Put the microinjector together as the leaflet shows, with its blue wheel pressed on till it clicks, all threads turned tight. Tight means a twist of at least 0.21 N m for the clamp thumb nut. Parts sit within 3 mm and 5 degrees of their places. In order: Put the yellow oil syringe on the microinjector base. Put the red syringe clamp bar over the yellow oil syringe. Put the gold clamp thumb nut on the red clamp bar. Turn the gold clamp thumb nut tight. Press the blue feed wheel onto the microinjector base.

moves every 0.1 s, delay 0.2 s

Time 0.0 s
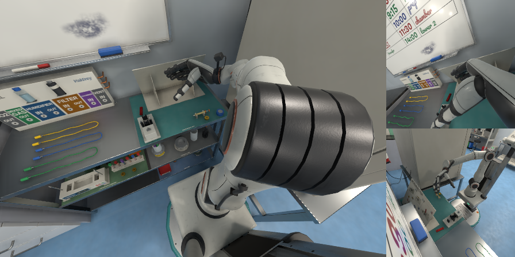C555 R477588376414545478469488594136t521485675i530648677m506649678r482650673l460647646e522530267

hold
R500498501499501499500
R500496503499503498500
R500494506498505496500
R500492508497506495500
R500489511496508493500
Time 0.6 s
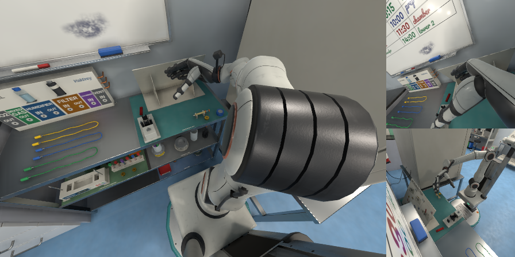C555 R477588377414547479472490595136t521484675i530648677m506649678r482650673l460647646e522530266

R499487513495511491500
R499485515494512490500
R499484516494513489500
R499484517494514489500
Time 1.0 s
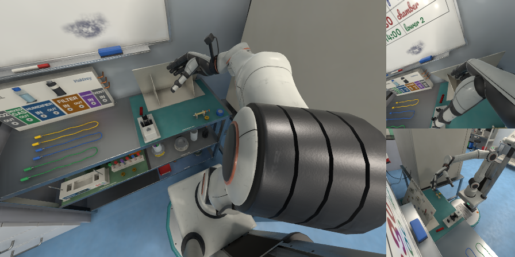C555 R477583383417555486484501599136t521484675i530648677m506649678r482650673l460647646e521531261

R499484517494514489500
R499484518494514489500
R498485518494514488500
R497487518494513488500
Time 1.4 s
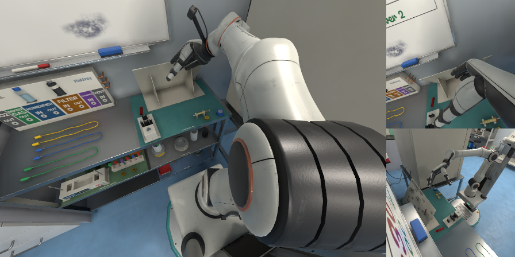C555 R477578391425567495505513599136t521484675i530648677m506649678r482650673l460647646e523531257

R498488519494513489500
R498490519494513489500
R497492518494512489500
R497493518494512489500
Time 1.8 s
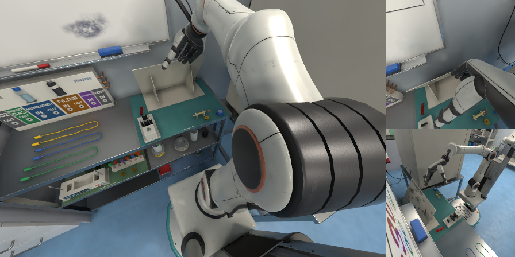C555 R477573400438578502529520594136t521484675i530649677m506649678r482650673l460647646e525531262

R498494519493513489500
R497495519493513489500
R497497518493512489500
R497498519493513489500
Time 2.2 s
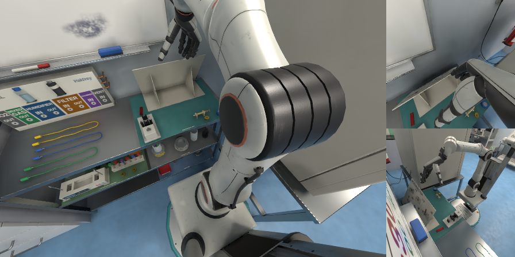C555 R477570408452588505550523583136t521484675i530648677m506649678r482650673l460647646e523530275

R497499519492512490500
R497499517492511490500
R498500515493510491500
R498500511495507494500
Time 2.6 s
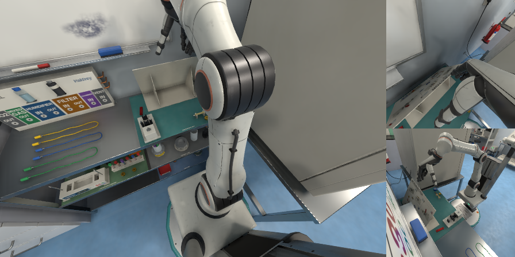C555 R477569416468595503570521569136t521484675i530649677m506649678r482650673l460647646e516533294

R499500508496504496500
R500500505497503497500
R500501503498502498500
R500501501499501499500
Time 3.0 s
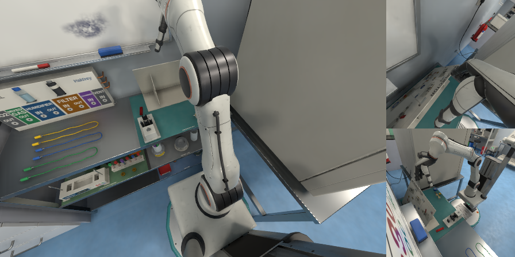C555 R476569421477597500578518559136t521484675i530649677m506649678r482650673l460647646e508539309

hold
hold
R501499499
hold
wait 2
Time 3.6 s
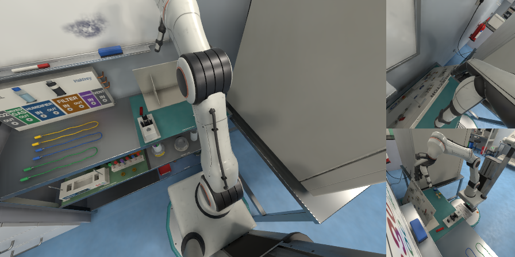C555 R476569422478598499580518558136t521484675i530649677m506649678r482650673l460647646e506541312

hold
hold
R501499498
R502498498
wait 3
Ri499500500m500497500
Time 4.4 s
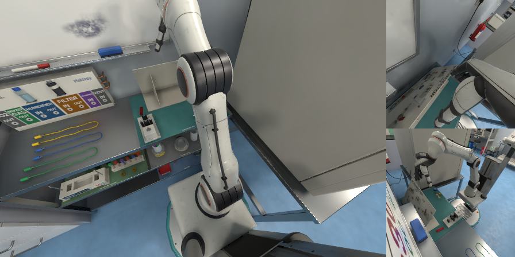C555 R477569422478598499580518558136t521484675i530649677m506649678r482650673l460647646e506541312

Ri497500500m500473498r500485502l500497502
Ri494500500m500437479r500441491l502469509
Ri493500499m502423446r502416458l509424494
Rm503443439r504428424l510413455
Rm503476456r502467433l506445431
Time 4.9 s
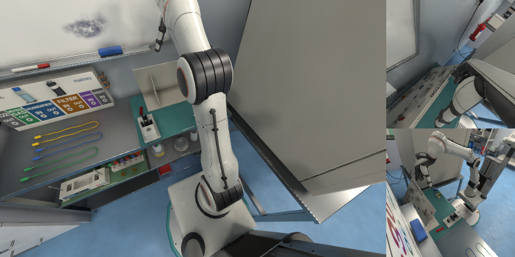C555 R477569422478598499580518558119t521484675i525648677m505602667r482609671l461628653e506541312

Rr501494464l502484447
Rm500498491r501500491l499502478
Ri500501500m500500493r501500497l501501495
R502500498500499500500t500506501i500496500
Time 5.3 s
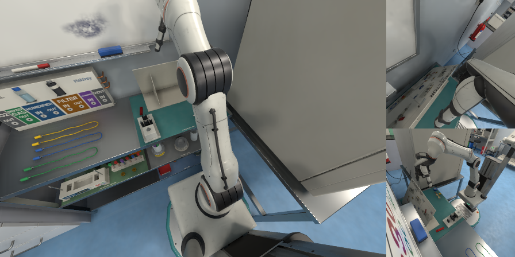C555 R477569422478598499580518558097t521484675i522643678m509562612r485557596l469555588e506541312

R503502496500497500500t500511501i500490500
R506503493501494500500t500513501i500488500
R508505490502491500500t500513500i500489499
R510506487502489499500t499513500i499488500
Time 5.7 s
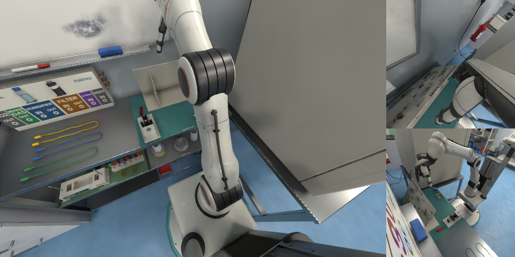C555 R477570421479598498578518560085t522493676i522635678m509562605r486557594l470555585e507540310

R511508485502487499500t499513500i499488500
R513510484503485499500t500513500i500486500
R514511482503483499500t500512500i500488500
R514510482503483499500t500511500i500488500
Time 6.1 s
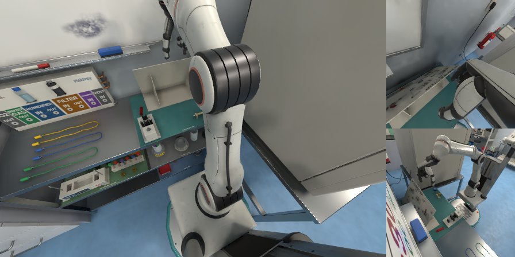C555 R481573415480598497565515574061t521509677i521620678m509562605r486557594l470555585e513534299

R514510482503484499500t500510500i500488500
R515511482503483499500t500510500i500490500
R514511482503483499500t500510500i500495500
R514511482503483499500t500499500i500499500
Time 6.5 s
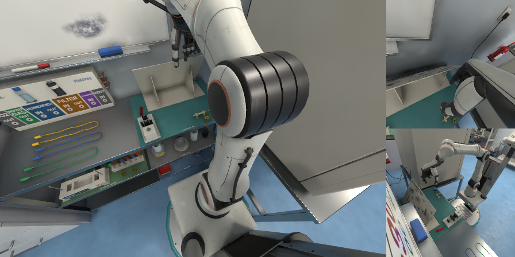C555 R487579408483598496544511589040t521522677i521605678m509562605r486557594l470555585e520531284

R514511483503483499500t501508499i501489498m500500498r500500498l500500498
R514513483503483499500t501502500i500498500m500500501r499500500l500500499
R515515482503483499500t500505500m500500501r500500501
R516518482503484499500t500506499i500496499m500500501r500500501
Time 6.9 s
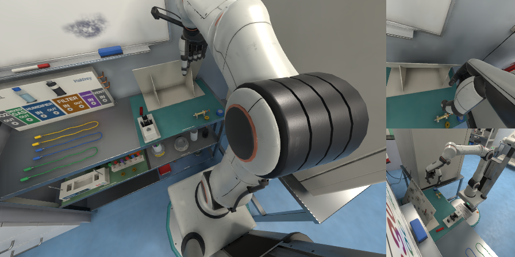C555 R493584401486599496518506598029t521529676i522597677m509562604r486557593l470556584e524530271

R517521482503484499500t501519496i502482496m500500496r500501496l501501497
R518527481503484498500t500503500i500497500m500500499r500500499l501500500
R519532480504484498500t500495502i499508502m500500501r500500501
R520537482505486498500
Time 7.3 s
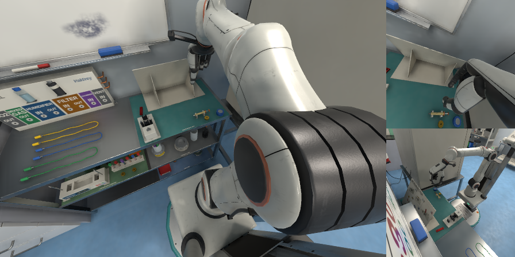C555 R500593393489599498492501600011t522542674i523588675m509562603r486557592l470556583e525531260

R520542485505488497500l500500501
R519545486505489497500
R518545487505491497500
R516542489504493498500
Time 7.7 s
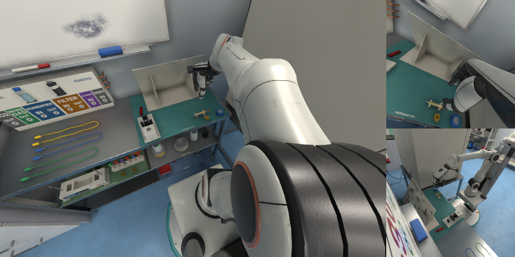C555 R509611386493600504471494596026t522533677i522600678m509562605r486557594l470556584e523532252

R513538491503494498500
R509529494502496499500
R505521497501498499500
R502514499
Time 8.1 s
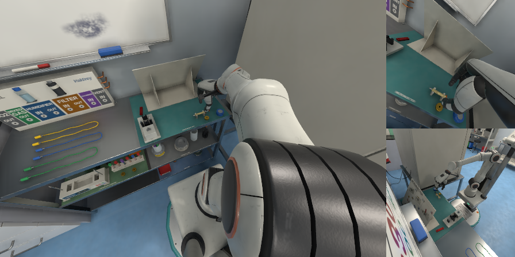C555 R515628382495599509461489592026t522533677i522600678m509562605r486557594l470556584e520533252

R501510499
R500505499
R500501500
hold
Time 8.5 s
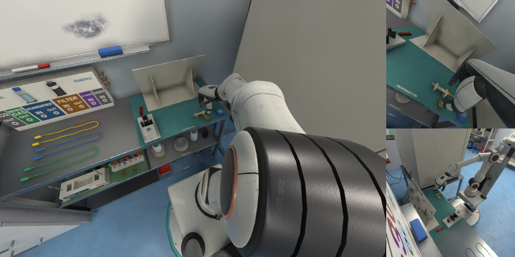C555 R516634381495599510460489591026t522533677i522600678m509562605r486557594l470556584e520532254

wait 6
R500500501
R499500501
hold
R500500500
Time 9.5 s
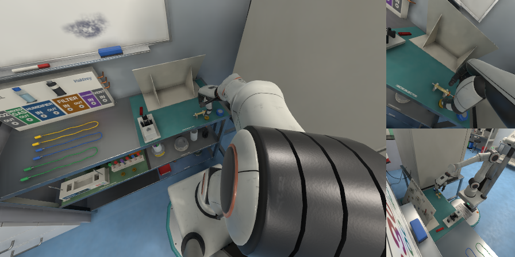C555 R516634382496599510460489591026t522533677i522600678m509562605r486557594l470556584e520532255

hold
Rt500504500i500499500
R498501502t500508500i500495500
R494503505501500500500
R490507509t499507500i499494500
R487512511t499505500i499494500
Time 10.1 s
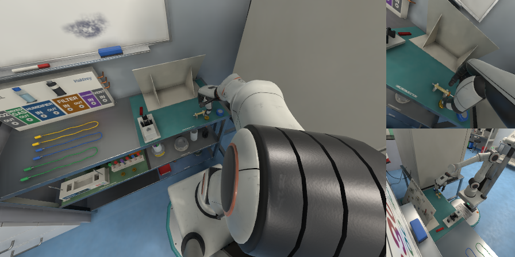C555 R516635382496599510460489591022t522536677i522599678m509562605r486557594l470556584e520532255

R489516509t500505500i500494500
R494518504t500506500i500493500
R498517501t500506500i501493500
R500513500t500506500i501493500
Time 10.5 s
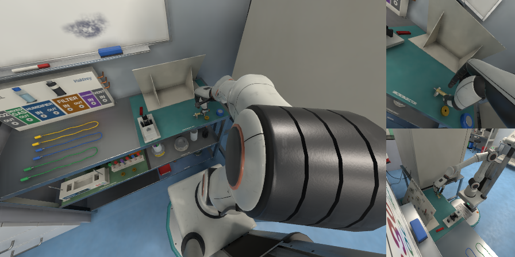C555 R511640386496599510460489591011t521544677i521591678m509561605r486557594l470556584e522531261

R501508499t500506500i501493500
R500506499t500506500i501494500
Rt500501499i501493499
R500501500t500504499i500497499
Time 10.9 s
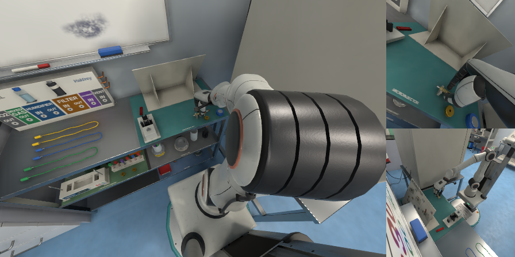C555 R511646387496599510460489591000t521551677i523583679m509561605r486557594l470556584e523530265

Rt501510497i501492497m500500498r500500498l500500499
R500500500t502516495i502488495m500499495r500500496l501500496
Rt502518494i503484494r500500496
Rm500500495r500500496l501501496
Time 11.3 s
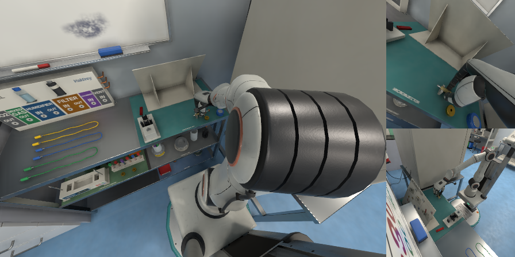C555 R511647386496599510460489591000t521552677i523580679m509562605r486557593l470556584e523530266

Ri502485495m500500495r500500496l501501496
Rr500500496
Rm500500496r500501496l500501497
Rm500500496r500501496l500501497
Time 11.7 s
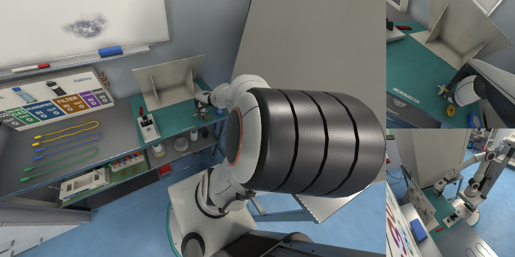C555 R511647386496599510460489591000t521553677i523580678m509561599r486557588l470556579e523530266

hold
Rm500500496r499501496l500501497
R500496500
R500489500500502500500m500501497r499502498l500501498
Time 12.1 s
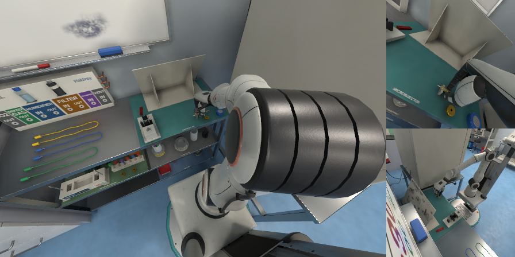C555 R511647386496599510460489591000t521553677i523580678m509561594r486558583l470558575e523530266

R497481501500504500500
R492475501499505500500m500502498r500502499l500501499
R485475501498505500500
R477479502498506501500
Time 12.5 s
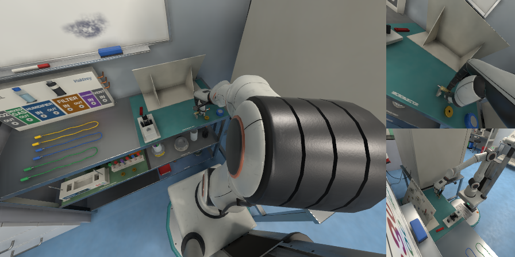C555 R510642387496599511463488592000t521553677i523580678m509562591r486559581l469559573e523531262

R472483503498506501500
R468485503497506500500
R466486503497506500500
R466488504498506501500
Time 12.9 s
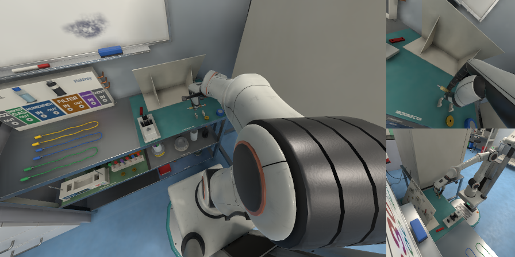C555 R501633387496600508471491595000t521553677i523580678m509564589r486560580l469560572e525531258

R464489502497507502500
R461489501497508502500
R460489500497510501500
R459490498497514501500
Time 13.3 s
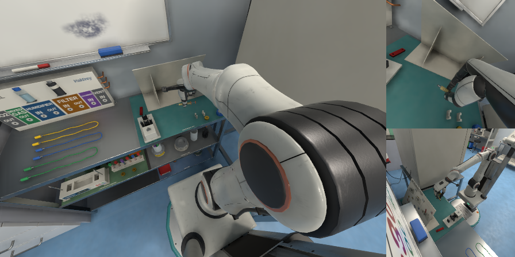C555 R485628388496600504481496598000t521553677i523580678m509564589r486560580l469560572e527531261

R459491496497517501500
R463493494497518501500
R470495493497518501500
R474497492497518501500
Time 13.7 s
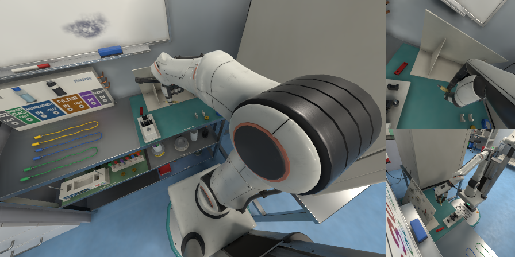C555 R467623387495600500502500600000t521553677i523580678m509564589r486560580l469560572e526530269

R478499491497518501500
R481500490497518501500
R482501490497518500500
R483501490497518500500
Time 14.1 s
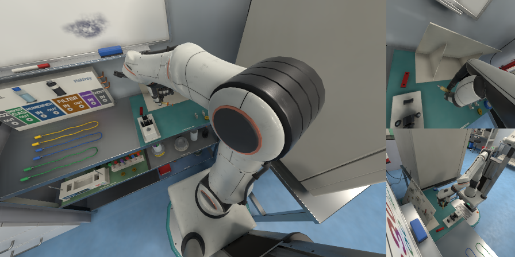C555 R455622384494600498530504595000t521553677i523580678m509564589r486560580l469560572e520530277

R483501490497518501500
R483501490497518501500
R483501490497518500500
R483501490497518500500
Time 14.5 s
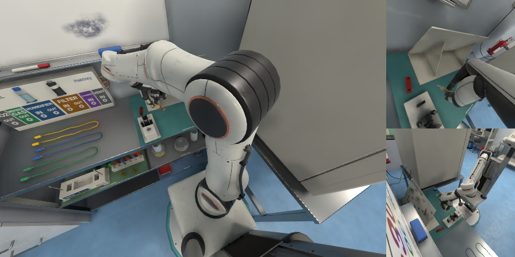C555 R446622379492600497556507583000t521553677i523580678m509564589r486560580l469560572e512531284

R483501490497518501500
R483501489496518501500
R484505490496516501500
R486514492497514500500
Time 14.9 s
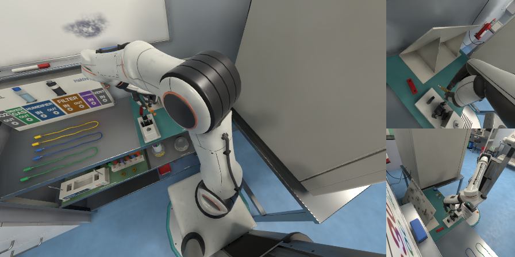C555 R438622375490600497577509563000t521553677i523580678m509564589r486560580l469560572e502534290

R491519494498510500500
R496519497498505501500
R500516498
R502512500
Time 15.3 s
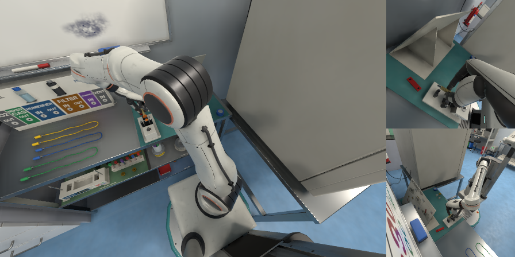C553 R432625373490599496589511545000t521553677i523580678m509564589r486560580l469560572e494536297

R502506500
hold
hold
hold
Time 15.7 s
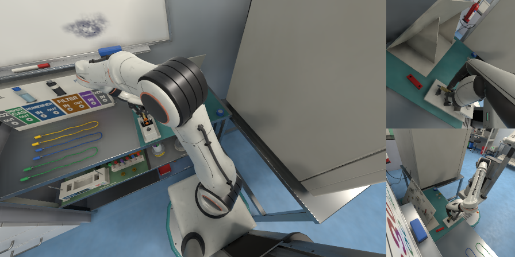C553 R432630373489599495589512544000t521553677i523580678m509564589r486560580l469560572e493537298

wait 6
R502499499
hold
hold
hold
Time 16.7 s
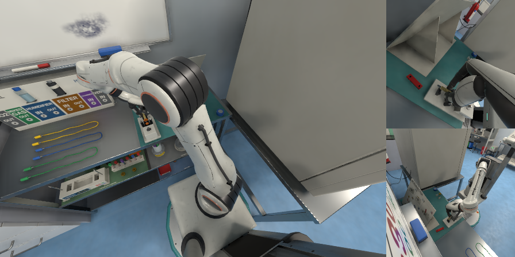C553 R432631373489599495589512544000t521553677i523580678m509564589r486560580l469560572e493536298

R501500499500501500500
R502502498500502500500
R502504497500502500500
R501505498500502500500
R501505499
R501505500
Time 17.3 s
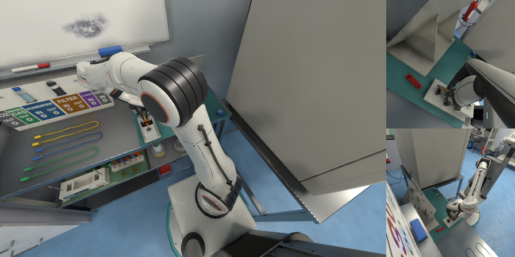C553 R432632372489599495590512542000t521553677i523580678m509564589r486560580l469560572e493537298

R502504499
R502504498
R502503498
R501504499
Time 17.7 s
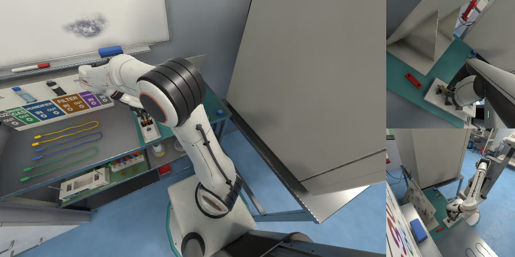C553 R432634372489599495590512541000t521553677i523580678m509564589r486560580l469560572e492537299

R501505499
R502505499
R502504499
R502504499
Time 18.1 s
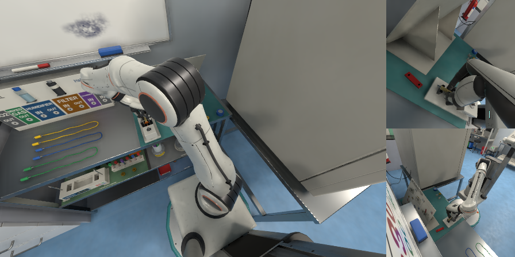C553 R432637372489599495590512541000t521553677i523580678m509564589r486560580l469560572e492537299

R501499499
hold
hold
hold
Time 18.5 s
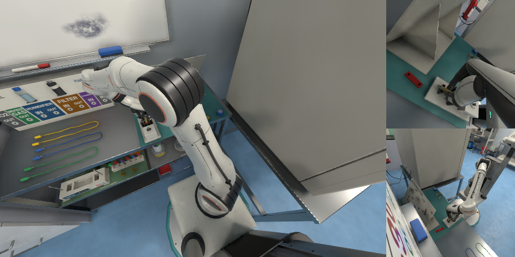C553 R432637372489599495590512541000t521553677i523580678m509564589r486560580l469560572e491537299

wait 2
Rt502512496i502488496r500501499
Rt501504499i501496499
R502499499t500499500i500501500r500499500
Rt500499500r500499500
Rt500499500i500502500
Rt500498500i500502500
Rt500495500i499506500m500499502r500500502l500499502
Rt500489499i498511499m500501505r500499505
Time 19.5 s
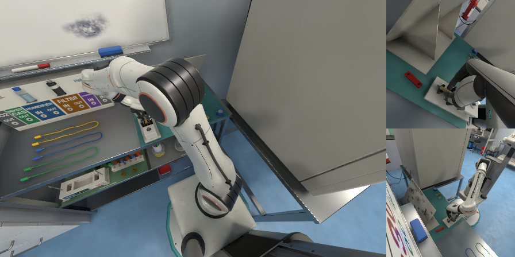C553 R433637372489599495590512541001t522550677i523582678m509564589r486560580l469560572e492537299

Rt500486500i499515500m500498509l501497507
Rt500488500i499512500m500499505r500498509l501499504
Rm499498509l501498507
Rm499500508r500499506l501499506
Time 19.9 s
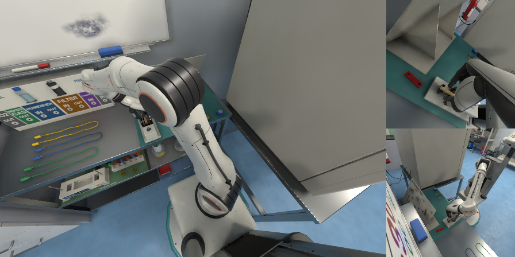C553 R433637372489599495590512541019t521538677i522595678m510563596r486559585l469557577e492537299

hold
Rr500500503
Rm500500501l500500501
hold
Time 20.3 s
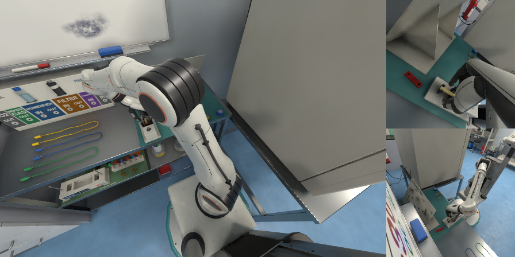C553 R433637372489599495590512541026t521534677i521600678m509562605r486557593l470556584e492537299

R501498500
hold
R501498500
hold
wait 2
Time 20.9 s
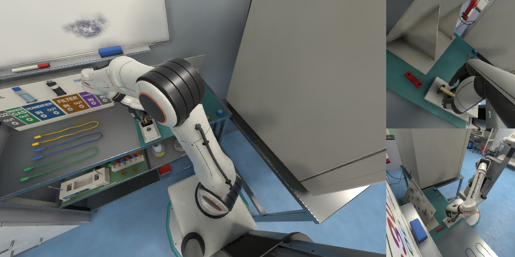C553 R432637372489599495590512541026t521534677i521599678m509562605r486557594l469556584e492537299

R501497499
R501490499e500491500
R501481499e500482500
R502476500e500478500
R502475500e501478500
R501476500e500479500
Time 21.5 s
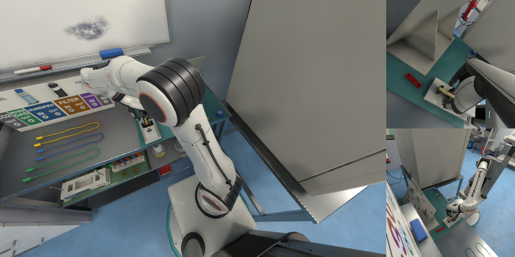C554 R431638373489599495590512542026t521534677i521599678m509562605r486557594l469556584e491539301

R501480499e499480500
R501488499e498484501
hold
hold
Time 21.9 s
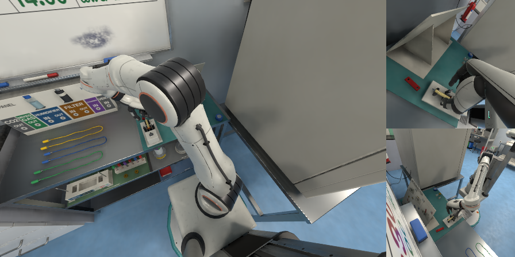C553 R435636373489599495591512540026t521534677i521599678m509562605r486557594l469556584e493538299

hold
hold
hold
Rt500499500i500502500
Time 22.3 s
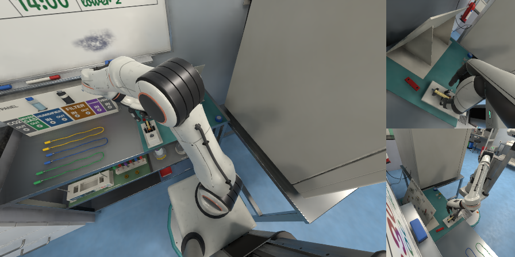C554 R435640373489599495590512542026t521534677i521599678m509562605r486557594l469556584e494540300

Rt500489502i499514502
Rt500471502i499528502
Rt500458499i500542498
Rt501466498i501531497
Rt500477496i501520496
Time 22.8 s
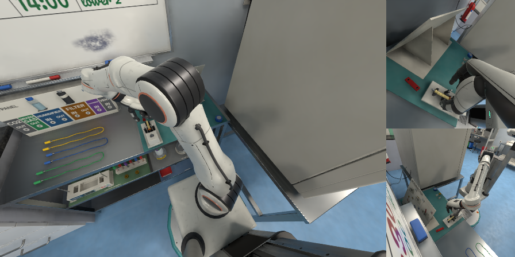C554 R435639373489599495590512542044t521522679i521614680m509562605r486557594l469556584e495540300

hold
Ri500503499
hold
hold
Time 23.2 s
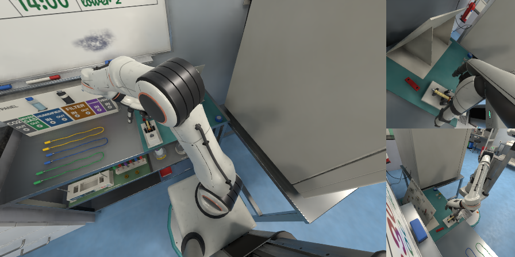C554 R435639373489599495590512542097t521486676i521647677m509562605r486557594l469556584e495540300

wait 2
R499501502501500500500t500507502i500491502
R497503504502501499500t500513502i500486502
R495504506502502499500t500515501i500484501
R494505507502502500500t500511500i500488500
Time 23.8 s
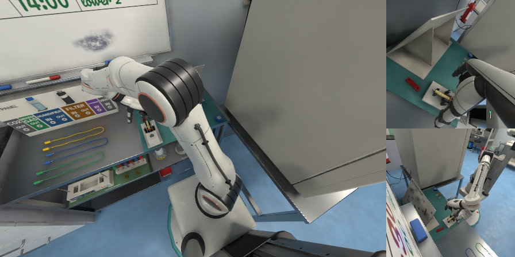C554 R434640374489599496590511542094t521487676i521643678m509562605r486557594l469556584e494540301

R493506508503502500500t500508499i500489500
R492507510504503499500t500510500i500488500
R490508512504504499500t500512500i500488500
R488510514505504499500t500512500i500489498
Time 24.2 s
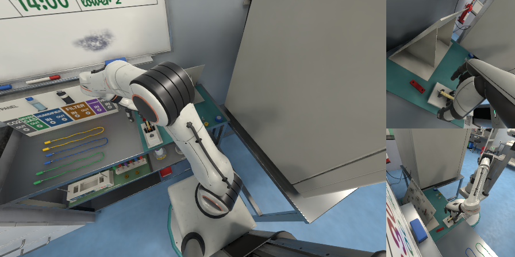C554 R431643377491600500592508539069t521503677i522625678m509562605r486557594l469556584e490543303

R487511515505504499500t500510500i500488489
R486511515505504499500t500509498i501488483
R484512517506504499500t500509492i502489482
R484512516506505500500t501510484i502490489
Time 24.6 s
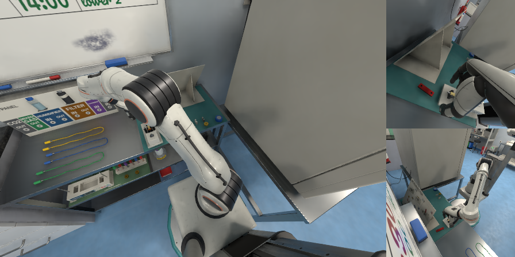C554 R425648384494600507594504533047t521517677i522608671m509562605r486557594l469556584e482549308

R486512514506504500500t501508484i502490495
R488512513505503499500t500504490i501492499
R490512511504503499500t501507492
R492511509504503500500t502511495
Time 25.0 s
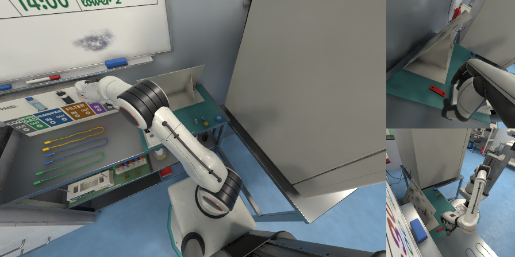C554 R418654391496599516596499527028t523529660i524595657m509562605r486557594l469556584e473559313

R495510506
R498508503t500500501
R500506502501500501500t499498499i500496499m500500499r500500499
R500505501t500499500i500499500m500500501r499500500
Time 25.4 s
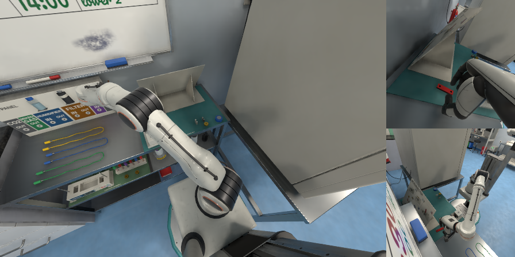C554 R415659395498598520597497523016t524539655i525592657m509562605r486557594l469556584e468566316

R501504500m500500501
R501503499t501506499i501497499m500500499r500500499l501500499
Rt501504500i500500499m500501500r500500501l501500500
Rt500503499i500498499r501500500
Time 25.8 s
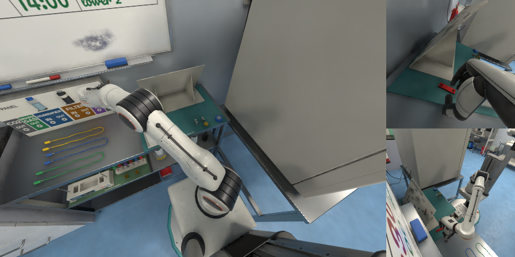C554 R414661396498598521597497523017t524538655i525591657m509561605r486557593l469556584e467568316

Rt500501500i499502500m500500501r500500501
Rm500500501
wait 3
R504500504
R507501510500501500500
R509504515
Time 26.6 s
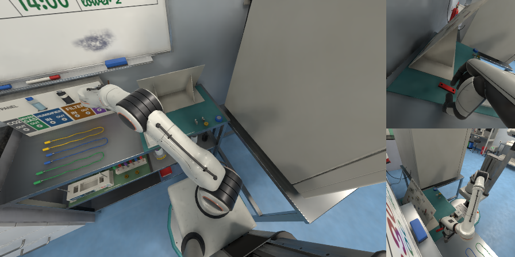C554 R414662396497598521597498523013t524542654i525591656m509562606r486557594l470556584e467568316

R510506516
R509510514501500500500
R506512509
R503510503
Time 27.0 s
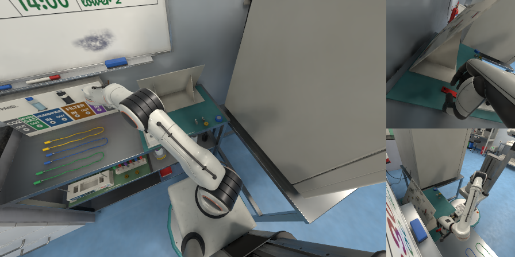C554 R417664401498598520597497522013t524542654i525591656m509562606r486557594l470556584e468570319

R502508501
hold
hold
hold
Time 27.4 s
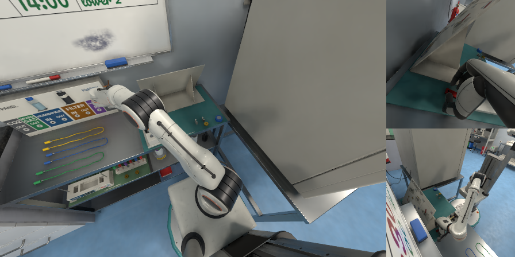C554 R419669404498598521597497522013t524542654i525591656m509562606r486557594l470556584e467572321

R501499499
hold
R501501500
R501503500
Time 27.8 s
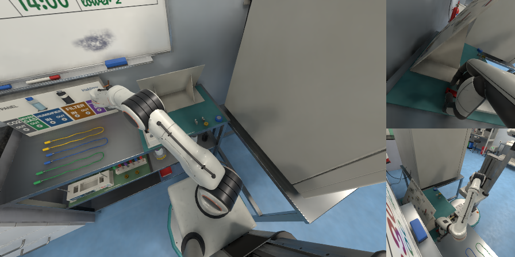C554 R419669404498598521597497522013t524542654i525591656m509562606r486557594l470556584e467572321

R501504500
R501503499
R502503499
R502499500
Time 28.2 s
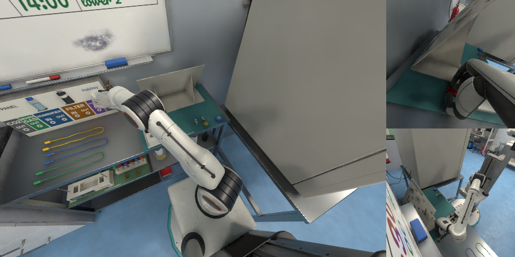C554 R419671404498598521597497522013t524542654i525591656m509562606r486557594l470556584e467573321

R502498500
Rt499500501
hold
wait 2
Rt500504500i500496500
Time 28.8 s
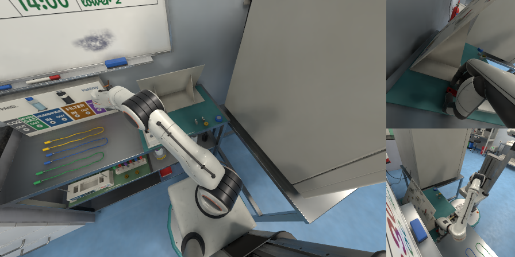C554 R419671404498598521597497522013t524542655i525591656m509562606r486557594l470556584e467572321

Rt500505500
Ri500496501
Rt500503500i501495500
Ri501495500
Rt500502500i501494500
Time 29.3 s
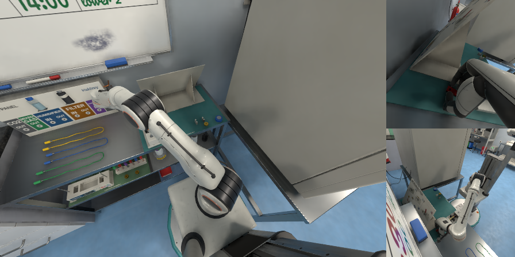C554 R419671404498598521597497522007t524547655i525588657m509562605r486557594l470556584e467572321

Rt500499500i500499500
Rt500501498i500498498m500500499r500500499
Rt501505497i501495496m500500496r500500496l500500497
Rt501508496i501492496m500499495l501500496
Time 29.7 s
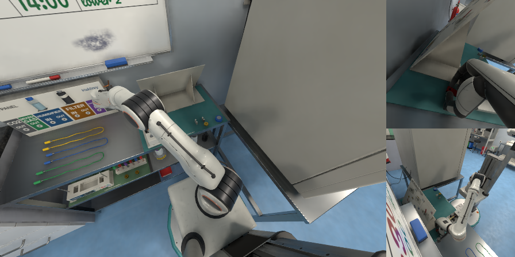C554 R419671404498598521597497522005t524547655i526584657m509562605r486557594l470556584e467572321

Ri501493497m500500495r500500496
Rt501508498i501493498m500500495r500500496l501501496
Rm500500496r500500496
Rt501509497i501493497m500500496r500501496l500501497
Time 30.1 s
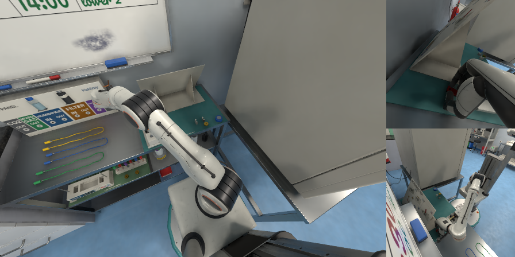C554 R419671404498598521597497522003t525548653i526582655m509562600r486557589l470556580e467572321

Ri502492497m500500496r500501496l500501497
R501497498
R502491497500501500500m500500496r499501496l500501497
R504483494500502500500
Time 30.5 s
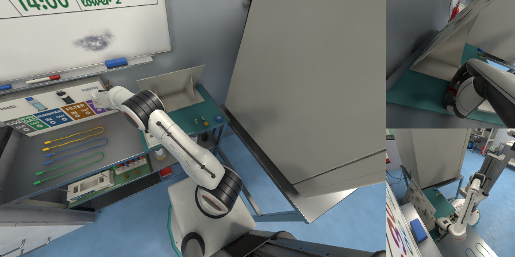C554 R419671404498598521597497522002t525549654i526582656m509562595r486558584l470558576e467572321

R505476491500503500500i500492496m500501497r499501497l500501497
R507472486500506500500
R511469480500512500500m500502498r500502498
R513468475500516500500
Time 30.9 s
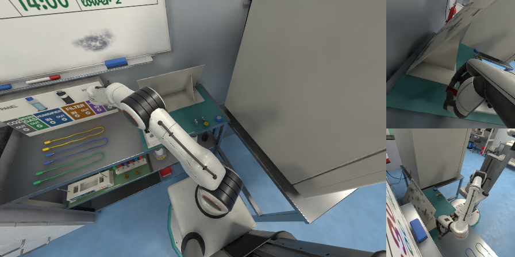C554 R420663401499598522598497519003t524548654i526582656m509562591r486558581l469559573e469569319

R514469472499518499500
R515472473499519499500
R514479477499519500500
R513485480499519499500
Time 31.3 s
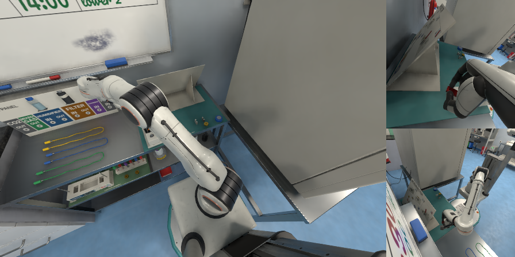C554 R426649390503598522600498495003t524548654i526582656m509564589r486560579l469559572e472562316

R512491484499519499500
R511496486499519499500
R511498487499520500500
R511499488499520500500
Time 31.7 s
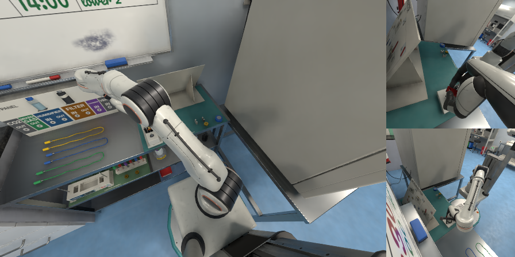C554 R431643382509598520594498467003t524548654i526582656m509564589r486560579l469559572e474560316

R511499489499519500500
R510500489499519500500
R510499489499519500500
R511499489499518500500
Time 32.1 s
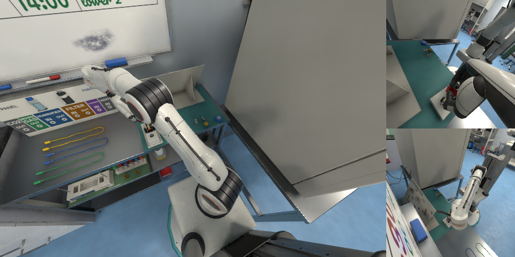C554 R435643377514598516581498441003t524548654i526582656m509564589r486560579l469559572e475561318

R511499489500518500500
R510499489500518500500
R509501490499516500500
R508503492499513501500
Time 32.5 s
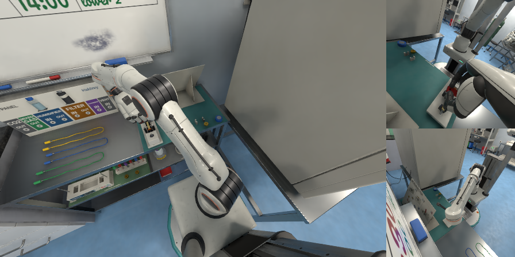C554 R440643372519598512561498421003t524548654i526582656m509564589r486560579l469559572e478560320

R505507495499509501500
R503508498499506501500
R502509499500503500500
R502506499500501500500
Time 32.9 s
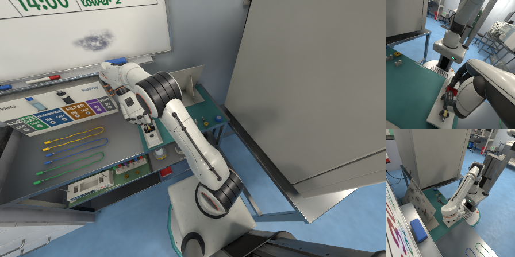C554 R437640367520598507546497411003t524548654i526582656m509564589r486560579l469559572e476553319

hold
R501499500500500501500
hold
hold
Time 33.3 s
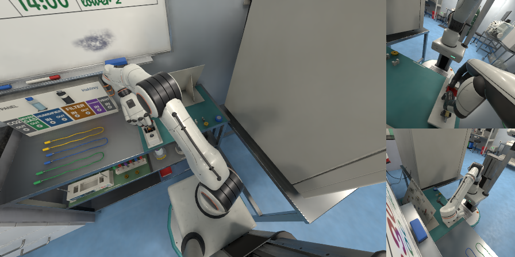C554 R442648369520598507544497410003t524548654i526582656m509564589r486560579l469559572e481559323

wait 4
R501501500
R501503501
R502504501
R502503499
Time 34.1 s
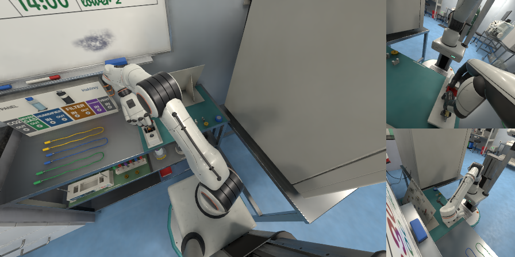C554 R442648369520598507544497410003t524548654i526582656m509564589r486560579l469559572e481559323

R501503498
R501503498
R501504499
R501505500
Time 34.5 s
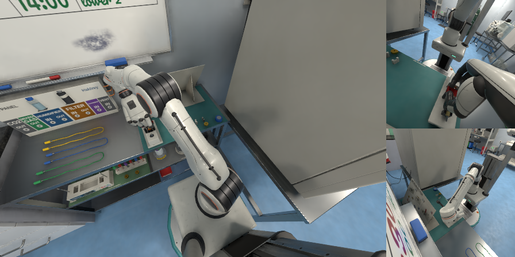C554 R442650369520598507544497410003t524548654i526582656m509564589r486560579l469559572e481559323

R501505500
R502504499
R502504499
R501505500
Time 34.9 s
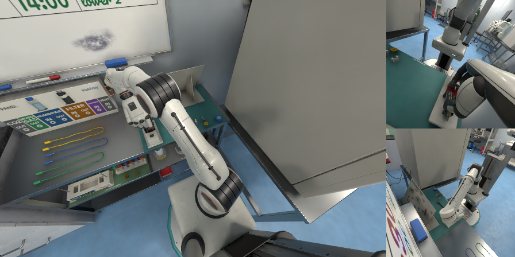C554 R442653369520598507544497410003t524548654i526582656m509564589r486560579l469559572e480560323

R501505500
R501504500
R501504499
R501504499
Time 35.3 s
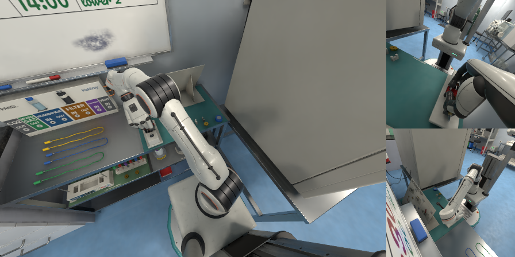C554 R442655369520598507544497410003t524548654i526582656m509564589r486560579l469559572e480561324

R501504500
R501499500
hold
hold
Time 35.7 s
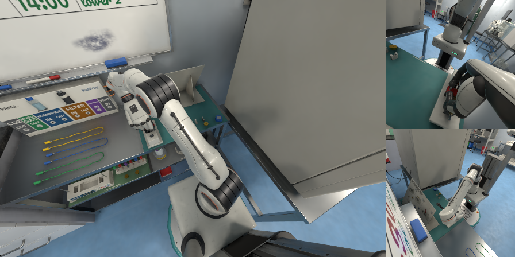C554 R442657369520598507544497410003t524548654i526582656m509564589r486560579l469559572e480561324

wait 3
Rt501508497r500501500l500501500
Rt501504499i501497499l500501500
Rt500499500i500501500r500499500l500499500
Rr500499500l500499500
Rt500498500i500502500
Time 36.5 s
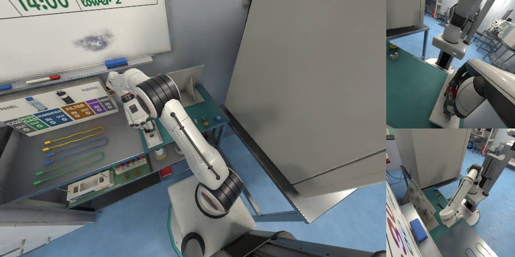C554 R442656369520598507544497410004t524548654i526582657m509564589r486560580l469560572e480561324

Rt500498500
Rt500496500i499504500
Rt500490500i498512499m500498507r500500505l501498505
Rt500493500i498514499m500499508r500499505
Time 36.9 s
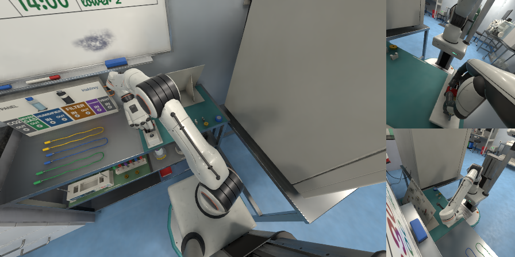C554 R442656369520598507544497410007t524546654i526584657m509564589r486559580l468559572e480561324

Ri498512500m500500508r500498510l501498508
Ri499505501m500500508l501499506
Rm500499507r500499506l500500504
Ri500500501m500499506l501500502
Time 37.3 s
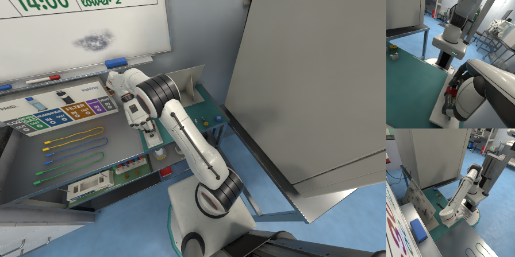C554 R442656369520598507544497410021t524538654i524597655m509563598r486557588l469556579e480561324

R501498499i500500501r500500503l501500502
R501496499
R501487500i500499501l500500502
R501475500i500498500
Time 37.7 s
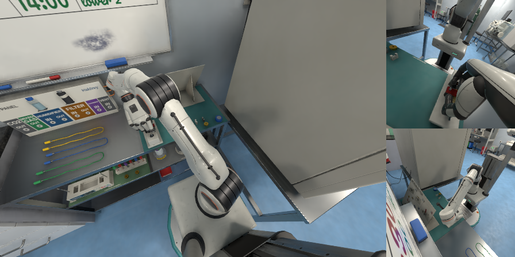C554 R442656369520598506544497410020t524538654i524597656m509562605r486557592l470556583e480561324

R501469500i500498500
R502469499
R502475499
R501482499
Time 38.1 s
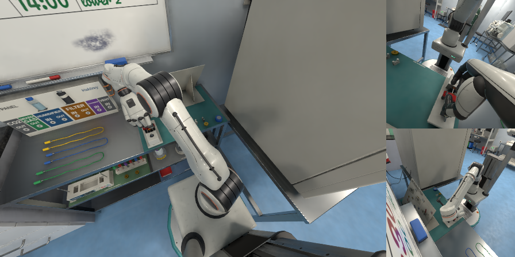C554 R442645369519598507544498410019t524538654i524595657m509562605r486557593l469556584e482558322

R501491500
hold
hold
R501500499
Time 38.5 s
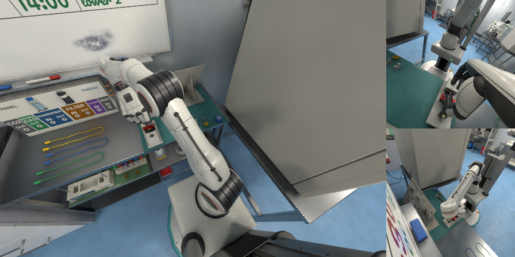C554 R442639369519598507544497410019t524538654i524595657m509562605r486557593l469556584e483557321

hold
Rt500499503i499503504
Rt500488514i497516516
Rt500472522i497536521
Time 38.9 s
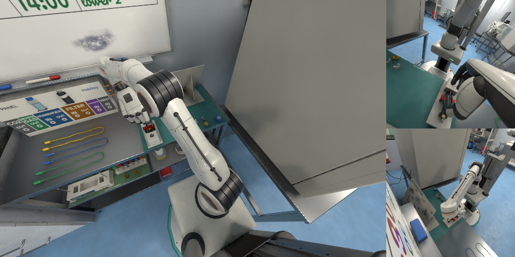C554 R442639369520598507544497410019t524538654i524595657m509562605r486557593l469556584e483557321

Rt499456518i499541515
Rt498460507i501531504
Rt498476499i501514499
Rt498489498i500508498
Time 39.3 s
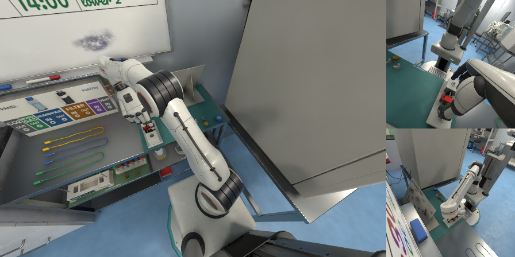C554 R442639369520598507544497410076t524502678i521637679m509562605r486557593l469556584e483557321

hold
hold
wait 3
R508499499500499500500t500509501i500496501
R516500498499497501500t500514501i500490501
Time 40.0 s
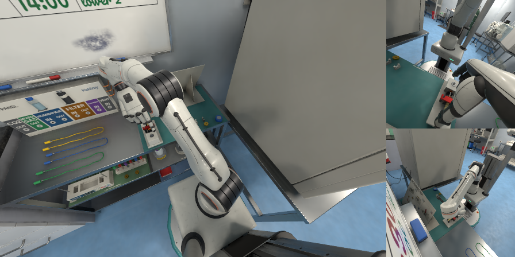C554 R442639369520598507544497410099t521485675i521647677m509562605r486557593l469556584e483557321

R524501497498494501500t500516501i500487501
R530502496498492501500t500513500i500490499
R538503494498490502500t500513500i500491499
R545504494497488502500t500514500i500489500
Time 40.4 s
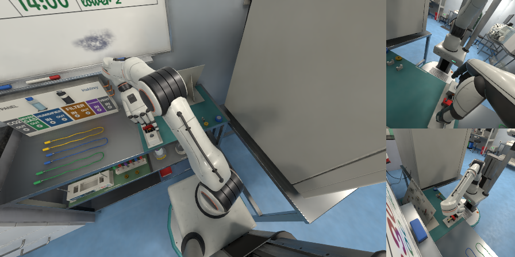C554 R448640368519598507549497413080t521498676i521636679m509562605r486557593l469556584e486553319

R549504494497485501500t500514500i500487500
R550504495497484501500t500512500i500487500
R549504496496483501500t500510500i500488500
R546504499496482500500t500509500i500488500
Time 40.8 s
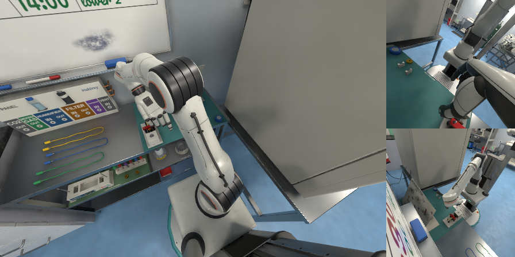C554 R461637364514599506564496423056t521514677i521622678m509562605r486557593l469556584e491539310

R541503500497482500500t500509500i500488500
R536503501498482500500t500509500i500488500
R531503503498482499500t500509500i500495500
R527502504498483499500t500502500i500496500
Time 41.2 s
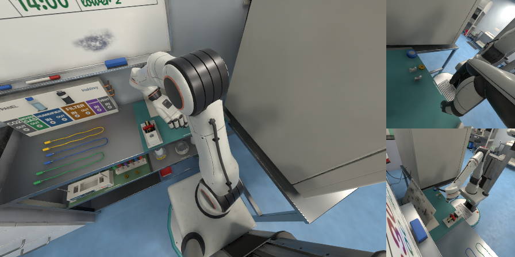C554 R480639363509599505582495444037t521526677i521607678m509562605r486557593l469556584e501532302

R524502506498482500500t500503500i500496500
R521502506499482500500t500501500i500497500
R520502507499482500500t501506499i501493499m500500498r500500498l501500498
R518501507499482500500t500499500i499500500m499500501r499500500l501499500
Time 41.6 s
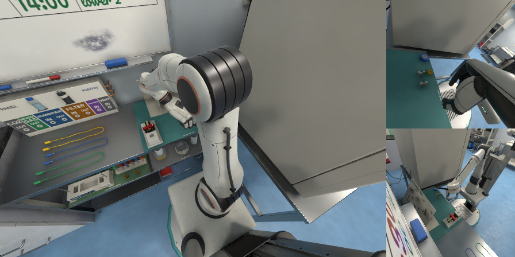C554 R492641365506600504595495468027t521533677i522600678m509562605r486557593l469556584e508528295

R518501507499482500500t500505499i500495499m500500499r500500499l500500499
R518501507499482500500t499499501i499502501m500500502r500500501l500500501
R517501508499482500500t500504499i500496499m500500499
R517501508500482500500t500498501i500502501m500500501r500500501
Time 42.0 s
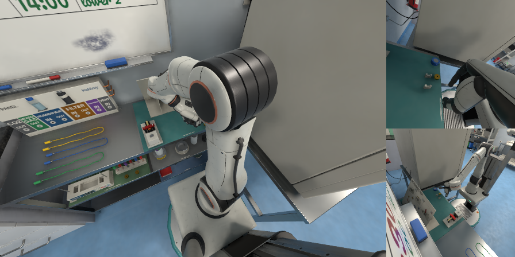C554 R500642369504600503600496496022t521536676i522596678m509562605r486557593l470555584e513526289

R518502508500482500500t500499500i500501500
R518502508499482501500
R518501508499482501500
R518501507500482500500
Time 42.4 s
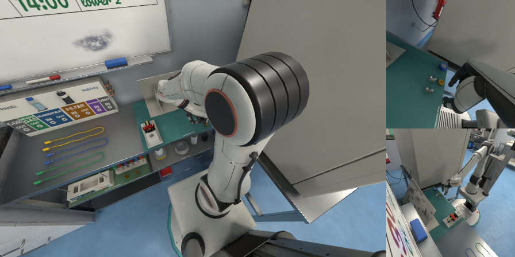C554 R507643372502600502597497524021t521536677i522597678m509562605r486557593l470556584e518525282

R516503506500484500500
R514505506500487500500
R510508505500491500500
R506511503501495500500
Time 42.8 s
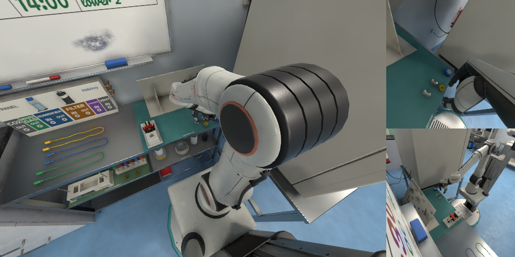C554 R514644375500600500587500549022t521536676i522597678m509562605r486557594l470556584e522525275

R503511501
R501507500
hold
R500501500500500500500
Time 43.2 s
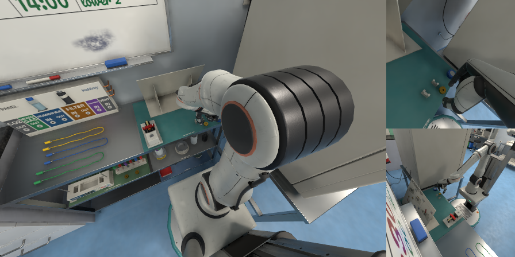C554 R517649377499600500583500556022t521536676i522597678m509562605r486557594l470556584e522525275

R500500500
hold
hold
hold
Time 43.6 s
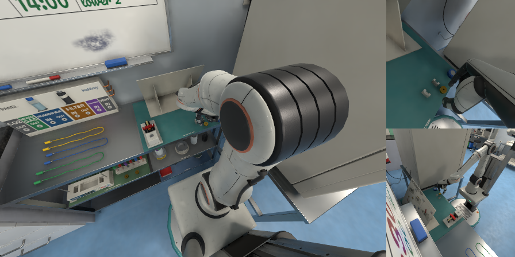C554 R517650377500600500583500556022t521536676i522597678m509562605r486557594l470556584e522525276

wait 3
R500500500
hold
hold
R502502503
R504504506
R506507509
R507510509500499499500
R504513506
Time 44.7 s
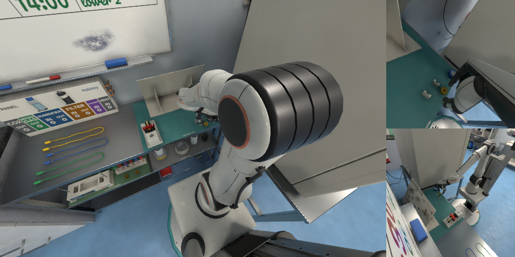C554 R518651378500600500583500556022t521536676i522597678m509562605r486557594l470556584e521525277

R501513502
R500510500
R501507499
hold
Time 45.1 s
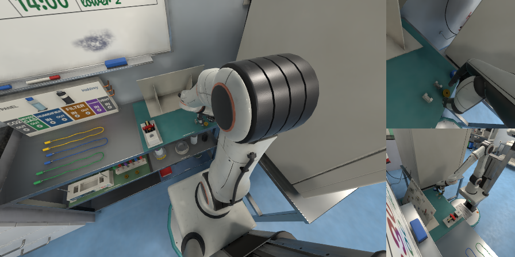C554 R520656381500600499582500557022t521536676i522597678m509562605r486557594l470556584e519525283

hold
hold
R500501500
R500503500
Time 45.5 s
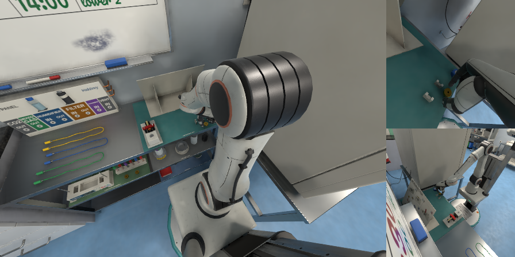C554 R520658381501600500582500557022t521536676i522597678m509562605r486557594l470556584e519525285

R500504500
R500504500
R500504500
R500500499
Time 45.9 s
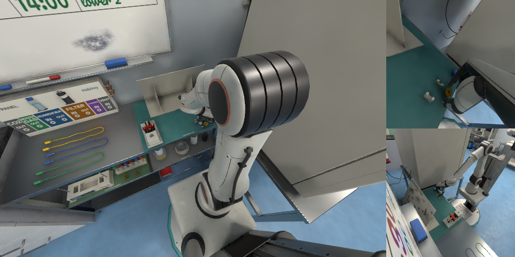C554 R520659381501600500582500557022t521536676i522597678m509562605r486557594l470556584e519525286

hold
R501500500
hold
hold
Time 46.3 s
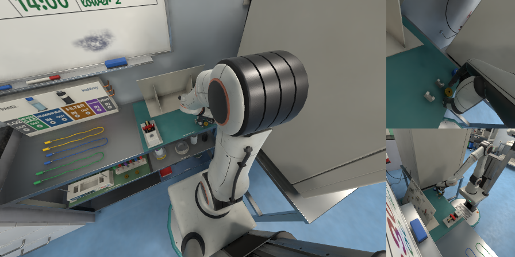C554 R520660381501600500582500557022t521536676i522597678m509562605r486557594l470556584e519526286

Ri499500500
Rt500504500i499497500
R500499499t501505500i500496500
Rt500505500i500495500
R500499500t500504500i500495500
Rt500504500i500495500
Ri500495500
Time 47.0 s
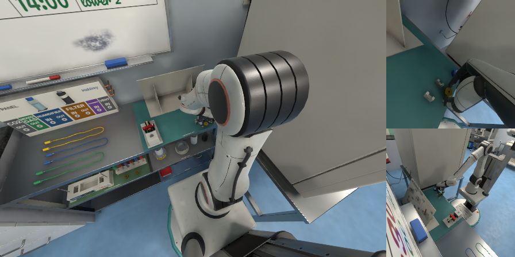C554 R520659381501600500582500557017t521540676i522594678m509562605r486557594l470556584e519525285

Rt500499500i501495500
Rt500501500i500498500
Rt500506498i501494498m500500499r500500499l500500499
Rt501513497i501489497m500499495r500500496l501500496
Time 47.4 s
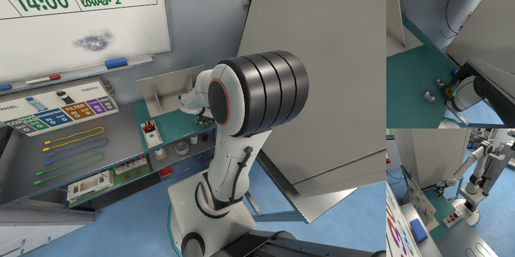C554 R520659381501600500582500557012t521542677i522589679m509562605r486557594l470556584e519525286

Rt502516496i502486496
Ri502487496m500500495r500500496l501501496
Rt502515496i502486496m500500495r500500496l501501496
Rr500500496
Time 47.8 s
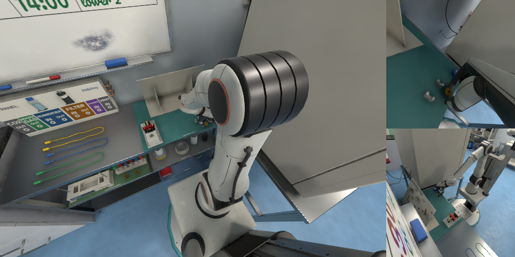C554 R520659381501600500582500557009t521544676i522587678m509561601r486557590l470556581e519525286

Rm500500496r500501496l500501497
R501497500m500500496r500501496l500501497
R501491500500499500500
R499484500500497500500m500500496r499501496l500501497
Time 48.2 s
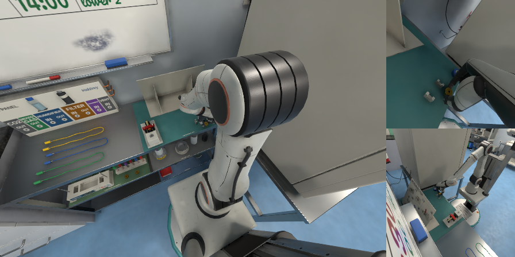C554 R520659381501600500582500557009t521544676i522587678m510561596r487557586l470557577e519525286

R496477500500493500500
R491474500500490501500m500501497r499502498l500501498
R483476501500487501500
R475481503500485500500m499502498r500502499l500501499
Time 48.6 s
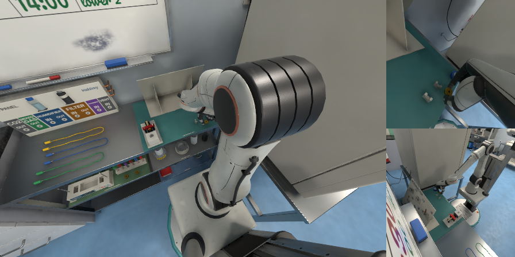C554 R519653381501600500579499562009t521544676i522587678m510562592r486558581l469559573e521525280

R470485504500483500500
R468487503500482500500r500502499
R467487503500481501500
R467488503499481501500
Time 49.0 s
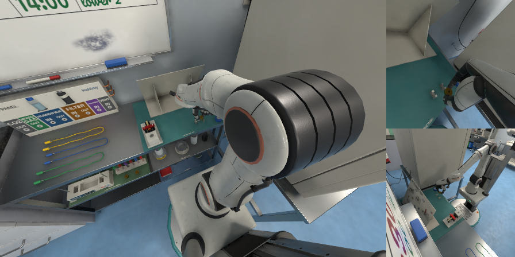C554 R509644382501600500563499578010t521544676i522587678m509564589r486560580l469560572e523525272

R468489503500481501500
R468490503500482502500
R469490501500482502500
R470490500500481501500
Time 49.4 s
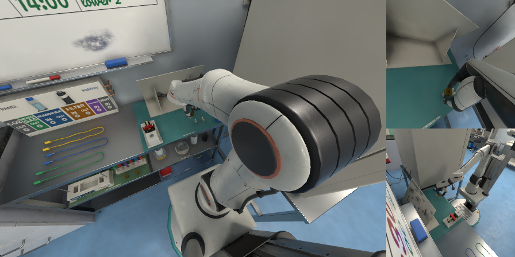C554 R494639384502600500538499593010t521544676i522587678m509564589r486561580l469560572e525525270

R470491499500481501500
R469492498500481502500
R471493496500481502500
R472494495500482501500
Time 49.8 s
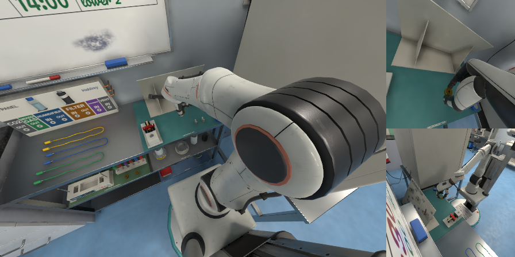C554 R480635384502600500510499599010t521544676i522587678m509564589r486561580l469560572e525525269

R473495494499482501500
R473496492499481502500
R474497491500481502500
R476498490500482502500
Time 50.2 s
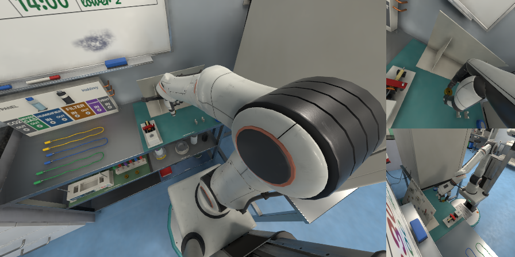C554 R468633382502600500482500598010t521544676i522587678m509564589r486561580l469560572e526525269

R476499489499481502500
R477499489499481501500
R477499489499482501500
R477499488499482502500
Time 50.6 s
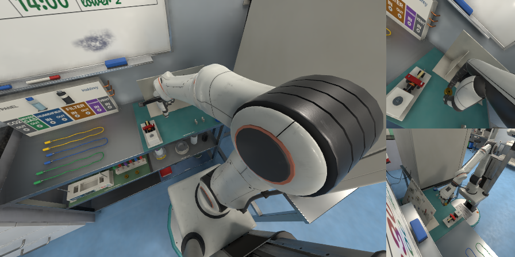C554 R456632377501600501455500589010t521544676i522587678m509564589r486561580l469560572e525525270

R476499488499481502500
R477500488499482501500
R479502489499484501500t503515496
R483504491499487502500
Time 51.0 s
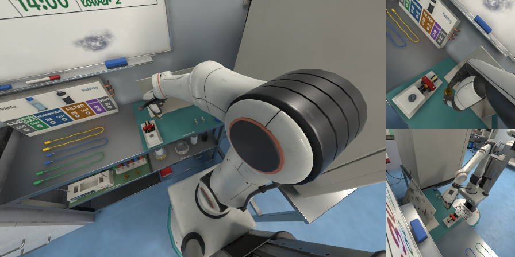C554 R446631372501600501431500573010t521544676i522587678m509564589r486561580l469560572e524525272

R489508494499492502500
R494511496499496501500
R498510498499498501500
R500507499
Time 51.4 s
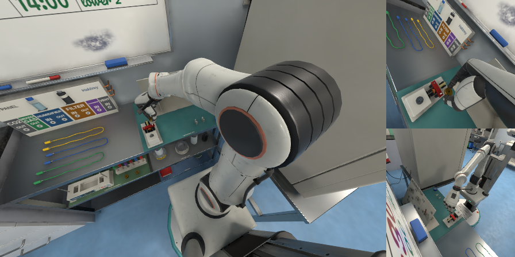C554 R438633368501600501418500558010t522544676i522587678m509564589r486561580l469560572e521525276

R501503500
hold
hold
hold
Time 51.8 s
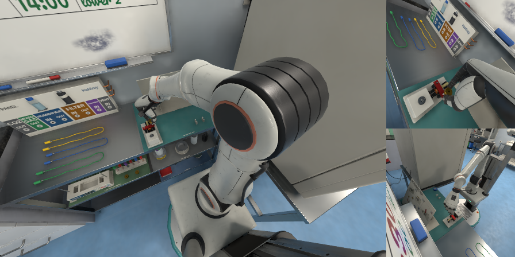C554 R438637368500600500417500556010t522544676i522587678m509564589r486561580l469560572e520525278

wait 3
R501500499
R501502499
R500503499
R500503499
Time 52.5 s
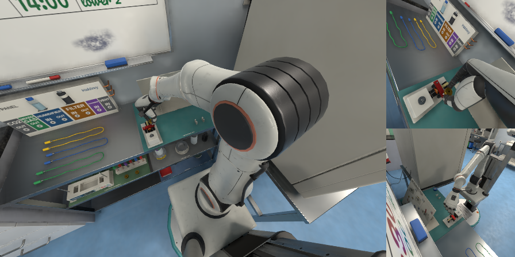C554 R438637368500600500417500556010t522544676i522587678m509564589r486561580l469560572e520525278

R500503500
R500503501
R500504502
R501504501
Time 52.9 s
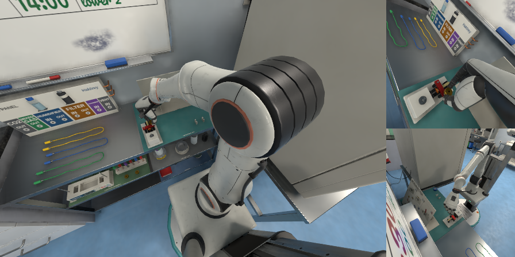C554 R437639368500600500417500556010t522544676i522587678m509564589r486561580l469560572e519525279

R501503499
R501503499
R501503499
R501504500
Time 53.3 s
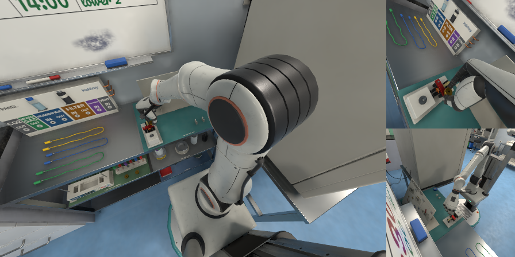C554 R437641368500600500417500556010t522544676i522587678m509564589r486561580l469560572e519525280

R501504500
R501504500
R501499500
hold
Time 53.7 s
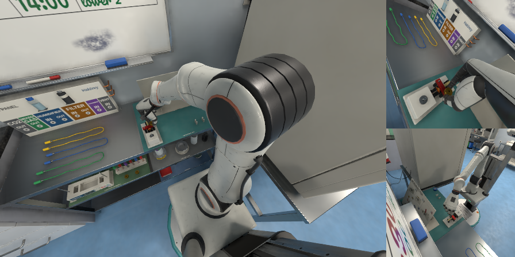C554 R437642368500600500417500556010t522544676i522587678m509564589r486561580l469560572e518525281

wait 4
Rt501509497i502491497m500500502r500500501l500500501
Rt500497500i500503500m500500503r500499503l500499502
Rt498495500i501505500m500499504r500499504l501499503
Rt493497500i507503500m500499504l501499503
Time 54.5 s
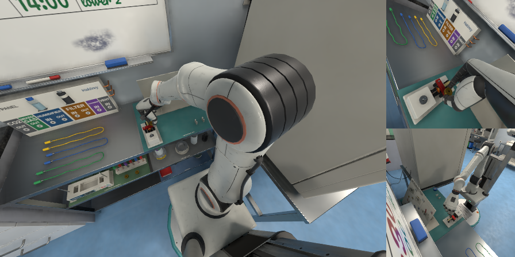C554 R437642368500600500417500556011t522544676i522587678m509564590r486561580l469560573e518525281

Rt485502500i513498500r500500503
Rt483507500i516493500m500500503l500500502
Rt487509500i511491500r500499502
Rt497511500i503490499m500500502r500499502l501500502
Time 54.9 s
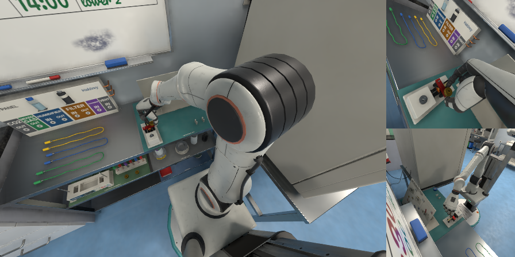C554 R437642368500600500417500556013t511541676i532589678m509563594r486560584l469559576e518525281

Rt507513499i496487497
Rt512515498i493485495m500500501
Rt514510499i494489496m500500501r500500501
Ri494489496
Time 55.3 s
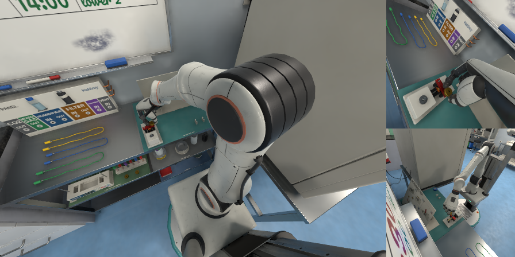C554 R437642368500600500417500556000t505551676i539580678m509563597r486559587l470559578e518525281

Rt514509498i493490496m500500501l500499501
Rt515510497i493489495
R501500499t516511496i493489495
Rt516513496i493488495m500500501
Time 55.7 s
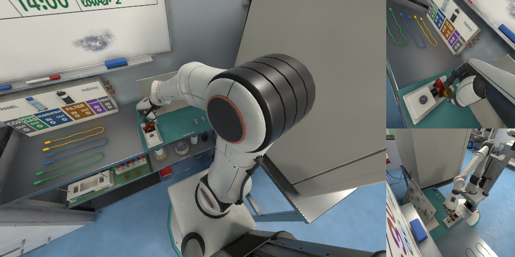C554 R437642368500600500417500556002t507549677i535582678m509563598r486559587l469558579e518525281

Rt515514496i493487495r500500501
Rt514516495i494485495
Rt512517495
Rt504499499i497501499
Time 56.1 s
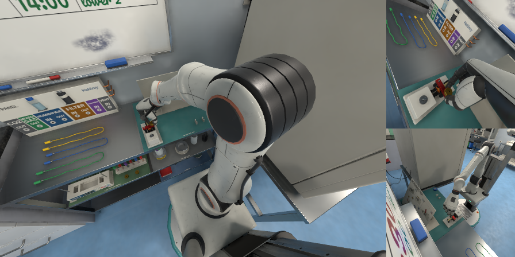C554 R437642368500600500417500556009t516544677i526586679m509563599r486559588l469558579e518525281

Rt501496499i499504499
Rt500496499i500504499
Rt496497500i505502500
Rt489501500i511499500
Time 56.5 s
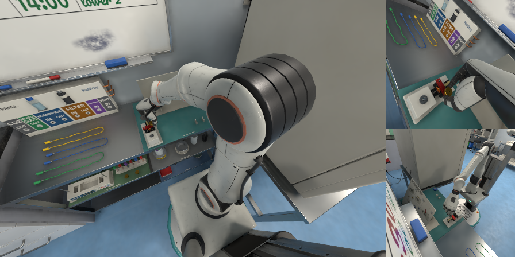C554 R437642368500600500417500556014t522541676i522590678m509563599r486559588l469558579e518525281

Rt483506500i516495500
Rt484509500i514492500
Rt493510500i507491500
Rt503512499i498488498
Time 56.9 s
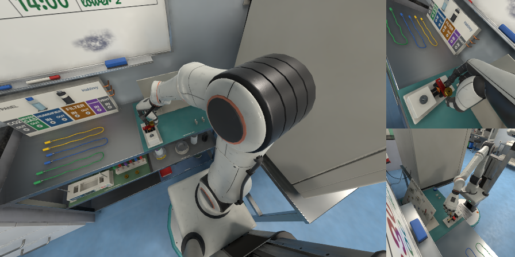C554 R437642368500600500417500556011t508543676i536588678m509563599r486559588l469558579e518525281

Rt511515498i493485496
Rt514510499i493488496
hold
Rt514510499i494489496
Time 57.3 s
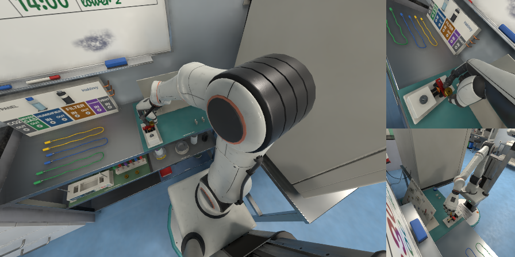C554 R437642368500600500417500556000t505551676i538580678m509563599r486559588l469558579e518525281

Rt514510497i493489495
Rt515511497i492489495
Rt516512496i492488495
Rt515514495i493487494
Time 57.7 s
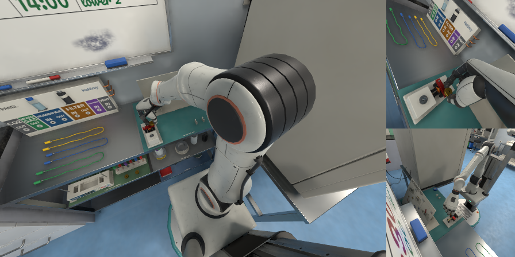C554 R437642368500600500417500556004t508548677i534583679m509563599r486559588l469558579e518525281

Rt514516495i494485495
Rt512517494
Rt503500499i497500499
Rt500498499i499502499
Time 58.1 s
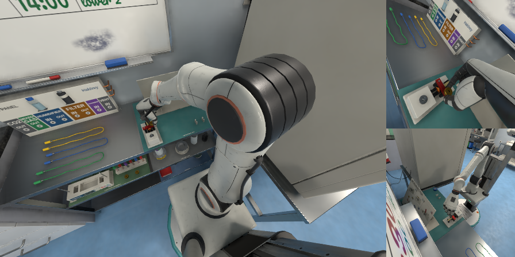C554 R437642368500600500417500556010t521544677i524587679m509563599r486559588l469558579e518525281

Rt499496500i500504500
Rt497497500i502503500
Rt491499500i508501500
Rt484504500i514497500
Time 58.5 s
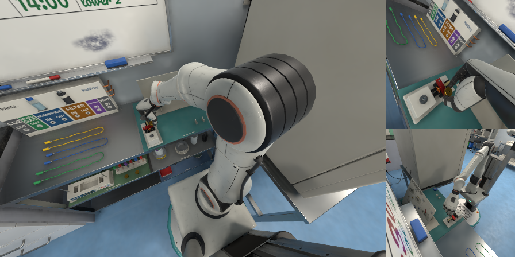C554 R437642368500600500417500556014t522541676i522590678m509563599r486559588l469558579e518525281

Rt483508500i516493500
Rt489509500i510491500
Rt500511499i502489498
Rt509514498i495486496
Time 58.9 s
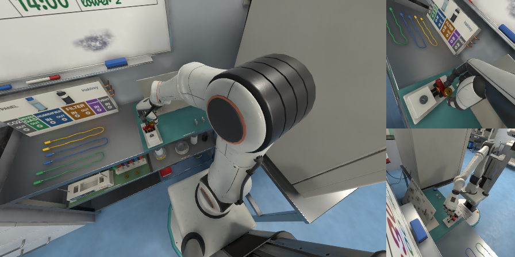C554 R437642368500600500417500556008t505545677i539586678m509563599r486559588l469558579e518525281

Rt512515498i492485495
Rt513509499i494490497
Rt513509499i494490497
Rt514509498i494490496
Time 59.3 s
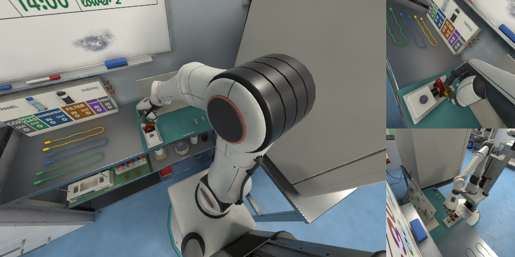C554 R437642368500600500417500556000t506551676i538579678m509563599r486559588l469558579e518525281

Rt514511497i493489495
Rt514512496i492489495
Rt514513495i493488494
Rt514515495i494487495
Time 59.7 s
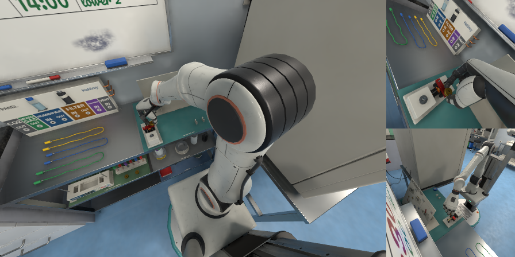C554 R437642368500600500417500556005t511547677i533583679m509563599r486559588l469558579e518525281

Rt512516495i496485495
Rt511517495
Rt503499500i497501500
Rt502496499i499504499
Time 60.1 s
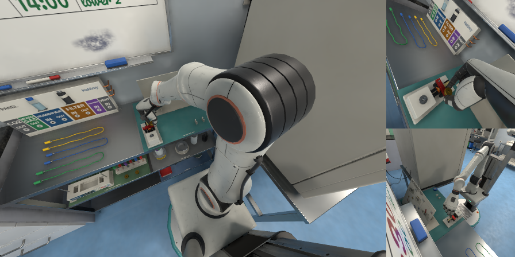C554 R437642368500600500417500556009t520544677i524587678m509563599r486559588l469558579e518525281

Rt500495499i500504499
Rt494497500i505502500
Rt487502500i512499500
Rt482507500i516494500
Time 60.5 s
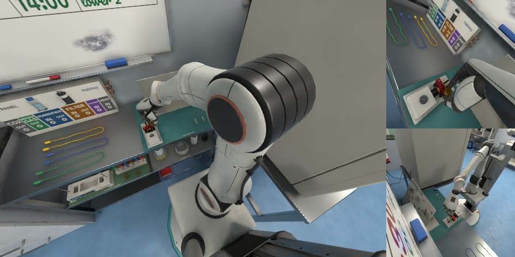C554 R437642368500600500417500556015t522540676i523590678m509563599r486559588l469558579e518525281

Rt485509500i514492500
Rt495510500i505491500
Rt506513499i497487498
Rt512515498i492484496
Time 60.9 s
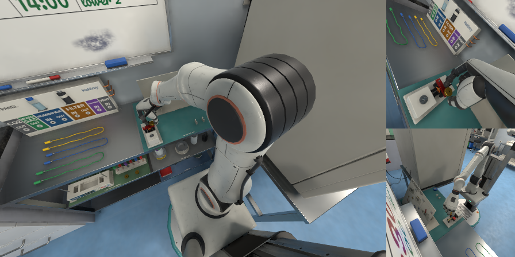C554 R437642368500600500417500556006t503546677i541584678m509563599r486559588l469558579e518525281

Rt514510499i494488496
Ri494489496
Rt514509498i494490495
Rt514510497i493489495
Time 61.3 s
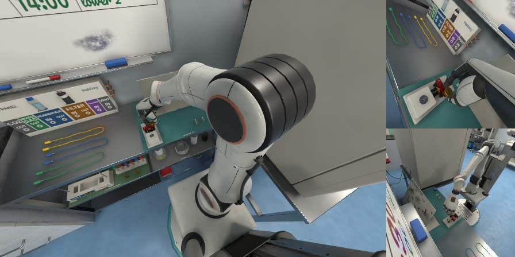C554 R437642368500600500417500556000t506551677i538580679m509563599r486559588l469558579e518525281

Rt515511496i492489494
Rt515512496i492488495
Rt516514495i493487494
Rt514515495i495485495
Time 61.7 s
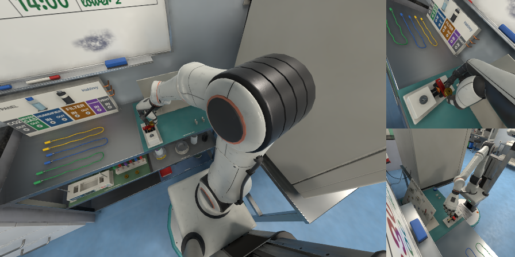C554 R437642368500600500417500556006t511547676i532584678m509563599r486559588l469558579e518525281

Rt512517495i497485495
Rt504500500i496500500
Rt502497500i498503500
Rt501495500i499504500
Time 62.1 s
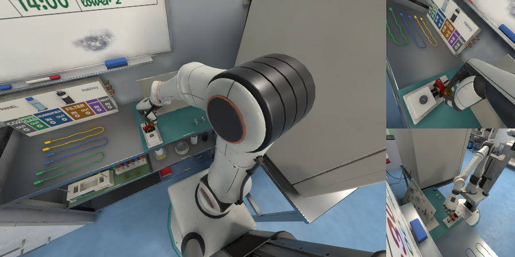C554 R437642368500600500417500556010t521544677i523587679m509563599r486559588l469558579e518525281

Rt497497499i503503499
Rt490500500i510500500
Rt484505500i516496500
Rt484509500i516492500
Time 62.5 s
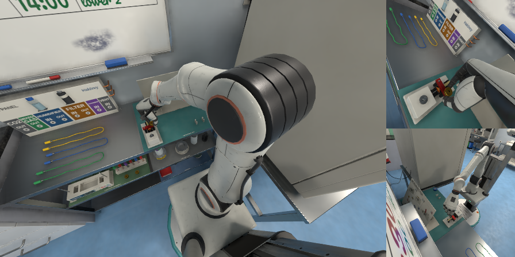C554 R437642368500600500417500556016t520540676i524591678m509563599r486559588l469558579e518525281

Rt491510499i509491499
Rt501512499i499489498
Rt509514498i493485496
Rt512515498i492485495
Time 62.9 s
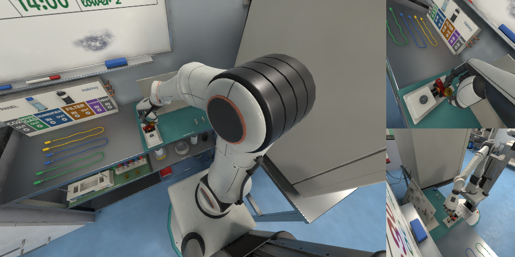C554 R437642368500600500417500556003t503549676i541582678m509563599r486559588l469558579e518525281

Rt513510499i494489496
R501500500t514509499i494489496
Rt515509498i494489496
Rt516510497i493489495
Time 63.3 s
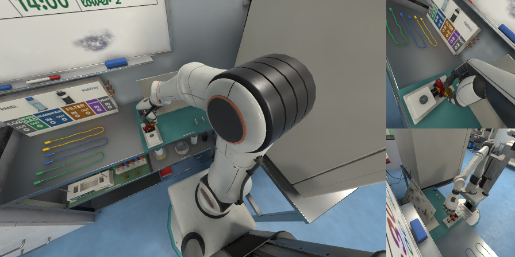C554 R437642368500600500417500556000t506551676i537580678m509563599r486559588l469558579e518525281

Rt516512496i492488494
Rt516513495i492487494
Rt514515495i493486494
Rt513517495
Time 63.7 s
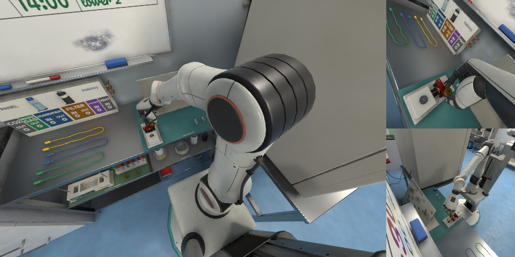C554 R437642368500600500417500556007t512545677i531585678m509563599r486559588l469558579e518525281

Ri498484495
Rt501499500i498501500
Rt498496499i499504500
Rt497495500i502504500
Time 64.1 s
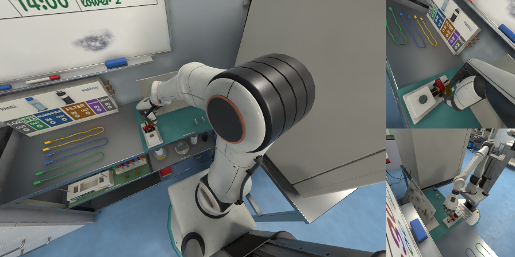C554 R437642368500600500417500556010t524544677i522587678m509563599r486559588l469558579e518525281

Rt491498500i507502500
Rt485503500i513498500
Rt483508500i516493500
Rt488509500i512491500
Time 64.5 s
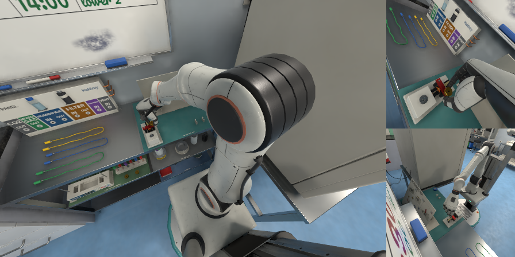C554 R437642368500600500417500556016t518540677i527591678m509563599r486559588l469558579e518525281

Rt497510500i503490499
Rt507513499i496487497
Rt512515497i493485495
Rt513509499i494489497
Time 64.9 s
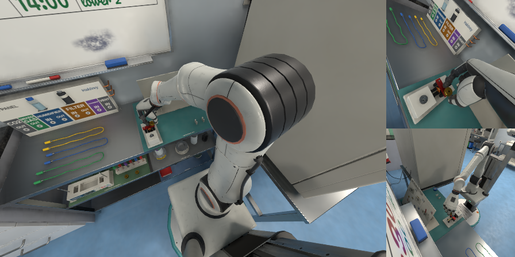C554 R437642368500600500417500556000t504550677i540581678m509563599r486559588l469558579e518525281

Rt513509498i494490496
Rt513509498i493490496
Rt513510497i493489495
Rt514511496i493489494
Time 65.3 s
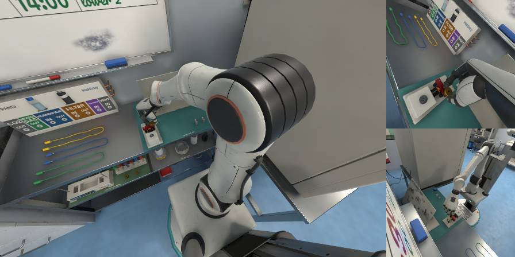C554 R437642368500600500417500556001t508550677i537581678m509563599r486559588l469558579e518525281

Rt514513496i493488495
Rt514514495i493487494
Rt513515495i495486495
Ri497485495
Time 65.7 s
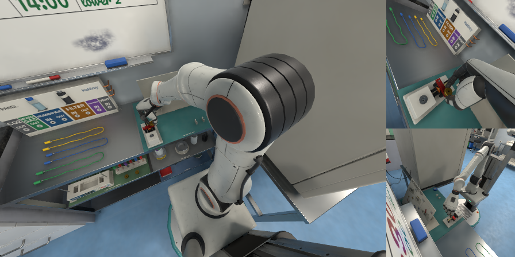C554 R437642368500600500417500556007t515545677i529585678m509563599r486559588l469558579e518525281

Rt504499500i498501500
Rt502496500i499504500
Ri500505500
Rt495497500i504503500
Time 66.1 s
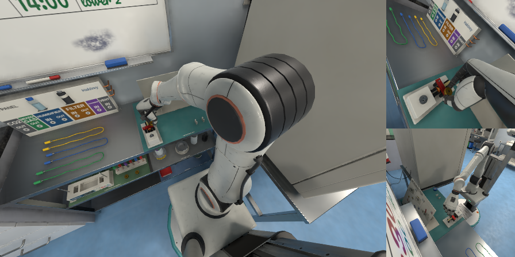C554 R437642368500600500417500556011t522543677i522588678m509563599r486559588l469558579e518525281

Rt488501500i511499500
Rt483506500i516494500
Rt484509500i514491500
Rt493510499i507491499
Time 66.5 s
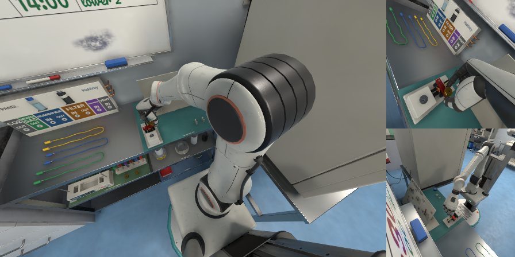C554 R437642368500600500417500556015t514540677i530591678m509563599r486559588l469558579e518525281

Rt503512499i498488498
Rt511515498i493485496
Rt514510499i493488496
hold
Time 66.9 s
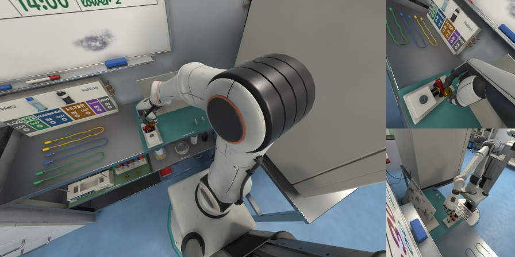C554 R437642368500600500417500556000t504551676i539580678m509563599r486559588l469558579e518525281

Rt514509498i494489495
Rt514510497i493489495
Rt515510497i492489495
Rt516512496i492488495
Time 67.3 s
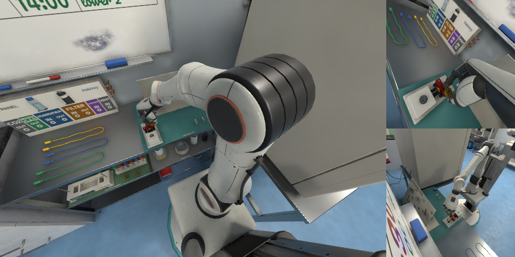C554 R437642368500600500417500556001t507550677i537581678m509563599r486559588l469558579e518525281

Rt516513496i493487495
Rt514515495i494486494
Rt512517495
Rt505500499i496500499
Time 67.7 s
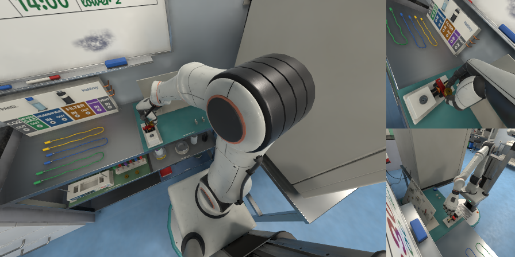C554 R437642368500600500417500556009t516544677i527586679m509563599r486559588l469558579e518525281

Rt502498500i498502500
Rt501495500i499504500
Rt498497500i502503500
Rt491499500i508501500
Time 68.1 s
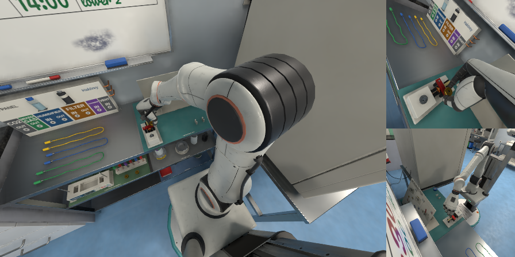C554 R437642368500600500417500556013t522542677i522589678m509563599r486559588l469558579e518525281

Rt485504500i514496500
Rt483508500i516492500
Rt489509499i510491499
Rt500511499i502490498
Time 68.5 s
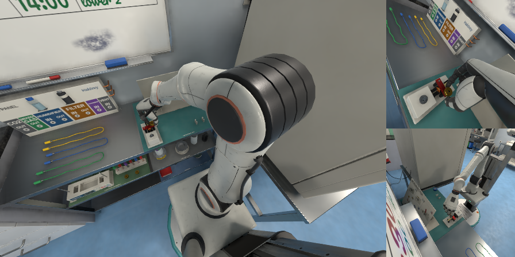C554 R437642368500600500417500556013t510542677i533589678m509563599r486559588l469558579e518525281

Rt509514498i495487496
Rt512515498i492485496
Rt513510499i494489497
Rt513509499i494489496
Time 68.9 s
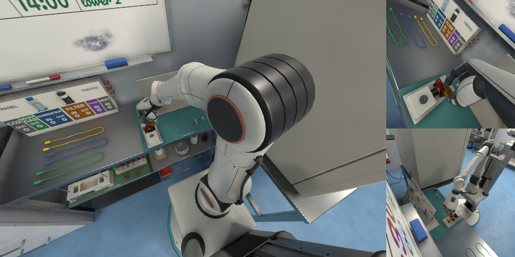C554 R437642368500600500417500556000t505551676i539580677m509563599r486559588l469558579e518525281

Rt514510498i494489495
Rt515510497i493489495
Rt515511496i492488495
Rt516513496i493487495
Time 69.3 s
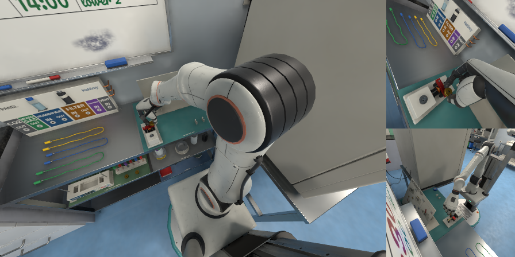C554 R437642368500600500417500556002t508549677i535582678m509563599r486559588l469558579e518525281

Rt515514495i493486494
Rt514516495
Ri497484495
Rt503499500i497501500
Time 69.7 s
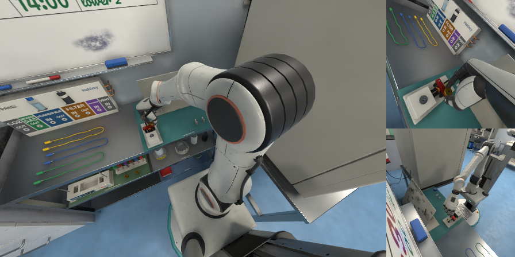C554 R437642368500600500417500556009t517544677i526586679m509563599r486559588l469558579e518525281

Rt501496500i499504500
Rt499496500
Rt494498499i506502499
Rt487502500i512498500
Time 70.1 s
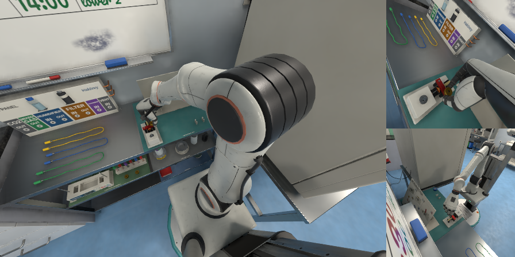C554 R437642368500600500417500556014t522541677i522590679m509563599r486559588l469558579e518525281

Rt483506500i516494500
Rt485508500i513492500
Rt495510499i505491499
Rt505513499i497488498
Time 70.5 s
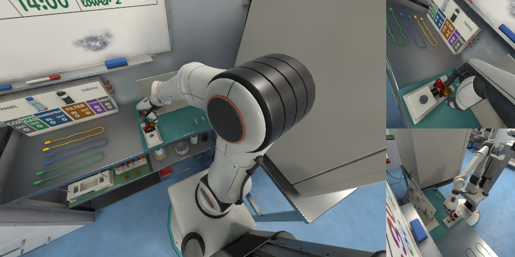C554 R437642368500600500417500556010t507543677i537587678m509563599r486559588l469558579e518525281

Rt512515498i493485496
Rt514510499i494488496
Ri494489496
Rt514509498i494489495
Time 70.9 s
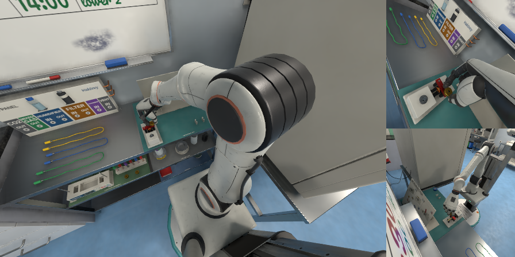C554 R437642368500600500417500556000t505551676i538580678m509563599r486559588l469558579e518525281

Rt514510498i493489495
Rt515511497i492488495
Rt516512496i492488495
R501500500t516513495i493487494
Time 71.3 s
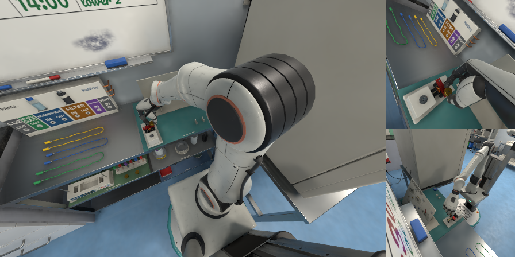C554 R437642368500600500417500556003t508548677i535583678m509563599r486559588l469558579e518525281

Ri495485494
Rt512517495i497485495
Rt504500500i496500500
Rt503497500i498503500
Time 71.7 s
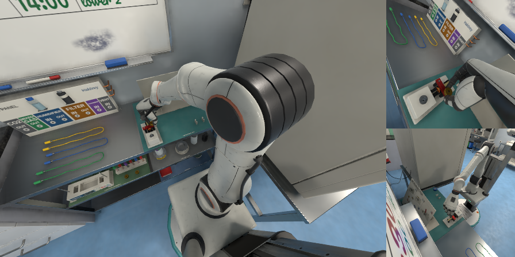C554 R437642368500600500417500556010t519544677i525587678m509563599r486559588l469558579e518525281

Rt501496500i499504500
Rt497497499i503503499
Rt490500500i510500500
Rt483505500i515496500
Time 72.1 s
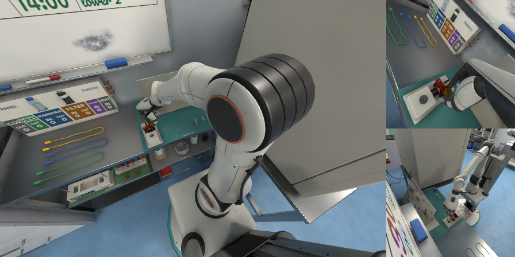C554 R437642368500600500417500556015t522540677i522590678m509563599r486559588l469558579e518525281

Rt483509500i515492500
Rt491510499i509491499
Rt502512499i500489498
Rt510514498i494486496
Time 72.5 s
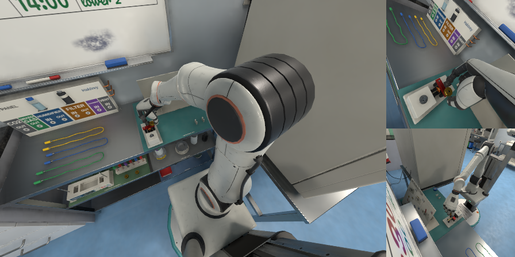C554 R437642368500600500417500556007t504546677i539585678m509563599r486559588l469558579e518525281

Rt512514498i492485496
Rt513509499i493489496
Rt514509499
Rt515509498i494489495
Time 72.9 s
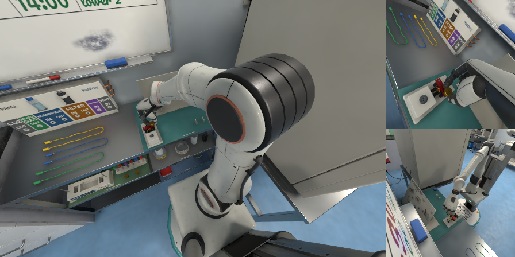C554 R437642368500600500417500556000t505551676i538580678m509563599r486559588l469558579e518525281

Rt515511497i493489495
Rt516512496i493488495
Rt516513496i493487495
Rt515515495i494486494
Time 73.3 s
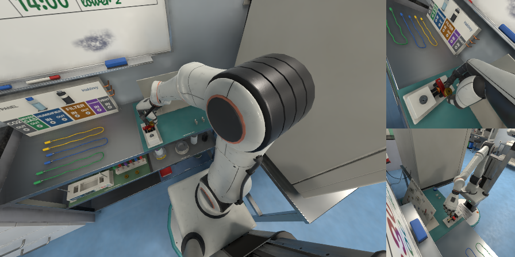C554 R437642368500600500417500556005t510547677i533584678m509563599r486559588l469558579e518525281

Rt513516495i494485495
Rt511517495
Rt503498500i497502500
Rt501496499i500504499
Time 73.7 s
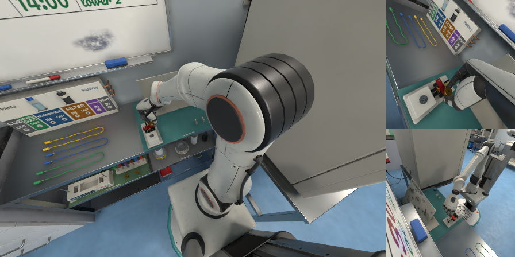C554 R437642368500600500417500556010t520544677i523587678m509563599r486559588l469558579e518525281

Rt498496499i501504499
Rt492498500i507502500
Rt485503500i513498500
Rt483508500i517493500
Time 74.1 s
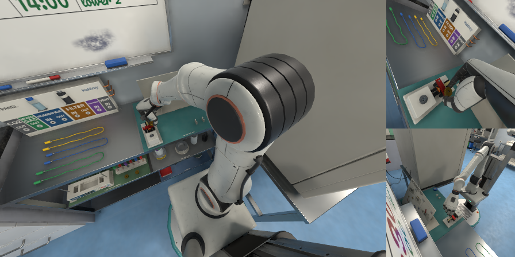C554 R437642368500600500417500556015t521540676i523591678m509563599r486559588l469558579e518525281

Rt488510500i512491500
Rt497510500i503490499
Rt507513499i495487497
Rt512515498i493485496
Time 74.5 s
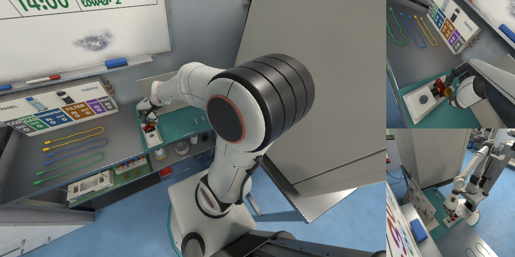C554 R437642368500600500417500556004t503548677i541584678m509563599r486559588l469558579e518525281

Rt514510499i494488497
Ri494489496
Rt514510498i493489495
Rt515510497i493489495
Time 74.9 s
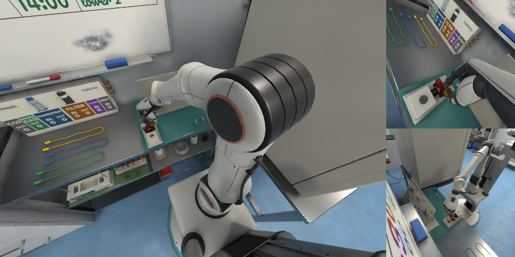C554 R437642368500600500417500556000t506550677i538580679m509563599r486559588l469558579e518525281

Rt515511496i492488494
Rt516513495i493487494
Rt515514495i494486494
Rt514516495i495485495
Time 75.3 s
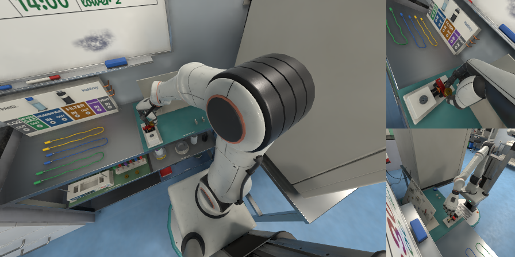C554 R437642368500600500417500556007t512546677i531585679m509563599r486559588l469558579e518525281

hold
Rt504500500i496501500
Rt501497500i498504500
Rt500496499i500504499
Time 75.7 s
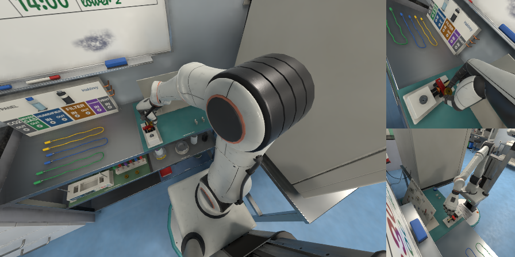C554 R437642368500600500417500556010t522544677i523587679m509563599r486559588l469558579e518525281

Rt495497499i504503499
Rt488501500i511499500
Rt483506500i516495500
Rt485509500i515492500
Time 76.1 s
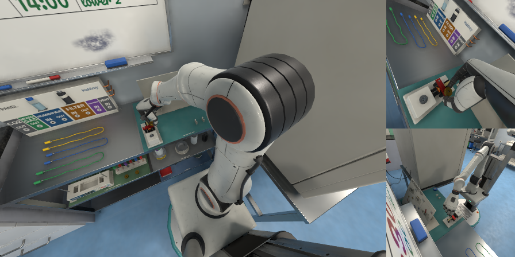C554 R437642368500600500417500556016t520540676i525591678m509563599r486559588l469558579e518525281

Rt493510499i507491499
Rt503512499i498488498
Rt511514498i493485496
Rt514510500i493488497
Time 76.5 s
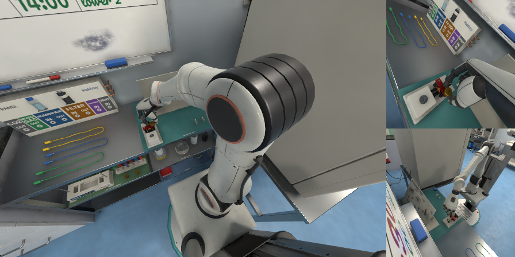C554 R437642368500600500417500556002t503549676i541582678m509563599r486559588l469558579e518525281

hold
Rt514509499i494489496
R501501499t514510497i493489495
Rt515511496i492489494
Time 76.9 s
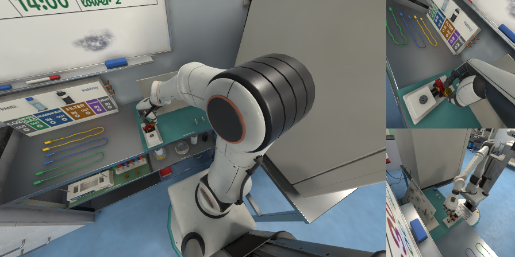C554 R437642368500600500417500556001t507550677i537581679m509563599r486559588l469558579e518525281

Rt515512496i492488495
R501500500t515514496i493487495
Rt515515495i495486495
Ri496485495
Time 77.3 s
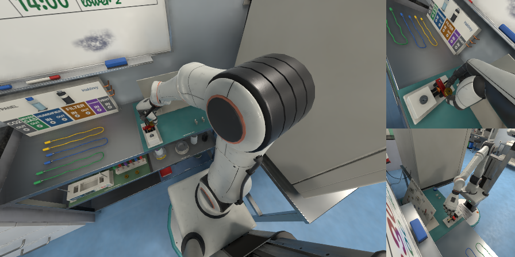C554 R437642368500600500417500556007t512546677i530585678m509563599r486559588l469558579e518525281

Rt506500499i496501499
Rt503498500i498503500
Rt501496500i499504500
Rt498497500i502503500
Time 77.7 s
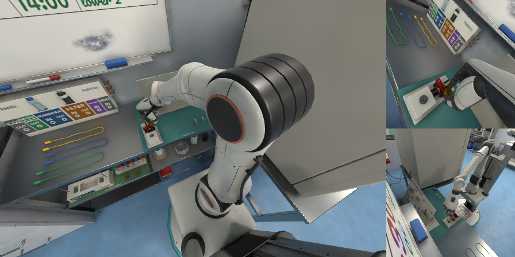C554 R437642368500600500417500556011t521543677i522588678m509563599r486559588l469558579e518525281

Rt491499500i508501500
Rt484504500i514497500
Rt483508500i516492500
Rt489509499i510491499
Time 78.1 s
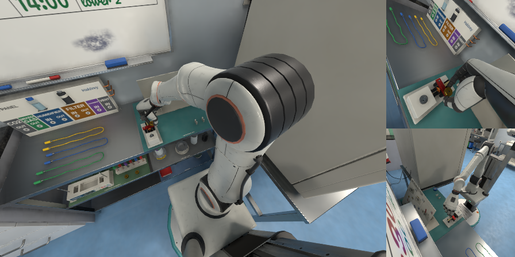C554 R437642368500600500417500556016t517540677i527591678m509563599r486559588l469558579e518525281

Rt500511499i502489498
Rt509514498i495486496
Rt512515498i492485496
Rt513510499i493489497
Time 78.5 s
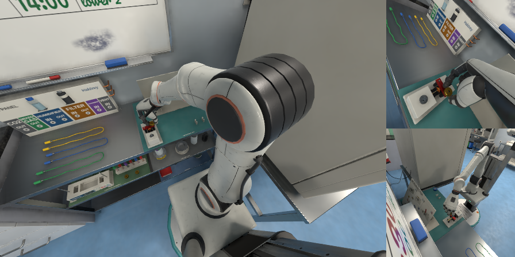C554 R437642368500600500417500556000t504550676i540580677m509563599r486559588l469558579e518525281

Rt513509499
Rt514510498i494489495
Rt515511497i493489495
Rt516512496i493489494
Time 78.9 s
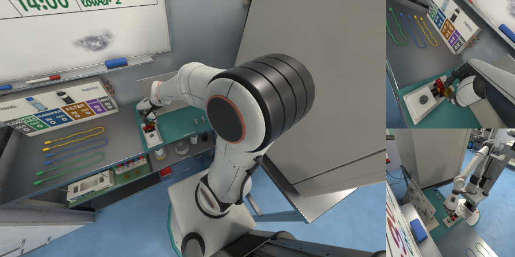C554 R437642368500600500417500556001t507549677i536581679m509563599r486559588l469558579e518525281

Rt516513496i493488495
Rt515514495i494486494
Rt514516495i495485495
Ri497484495
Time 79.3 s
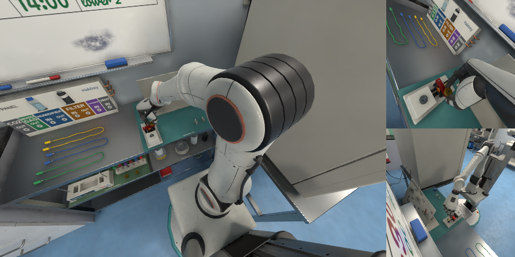C554 R437642368500600500417500556008t514545677i529586678m509563599r486559588l469558579e518525281

Rt504499500i497501500
Rt502496500i499504500
Rt499496499i500504499
Rt494498499i505502499
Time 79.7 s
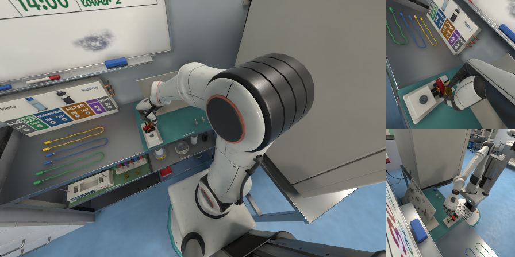C554 R437642368500600500417500556012t522543677i522588679m509563599r486559588l469558579e518525281

Rt487502500i512499500
Rt483507500i516494500
Rt485509500i514492500
Rt495510499i505490499
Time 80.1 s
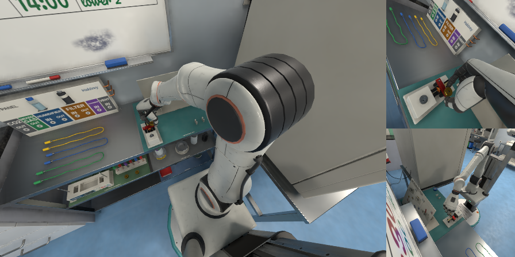C554 R437642368500600500417500556014t513541676i531590678m509563599r486559588l469558579e518525281

Rt506513499i497488498
Rt512515498i492485496
Rt514510500i493488497
Rt513510499i494489496
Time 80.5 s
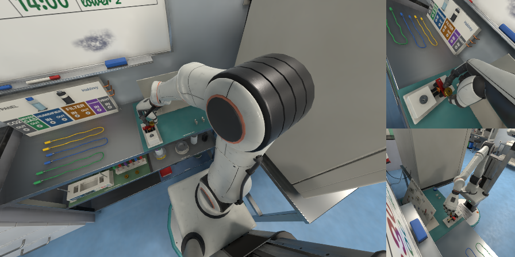C554 R437642368500600500417500556000t505551676i539580678m509563599r486559588l469558579e518525281

Rt514510498i494489495
Rt514510497i493489495
Rt516511496i493488494
Rt516512496i493488495
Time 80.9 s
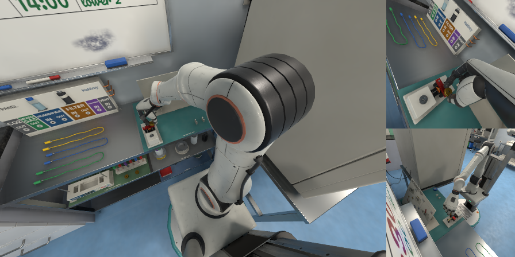C554 R437642368500600500417500556002t507549677i536582678m509563599r486559588l469558579e518525281

Rt515514496i493487495
Rt514516495
Rt512517495i497484495
Rt505500499i497500499
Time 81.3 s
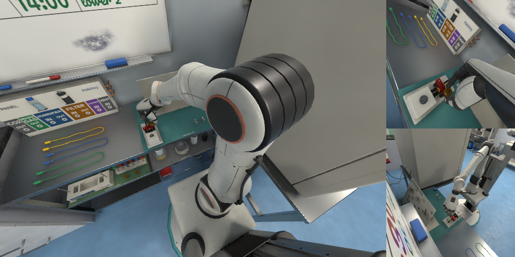C554 R437642368500600500417500556009t517544677i526586679m509563599r486559588l469558579e518525281

Rt502497499i498503499
Rt501496499i499504499
Rt497497500i503503500
Rt489500500i509500500
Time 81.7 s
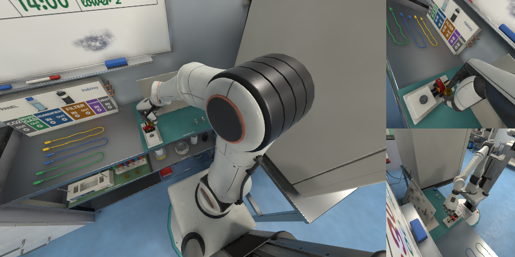C554 R437642368500600500417500556013t522542676i522589678m509563599r486559588l469558579e518525281

Rt483505500i515496500
Rt483509500i515492500
Rt491509500i509491500
Rt502512499i500489498
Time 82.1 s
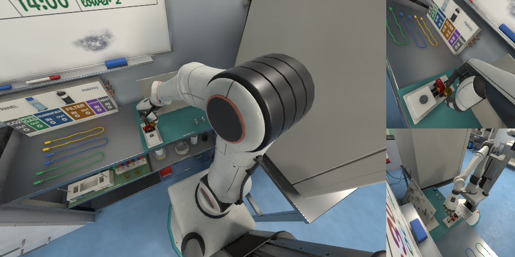C554 R437642368500600500417500556012t509542676i535588678m509563599r486559588l469558579e518525281

Rt510514498i494485496
Rt512515498i492485495
Rt513509499i493489496
Rt514509499
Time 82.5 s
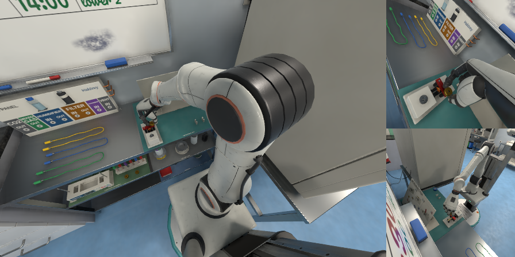C554 R437642368500600500417500556000t505551676i539580678m509563599r486559588l469558579e518525281

R501500500t515509498i494490496
Rt515511497i493489495
Rt516512496i493488495
Rt516513496i493487495
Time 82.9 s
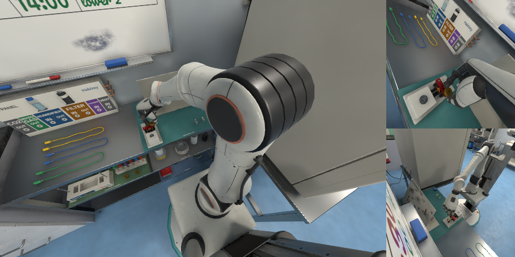C554 R437642368500600500417500556003t508548677i535582678m509563599r486559588l469558579e518525281

Rt515515495i494486494
Rt513516495i495485495
Rt511517495
Rt503498500i498502500
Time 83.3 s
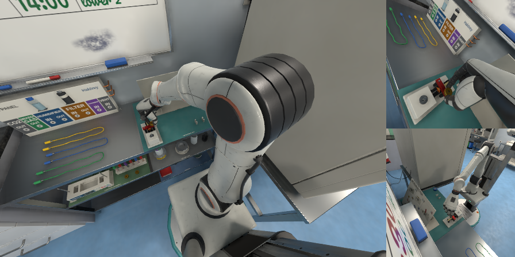C554 R437642368500600500417500556009t518544677i525587678m509563599r486559588l469558579e518525281

Rt501496499i499504499
Rt498496499i501504499
Rt493498500i507502500
Rt485503500i513498500
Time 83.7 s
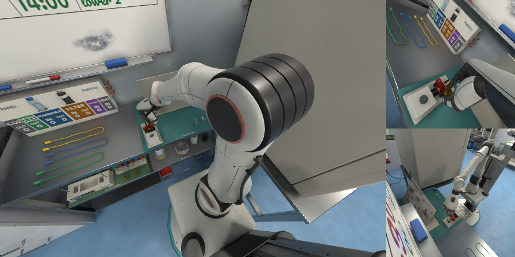C554 R437642368500600500417500556014t522541676i522590678m509563599r486559588l469558579e518525281

Rt483507500i516493500
Rt487509500i512491500
Rt497510500i503490499
Rt507514499i496487497
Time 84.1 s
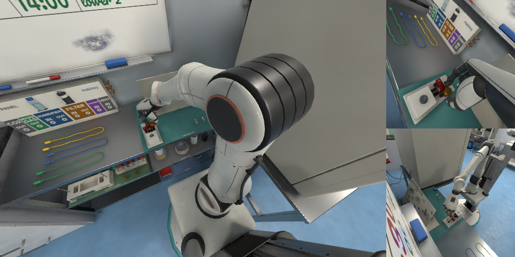C554 R437643368500600500417500556009t506544676i538587678m509563599r486559588l469558579e518525281

Rt512515498i492484496
Rt514510499i494488497
Ri494489496
Rt514510498i494489495
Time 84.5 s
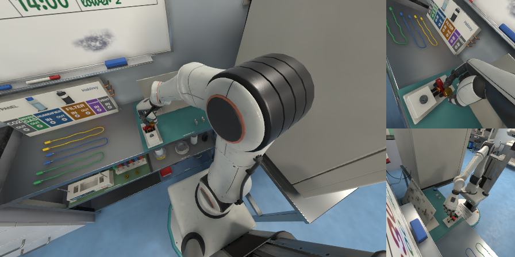C554 R437642368500600500417500556000t505551677i538580678m509563599r486559588l469558579e518525281

Rt515510497i493489495
Rt516511496i492489494
Rt516512495i492488494
Rt515514495i493487494
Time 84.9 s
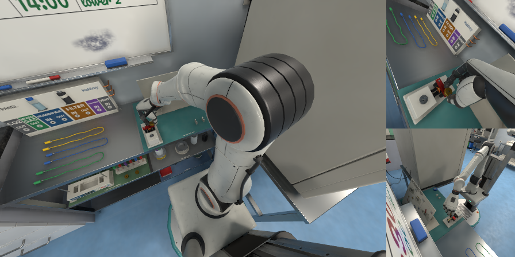C554 R437642368500600500417500556004t509548677i534583679m509563599r486559588l469558579e518525281

Rt513516495i494485495
Rt510517495
Rt502500500i496500500
Rt499497500i499503500
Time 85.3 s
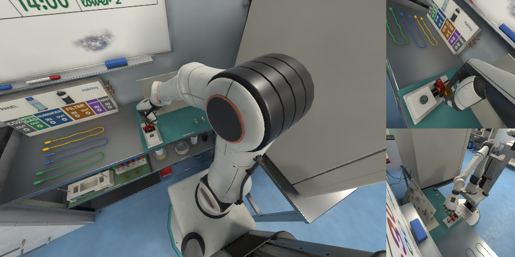C554 R437643368500600500417500556011t522543677i524587678m509563599r486559588l469558579e518525281

Rt497496500i500504500
Rt494498499i505502499
Rt488501499i511499499
Rt483506500i516495500
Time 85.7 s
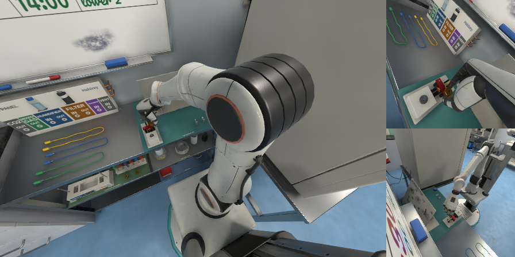C554 R437642368500600500417500556015t522540677i522590678m509563599r486559588l469558579e518525281

Rt484508500i514492500
Rt493510500i507491500
Rt503512499i498488498
Rt511515498i493485496
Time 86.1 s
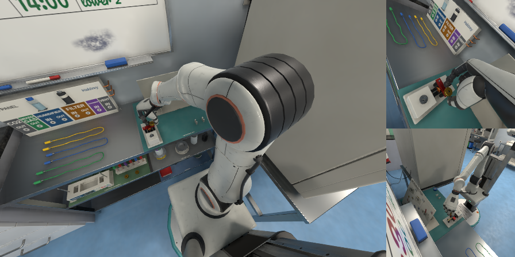C554 R437642368500600500417500556007t503546677i540585678m509563599r486559588l469558579e518525281

Rt514510499
Ri494490496
Rt514509499i494490496
Rt513510497i493489495
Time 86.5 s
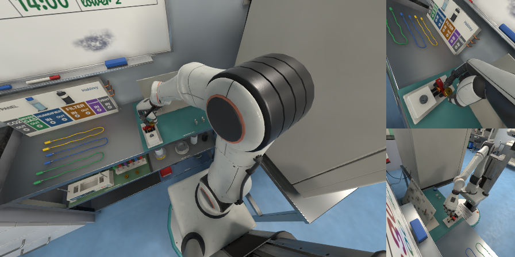C554 R437642368500600500417500556000t506551677i538580678m509563599r486559588l469558579e518525281

Rt514511496i493489495
Rt514512495i493488494
R501500499t514514495i493487494
Rt513515495i494486495
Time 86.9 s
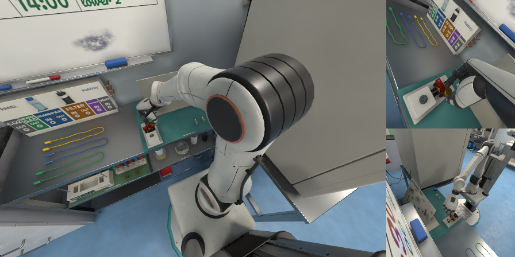C554 R437642368500600500417500556005t512547677i532584678m509563599r486559588l469558579e518525281

Rt512516495i496485495
Rt505500500i496501500
Rt502497500i498503500
Rt501495500i499505500
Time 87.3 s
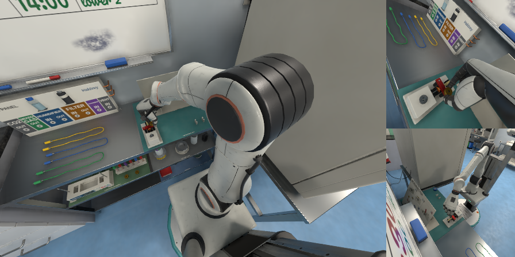C554 R437643368500600500417500556009t521544677i523587678m509563599r486559588l469558579e518525281

Rt498496500i502503500
Rt492499500i509501500
Rt485504500i515496500
Rt483509500i516492500
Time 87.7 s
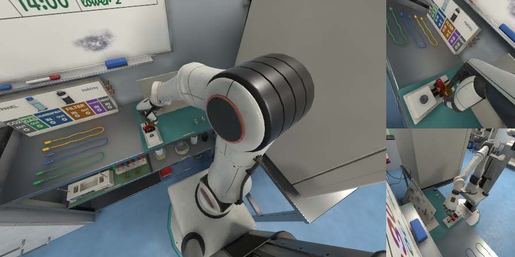C554 R437643368500600500417500556016t521539677i523591678m509563599r486559588l469558579e518525281

Rt489510499i510491499
Rt499511499i501490498
Rt508514498i494487496
Rt512515498i493485496
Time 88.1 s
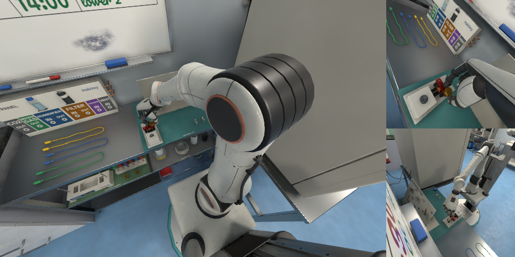C554 R437643368500600500417500556003t503548676i541583678m509563599r486559588l469558579e518525281

Rt513509499i494489497
Rt513509499
Rt514509498i493490496
Rt515510497i493489495
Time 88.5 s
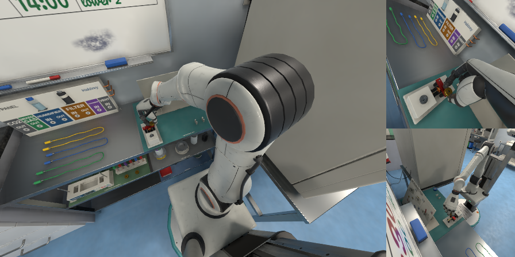C554 R437642368500600500417500556000t506551677i537580678m509563599r486559588l469558579e518525281

Rt515511496i492489494
Rt516513495i493488494
Rt515515495i494486494
Rt513516495i495485495
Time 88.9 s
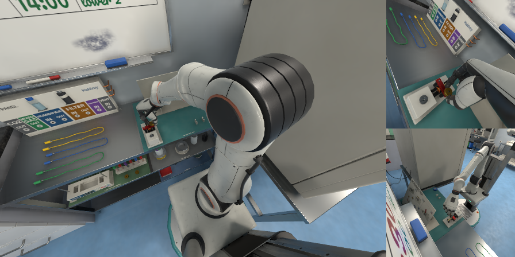C554 R437643368500600500417500556007t512546677i531585678m509563599r486559588l469558579e518525281

Rt511517495
Rt504499500i497501500
Rt501496500i499504500
Rt499495500i500504500
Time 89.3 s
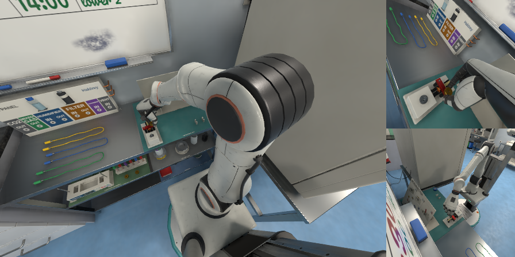C554 R437643368500600500417500556010t522544677i522587678m509563599r486559588l469558579e518525281

Rt494497500i506502500
Rt487502500i512498500
Rt482507500i516494500
Rt485509500i513492500
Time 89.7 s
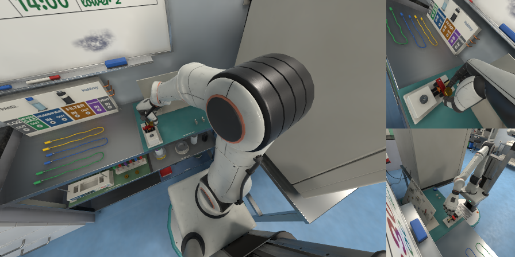C554 R437643368500600500417500556016t519539677i526591678m509563599r486559588l469558579e518525281

Rt495510499i505491499
Rt506513498i497487497
Rt512515498i493484496
Rt514510499i494488496
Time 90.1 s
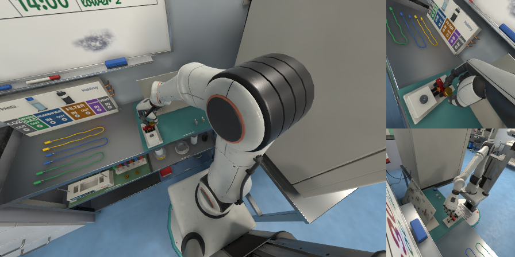C554 R437643368500600500417500556001t503550676i540582678m509563599r486559588l469558579e518525281

Ri493489496
Rt513510498i493489495
Rt514510497i493489495
Rt515511496i493488494
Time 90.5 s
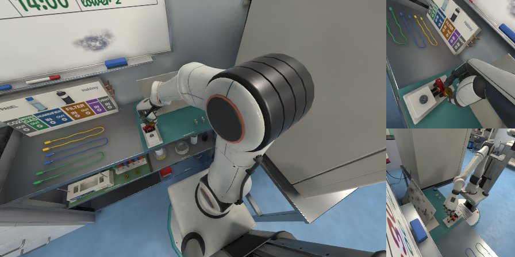C554 R437643368500600500417500556001t507550677i537581679m509563599r486559588l469558579e518525281

Rt516512496i493488494
Rt516514496i493487495
Rt514515495i494485495
Rt511517495i496484495
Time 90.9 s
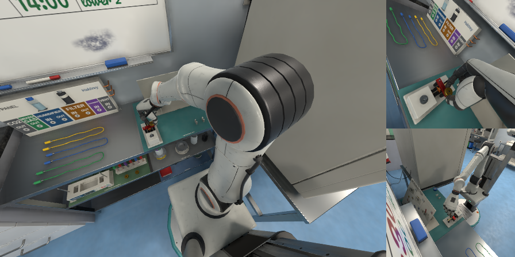C554 R437643368500600500417500556008t514545677i530586678m509563599r486559588l469558579e518525281

Rt503500499i496500499
Rt500497499i499502499
Rt499496499i500504499
Rt495497500i503503500
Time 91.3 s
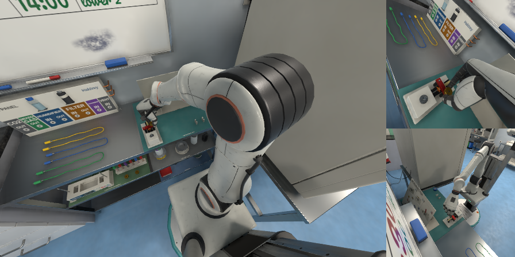C554 R437643368500600500417500556012t523543677i522589678m509563599r486559588l469558579e518525281

Rt489500500i509500500
Rt483505500i515495500
Rt484509500i516492500
Rt491510500i509491500
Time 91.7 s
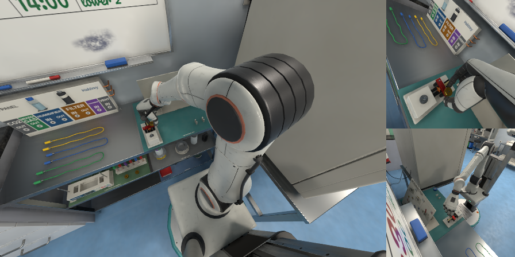C554 R437643368500600500417500556016t515540676i528591678m509563599r486559588l469558579e518525281

Rt502512499i500489498
Rt510514498i493485496
Rt512514498i492485496
Rt513509499i494489497
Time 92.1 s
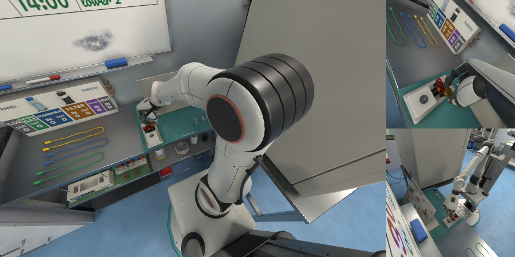C554 R437643368500600500417500556000t505551676i539580677m509563599r486559588l469558579e518525281

Rt513509499i494490496
Rt514510498i494490495
Rt514511497i493489495
Rt515512496i493488495
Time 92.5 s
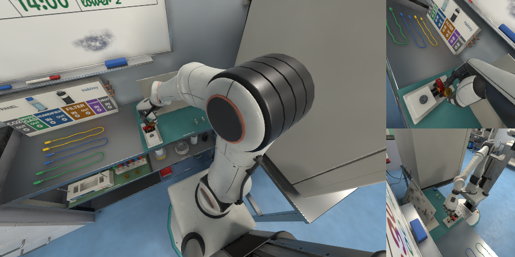C554 R437642368500600500417500556002t508549677i536581679m509563599r486559588l469558579e518525281

Rt514513495i493487494
Rt513515495i494486495
R501500499t511516495i495485495
Rt510517495
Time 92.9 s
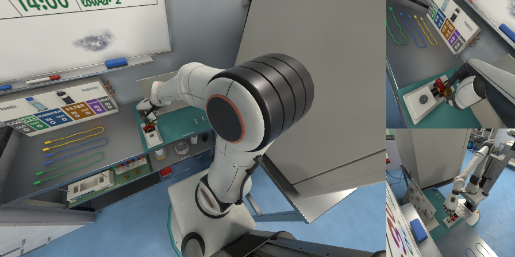C554 R437643368500600500417500556008t516545677i528586678m509563599r486559588l469558579e518525281

Rt503498499i498502499
Rt501495499i499505499
Rt498495500i501505500
Rt493498500i507502500
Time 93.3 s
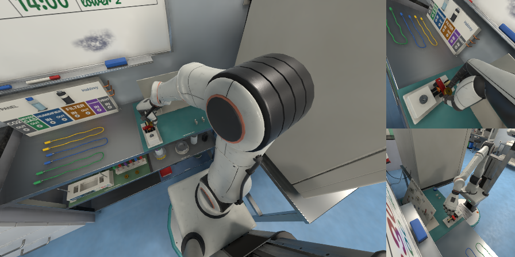C554 R437643368500600500417500556011t522543676i522588678m509563599r486559588l469558579e518525281

Rt486503500i514497500
Rt483508500i516493500
Rt487509500i512491500
Rt497511500i503490499
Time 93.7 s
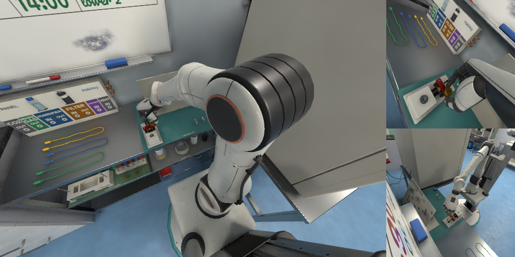C554 R437643368500600500417500556014t512541676i533589678m509563599r486559588l469558579e518525281

Rt507513499i496487497
Rt512515498i492485496
Rt513509499i493489497
Rt513509498i494489496
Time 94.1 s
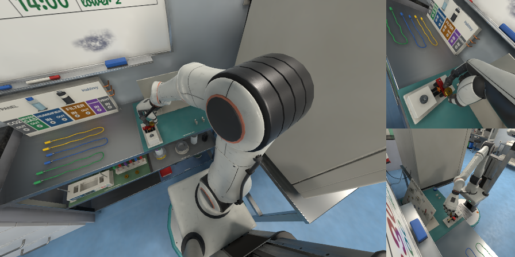C554 R437643368500600500417500556000t505551677i539580678m509563599r486559588l469558579e518525281

Rt514509498i494489495
Rt514510497i493489495
Rt515511496i493489494
Rt516513496i493488495
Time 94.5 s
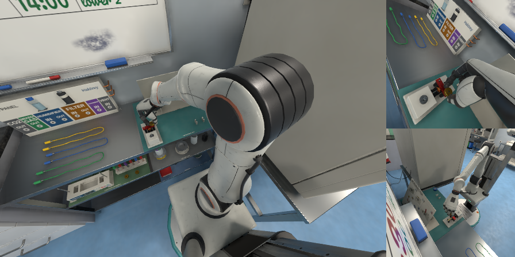C554 R437643368500600500417500556002t508549677i535582679m509563599r486559588l469558579e518525281

Rt515514495i494486494
Rt513516495i494485495
Rt511517495
Rt504500500i497501500
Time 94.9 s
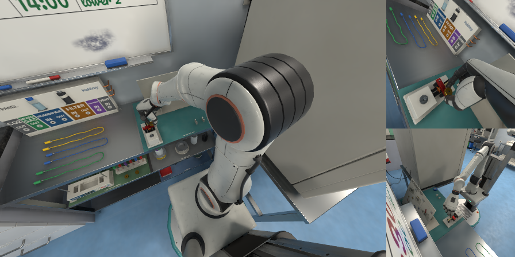C554 R437643368500600500417500556009t517544677i527587678m509563599r486559588l469558579e518525281

Rt501496500i499503500
Rt500495499i500504499
Rt495497499i504502499
Rt488501500i511499500
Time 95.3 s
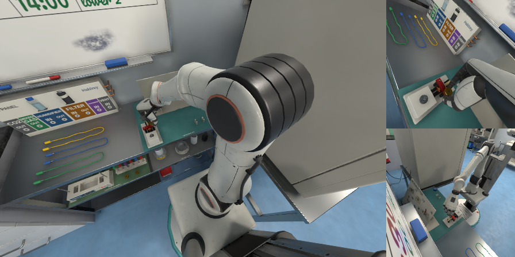C554 R437643368500600500417500556013t522542677i522590679m509563599r486559588l469558579e518525281

Rt483506500i516495500
Rt485509500i515492500
Rt493510500i507491500
Rt503512499i498488498
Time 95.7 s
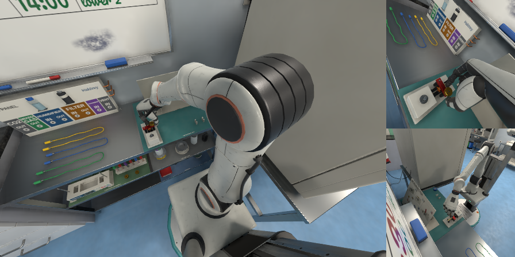C554 R437643368500600500417500556011t508543676i536588678m509563599r486559588l469558579e518525281

Rt511515498i493485496
Rt514510499i493488496
hold
Rt514509499i494489496
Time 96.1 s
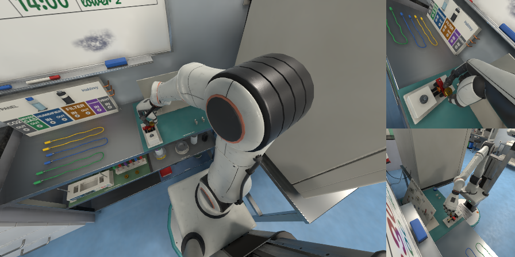C554 R437643368500600500417500556000t505551676i539580678m509563599r486559588l469558579e518525281

Rt514510497i493489495
Rt515511497i492489495
Rt516512496i492488494
Rt515514495i493486494
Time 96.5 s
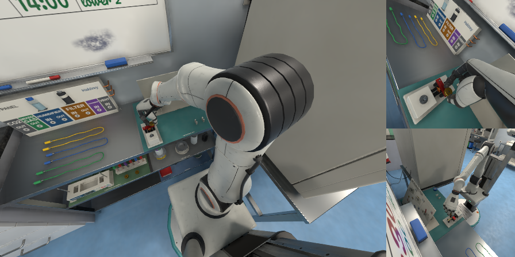C554 R437643368500600500417500556004t509548677i535583679m509563599r486559588l469558579e518525281

R501500500t514516495i494485495
Rt511517495i496484495
Rt503500499i496500499
Rt500498499i498502499
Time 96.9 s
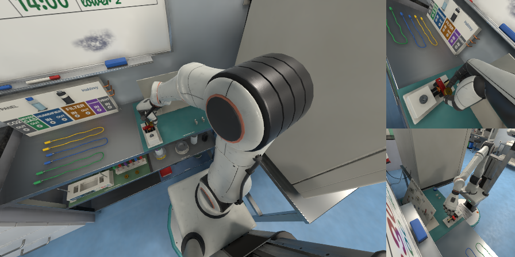C554 R437643368500600500417500556010t521544677i524587679m509563599r486559588l469558579e518525281

Rt499495499i500504499
Rt497497500i502503500
Rt491499500i509501500
Rt485504500i515497500
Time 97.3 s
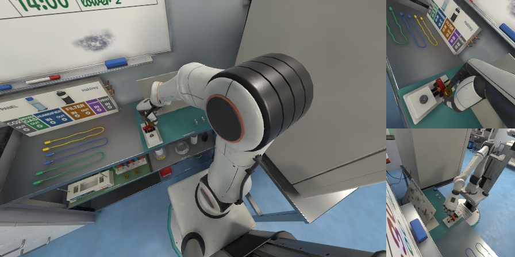C554 R437643368500600500417500556015t522541676i522590678m509563599r486559588l469558579e518525281

Rt483508500i516492500
Rt489509500i510491500
Rt499511500i501489499
Rt508514499i494486497
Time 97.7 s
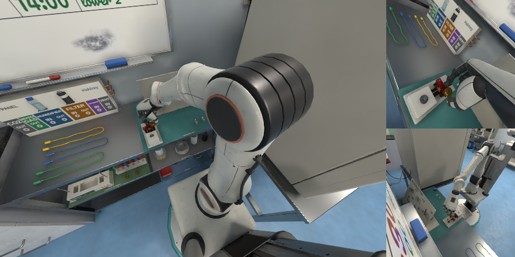C554 R437643368500600500417500556009t505545676i539586678m509563599r486559588l469558579e518525281

Rt512515498i492485496
Rt513509499i494490497
Rt514509498
Rt514509498i494490495
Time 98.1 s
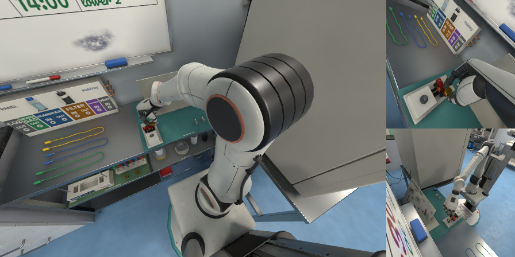C554 R437643368500600500417500556000t505551677i537579678m509563599r486559588l469558579e518525281

Rt514511497i493490495
Rt514512496i492489494
Rt514513495i493488494
Rt514514495i494486495
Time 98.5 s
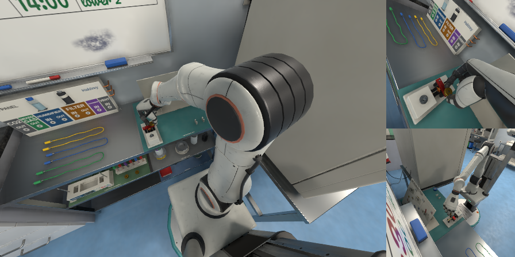C554 R437643368500600500417500556005t511547677i533583679m509563599r486559588l469558579e518525281

Ri496485495
Rt511517495
Rt503499500i497501500
Rt502496500i499504500
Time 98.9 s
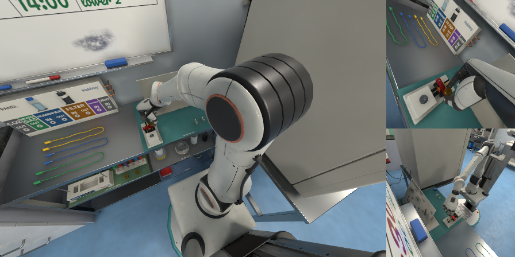C554 R437643368500600500417500556010t520544677i524587678m509563599r486559588l469558579e518525281

Rt500496500i500505500
Rt495497499i506502499
Rt487502500i512499500
Rt482507500i516494500
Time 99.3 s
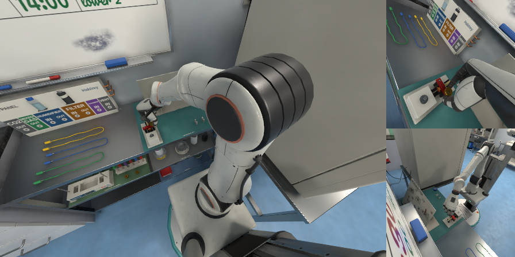C554 R437643368500600500417500556015t522540677i523591678m509563599r486559588l469558579e518525281

Rt485509500i514492500
Rt495510499i505490499
Rt506513498i497487497
Rt512515498i492484496
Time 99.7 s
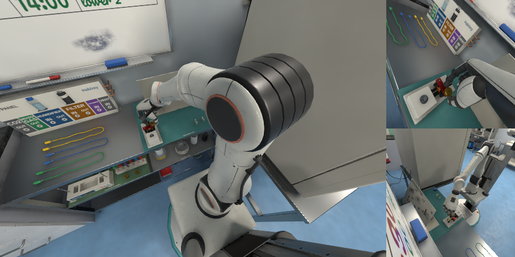C554 R437643368500600500417500556006t503547677i541584678m509563599r486559588l469558579e518525281

Rt513510499i493489496
Rt513509499
Rt514509498i494490495
Rt514510497i493489495
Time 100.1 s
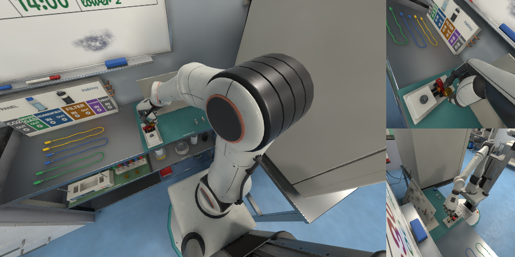C554 R437643368500600500417500556000t506551676i537580678m509563599r486559588l469558579e518525281

Rt515511497i493489495
Rt515512496i492488495
Rt515514496i493487495
Rt514515495i494485495
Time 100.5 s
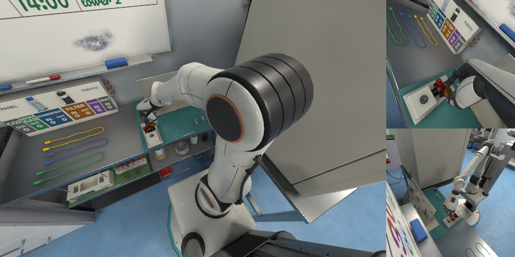C554 R437643368500600500417500556006t511546677i532584678m509563599r486559588l469558579e518525281

Rt512517495
Rt505500500i497500500
Rt502497499i499503499
Rt501496499i499504499
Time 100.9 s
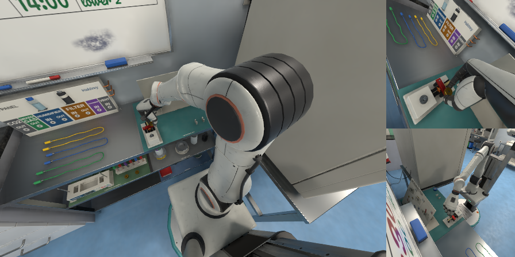C554 R437643368500600500417500556010t521544677i523587679m509563599r486559588l469558579e518525281

Rt497497499i503503499
Rt490500500i510500500
Rt483505500i515496500
Rt483509500i515492500
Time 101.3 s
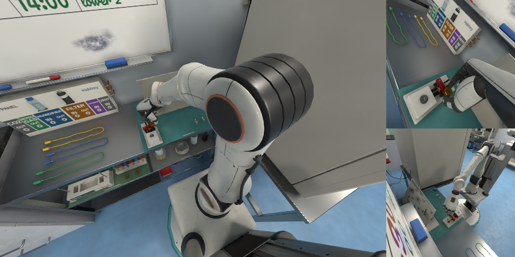C554 R437643368500600500417500556016t520540676i524591678m509563599r486559588l469558579e518525281

Rt491509500i509491500
Rt502511500i500489499
Rt510514499i494485497
Rt512515498i492485495
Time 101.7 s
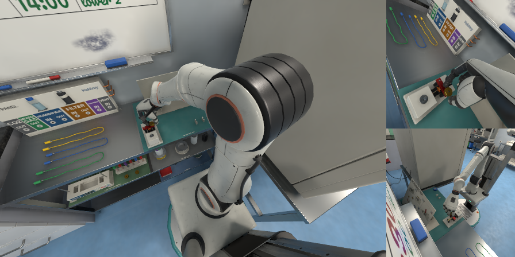C554 R437643368500600500417500556003t503548676i541583678m509563599r486559588l469558579e518525281

Rt513510499i493489496
Rt514509498
Rt515509497i494489495
Rt515511497i493489495
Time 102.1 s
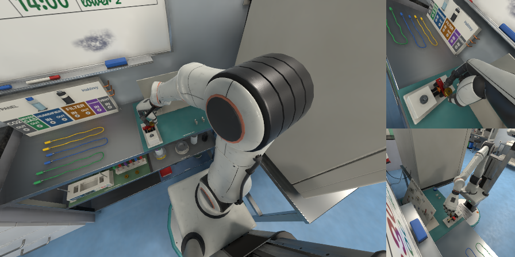C554 R437643368500600500417500556000t506551677i537581679m509563599r486559588l469558579e518525281

Rt515512496i492488494
Rt516513496i493487495
Rt515515495i494486494
Rt513516495i496485495
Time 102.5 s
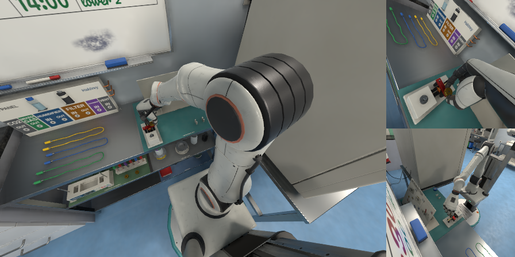C554 R437643368500600500417500556007t512546677i530585679m509563599r486559588l469558579e518525281

hold
Rt503498500i498502500
Rt501496500i499504500
Rt499496499i501504499
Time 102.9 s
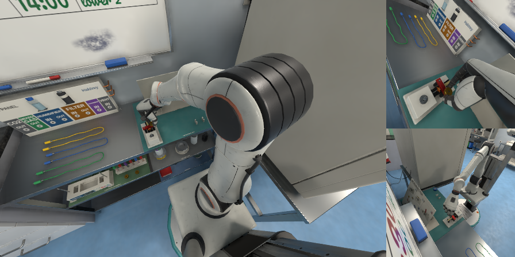C554 R437643368500600500417500556010t522544677i523587679m509563599r486559588l469558579e518525281

Rt493498499i507502499
Rt485503500i513498500
Rt482507500i516493500
Rt487509500i512491500
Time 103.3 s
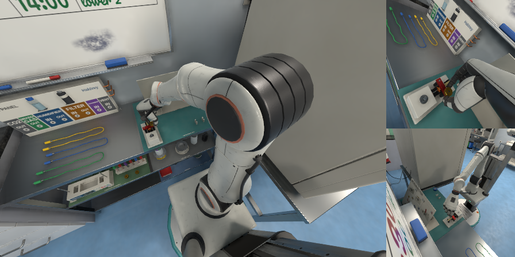C554 R437643368500600500417500556016t518540676i527591678m509563599r486559588l469558579e518525281

Rt497511500i503490499
Rt507513499i495487497
Rt512515498i492485496
Rt514510499i494488497
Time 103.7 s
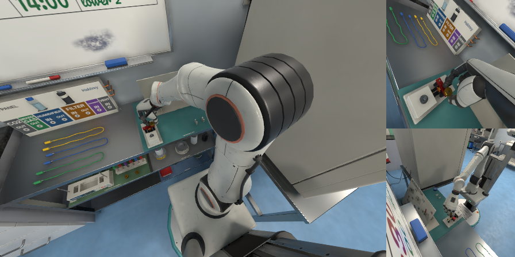C554 R437643368500600500417500556000t504550676i540581678m509563599r486559588l469558579e518525281

Ri494489496
Rt514509498i494489495
Rt515510497i493489495
Rt516511496i493488494
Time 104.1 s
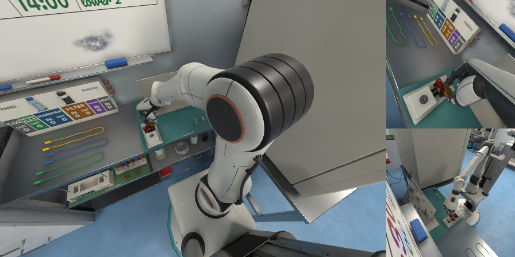C554 R437643368500600500417500556001t506550677i537581679m509563599r486559588l469558579e518525281

Rt516513496i493488495
R501500500t515514495i493486494
Rt513516495i494485495
Rt511517495
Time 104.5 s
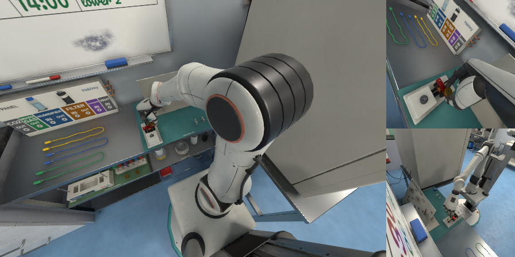C554 R437643368500600500417500556008t515545677i530586679m509563599r486559588l469558579e518525281

Rt502500499i497501499
Rt499497499i499504499
Rt498496499
Rt494498500i504503500
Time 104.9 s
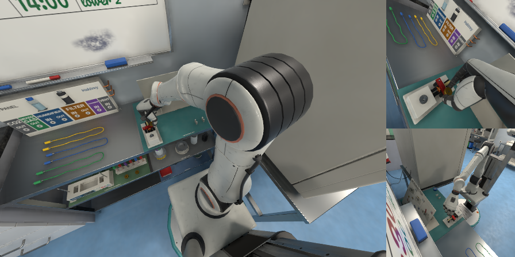C554 R437643368500600500417500556012t523542677i522588678m509563599r486559588l469558579e518525281

Rt488501500i511499500
Rt483506500i516495500
Rt485509500i515492500
Rt493510500i507491500
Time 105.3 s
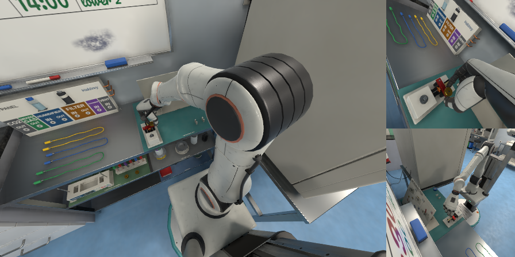C554 R437643368500600500417500556015t514540676i530590678m509563599r486559588l469558579e518525281

Rt503512499i498488498
Rt511515498i493485496
Rt514510499i493488497
Ri494490497
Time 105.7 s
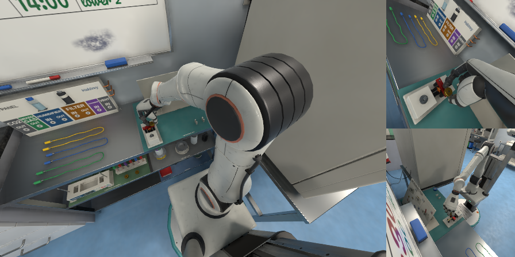C554 R437643368500600500417500556000t504551676i539579677m509563599r486559588l469558579e518525281

Rt513509498i494490496
Rt513510497i494489495
Rt514511497i493489495
Rt515512496i493489495
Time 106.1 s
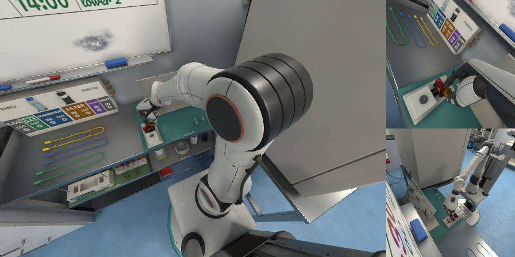C554 R437643368500600500417500556002t508549677i536581679m509563599r486559588l469558579e518525281

Rt514514495i493488494
Rt514515495i495486495
Rt512516495i496485495
Rt506499500i496501500
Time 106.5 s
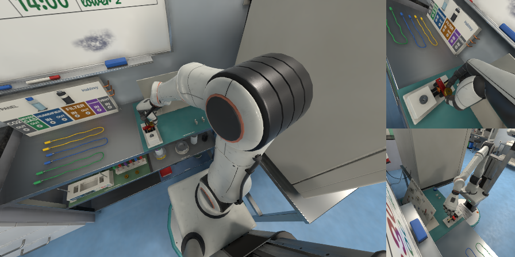C554 R437643368500600500417500556008t516545677i527585678m509563599r486559588l469558579e518525281

Rt504497500i497503500
Rt503496500i499505500
Rt499497500i502504500
Rt491499500i508501500
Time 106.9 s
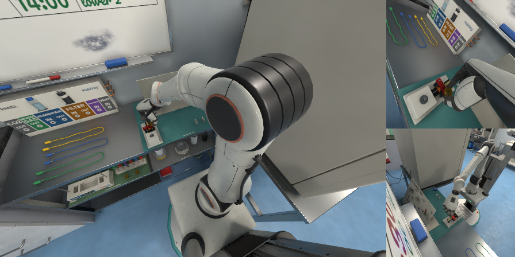C554 R437643368500600500417500556013t522542677i522588678m509563599r486559588l469558579e518525281

Rt484504500i514497500
Rt483508500i516492500
Rt489509499i510491499
Rt500511499i502489498
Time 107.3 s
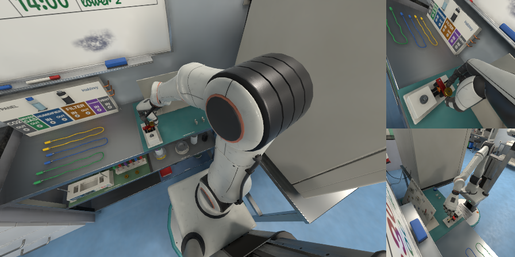C554 R437643368500600500417500556013t510542677i533589679m509563599r486559588l469558579e518525281

Rt508514498i494486496
Rt512515498i493485496
Rt513509499i494490497
Rt513509499
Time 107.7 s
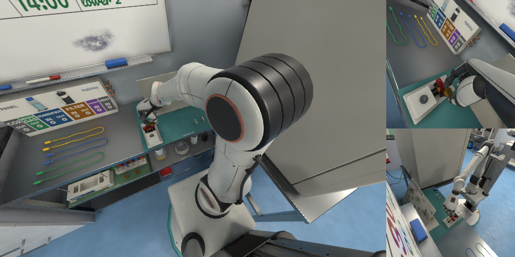C554 R437643368500600500417500556000t505551676i538579677m509563599r486559588l469558579e518525281

Rt514509498i494490496
Rt514510497i493490495
Rt515510497i493490495
Rt516512497i493489495
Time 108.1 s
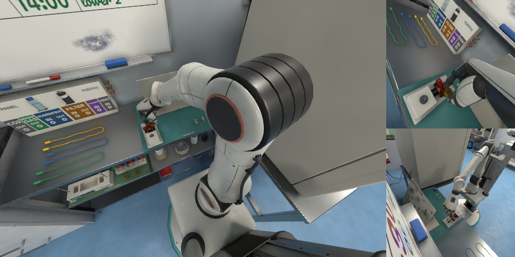C554 R437643368500600500417500556001t507550676i536580678m509563599r486559588l469558579e518525281

Rt516513496i494488495
Rt517513496i495488495
hold
Rt510512497i499488496
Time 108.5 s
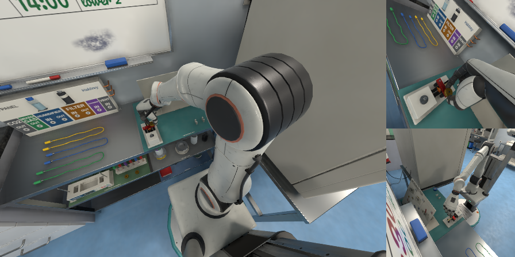C554 R437643368500600500417500556006t510546676i528584678m509563599r486559588l469558579e518525281

Rt506503499i499497498
Rt505495500i499505500
Rt505495500i499506500
Rt505496500i499504500
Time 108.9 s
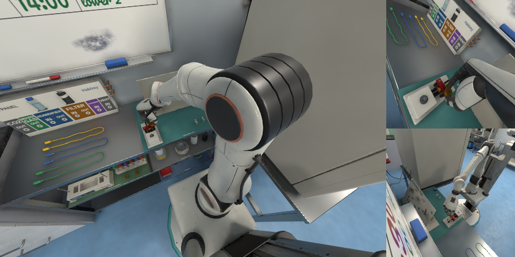C554 R437643368500600500417500556009t514544676i526586678m509563599r486559588l469558579e518525281

Rt503498500i498502500
Rt503499500i497501500
Rt499500500i501500500
Rt500500501i500501500m500500502r500500501
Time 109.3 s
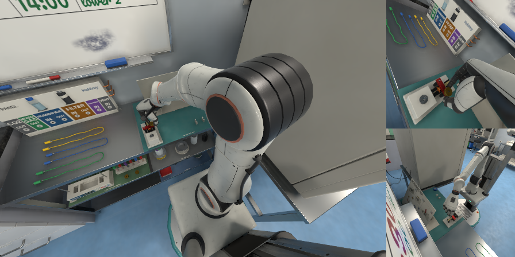C554 R437643368500600500417500556017t520539676i523592678m509563599r486559588l469558579e518525281

Rt501501501i498501500m500500503r500498505l501498504
Ri498501500m500500503
Rt501503500i498498500m500499505l501498505
Rt500505500i499496500
R500500500t500505500i500496500
Rt500500499i500495500
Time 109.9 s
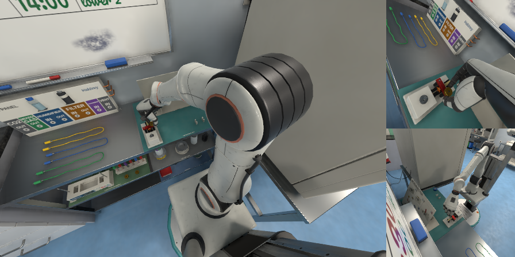C554 R437643368500600500417500556016t521541677i522593678m509562602r486557593l470555583e518525281

Rt500499500i500495500
Rt501508498i501494498m500500499l500501499
Rt502518496i502487496m500500496r499501496l500501497
Rt502526493i503480493m500499495r500500496l501500496
Ri503480493m500500495r500500496l501501496
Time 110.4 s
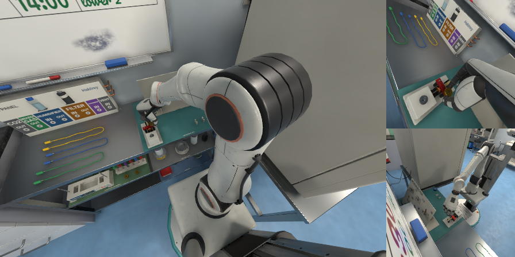C554 R437643368500600500417500556012t521541677i522588678m509562605r486557593l470555584e518525281

Rt502525493m500500495r500500496l501501496
R500499500500501500500m500500495r500500496l501501496
Rm500500496r500501496l500501497
R500499500500502500500t502524493m500500496r500501496l500501497
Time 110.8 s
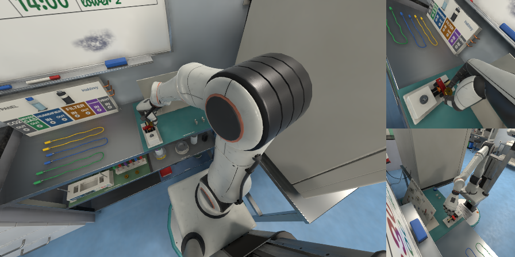C554 R437643368500600500417500556010t521543677i522587678m509562598r486557588l470557579e518525281

R501499500500507500500m500500496r499501496l500501497
R501499500500512500500
R501499500500513500500t503524493m500501496r499501497l500501497
R500499500501513500500
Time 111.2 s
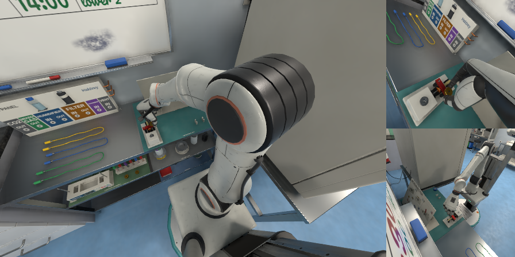C554 R437643368500600500422500563010t520544677i522587678m510562593r486558583l470558575e518525280

R500499500501512500500
R500499500500512500500t506523492m500501498r500502499l500501499
R501499500500513500500
R501499500501513500500
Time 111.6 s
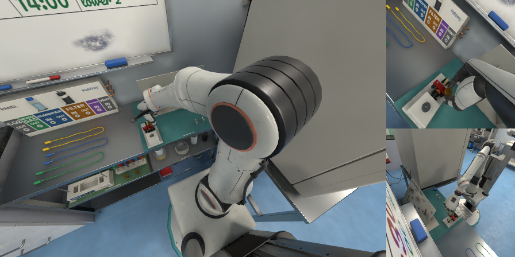C554 R437643368500600499436500577009t518544677i522587678m510563590r486559580l469559573e519525279

R501499500501513500500
R501499500500515500500t508523494r500501499
R501499501500514499500
R500498500500510499500
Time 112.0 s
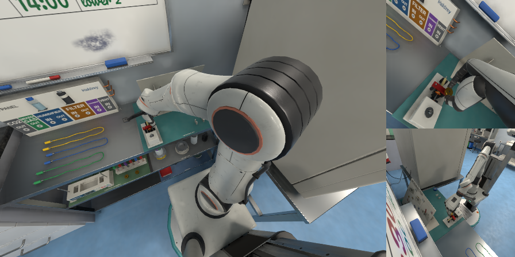C554 R437643368499600500452500588009t517545676i522587677m510564589r486560580l469560572e519525278

R500499500500506500500t511523493
R501499500500505500500
R501499500500500500500
hold
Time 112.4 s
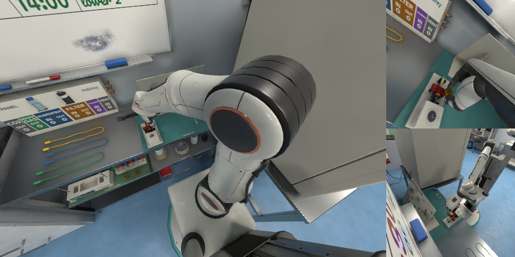C554 R437643368499600500465500594009t516545676i522586677m510564589r486561579l469560572e518525278

hold
Rt512523493
hold
Rt511520494i502484495
Rt504508498i500493498
Rt499500500i500501500
Rt499499500i500501500
Rt500499500i500502500
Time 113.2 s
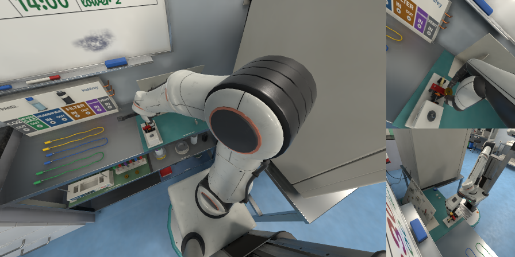C554 R437643368500600500463500593010t517544676i522587677m510564589r486561579l469560572e518525278

Rt501498500i500502500
Rt501496500i500504500m500500501r500500501l500500501
Rt504492500i500508500m500500503r500496504l500500504
Rt504494500i499506500m499498510r500497509l501497507
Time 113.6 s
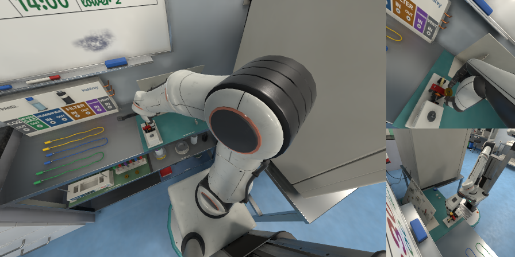C554 R437643368499600500464500593014t516542677i522589678m510564589r486561579l469560572e518525278

Ri499504500m499499508r500498506l501496508
Rt502500500m499500509r500499504l501498505
Ri500501500m500501505r500500503
Rm500501505l501500502
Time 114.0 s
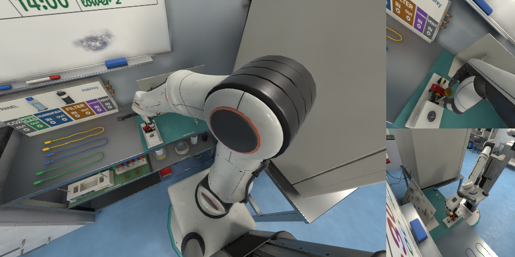C554 R437643368499600500464500593023t520535677i522597678m509562597r486557587l469556580e518525278

R501497500m500500503r500500503l500500502
R501495499m500500503r500500503l500500502
R501490500r500500503l500500502
R500485500m500500502r500500503
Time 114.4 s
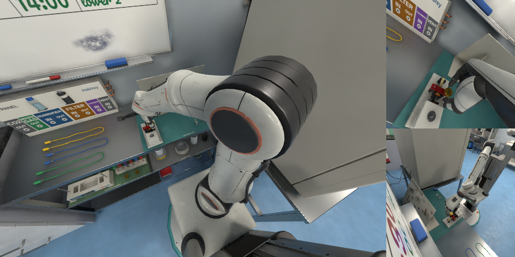C554 R437643368500600500464500593023t521536677i522598678m509563603r486557590l469556582e518525278

R500480500m500499502l501499501
R501479500l501499501
R501484500m500500501
R501489500
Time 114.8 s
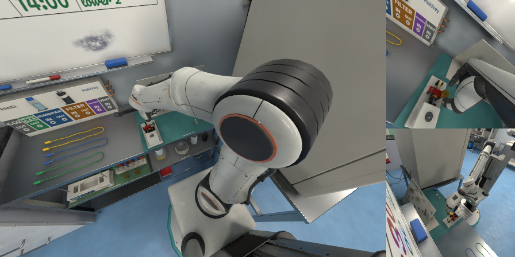C554 R437636368499600500464500593023t521536677i522598678m509562605r486557593l470556584e521525276

R501494500
hold
hold
R500499500500498500500
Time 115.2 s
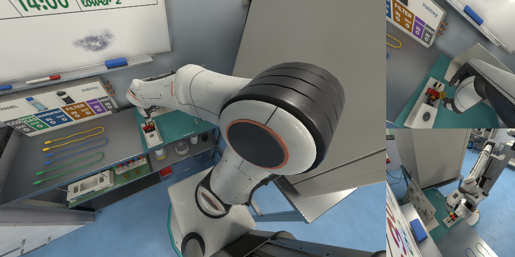C554 R437632368499600500464500593023t521536677i522598678m509562605r486557594l470555585e523525274

R500499500500495500500
R501499500500493500500
R501500499500491500500
R501500499500488500500
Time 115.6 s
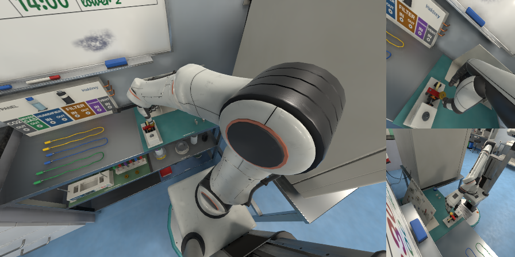C554 R437632368500600500459500591023t521536677i522598678m509562605r486557594l470555585e523525274

R502500500500486500500
R501499500500485501500
R501499500500484501500
R501499500500484500500
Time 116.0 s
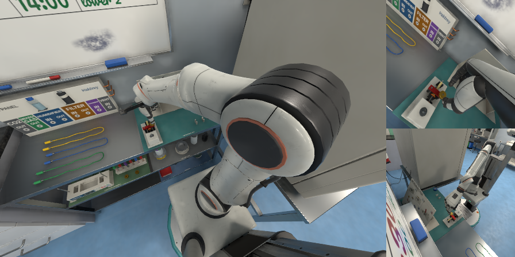C554 R437632368501600500443500582023t521536677i522598678m509562605r486557594l470555585e523525274

R501500500499484500500
R501504500499484501500
R501509500500485501500
R501515500500491501500
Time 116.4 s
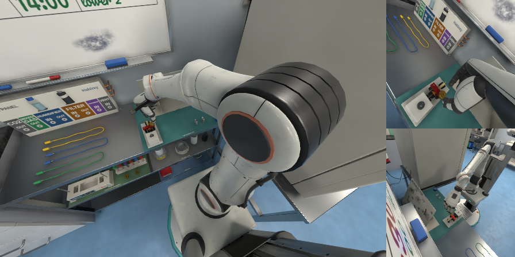C554 R437632368501600500424500565023t521536677i522598678m509562605r486557594l470555585e522525275

R501520500
R501519499
R501513499
R500507500
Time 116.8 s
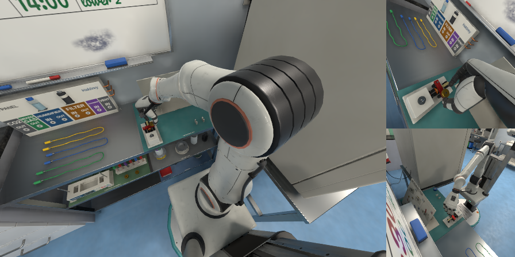C554 R437640368500600500417500556023t521536677i522598678m509562605r486557594l470555585e519525279

R500504500
R501502499
hold
hold
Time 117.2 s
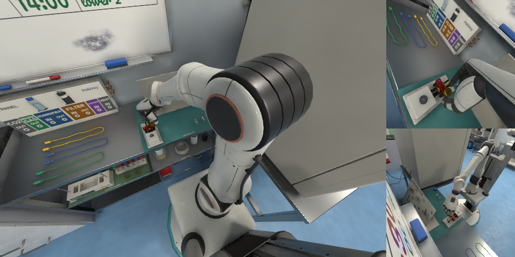C554 R437643368500600500417500556023t521536677i522598678m509562605r486557594l470555585e518525281

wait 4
R500500500t500505500i499496500
hold
R500499500i500496500
R500499500t500504500i500496500
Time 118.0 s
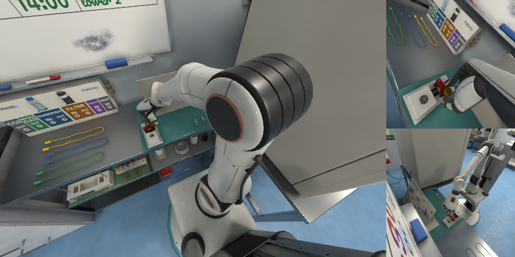C554 R437643368500600500417500556020t521538677i521596678m509562605r486557594l470555585e518525281

R500499500500501500500t500504500i500496500
R501499500500502500500t500499500i500496500
R501499500500506500500i500495500
R500500500500511500500i500495500
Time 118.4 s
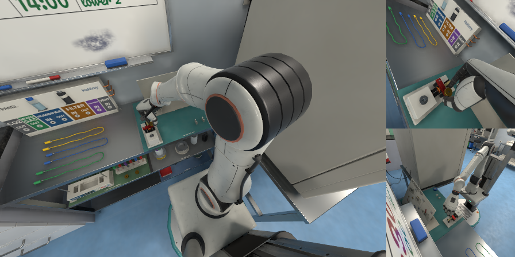C554 R437643368500600500418500557015t521541677i522592678m509562605r486557594l470555585e518525281

R500500500500513500500i500495500
R501499500500513500500t500502500i500499500
R501498500501512500500t501510498i501492497m500500498r500501498l500500498
R501499499501512500500t502518495i503484494m500499495r500500496l501500496
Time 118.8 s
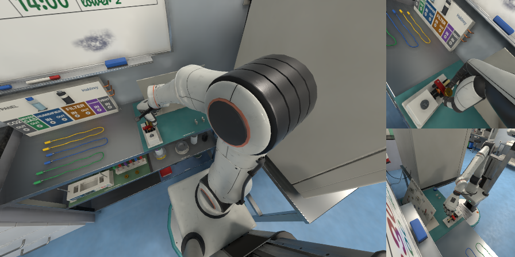C554 R437643368500600499428500570014t521539677i522588678m509562606r486557594l470555585e518525280

R501499499500513500500t502522493i503479492r500500496
R501499500500513500500m500500495r500500496l501501496
R500499500500514499500i503480493m500500495r499500496l501501496
R501498500500514499500r499500496
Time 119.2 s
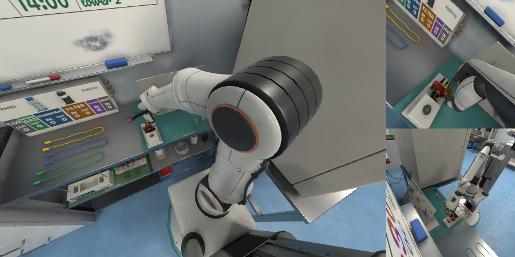C554 R437643368499600499443500582009t520543676i522586677m509561601r486557590l470555581e519525278

R501498500501514500500t506520495m500500496r500501496l500501497
R501498500501515500500t507520495m500500496r500501496l500501497
R501498500500516500500
R501498500500516500500t510521494m500500496r500501496l500501497
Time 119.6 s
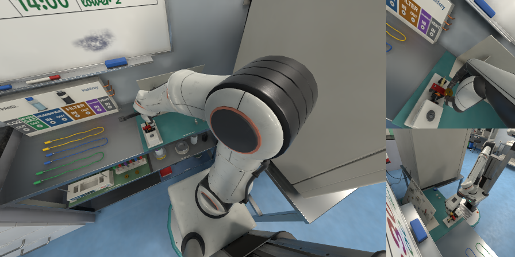C554 R437643368499600500462500592009t516543676i522585677m509562596r486557585l470557577e519525278

R501498500500514499500i503482494m500500496l500501497
R501498500500510499500
R501498499500507500500t512521494m500501498r499502499l500501499
R501499500500498500500
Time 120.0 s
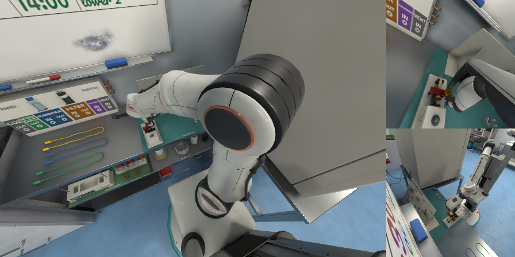C554 R437643368500600500482500598009t515543676i523585677m510562591r486558581l469558573e516525280

Rt513521494m500502499r499502499
hold
hold
hold
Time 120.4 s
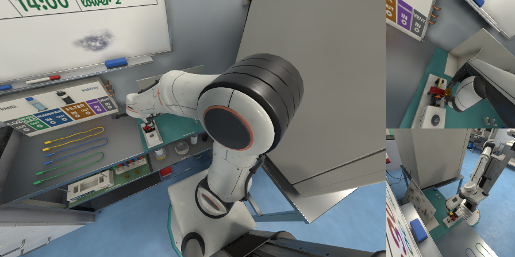C554 R437643369500600500481500598010t517543676i523585677m510564589r486560580l469559573e516525280

Rt509514497i501489497
Rt502503499i500497499
Rt500499500i500501500
Rt500499500i500501500
Rt501499500i500502500
Rt501498500i500502500
Rt502494500i499508500m500500503r500499502l500499502
Rt504494500i499509500m500498509r501496505l500500504
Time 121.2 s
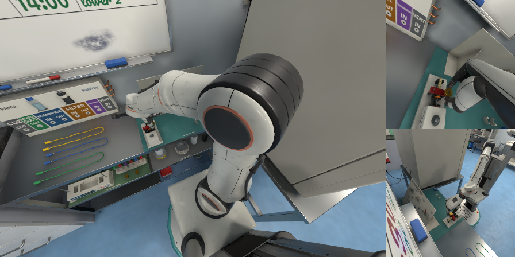C554 R437643369500600500482500598014t516540676i523587678m510564589r486560580l469559573e516525280

Rt504497500m499499506r500498508l500498506
Ri499503500m499499510r500499505l502496506
Rm499499508r500500504l501497507
Ri499501501r500500503l501499505
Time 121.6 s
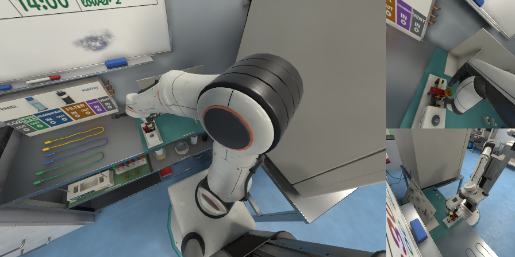C554 R437643369500600500482500598023t520535676i522596678m509563596r486557586l469558578e516525280

R501498500m500500503r500500503l501500503
R501496500m500501502r500500503l501500502
R501493500r500500503
R501488499r500500503l500500501
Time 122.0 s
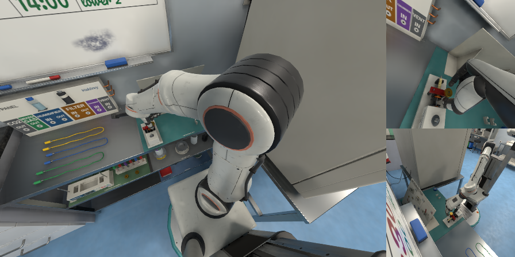C554 R437643369500600500482500598023t521535676i522598679m509561604r486557590l470555583e516525280

R501483500m500500501
R501480500
R500480500
R501486500
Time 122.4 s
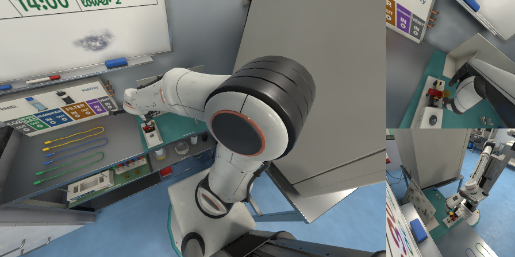C554 R437637369499600500482500598023t521535676i522598679m509562605r486557593l470555585e518525278

R501491500
hold
hold
hold
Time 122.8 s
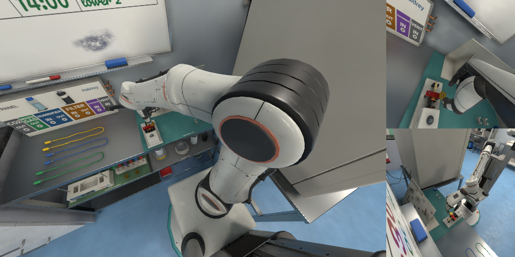C554 R437632369499600500482500598023t521535676i521598679m509562605r486557593l470555585e521525276

hold
R501499500500498500500
R501499500500495500500
R501499500500493500500
R501499500500490500500
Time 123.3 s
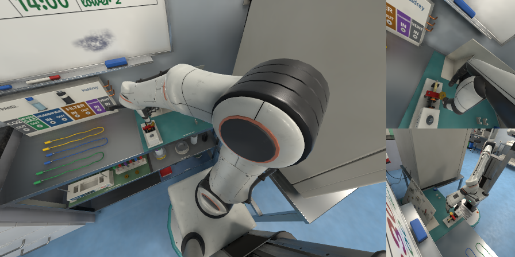C554 R437632369500600500481500598023t521535676i521598679m509562605r486557593l470555585e521525276

R501499499500487500500
R501499499500486501500
R501499500500484501500
R501500500500483500500
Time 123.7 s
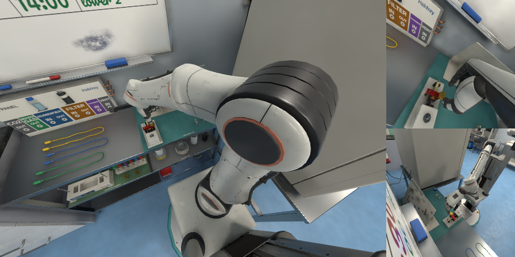C554 R437632368500600500466500594023t521535676i521598679m509562605r486557593l470555585e522525275

R501500500500483500500
R501500500500483501500
R502499500500484501500
R502499500499484501500
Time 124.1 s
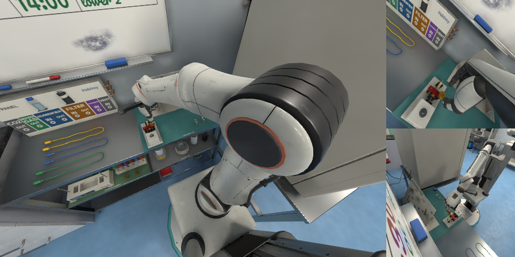C554 R437632368501600500443500582023t521535676i521598679m509562605r486557593l470555585e523525274

R501502500499484501500
R500505500499484501500
R500511499500488501500
R501519499500494501500
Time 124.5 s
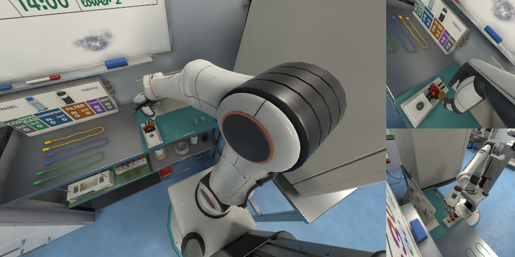C554 R437632369500600500424500566023t521535676i521598679m509562605r486557593l470555585e522525275

R501521499
R501516499
R501510499
R501506499
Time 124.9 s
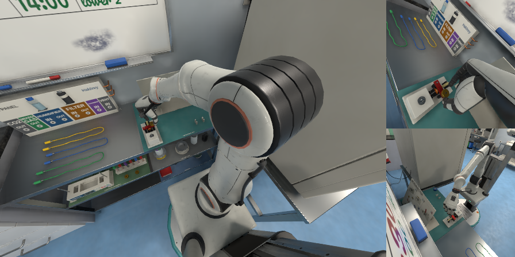C554 R437639368500600500417500556023t521535676i521598679m509562605r486557593l470555585e519525280

R501503499
hold
hold
R500500500
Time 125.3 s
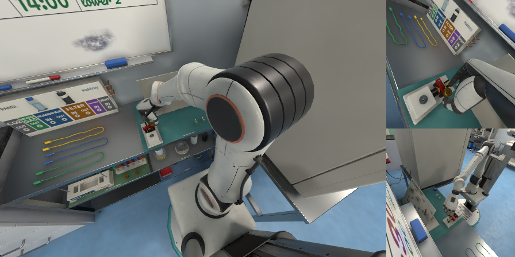C554 R437643368499600500417499556023t521535676i521598679m509562605r486557593l470555585e518525281

hold
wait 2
Rt501502501i500494500
Rt501503501i500493500
Rt501504500i500493499
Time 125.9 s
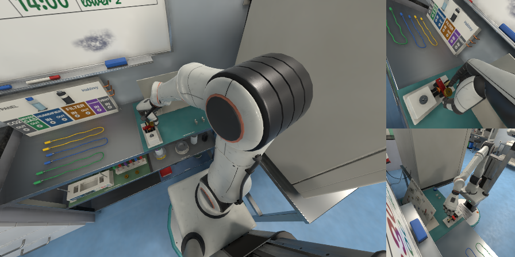C554 R437643368499600500417499556023t521535676i521598679m509562605r486557593l470555585e518525281

Rt500505500i500492499
Rt500505500i500493500
Ri500495500
Rt500504499i500496499
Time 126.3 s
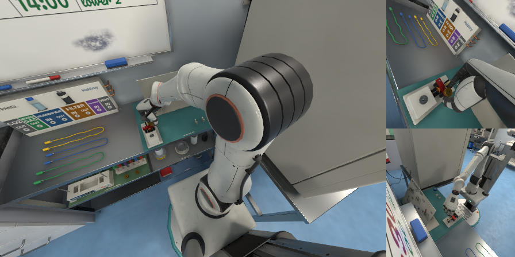C554 R437643368499600500417499556015t522539677i522590678m509562605r486557593l470555585e518525281

Rt501512497i502489496m500500496r500500497l500501497
Rt501520494i503481493r500500496l501501496
Rt502522493i504479492m500500495r500500496
Rt502523493i503478492m500500495r500500496l501501496
Rr500500496
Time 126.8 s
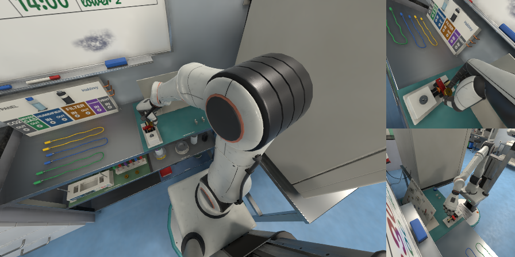C554 R437643368499600500417499556011t521542677i522587678m509562603r486557591l470556582e518525281

R501499500500501500500m500500496r500501496l501501497
Ri504479493m500500496r500501496l500501497
R501499500500502500500
R501499500500507500500t503522493m500500496r499501496l500501497
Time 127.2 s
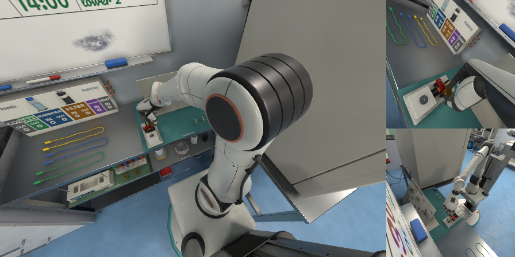C554 R437643368499600500417499556010t521543676i522586678m509562598r486557586l470557578e518525281

R501499500500512500500m500500496r499501496l500501497
R501499500500513500500
R501499500500513500500t505522494m500501497r500502498l500501498
R501499500501513500500
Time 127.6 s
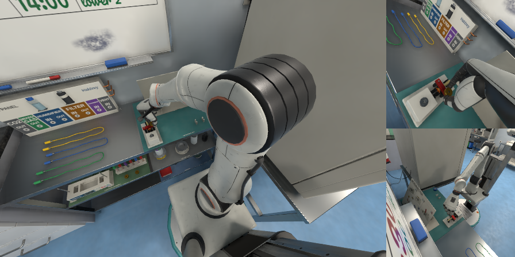C554 R437643368499600500423500564010t520543676i523586678m509563593r486559582l469559574e518525280

R501499500500513499500
R501499499500513499500
R501499500500513500500t509522494m500501499r499501499
R501499500500514500500
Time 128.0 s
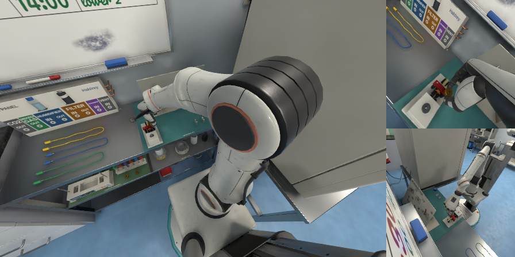C554 R437643368500600500437500578011t518543676i524586678m509564590r486560580l469560572e519525278

R502499500500515500500
R501499500501515499500
R501499500500515499500
R501499500500515500500
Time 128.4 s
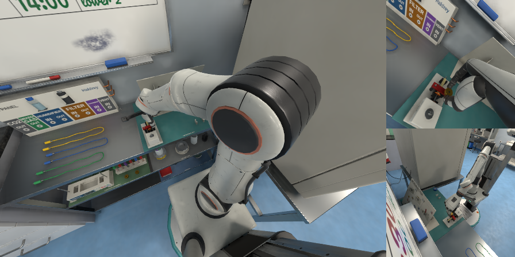C554 R437643368499600500455500589010t520544676i524586678m509564589r485561579l469560572e519525278

R501499500500515500500t509522494
R501498500501514500500
R501498500501511499500t512522494
R501499500500498500500
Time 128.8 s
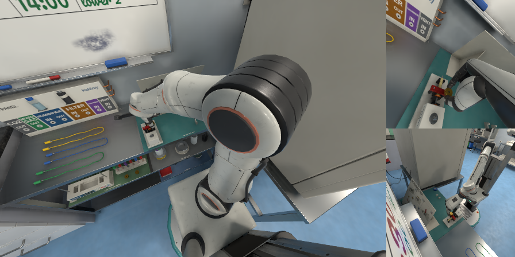C554 R437643368499600500476500597010t517544676i524585678m509564589r485561579l469560572e517525279

hold
R501499500
hold
Rt512523493i501481493
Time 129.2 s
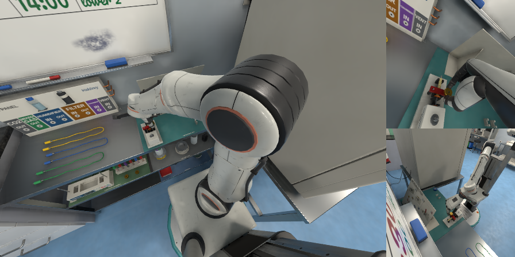C554 R438643368499600500479499598010t519543676i524585678m509564589r485561579l469560572e517525279

Rt510518495i501484495
Rt504507498i501494498
Rt500499500i501500500
Rt500499500i501501500
Rt501498500i500502500
Rt501498500i500502500
Rt501496500i499506500m500499502r500499501l500499501
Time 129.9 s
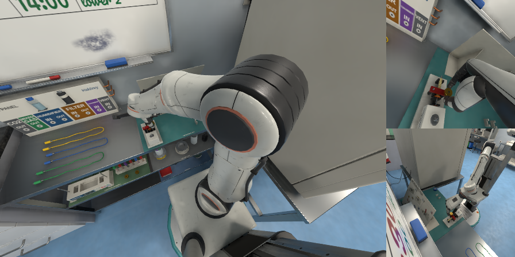C554 R437643368499600500479499598013t518541677i524587678m509564589r485561579l469560572e517525279

Rt501494500i498509500m500499507r500498506l501497504
Rt502496500m500497511r500498505l502496506
Rm500498511r500498510l501499506
Ri499501500m499499508l500499504
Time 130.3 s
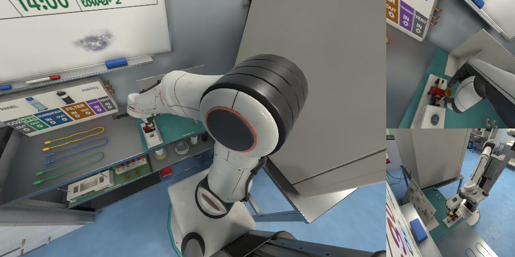C554 R437643368499600500479499598022t519536677i523594678m509563593r486559583l469558575e517525279

Rm500500503r500500505
Rm500500503r500500503l500500502
R501497500m500501503r500500503l501500502
R501494500l501500502
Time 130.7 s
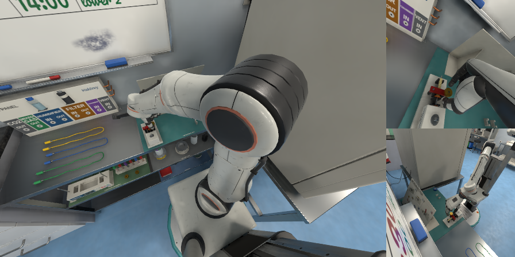C554 R437643368499600500479499598023t521535676i522597678m509561603r486558591l469556580e517525279

R501489500l501500502
R501484499r500500501l501500502
R501481499
R500481500l500499502
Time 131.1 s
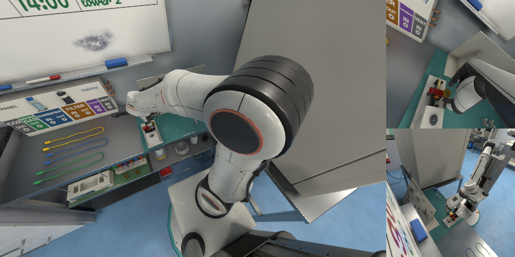C554 R437640368499600500479499598023t521535676i522597678m509562605r486557593l470556583e518525278

R500484501
R501489500l500500501
R501495500
R501497500
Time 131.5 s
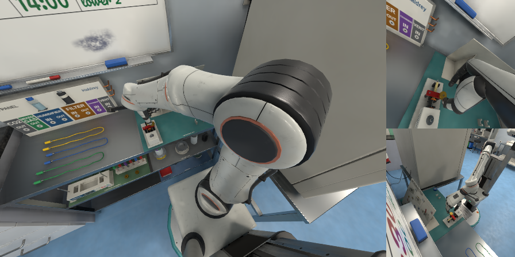C554 R437632368499600500479499598023t521535676i522597678m509562605r486557594l469555585e521525276

R501499500
hold
hold
R501499500500498500500
R501499500500496500500
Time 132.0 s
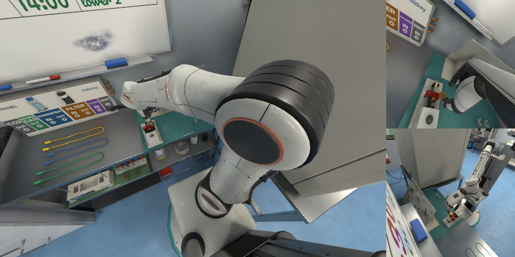C554 R437632368499600500479500598023t521535676i522597678m509562605r486557594l469556585e521525275

R501499500500494500500
R501500500500491500500
R501500500500488500500
R501500499500486500500
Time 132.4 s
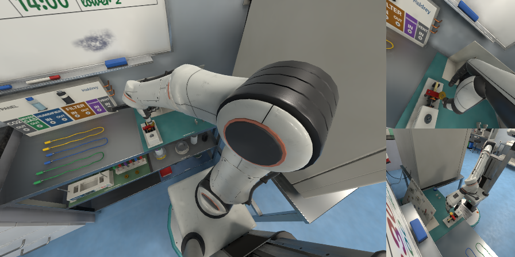C554 R437631368499600500472500596023t521535676i522597678m509562605r486557594l469556585e522525275

R501499499499484500500
R501499500499483501500
R501499501500483501500
R502500500500484500500
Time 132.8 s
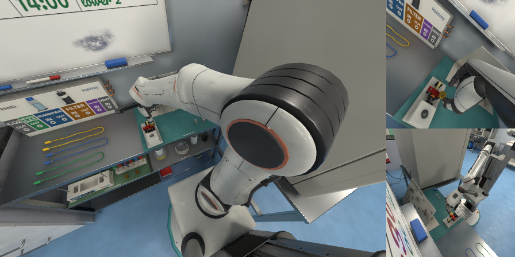C554 R437632368500600500450500587023t521535676i522597678m509562605r486557594l469556585e523525274

R501499500500484500500
R501499500500484501500
R501503500499484501500
R501507499499484501500
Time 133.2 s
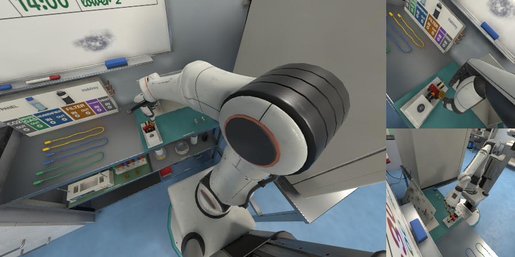C554 R437631368501600501430500571023t521535676i522597678m509562605r486557594l469556585e523525274

R500514499499489501500
R500520500500496501500
R501521499500499500500
R501515499
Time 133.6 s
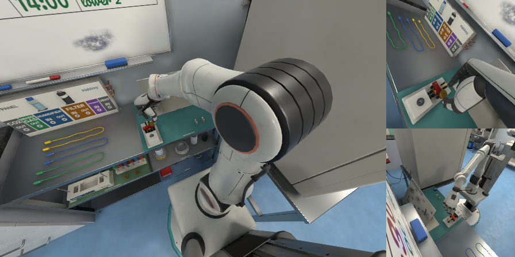C554 R437636368500600500418500557023t521535676i522597678m509562605r486557594l469556585e520525277

R501509499
R501505499
R501503499
hold
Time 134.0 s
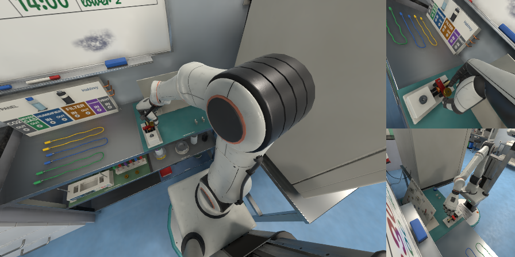C554 R437642368500600500417500556023t521535676i522597678m509562605r486557594l469556585e518525281

hold
R500499500
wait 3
Rt501504500i500496500
R500500500t501505500i500495500
hold
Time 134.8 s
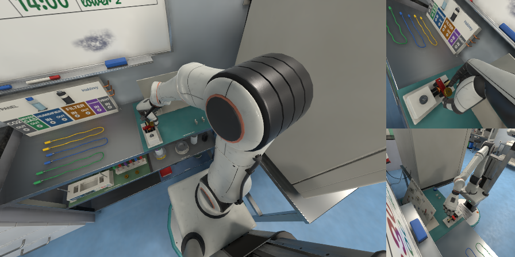C554 R437643368500600500418500557023t521535676i522597678m509562605r486557594l469556585e518525281

R500499500t500504500i500495500
R500499500500501500500t500503500i500495500
R501499500500502500500t500499500i500495500
R501499499500506500500i500495500
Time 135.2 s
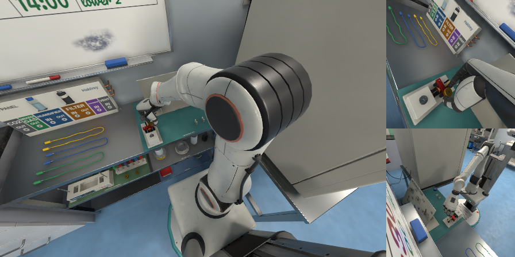C554 R437643368500600500418500557015t522540677i522591678m509562605r486557594l469556585e518525281

R501499499500511500500i500495500
R501500500500513500500t500505499i500495498r500500499l501500499
R501499500500513500500t501514497i502488496m500500496r500500496l501500497
R501499500500512500500t501522495i503480493l501501496
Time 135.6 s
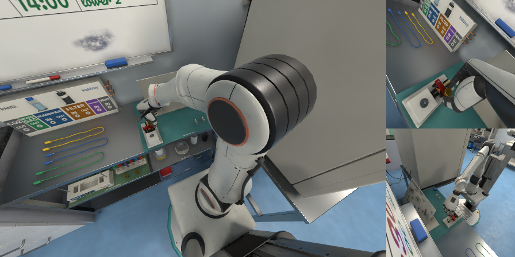C554 R437643368500600500425500566015t521539676i522588679m509562605r486557594l469556585e518525280

R501499500501512500500t502522494i503479493m500499495r500500496l501501496
R501499500501513500500t503522494i504478493m500500495r500500496l501501496
R501499500500513500500r500500496
R501499500500514500500m500500496r500501496l500501497
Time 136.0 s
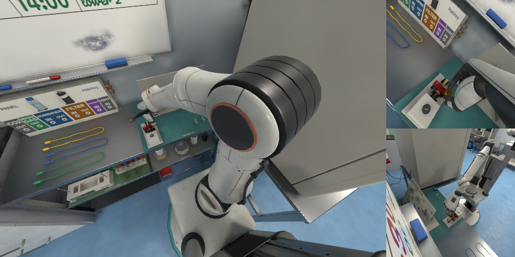C554 R437643368500600500439500579010t520543676i522586678m509562601r486557590l470557580e519525279

R501499500500515499500m500500496r500501496l500501497
R501499500500515499500t507522494m500500496r500501496l500501497
R501499500501515500500m500500496r500501496l500501497
R501499499501515500500t509522494i501480493m500500496r500501496l500501497
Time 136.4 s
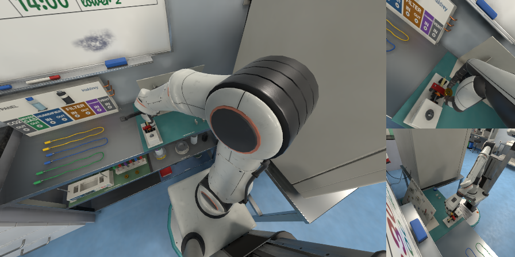C554 R437643368500600499458501591009t517543676i524585678m509562596r486558585l470558576e519525278

R501498499500515499500
R501498500500514499500t511522494m500501497r499502498l500501498
R501499500500510500500
R501499499500507500500
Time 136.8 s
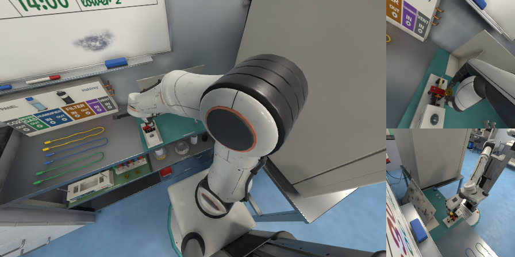C554 R437643368500600500479500598009t516543676i522585678m509563591r486559580l469559573e517525279

R501499500500497500500
Rt513522493i503481493r500501499
hold
hold
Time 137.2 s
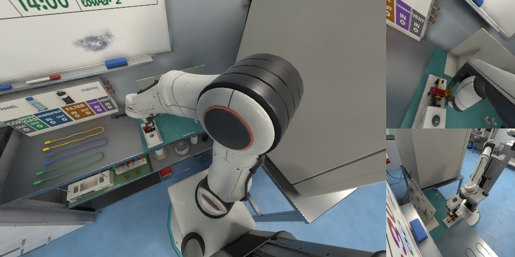C554 R442648371499600500481500598010t517543676i522584678m509564590r486560580l469560572e522530282

hold
Rt506512497i501491497
Rt499500500i499500500
Rt500499500i500501500
Rt501498500i500501500
Rt501498500i500502500
Rt501498500i500502500
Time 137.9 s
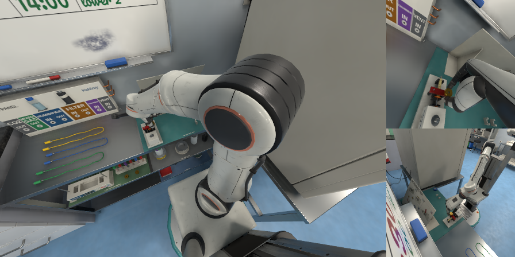C554 R437643369499600500481500598013t516541676i522586678m509564590r486561579l469560572e516525280

Rt502493500i499511500m500500503r500498505l501498505
Rt503495500i499510500m500498510l500498504
Rt503498500m500500508r500498510l501497508
Rm500500504r500499507l500499505
Rm500498505l500500504
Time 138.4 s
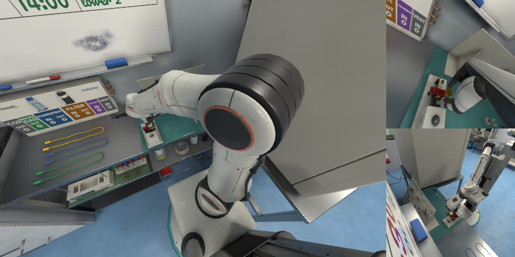C554 R437643369499600500481500598023t519535676i522595678m509563593r486559583l469558575e516525280

Rm499498506r500500503l500500502
R501498500m499500507r500500503l501500502
R501496499m500501503l501500502
R501491499m500501502r500499502l501500502
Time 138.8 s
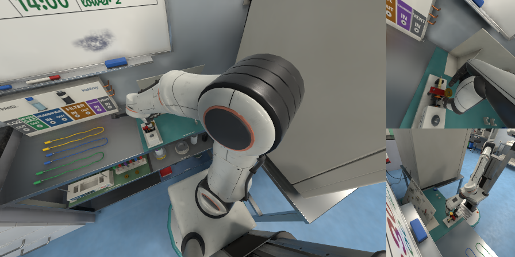C554 R437643369499600500482500598022t521536676i521598678m509560601r486558590l469557581e516525280

R501486500
R501481500r500499501l500499501
R501479500l500499501
R500482500
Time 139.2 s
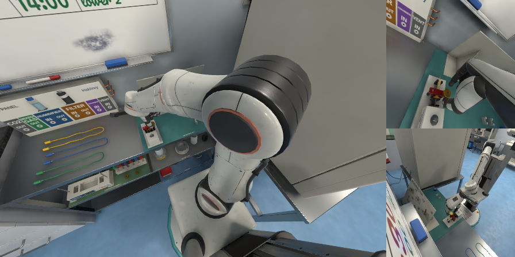C554 R437640368499600500482500598023t521536676i522598678m509561605r486557593l470557583e518525278

R500488500
R501493500
R501497500
hold
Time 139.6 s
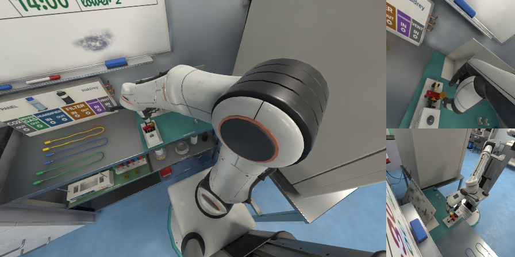C554 R437632368499600500482500598023t521536676i522598678m509561605r486557594l469556584e521525276

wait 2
R501499500t500495502i500507502m500500507
Rt500479504i502519503m499503528
Rt501467502i507539501m497531559
Rt501457497i511541497m498574563
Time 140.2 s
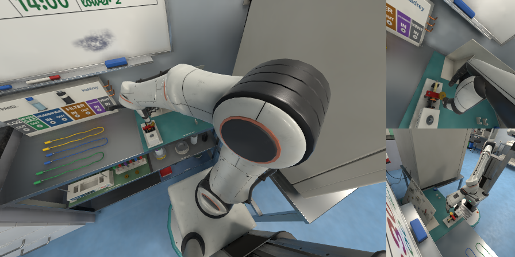C554 R437631368499600500481500598024t521535677i522600679m509561606r486557594l469556584e521525276

Rt501468496i508529496m501574542
Rt500481496i506513497m503551513
Rm502525501
hold
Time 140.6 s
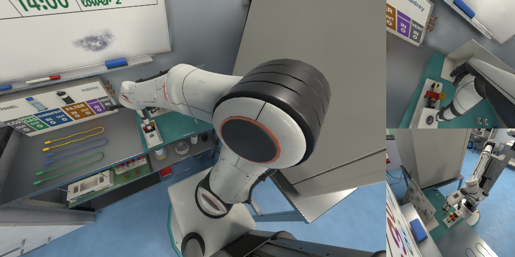C554 R437631369499600500481500598122t522491677i531645678m507624677r486557594l469556584e521525276

hold
hold
hold
hold
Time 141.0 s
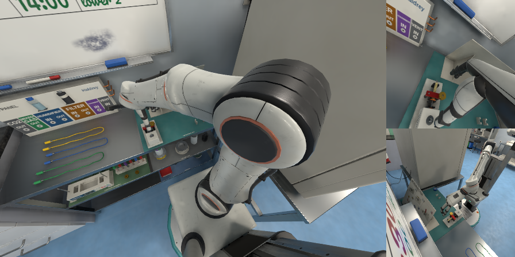C554 R437631368499600500481500598136t521484675i534648677m509649678r486557594l469556584e521525276

R507500502500502500500t500511502i500494501m500495500
R513501505500503500500t500517502i500489501m500489500
R521502509500504500500t500516501i500489500m500489499
R527502512500506500500t500511500m500489500
R533503514500508500500t500510500i500494499m500488500
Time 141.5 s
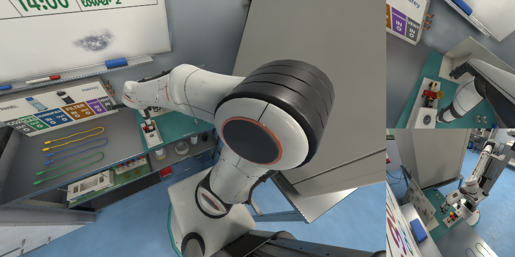C554 R441632370500600500484500599121t522498677i534638680m509641678r486557594l469556584e521525275

R540504517501510500500t500513500i500489500m500488500
R544505518501511499500t500512500i500488500m500488500
R547505518500511499500t500510500i500489500m500488500
R548505517500511499500t500509500i500488500m500488500
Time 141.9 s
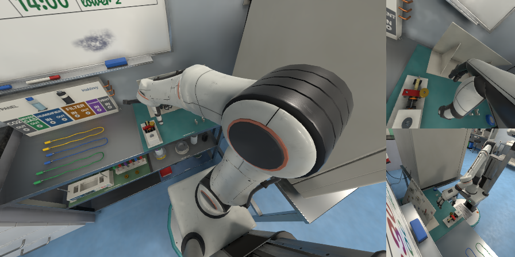C554 R456634377499600500497500600094t522512677i534627678m509627678r486557594l469556584e523525273

R548505515501512499500t500508500i500488500m500488500
R549505513501512499500t500501500i500489500m500495500
R550504512501511498500t500501500i500495500m500495500
R551505510501511498500t500502500i500497500
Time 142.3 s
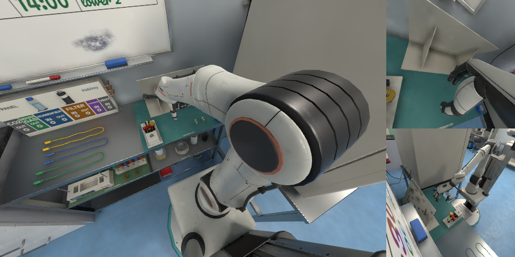C554 R477636384498600500515501599068t522523677i534612678m509612678r486557594l469556584e524525271

R551505508501512499500t500505499m500497499r500500499l501500500
R551504506500511499500t500501500m500499500r500501500
R551505503500511498500t500504500i500497500m500497500
R552505501501511498500t500499500i500499500m501500500r500500501
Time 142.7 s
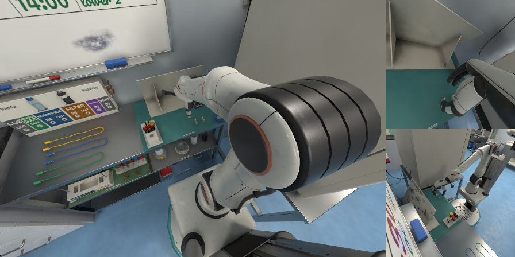C554 R499639389498600500531501595062t522525677i534608678m508608678r486557593l470556584e524525270

R551504500501511498500i500501500
R552504499500511498500i500502500
R551505498500510498500i500501500m500501500
R544507498500509498500
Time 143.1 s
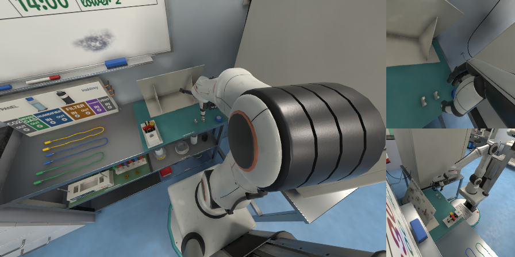C554 R522641389499600500546501589062t522525677i534608678m509608678r486557594l470556584e523525269

R537508498500508498500
R524510499500505498500
R513511500500503498500
R506510500
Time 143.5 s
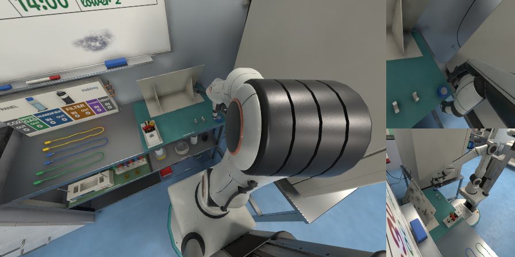C554 R540644389499600500557501582063t522525676i534608678m509608678r486557594l470556584e522525271

R502507500
hold
hold
hold
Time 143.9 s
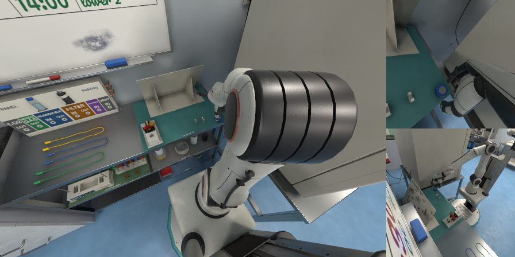C554 R542648389500600500558500581063t522525676i534608678m509608678r486557594l470556584e522525275

hold
hold
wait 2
R499502503
R499505506501500501500
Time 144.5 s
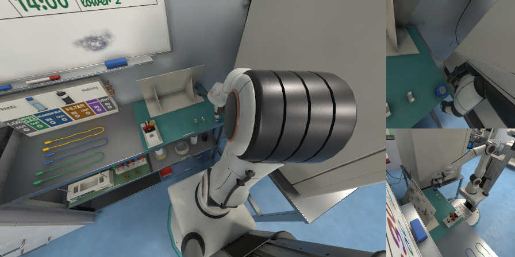C554 R542648389500600500558500581063t522525676i534608678m509608678r486557594l470556584e522525275

R498509509
R499511509
R499514506
R500514501
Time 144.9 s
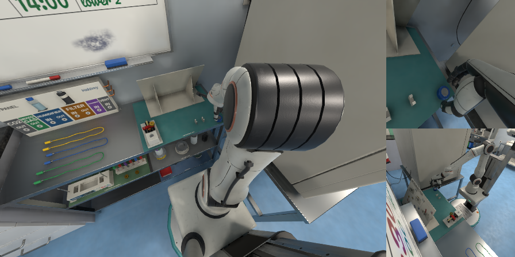C554 R541651392500600500558500581063t522525676i534608678m509608678r486557594l470556584e522525278

R500511499
R500507499
R500505500
R500503500
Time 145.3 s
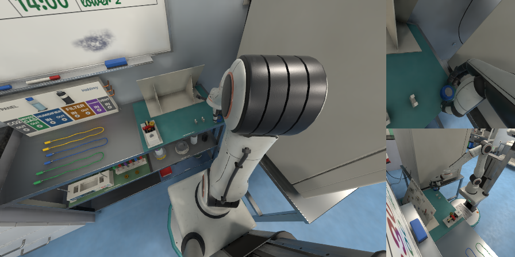C554 R541657393500600500558500581063t522525676i534608678m509608678r486557594l470556584e523525284

hold
hold
Rt500503500i500497500m500498500
Rt500505500i500495500m500496500
Ri500495500m500496500
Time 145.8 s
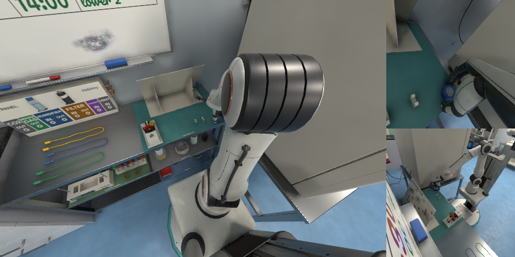C554 R541658393500600501558500581062t522525676i534608678m509608678r486557594l470556584e523525286

Rt500504500i500495500m500496500
Rt500504500i500495500m500496500
Ri500495500m500496500
Rt499504500i500495500m500496500
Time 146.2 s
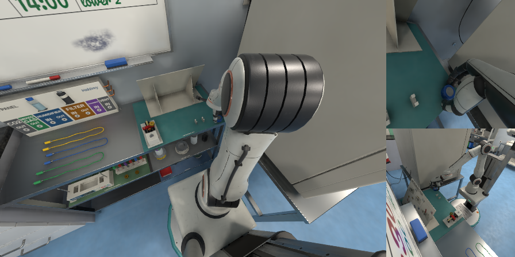C554 R541658393500600501558500581052t522530677i534602678m509603677r486557594l470556584e523525286

Rt499504500i500495500m500496500
Rt500504500i500495500m500496500
Rt500499500i500499500m500496500
R500500499t501505499i500497499m500498500r500500499
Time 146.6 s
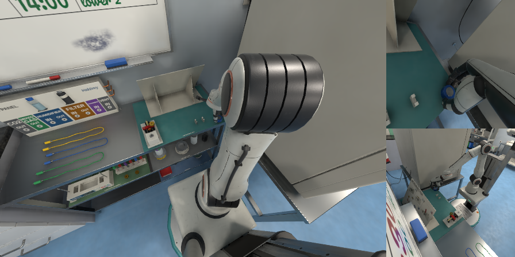C554 R541658393500600501558500581043t521534677i534596678m509599678r486557594l470556584e523525285

Rt501517496i499492498m499494498r500500496l500500497
Rt502529492i498487496m499490496l501500496
Rt502530492i498486496m499488495r500500496
Rt502529492i498485496m500486495r500500496l501501496
Rr500500496
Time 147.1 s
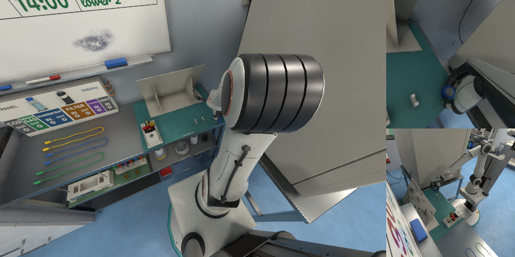C554 R541658393500600501558500581039t522536676i534594678m508597678r486557591l470556582e523525285

Rr500500496l501501497
Rr500501496l500501497
hold
R500498500r499501496l500501497
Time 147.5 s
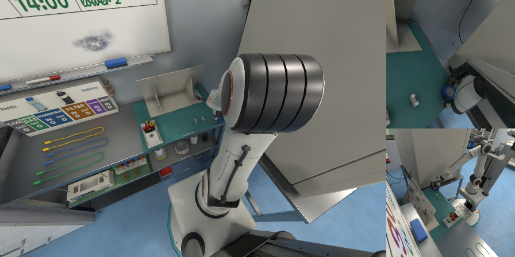C554 R541658393500600501558500581038t521536676i534594678m509597677r487557587l470557578e523525285

R500493500
R499487499r499501497l500501497
R495480497
R489475495500501500500
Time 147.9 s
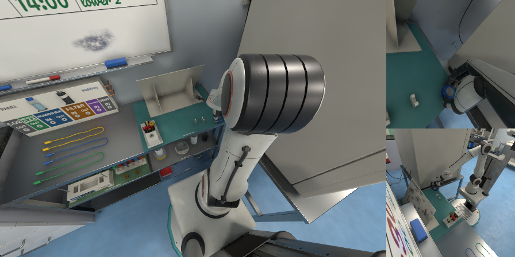C554 R541657393500600501558500581038t521536676i534594678m509597677r486558582l470558574e523525285

R479477490500504500500r500502499l500501499
R468482486500506500500
R459486482499507501500
R455491481499508501500r499502499
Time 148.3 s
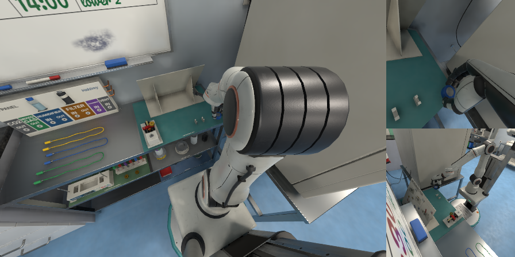C554 R536648390500600501561499580038t521536676i534594678m509597677r486558580l469559572e522525275

R453493480499509501500
R453493480498508501500
R453493480498506501500
R452493480498504501500
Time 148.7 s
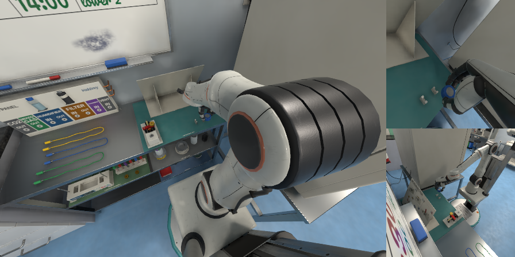C554 R517643382500600503570498571038t521536676i534594678m509597677r485561579l469560572e524525270

R454493480
R454493480
R453493480498497502500
R454493480498495501500
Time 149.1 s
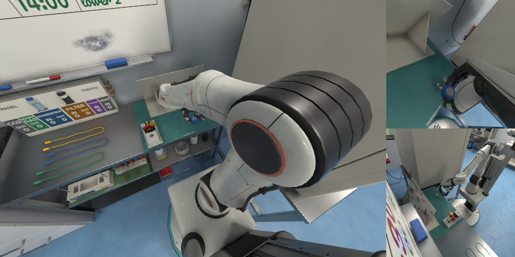C554 R497639373501600502575498566038t521536676i534594678m509597677r485561579l469560572e524525271

R454493480498492501500
R454493480498490502500
R453492480499488502500
R454492480499487501500
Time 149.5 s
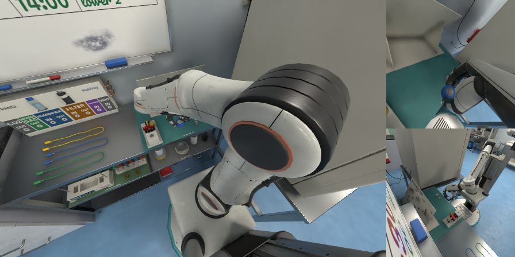C554 R476636364501600502570498571038t521536676i534594678m509597677r485561579l469560572e523525274

R455493480498486501500
R455493480498485501500
R459495482499487501500
R465499485499489502500
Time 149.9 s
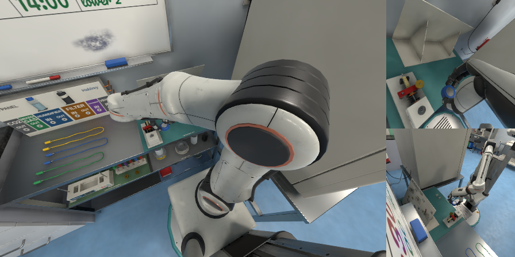C554 R456633355501600501556498583038t521536676i534594678m509597677r485561579l469560572e521525275

R477504490499493502500
R488508495499496501500
R495509498
R499507500
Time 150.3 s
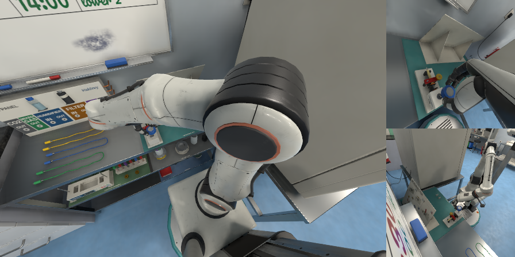C554 R446637351501600501542499591038t521536676i534594678m509597677r485561579l469560572e522530280

R501503500
R501501500500499501500
hold
hold
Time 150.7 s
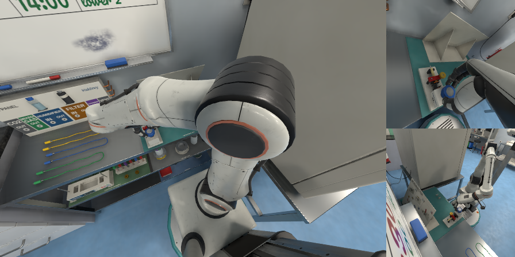C554 R445641350501600500540500592038t521536676i534594678m509597677r485561579l469560572e520530280

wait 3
R501500500
R501502501
R501504501
R501505501
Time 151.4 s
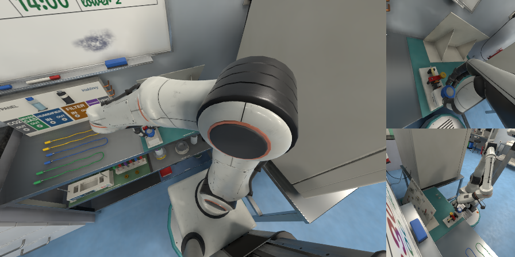C554 R445641350500600500539500592038t521536676i534594678m509597677r485561579l469560572e521530280

R502505501
R503504501
R502504500
R501504500
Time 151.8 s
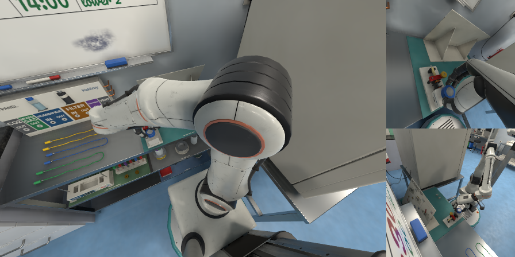C554 R445643351500600500540500592038t521536676i534594678m509597677r485561579l469560572e520530281

R501505500
R501504500
R501504500
R501504500
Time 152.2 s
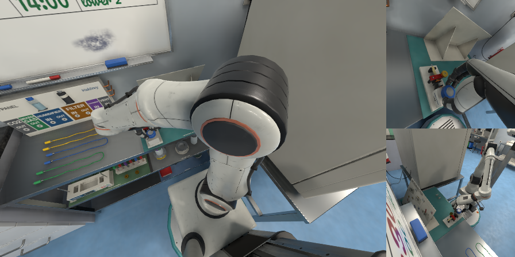C554 R445645351500600500540500592038t521536676i534594678m509597677r485561579l469560572e519530281

R501505500
R501505500
R501499500
hold
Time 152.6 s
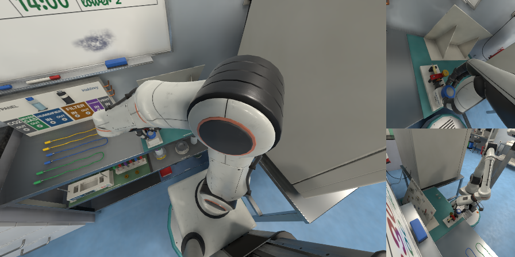C554 R445647351500600500539500592038t521536676i534593678m509597677r485561579l469560572e518530281

hold
hold
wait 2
R501503500
R501506500
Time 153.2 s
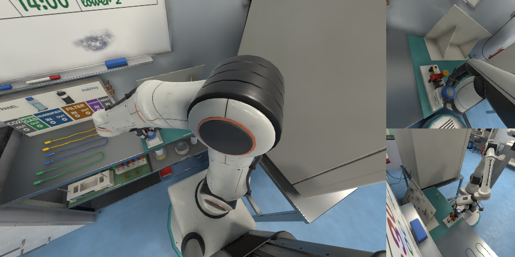C554 R445647351500600500539500592038t521536676i534593678m509597677r485561579l469560572e518530281

R502508500
R502510500
R501510500
R502509500
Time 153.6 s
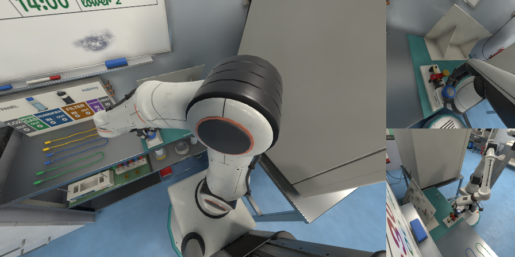C554 R439643349500600501540500592037t521536676i534592677m509596677r485561579l469560572e512525279

hold
hold
R503503499
R503498499
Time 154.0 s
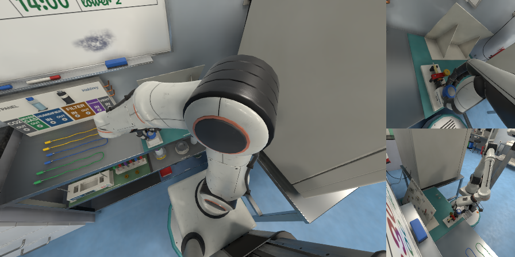C554 R444649351499600501539500592035t521537676i534591677m509596677r485561579l469560572e517531282

R503495500
R503491500
hold
R502492500
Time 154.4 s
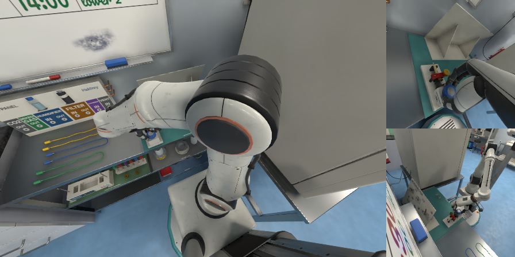C554 R445648351500600500539500592035t522537676i534592678m509597677r485561579l469560572e518531282

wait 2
Rt501514497i499494498m500493498
R501493500t499500500i500499500m500499500
Rt500499500i500501500m500501500
Rt500499500i500501500m500502500
Rt500499499i500502499m500502499
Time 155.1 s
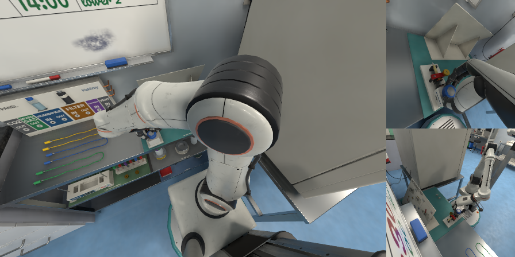C554 R445648351500600500539500592037t522537676i534593678m509598678r485561579l469560572e518530281

Rt500499499i499502499m500502499
R501496500t500492500i499511500m500508500r500498505l501498505
R501492500t500486500i499518500m500513500l500498504
R501487500i500514500m500510500r500498510l501497508
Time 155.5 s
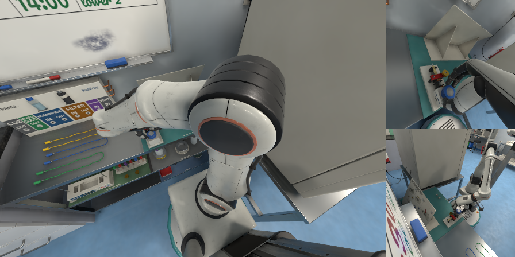C554 R440641349500600500540500592043t522534676i535596678m509600677r485561579l469560572e513525279

R501482500t499493500r500498507l500499505
R502476499501501501500i500500501r500500505l500500504
R503471498502501502500i500499500r500500503l501500502
R506467494504500504500i500499500r500500503l501500502
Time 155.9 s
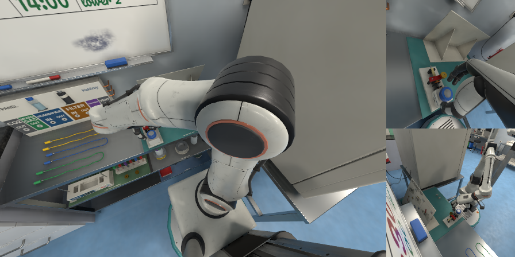C554 R445641351500600500539500592070t522521676i534612678m509612678r486558589l469556580e521530280

R510466491506500507500l501500502
R512470490508500508500r500499502l500500502
R511474490508500507500
R508481492506500506500l501499501
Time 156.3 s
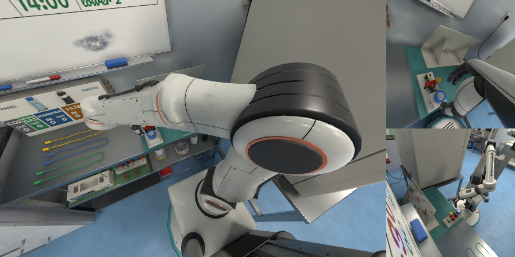C554 R447627349493600507540497591070t521521676i534611678m509612678r486558592l469557582e533530275

R506486494504500505500l501499501
R505490497503500503500
R503494498502500502500
R502497499
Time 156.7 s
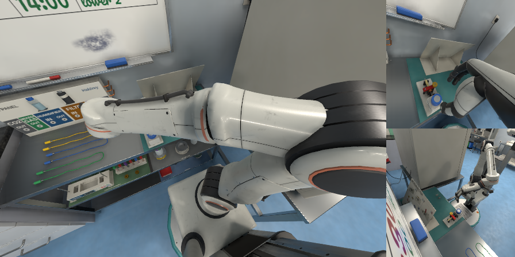C554 R445613344483597517541491591070t521521676i534611678m509612678r486557594l470556584e541527268

hold
hold
hold
hold
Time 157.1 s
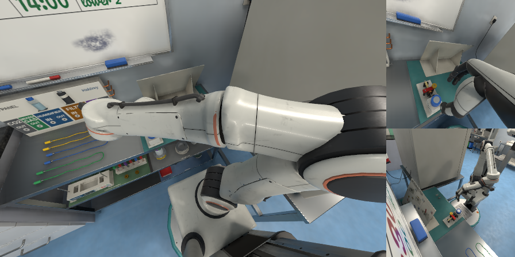C554 R445611343481596519541490591070t521521676i534611678m509612678r486557594l470556584e543527267

hold
hold
hold
hold
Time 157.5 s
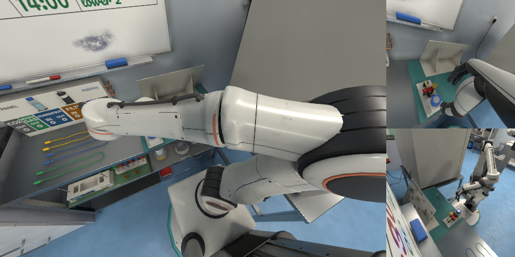C554 R445611343481596519541490591070t521521676i534611678m509612678r486557594l470556584e543527267

hold
hold
hold
hold
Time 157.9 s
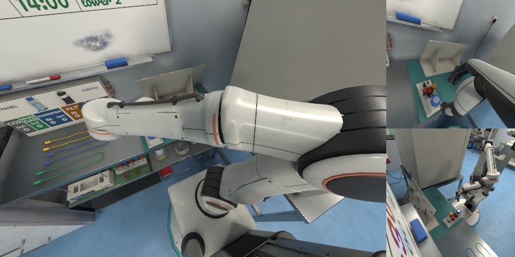C554 R445611343481596519541491591070t521521676i534611678m509612678r486557594l470556584e543527267

done
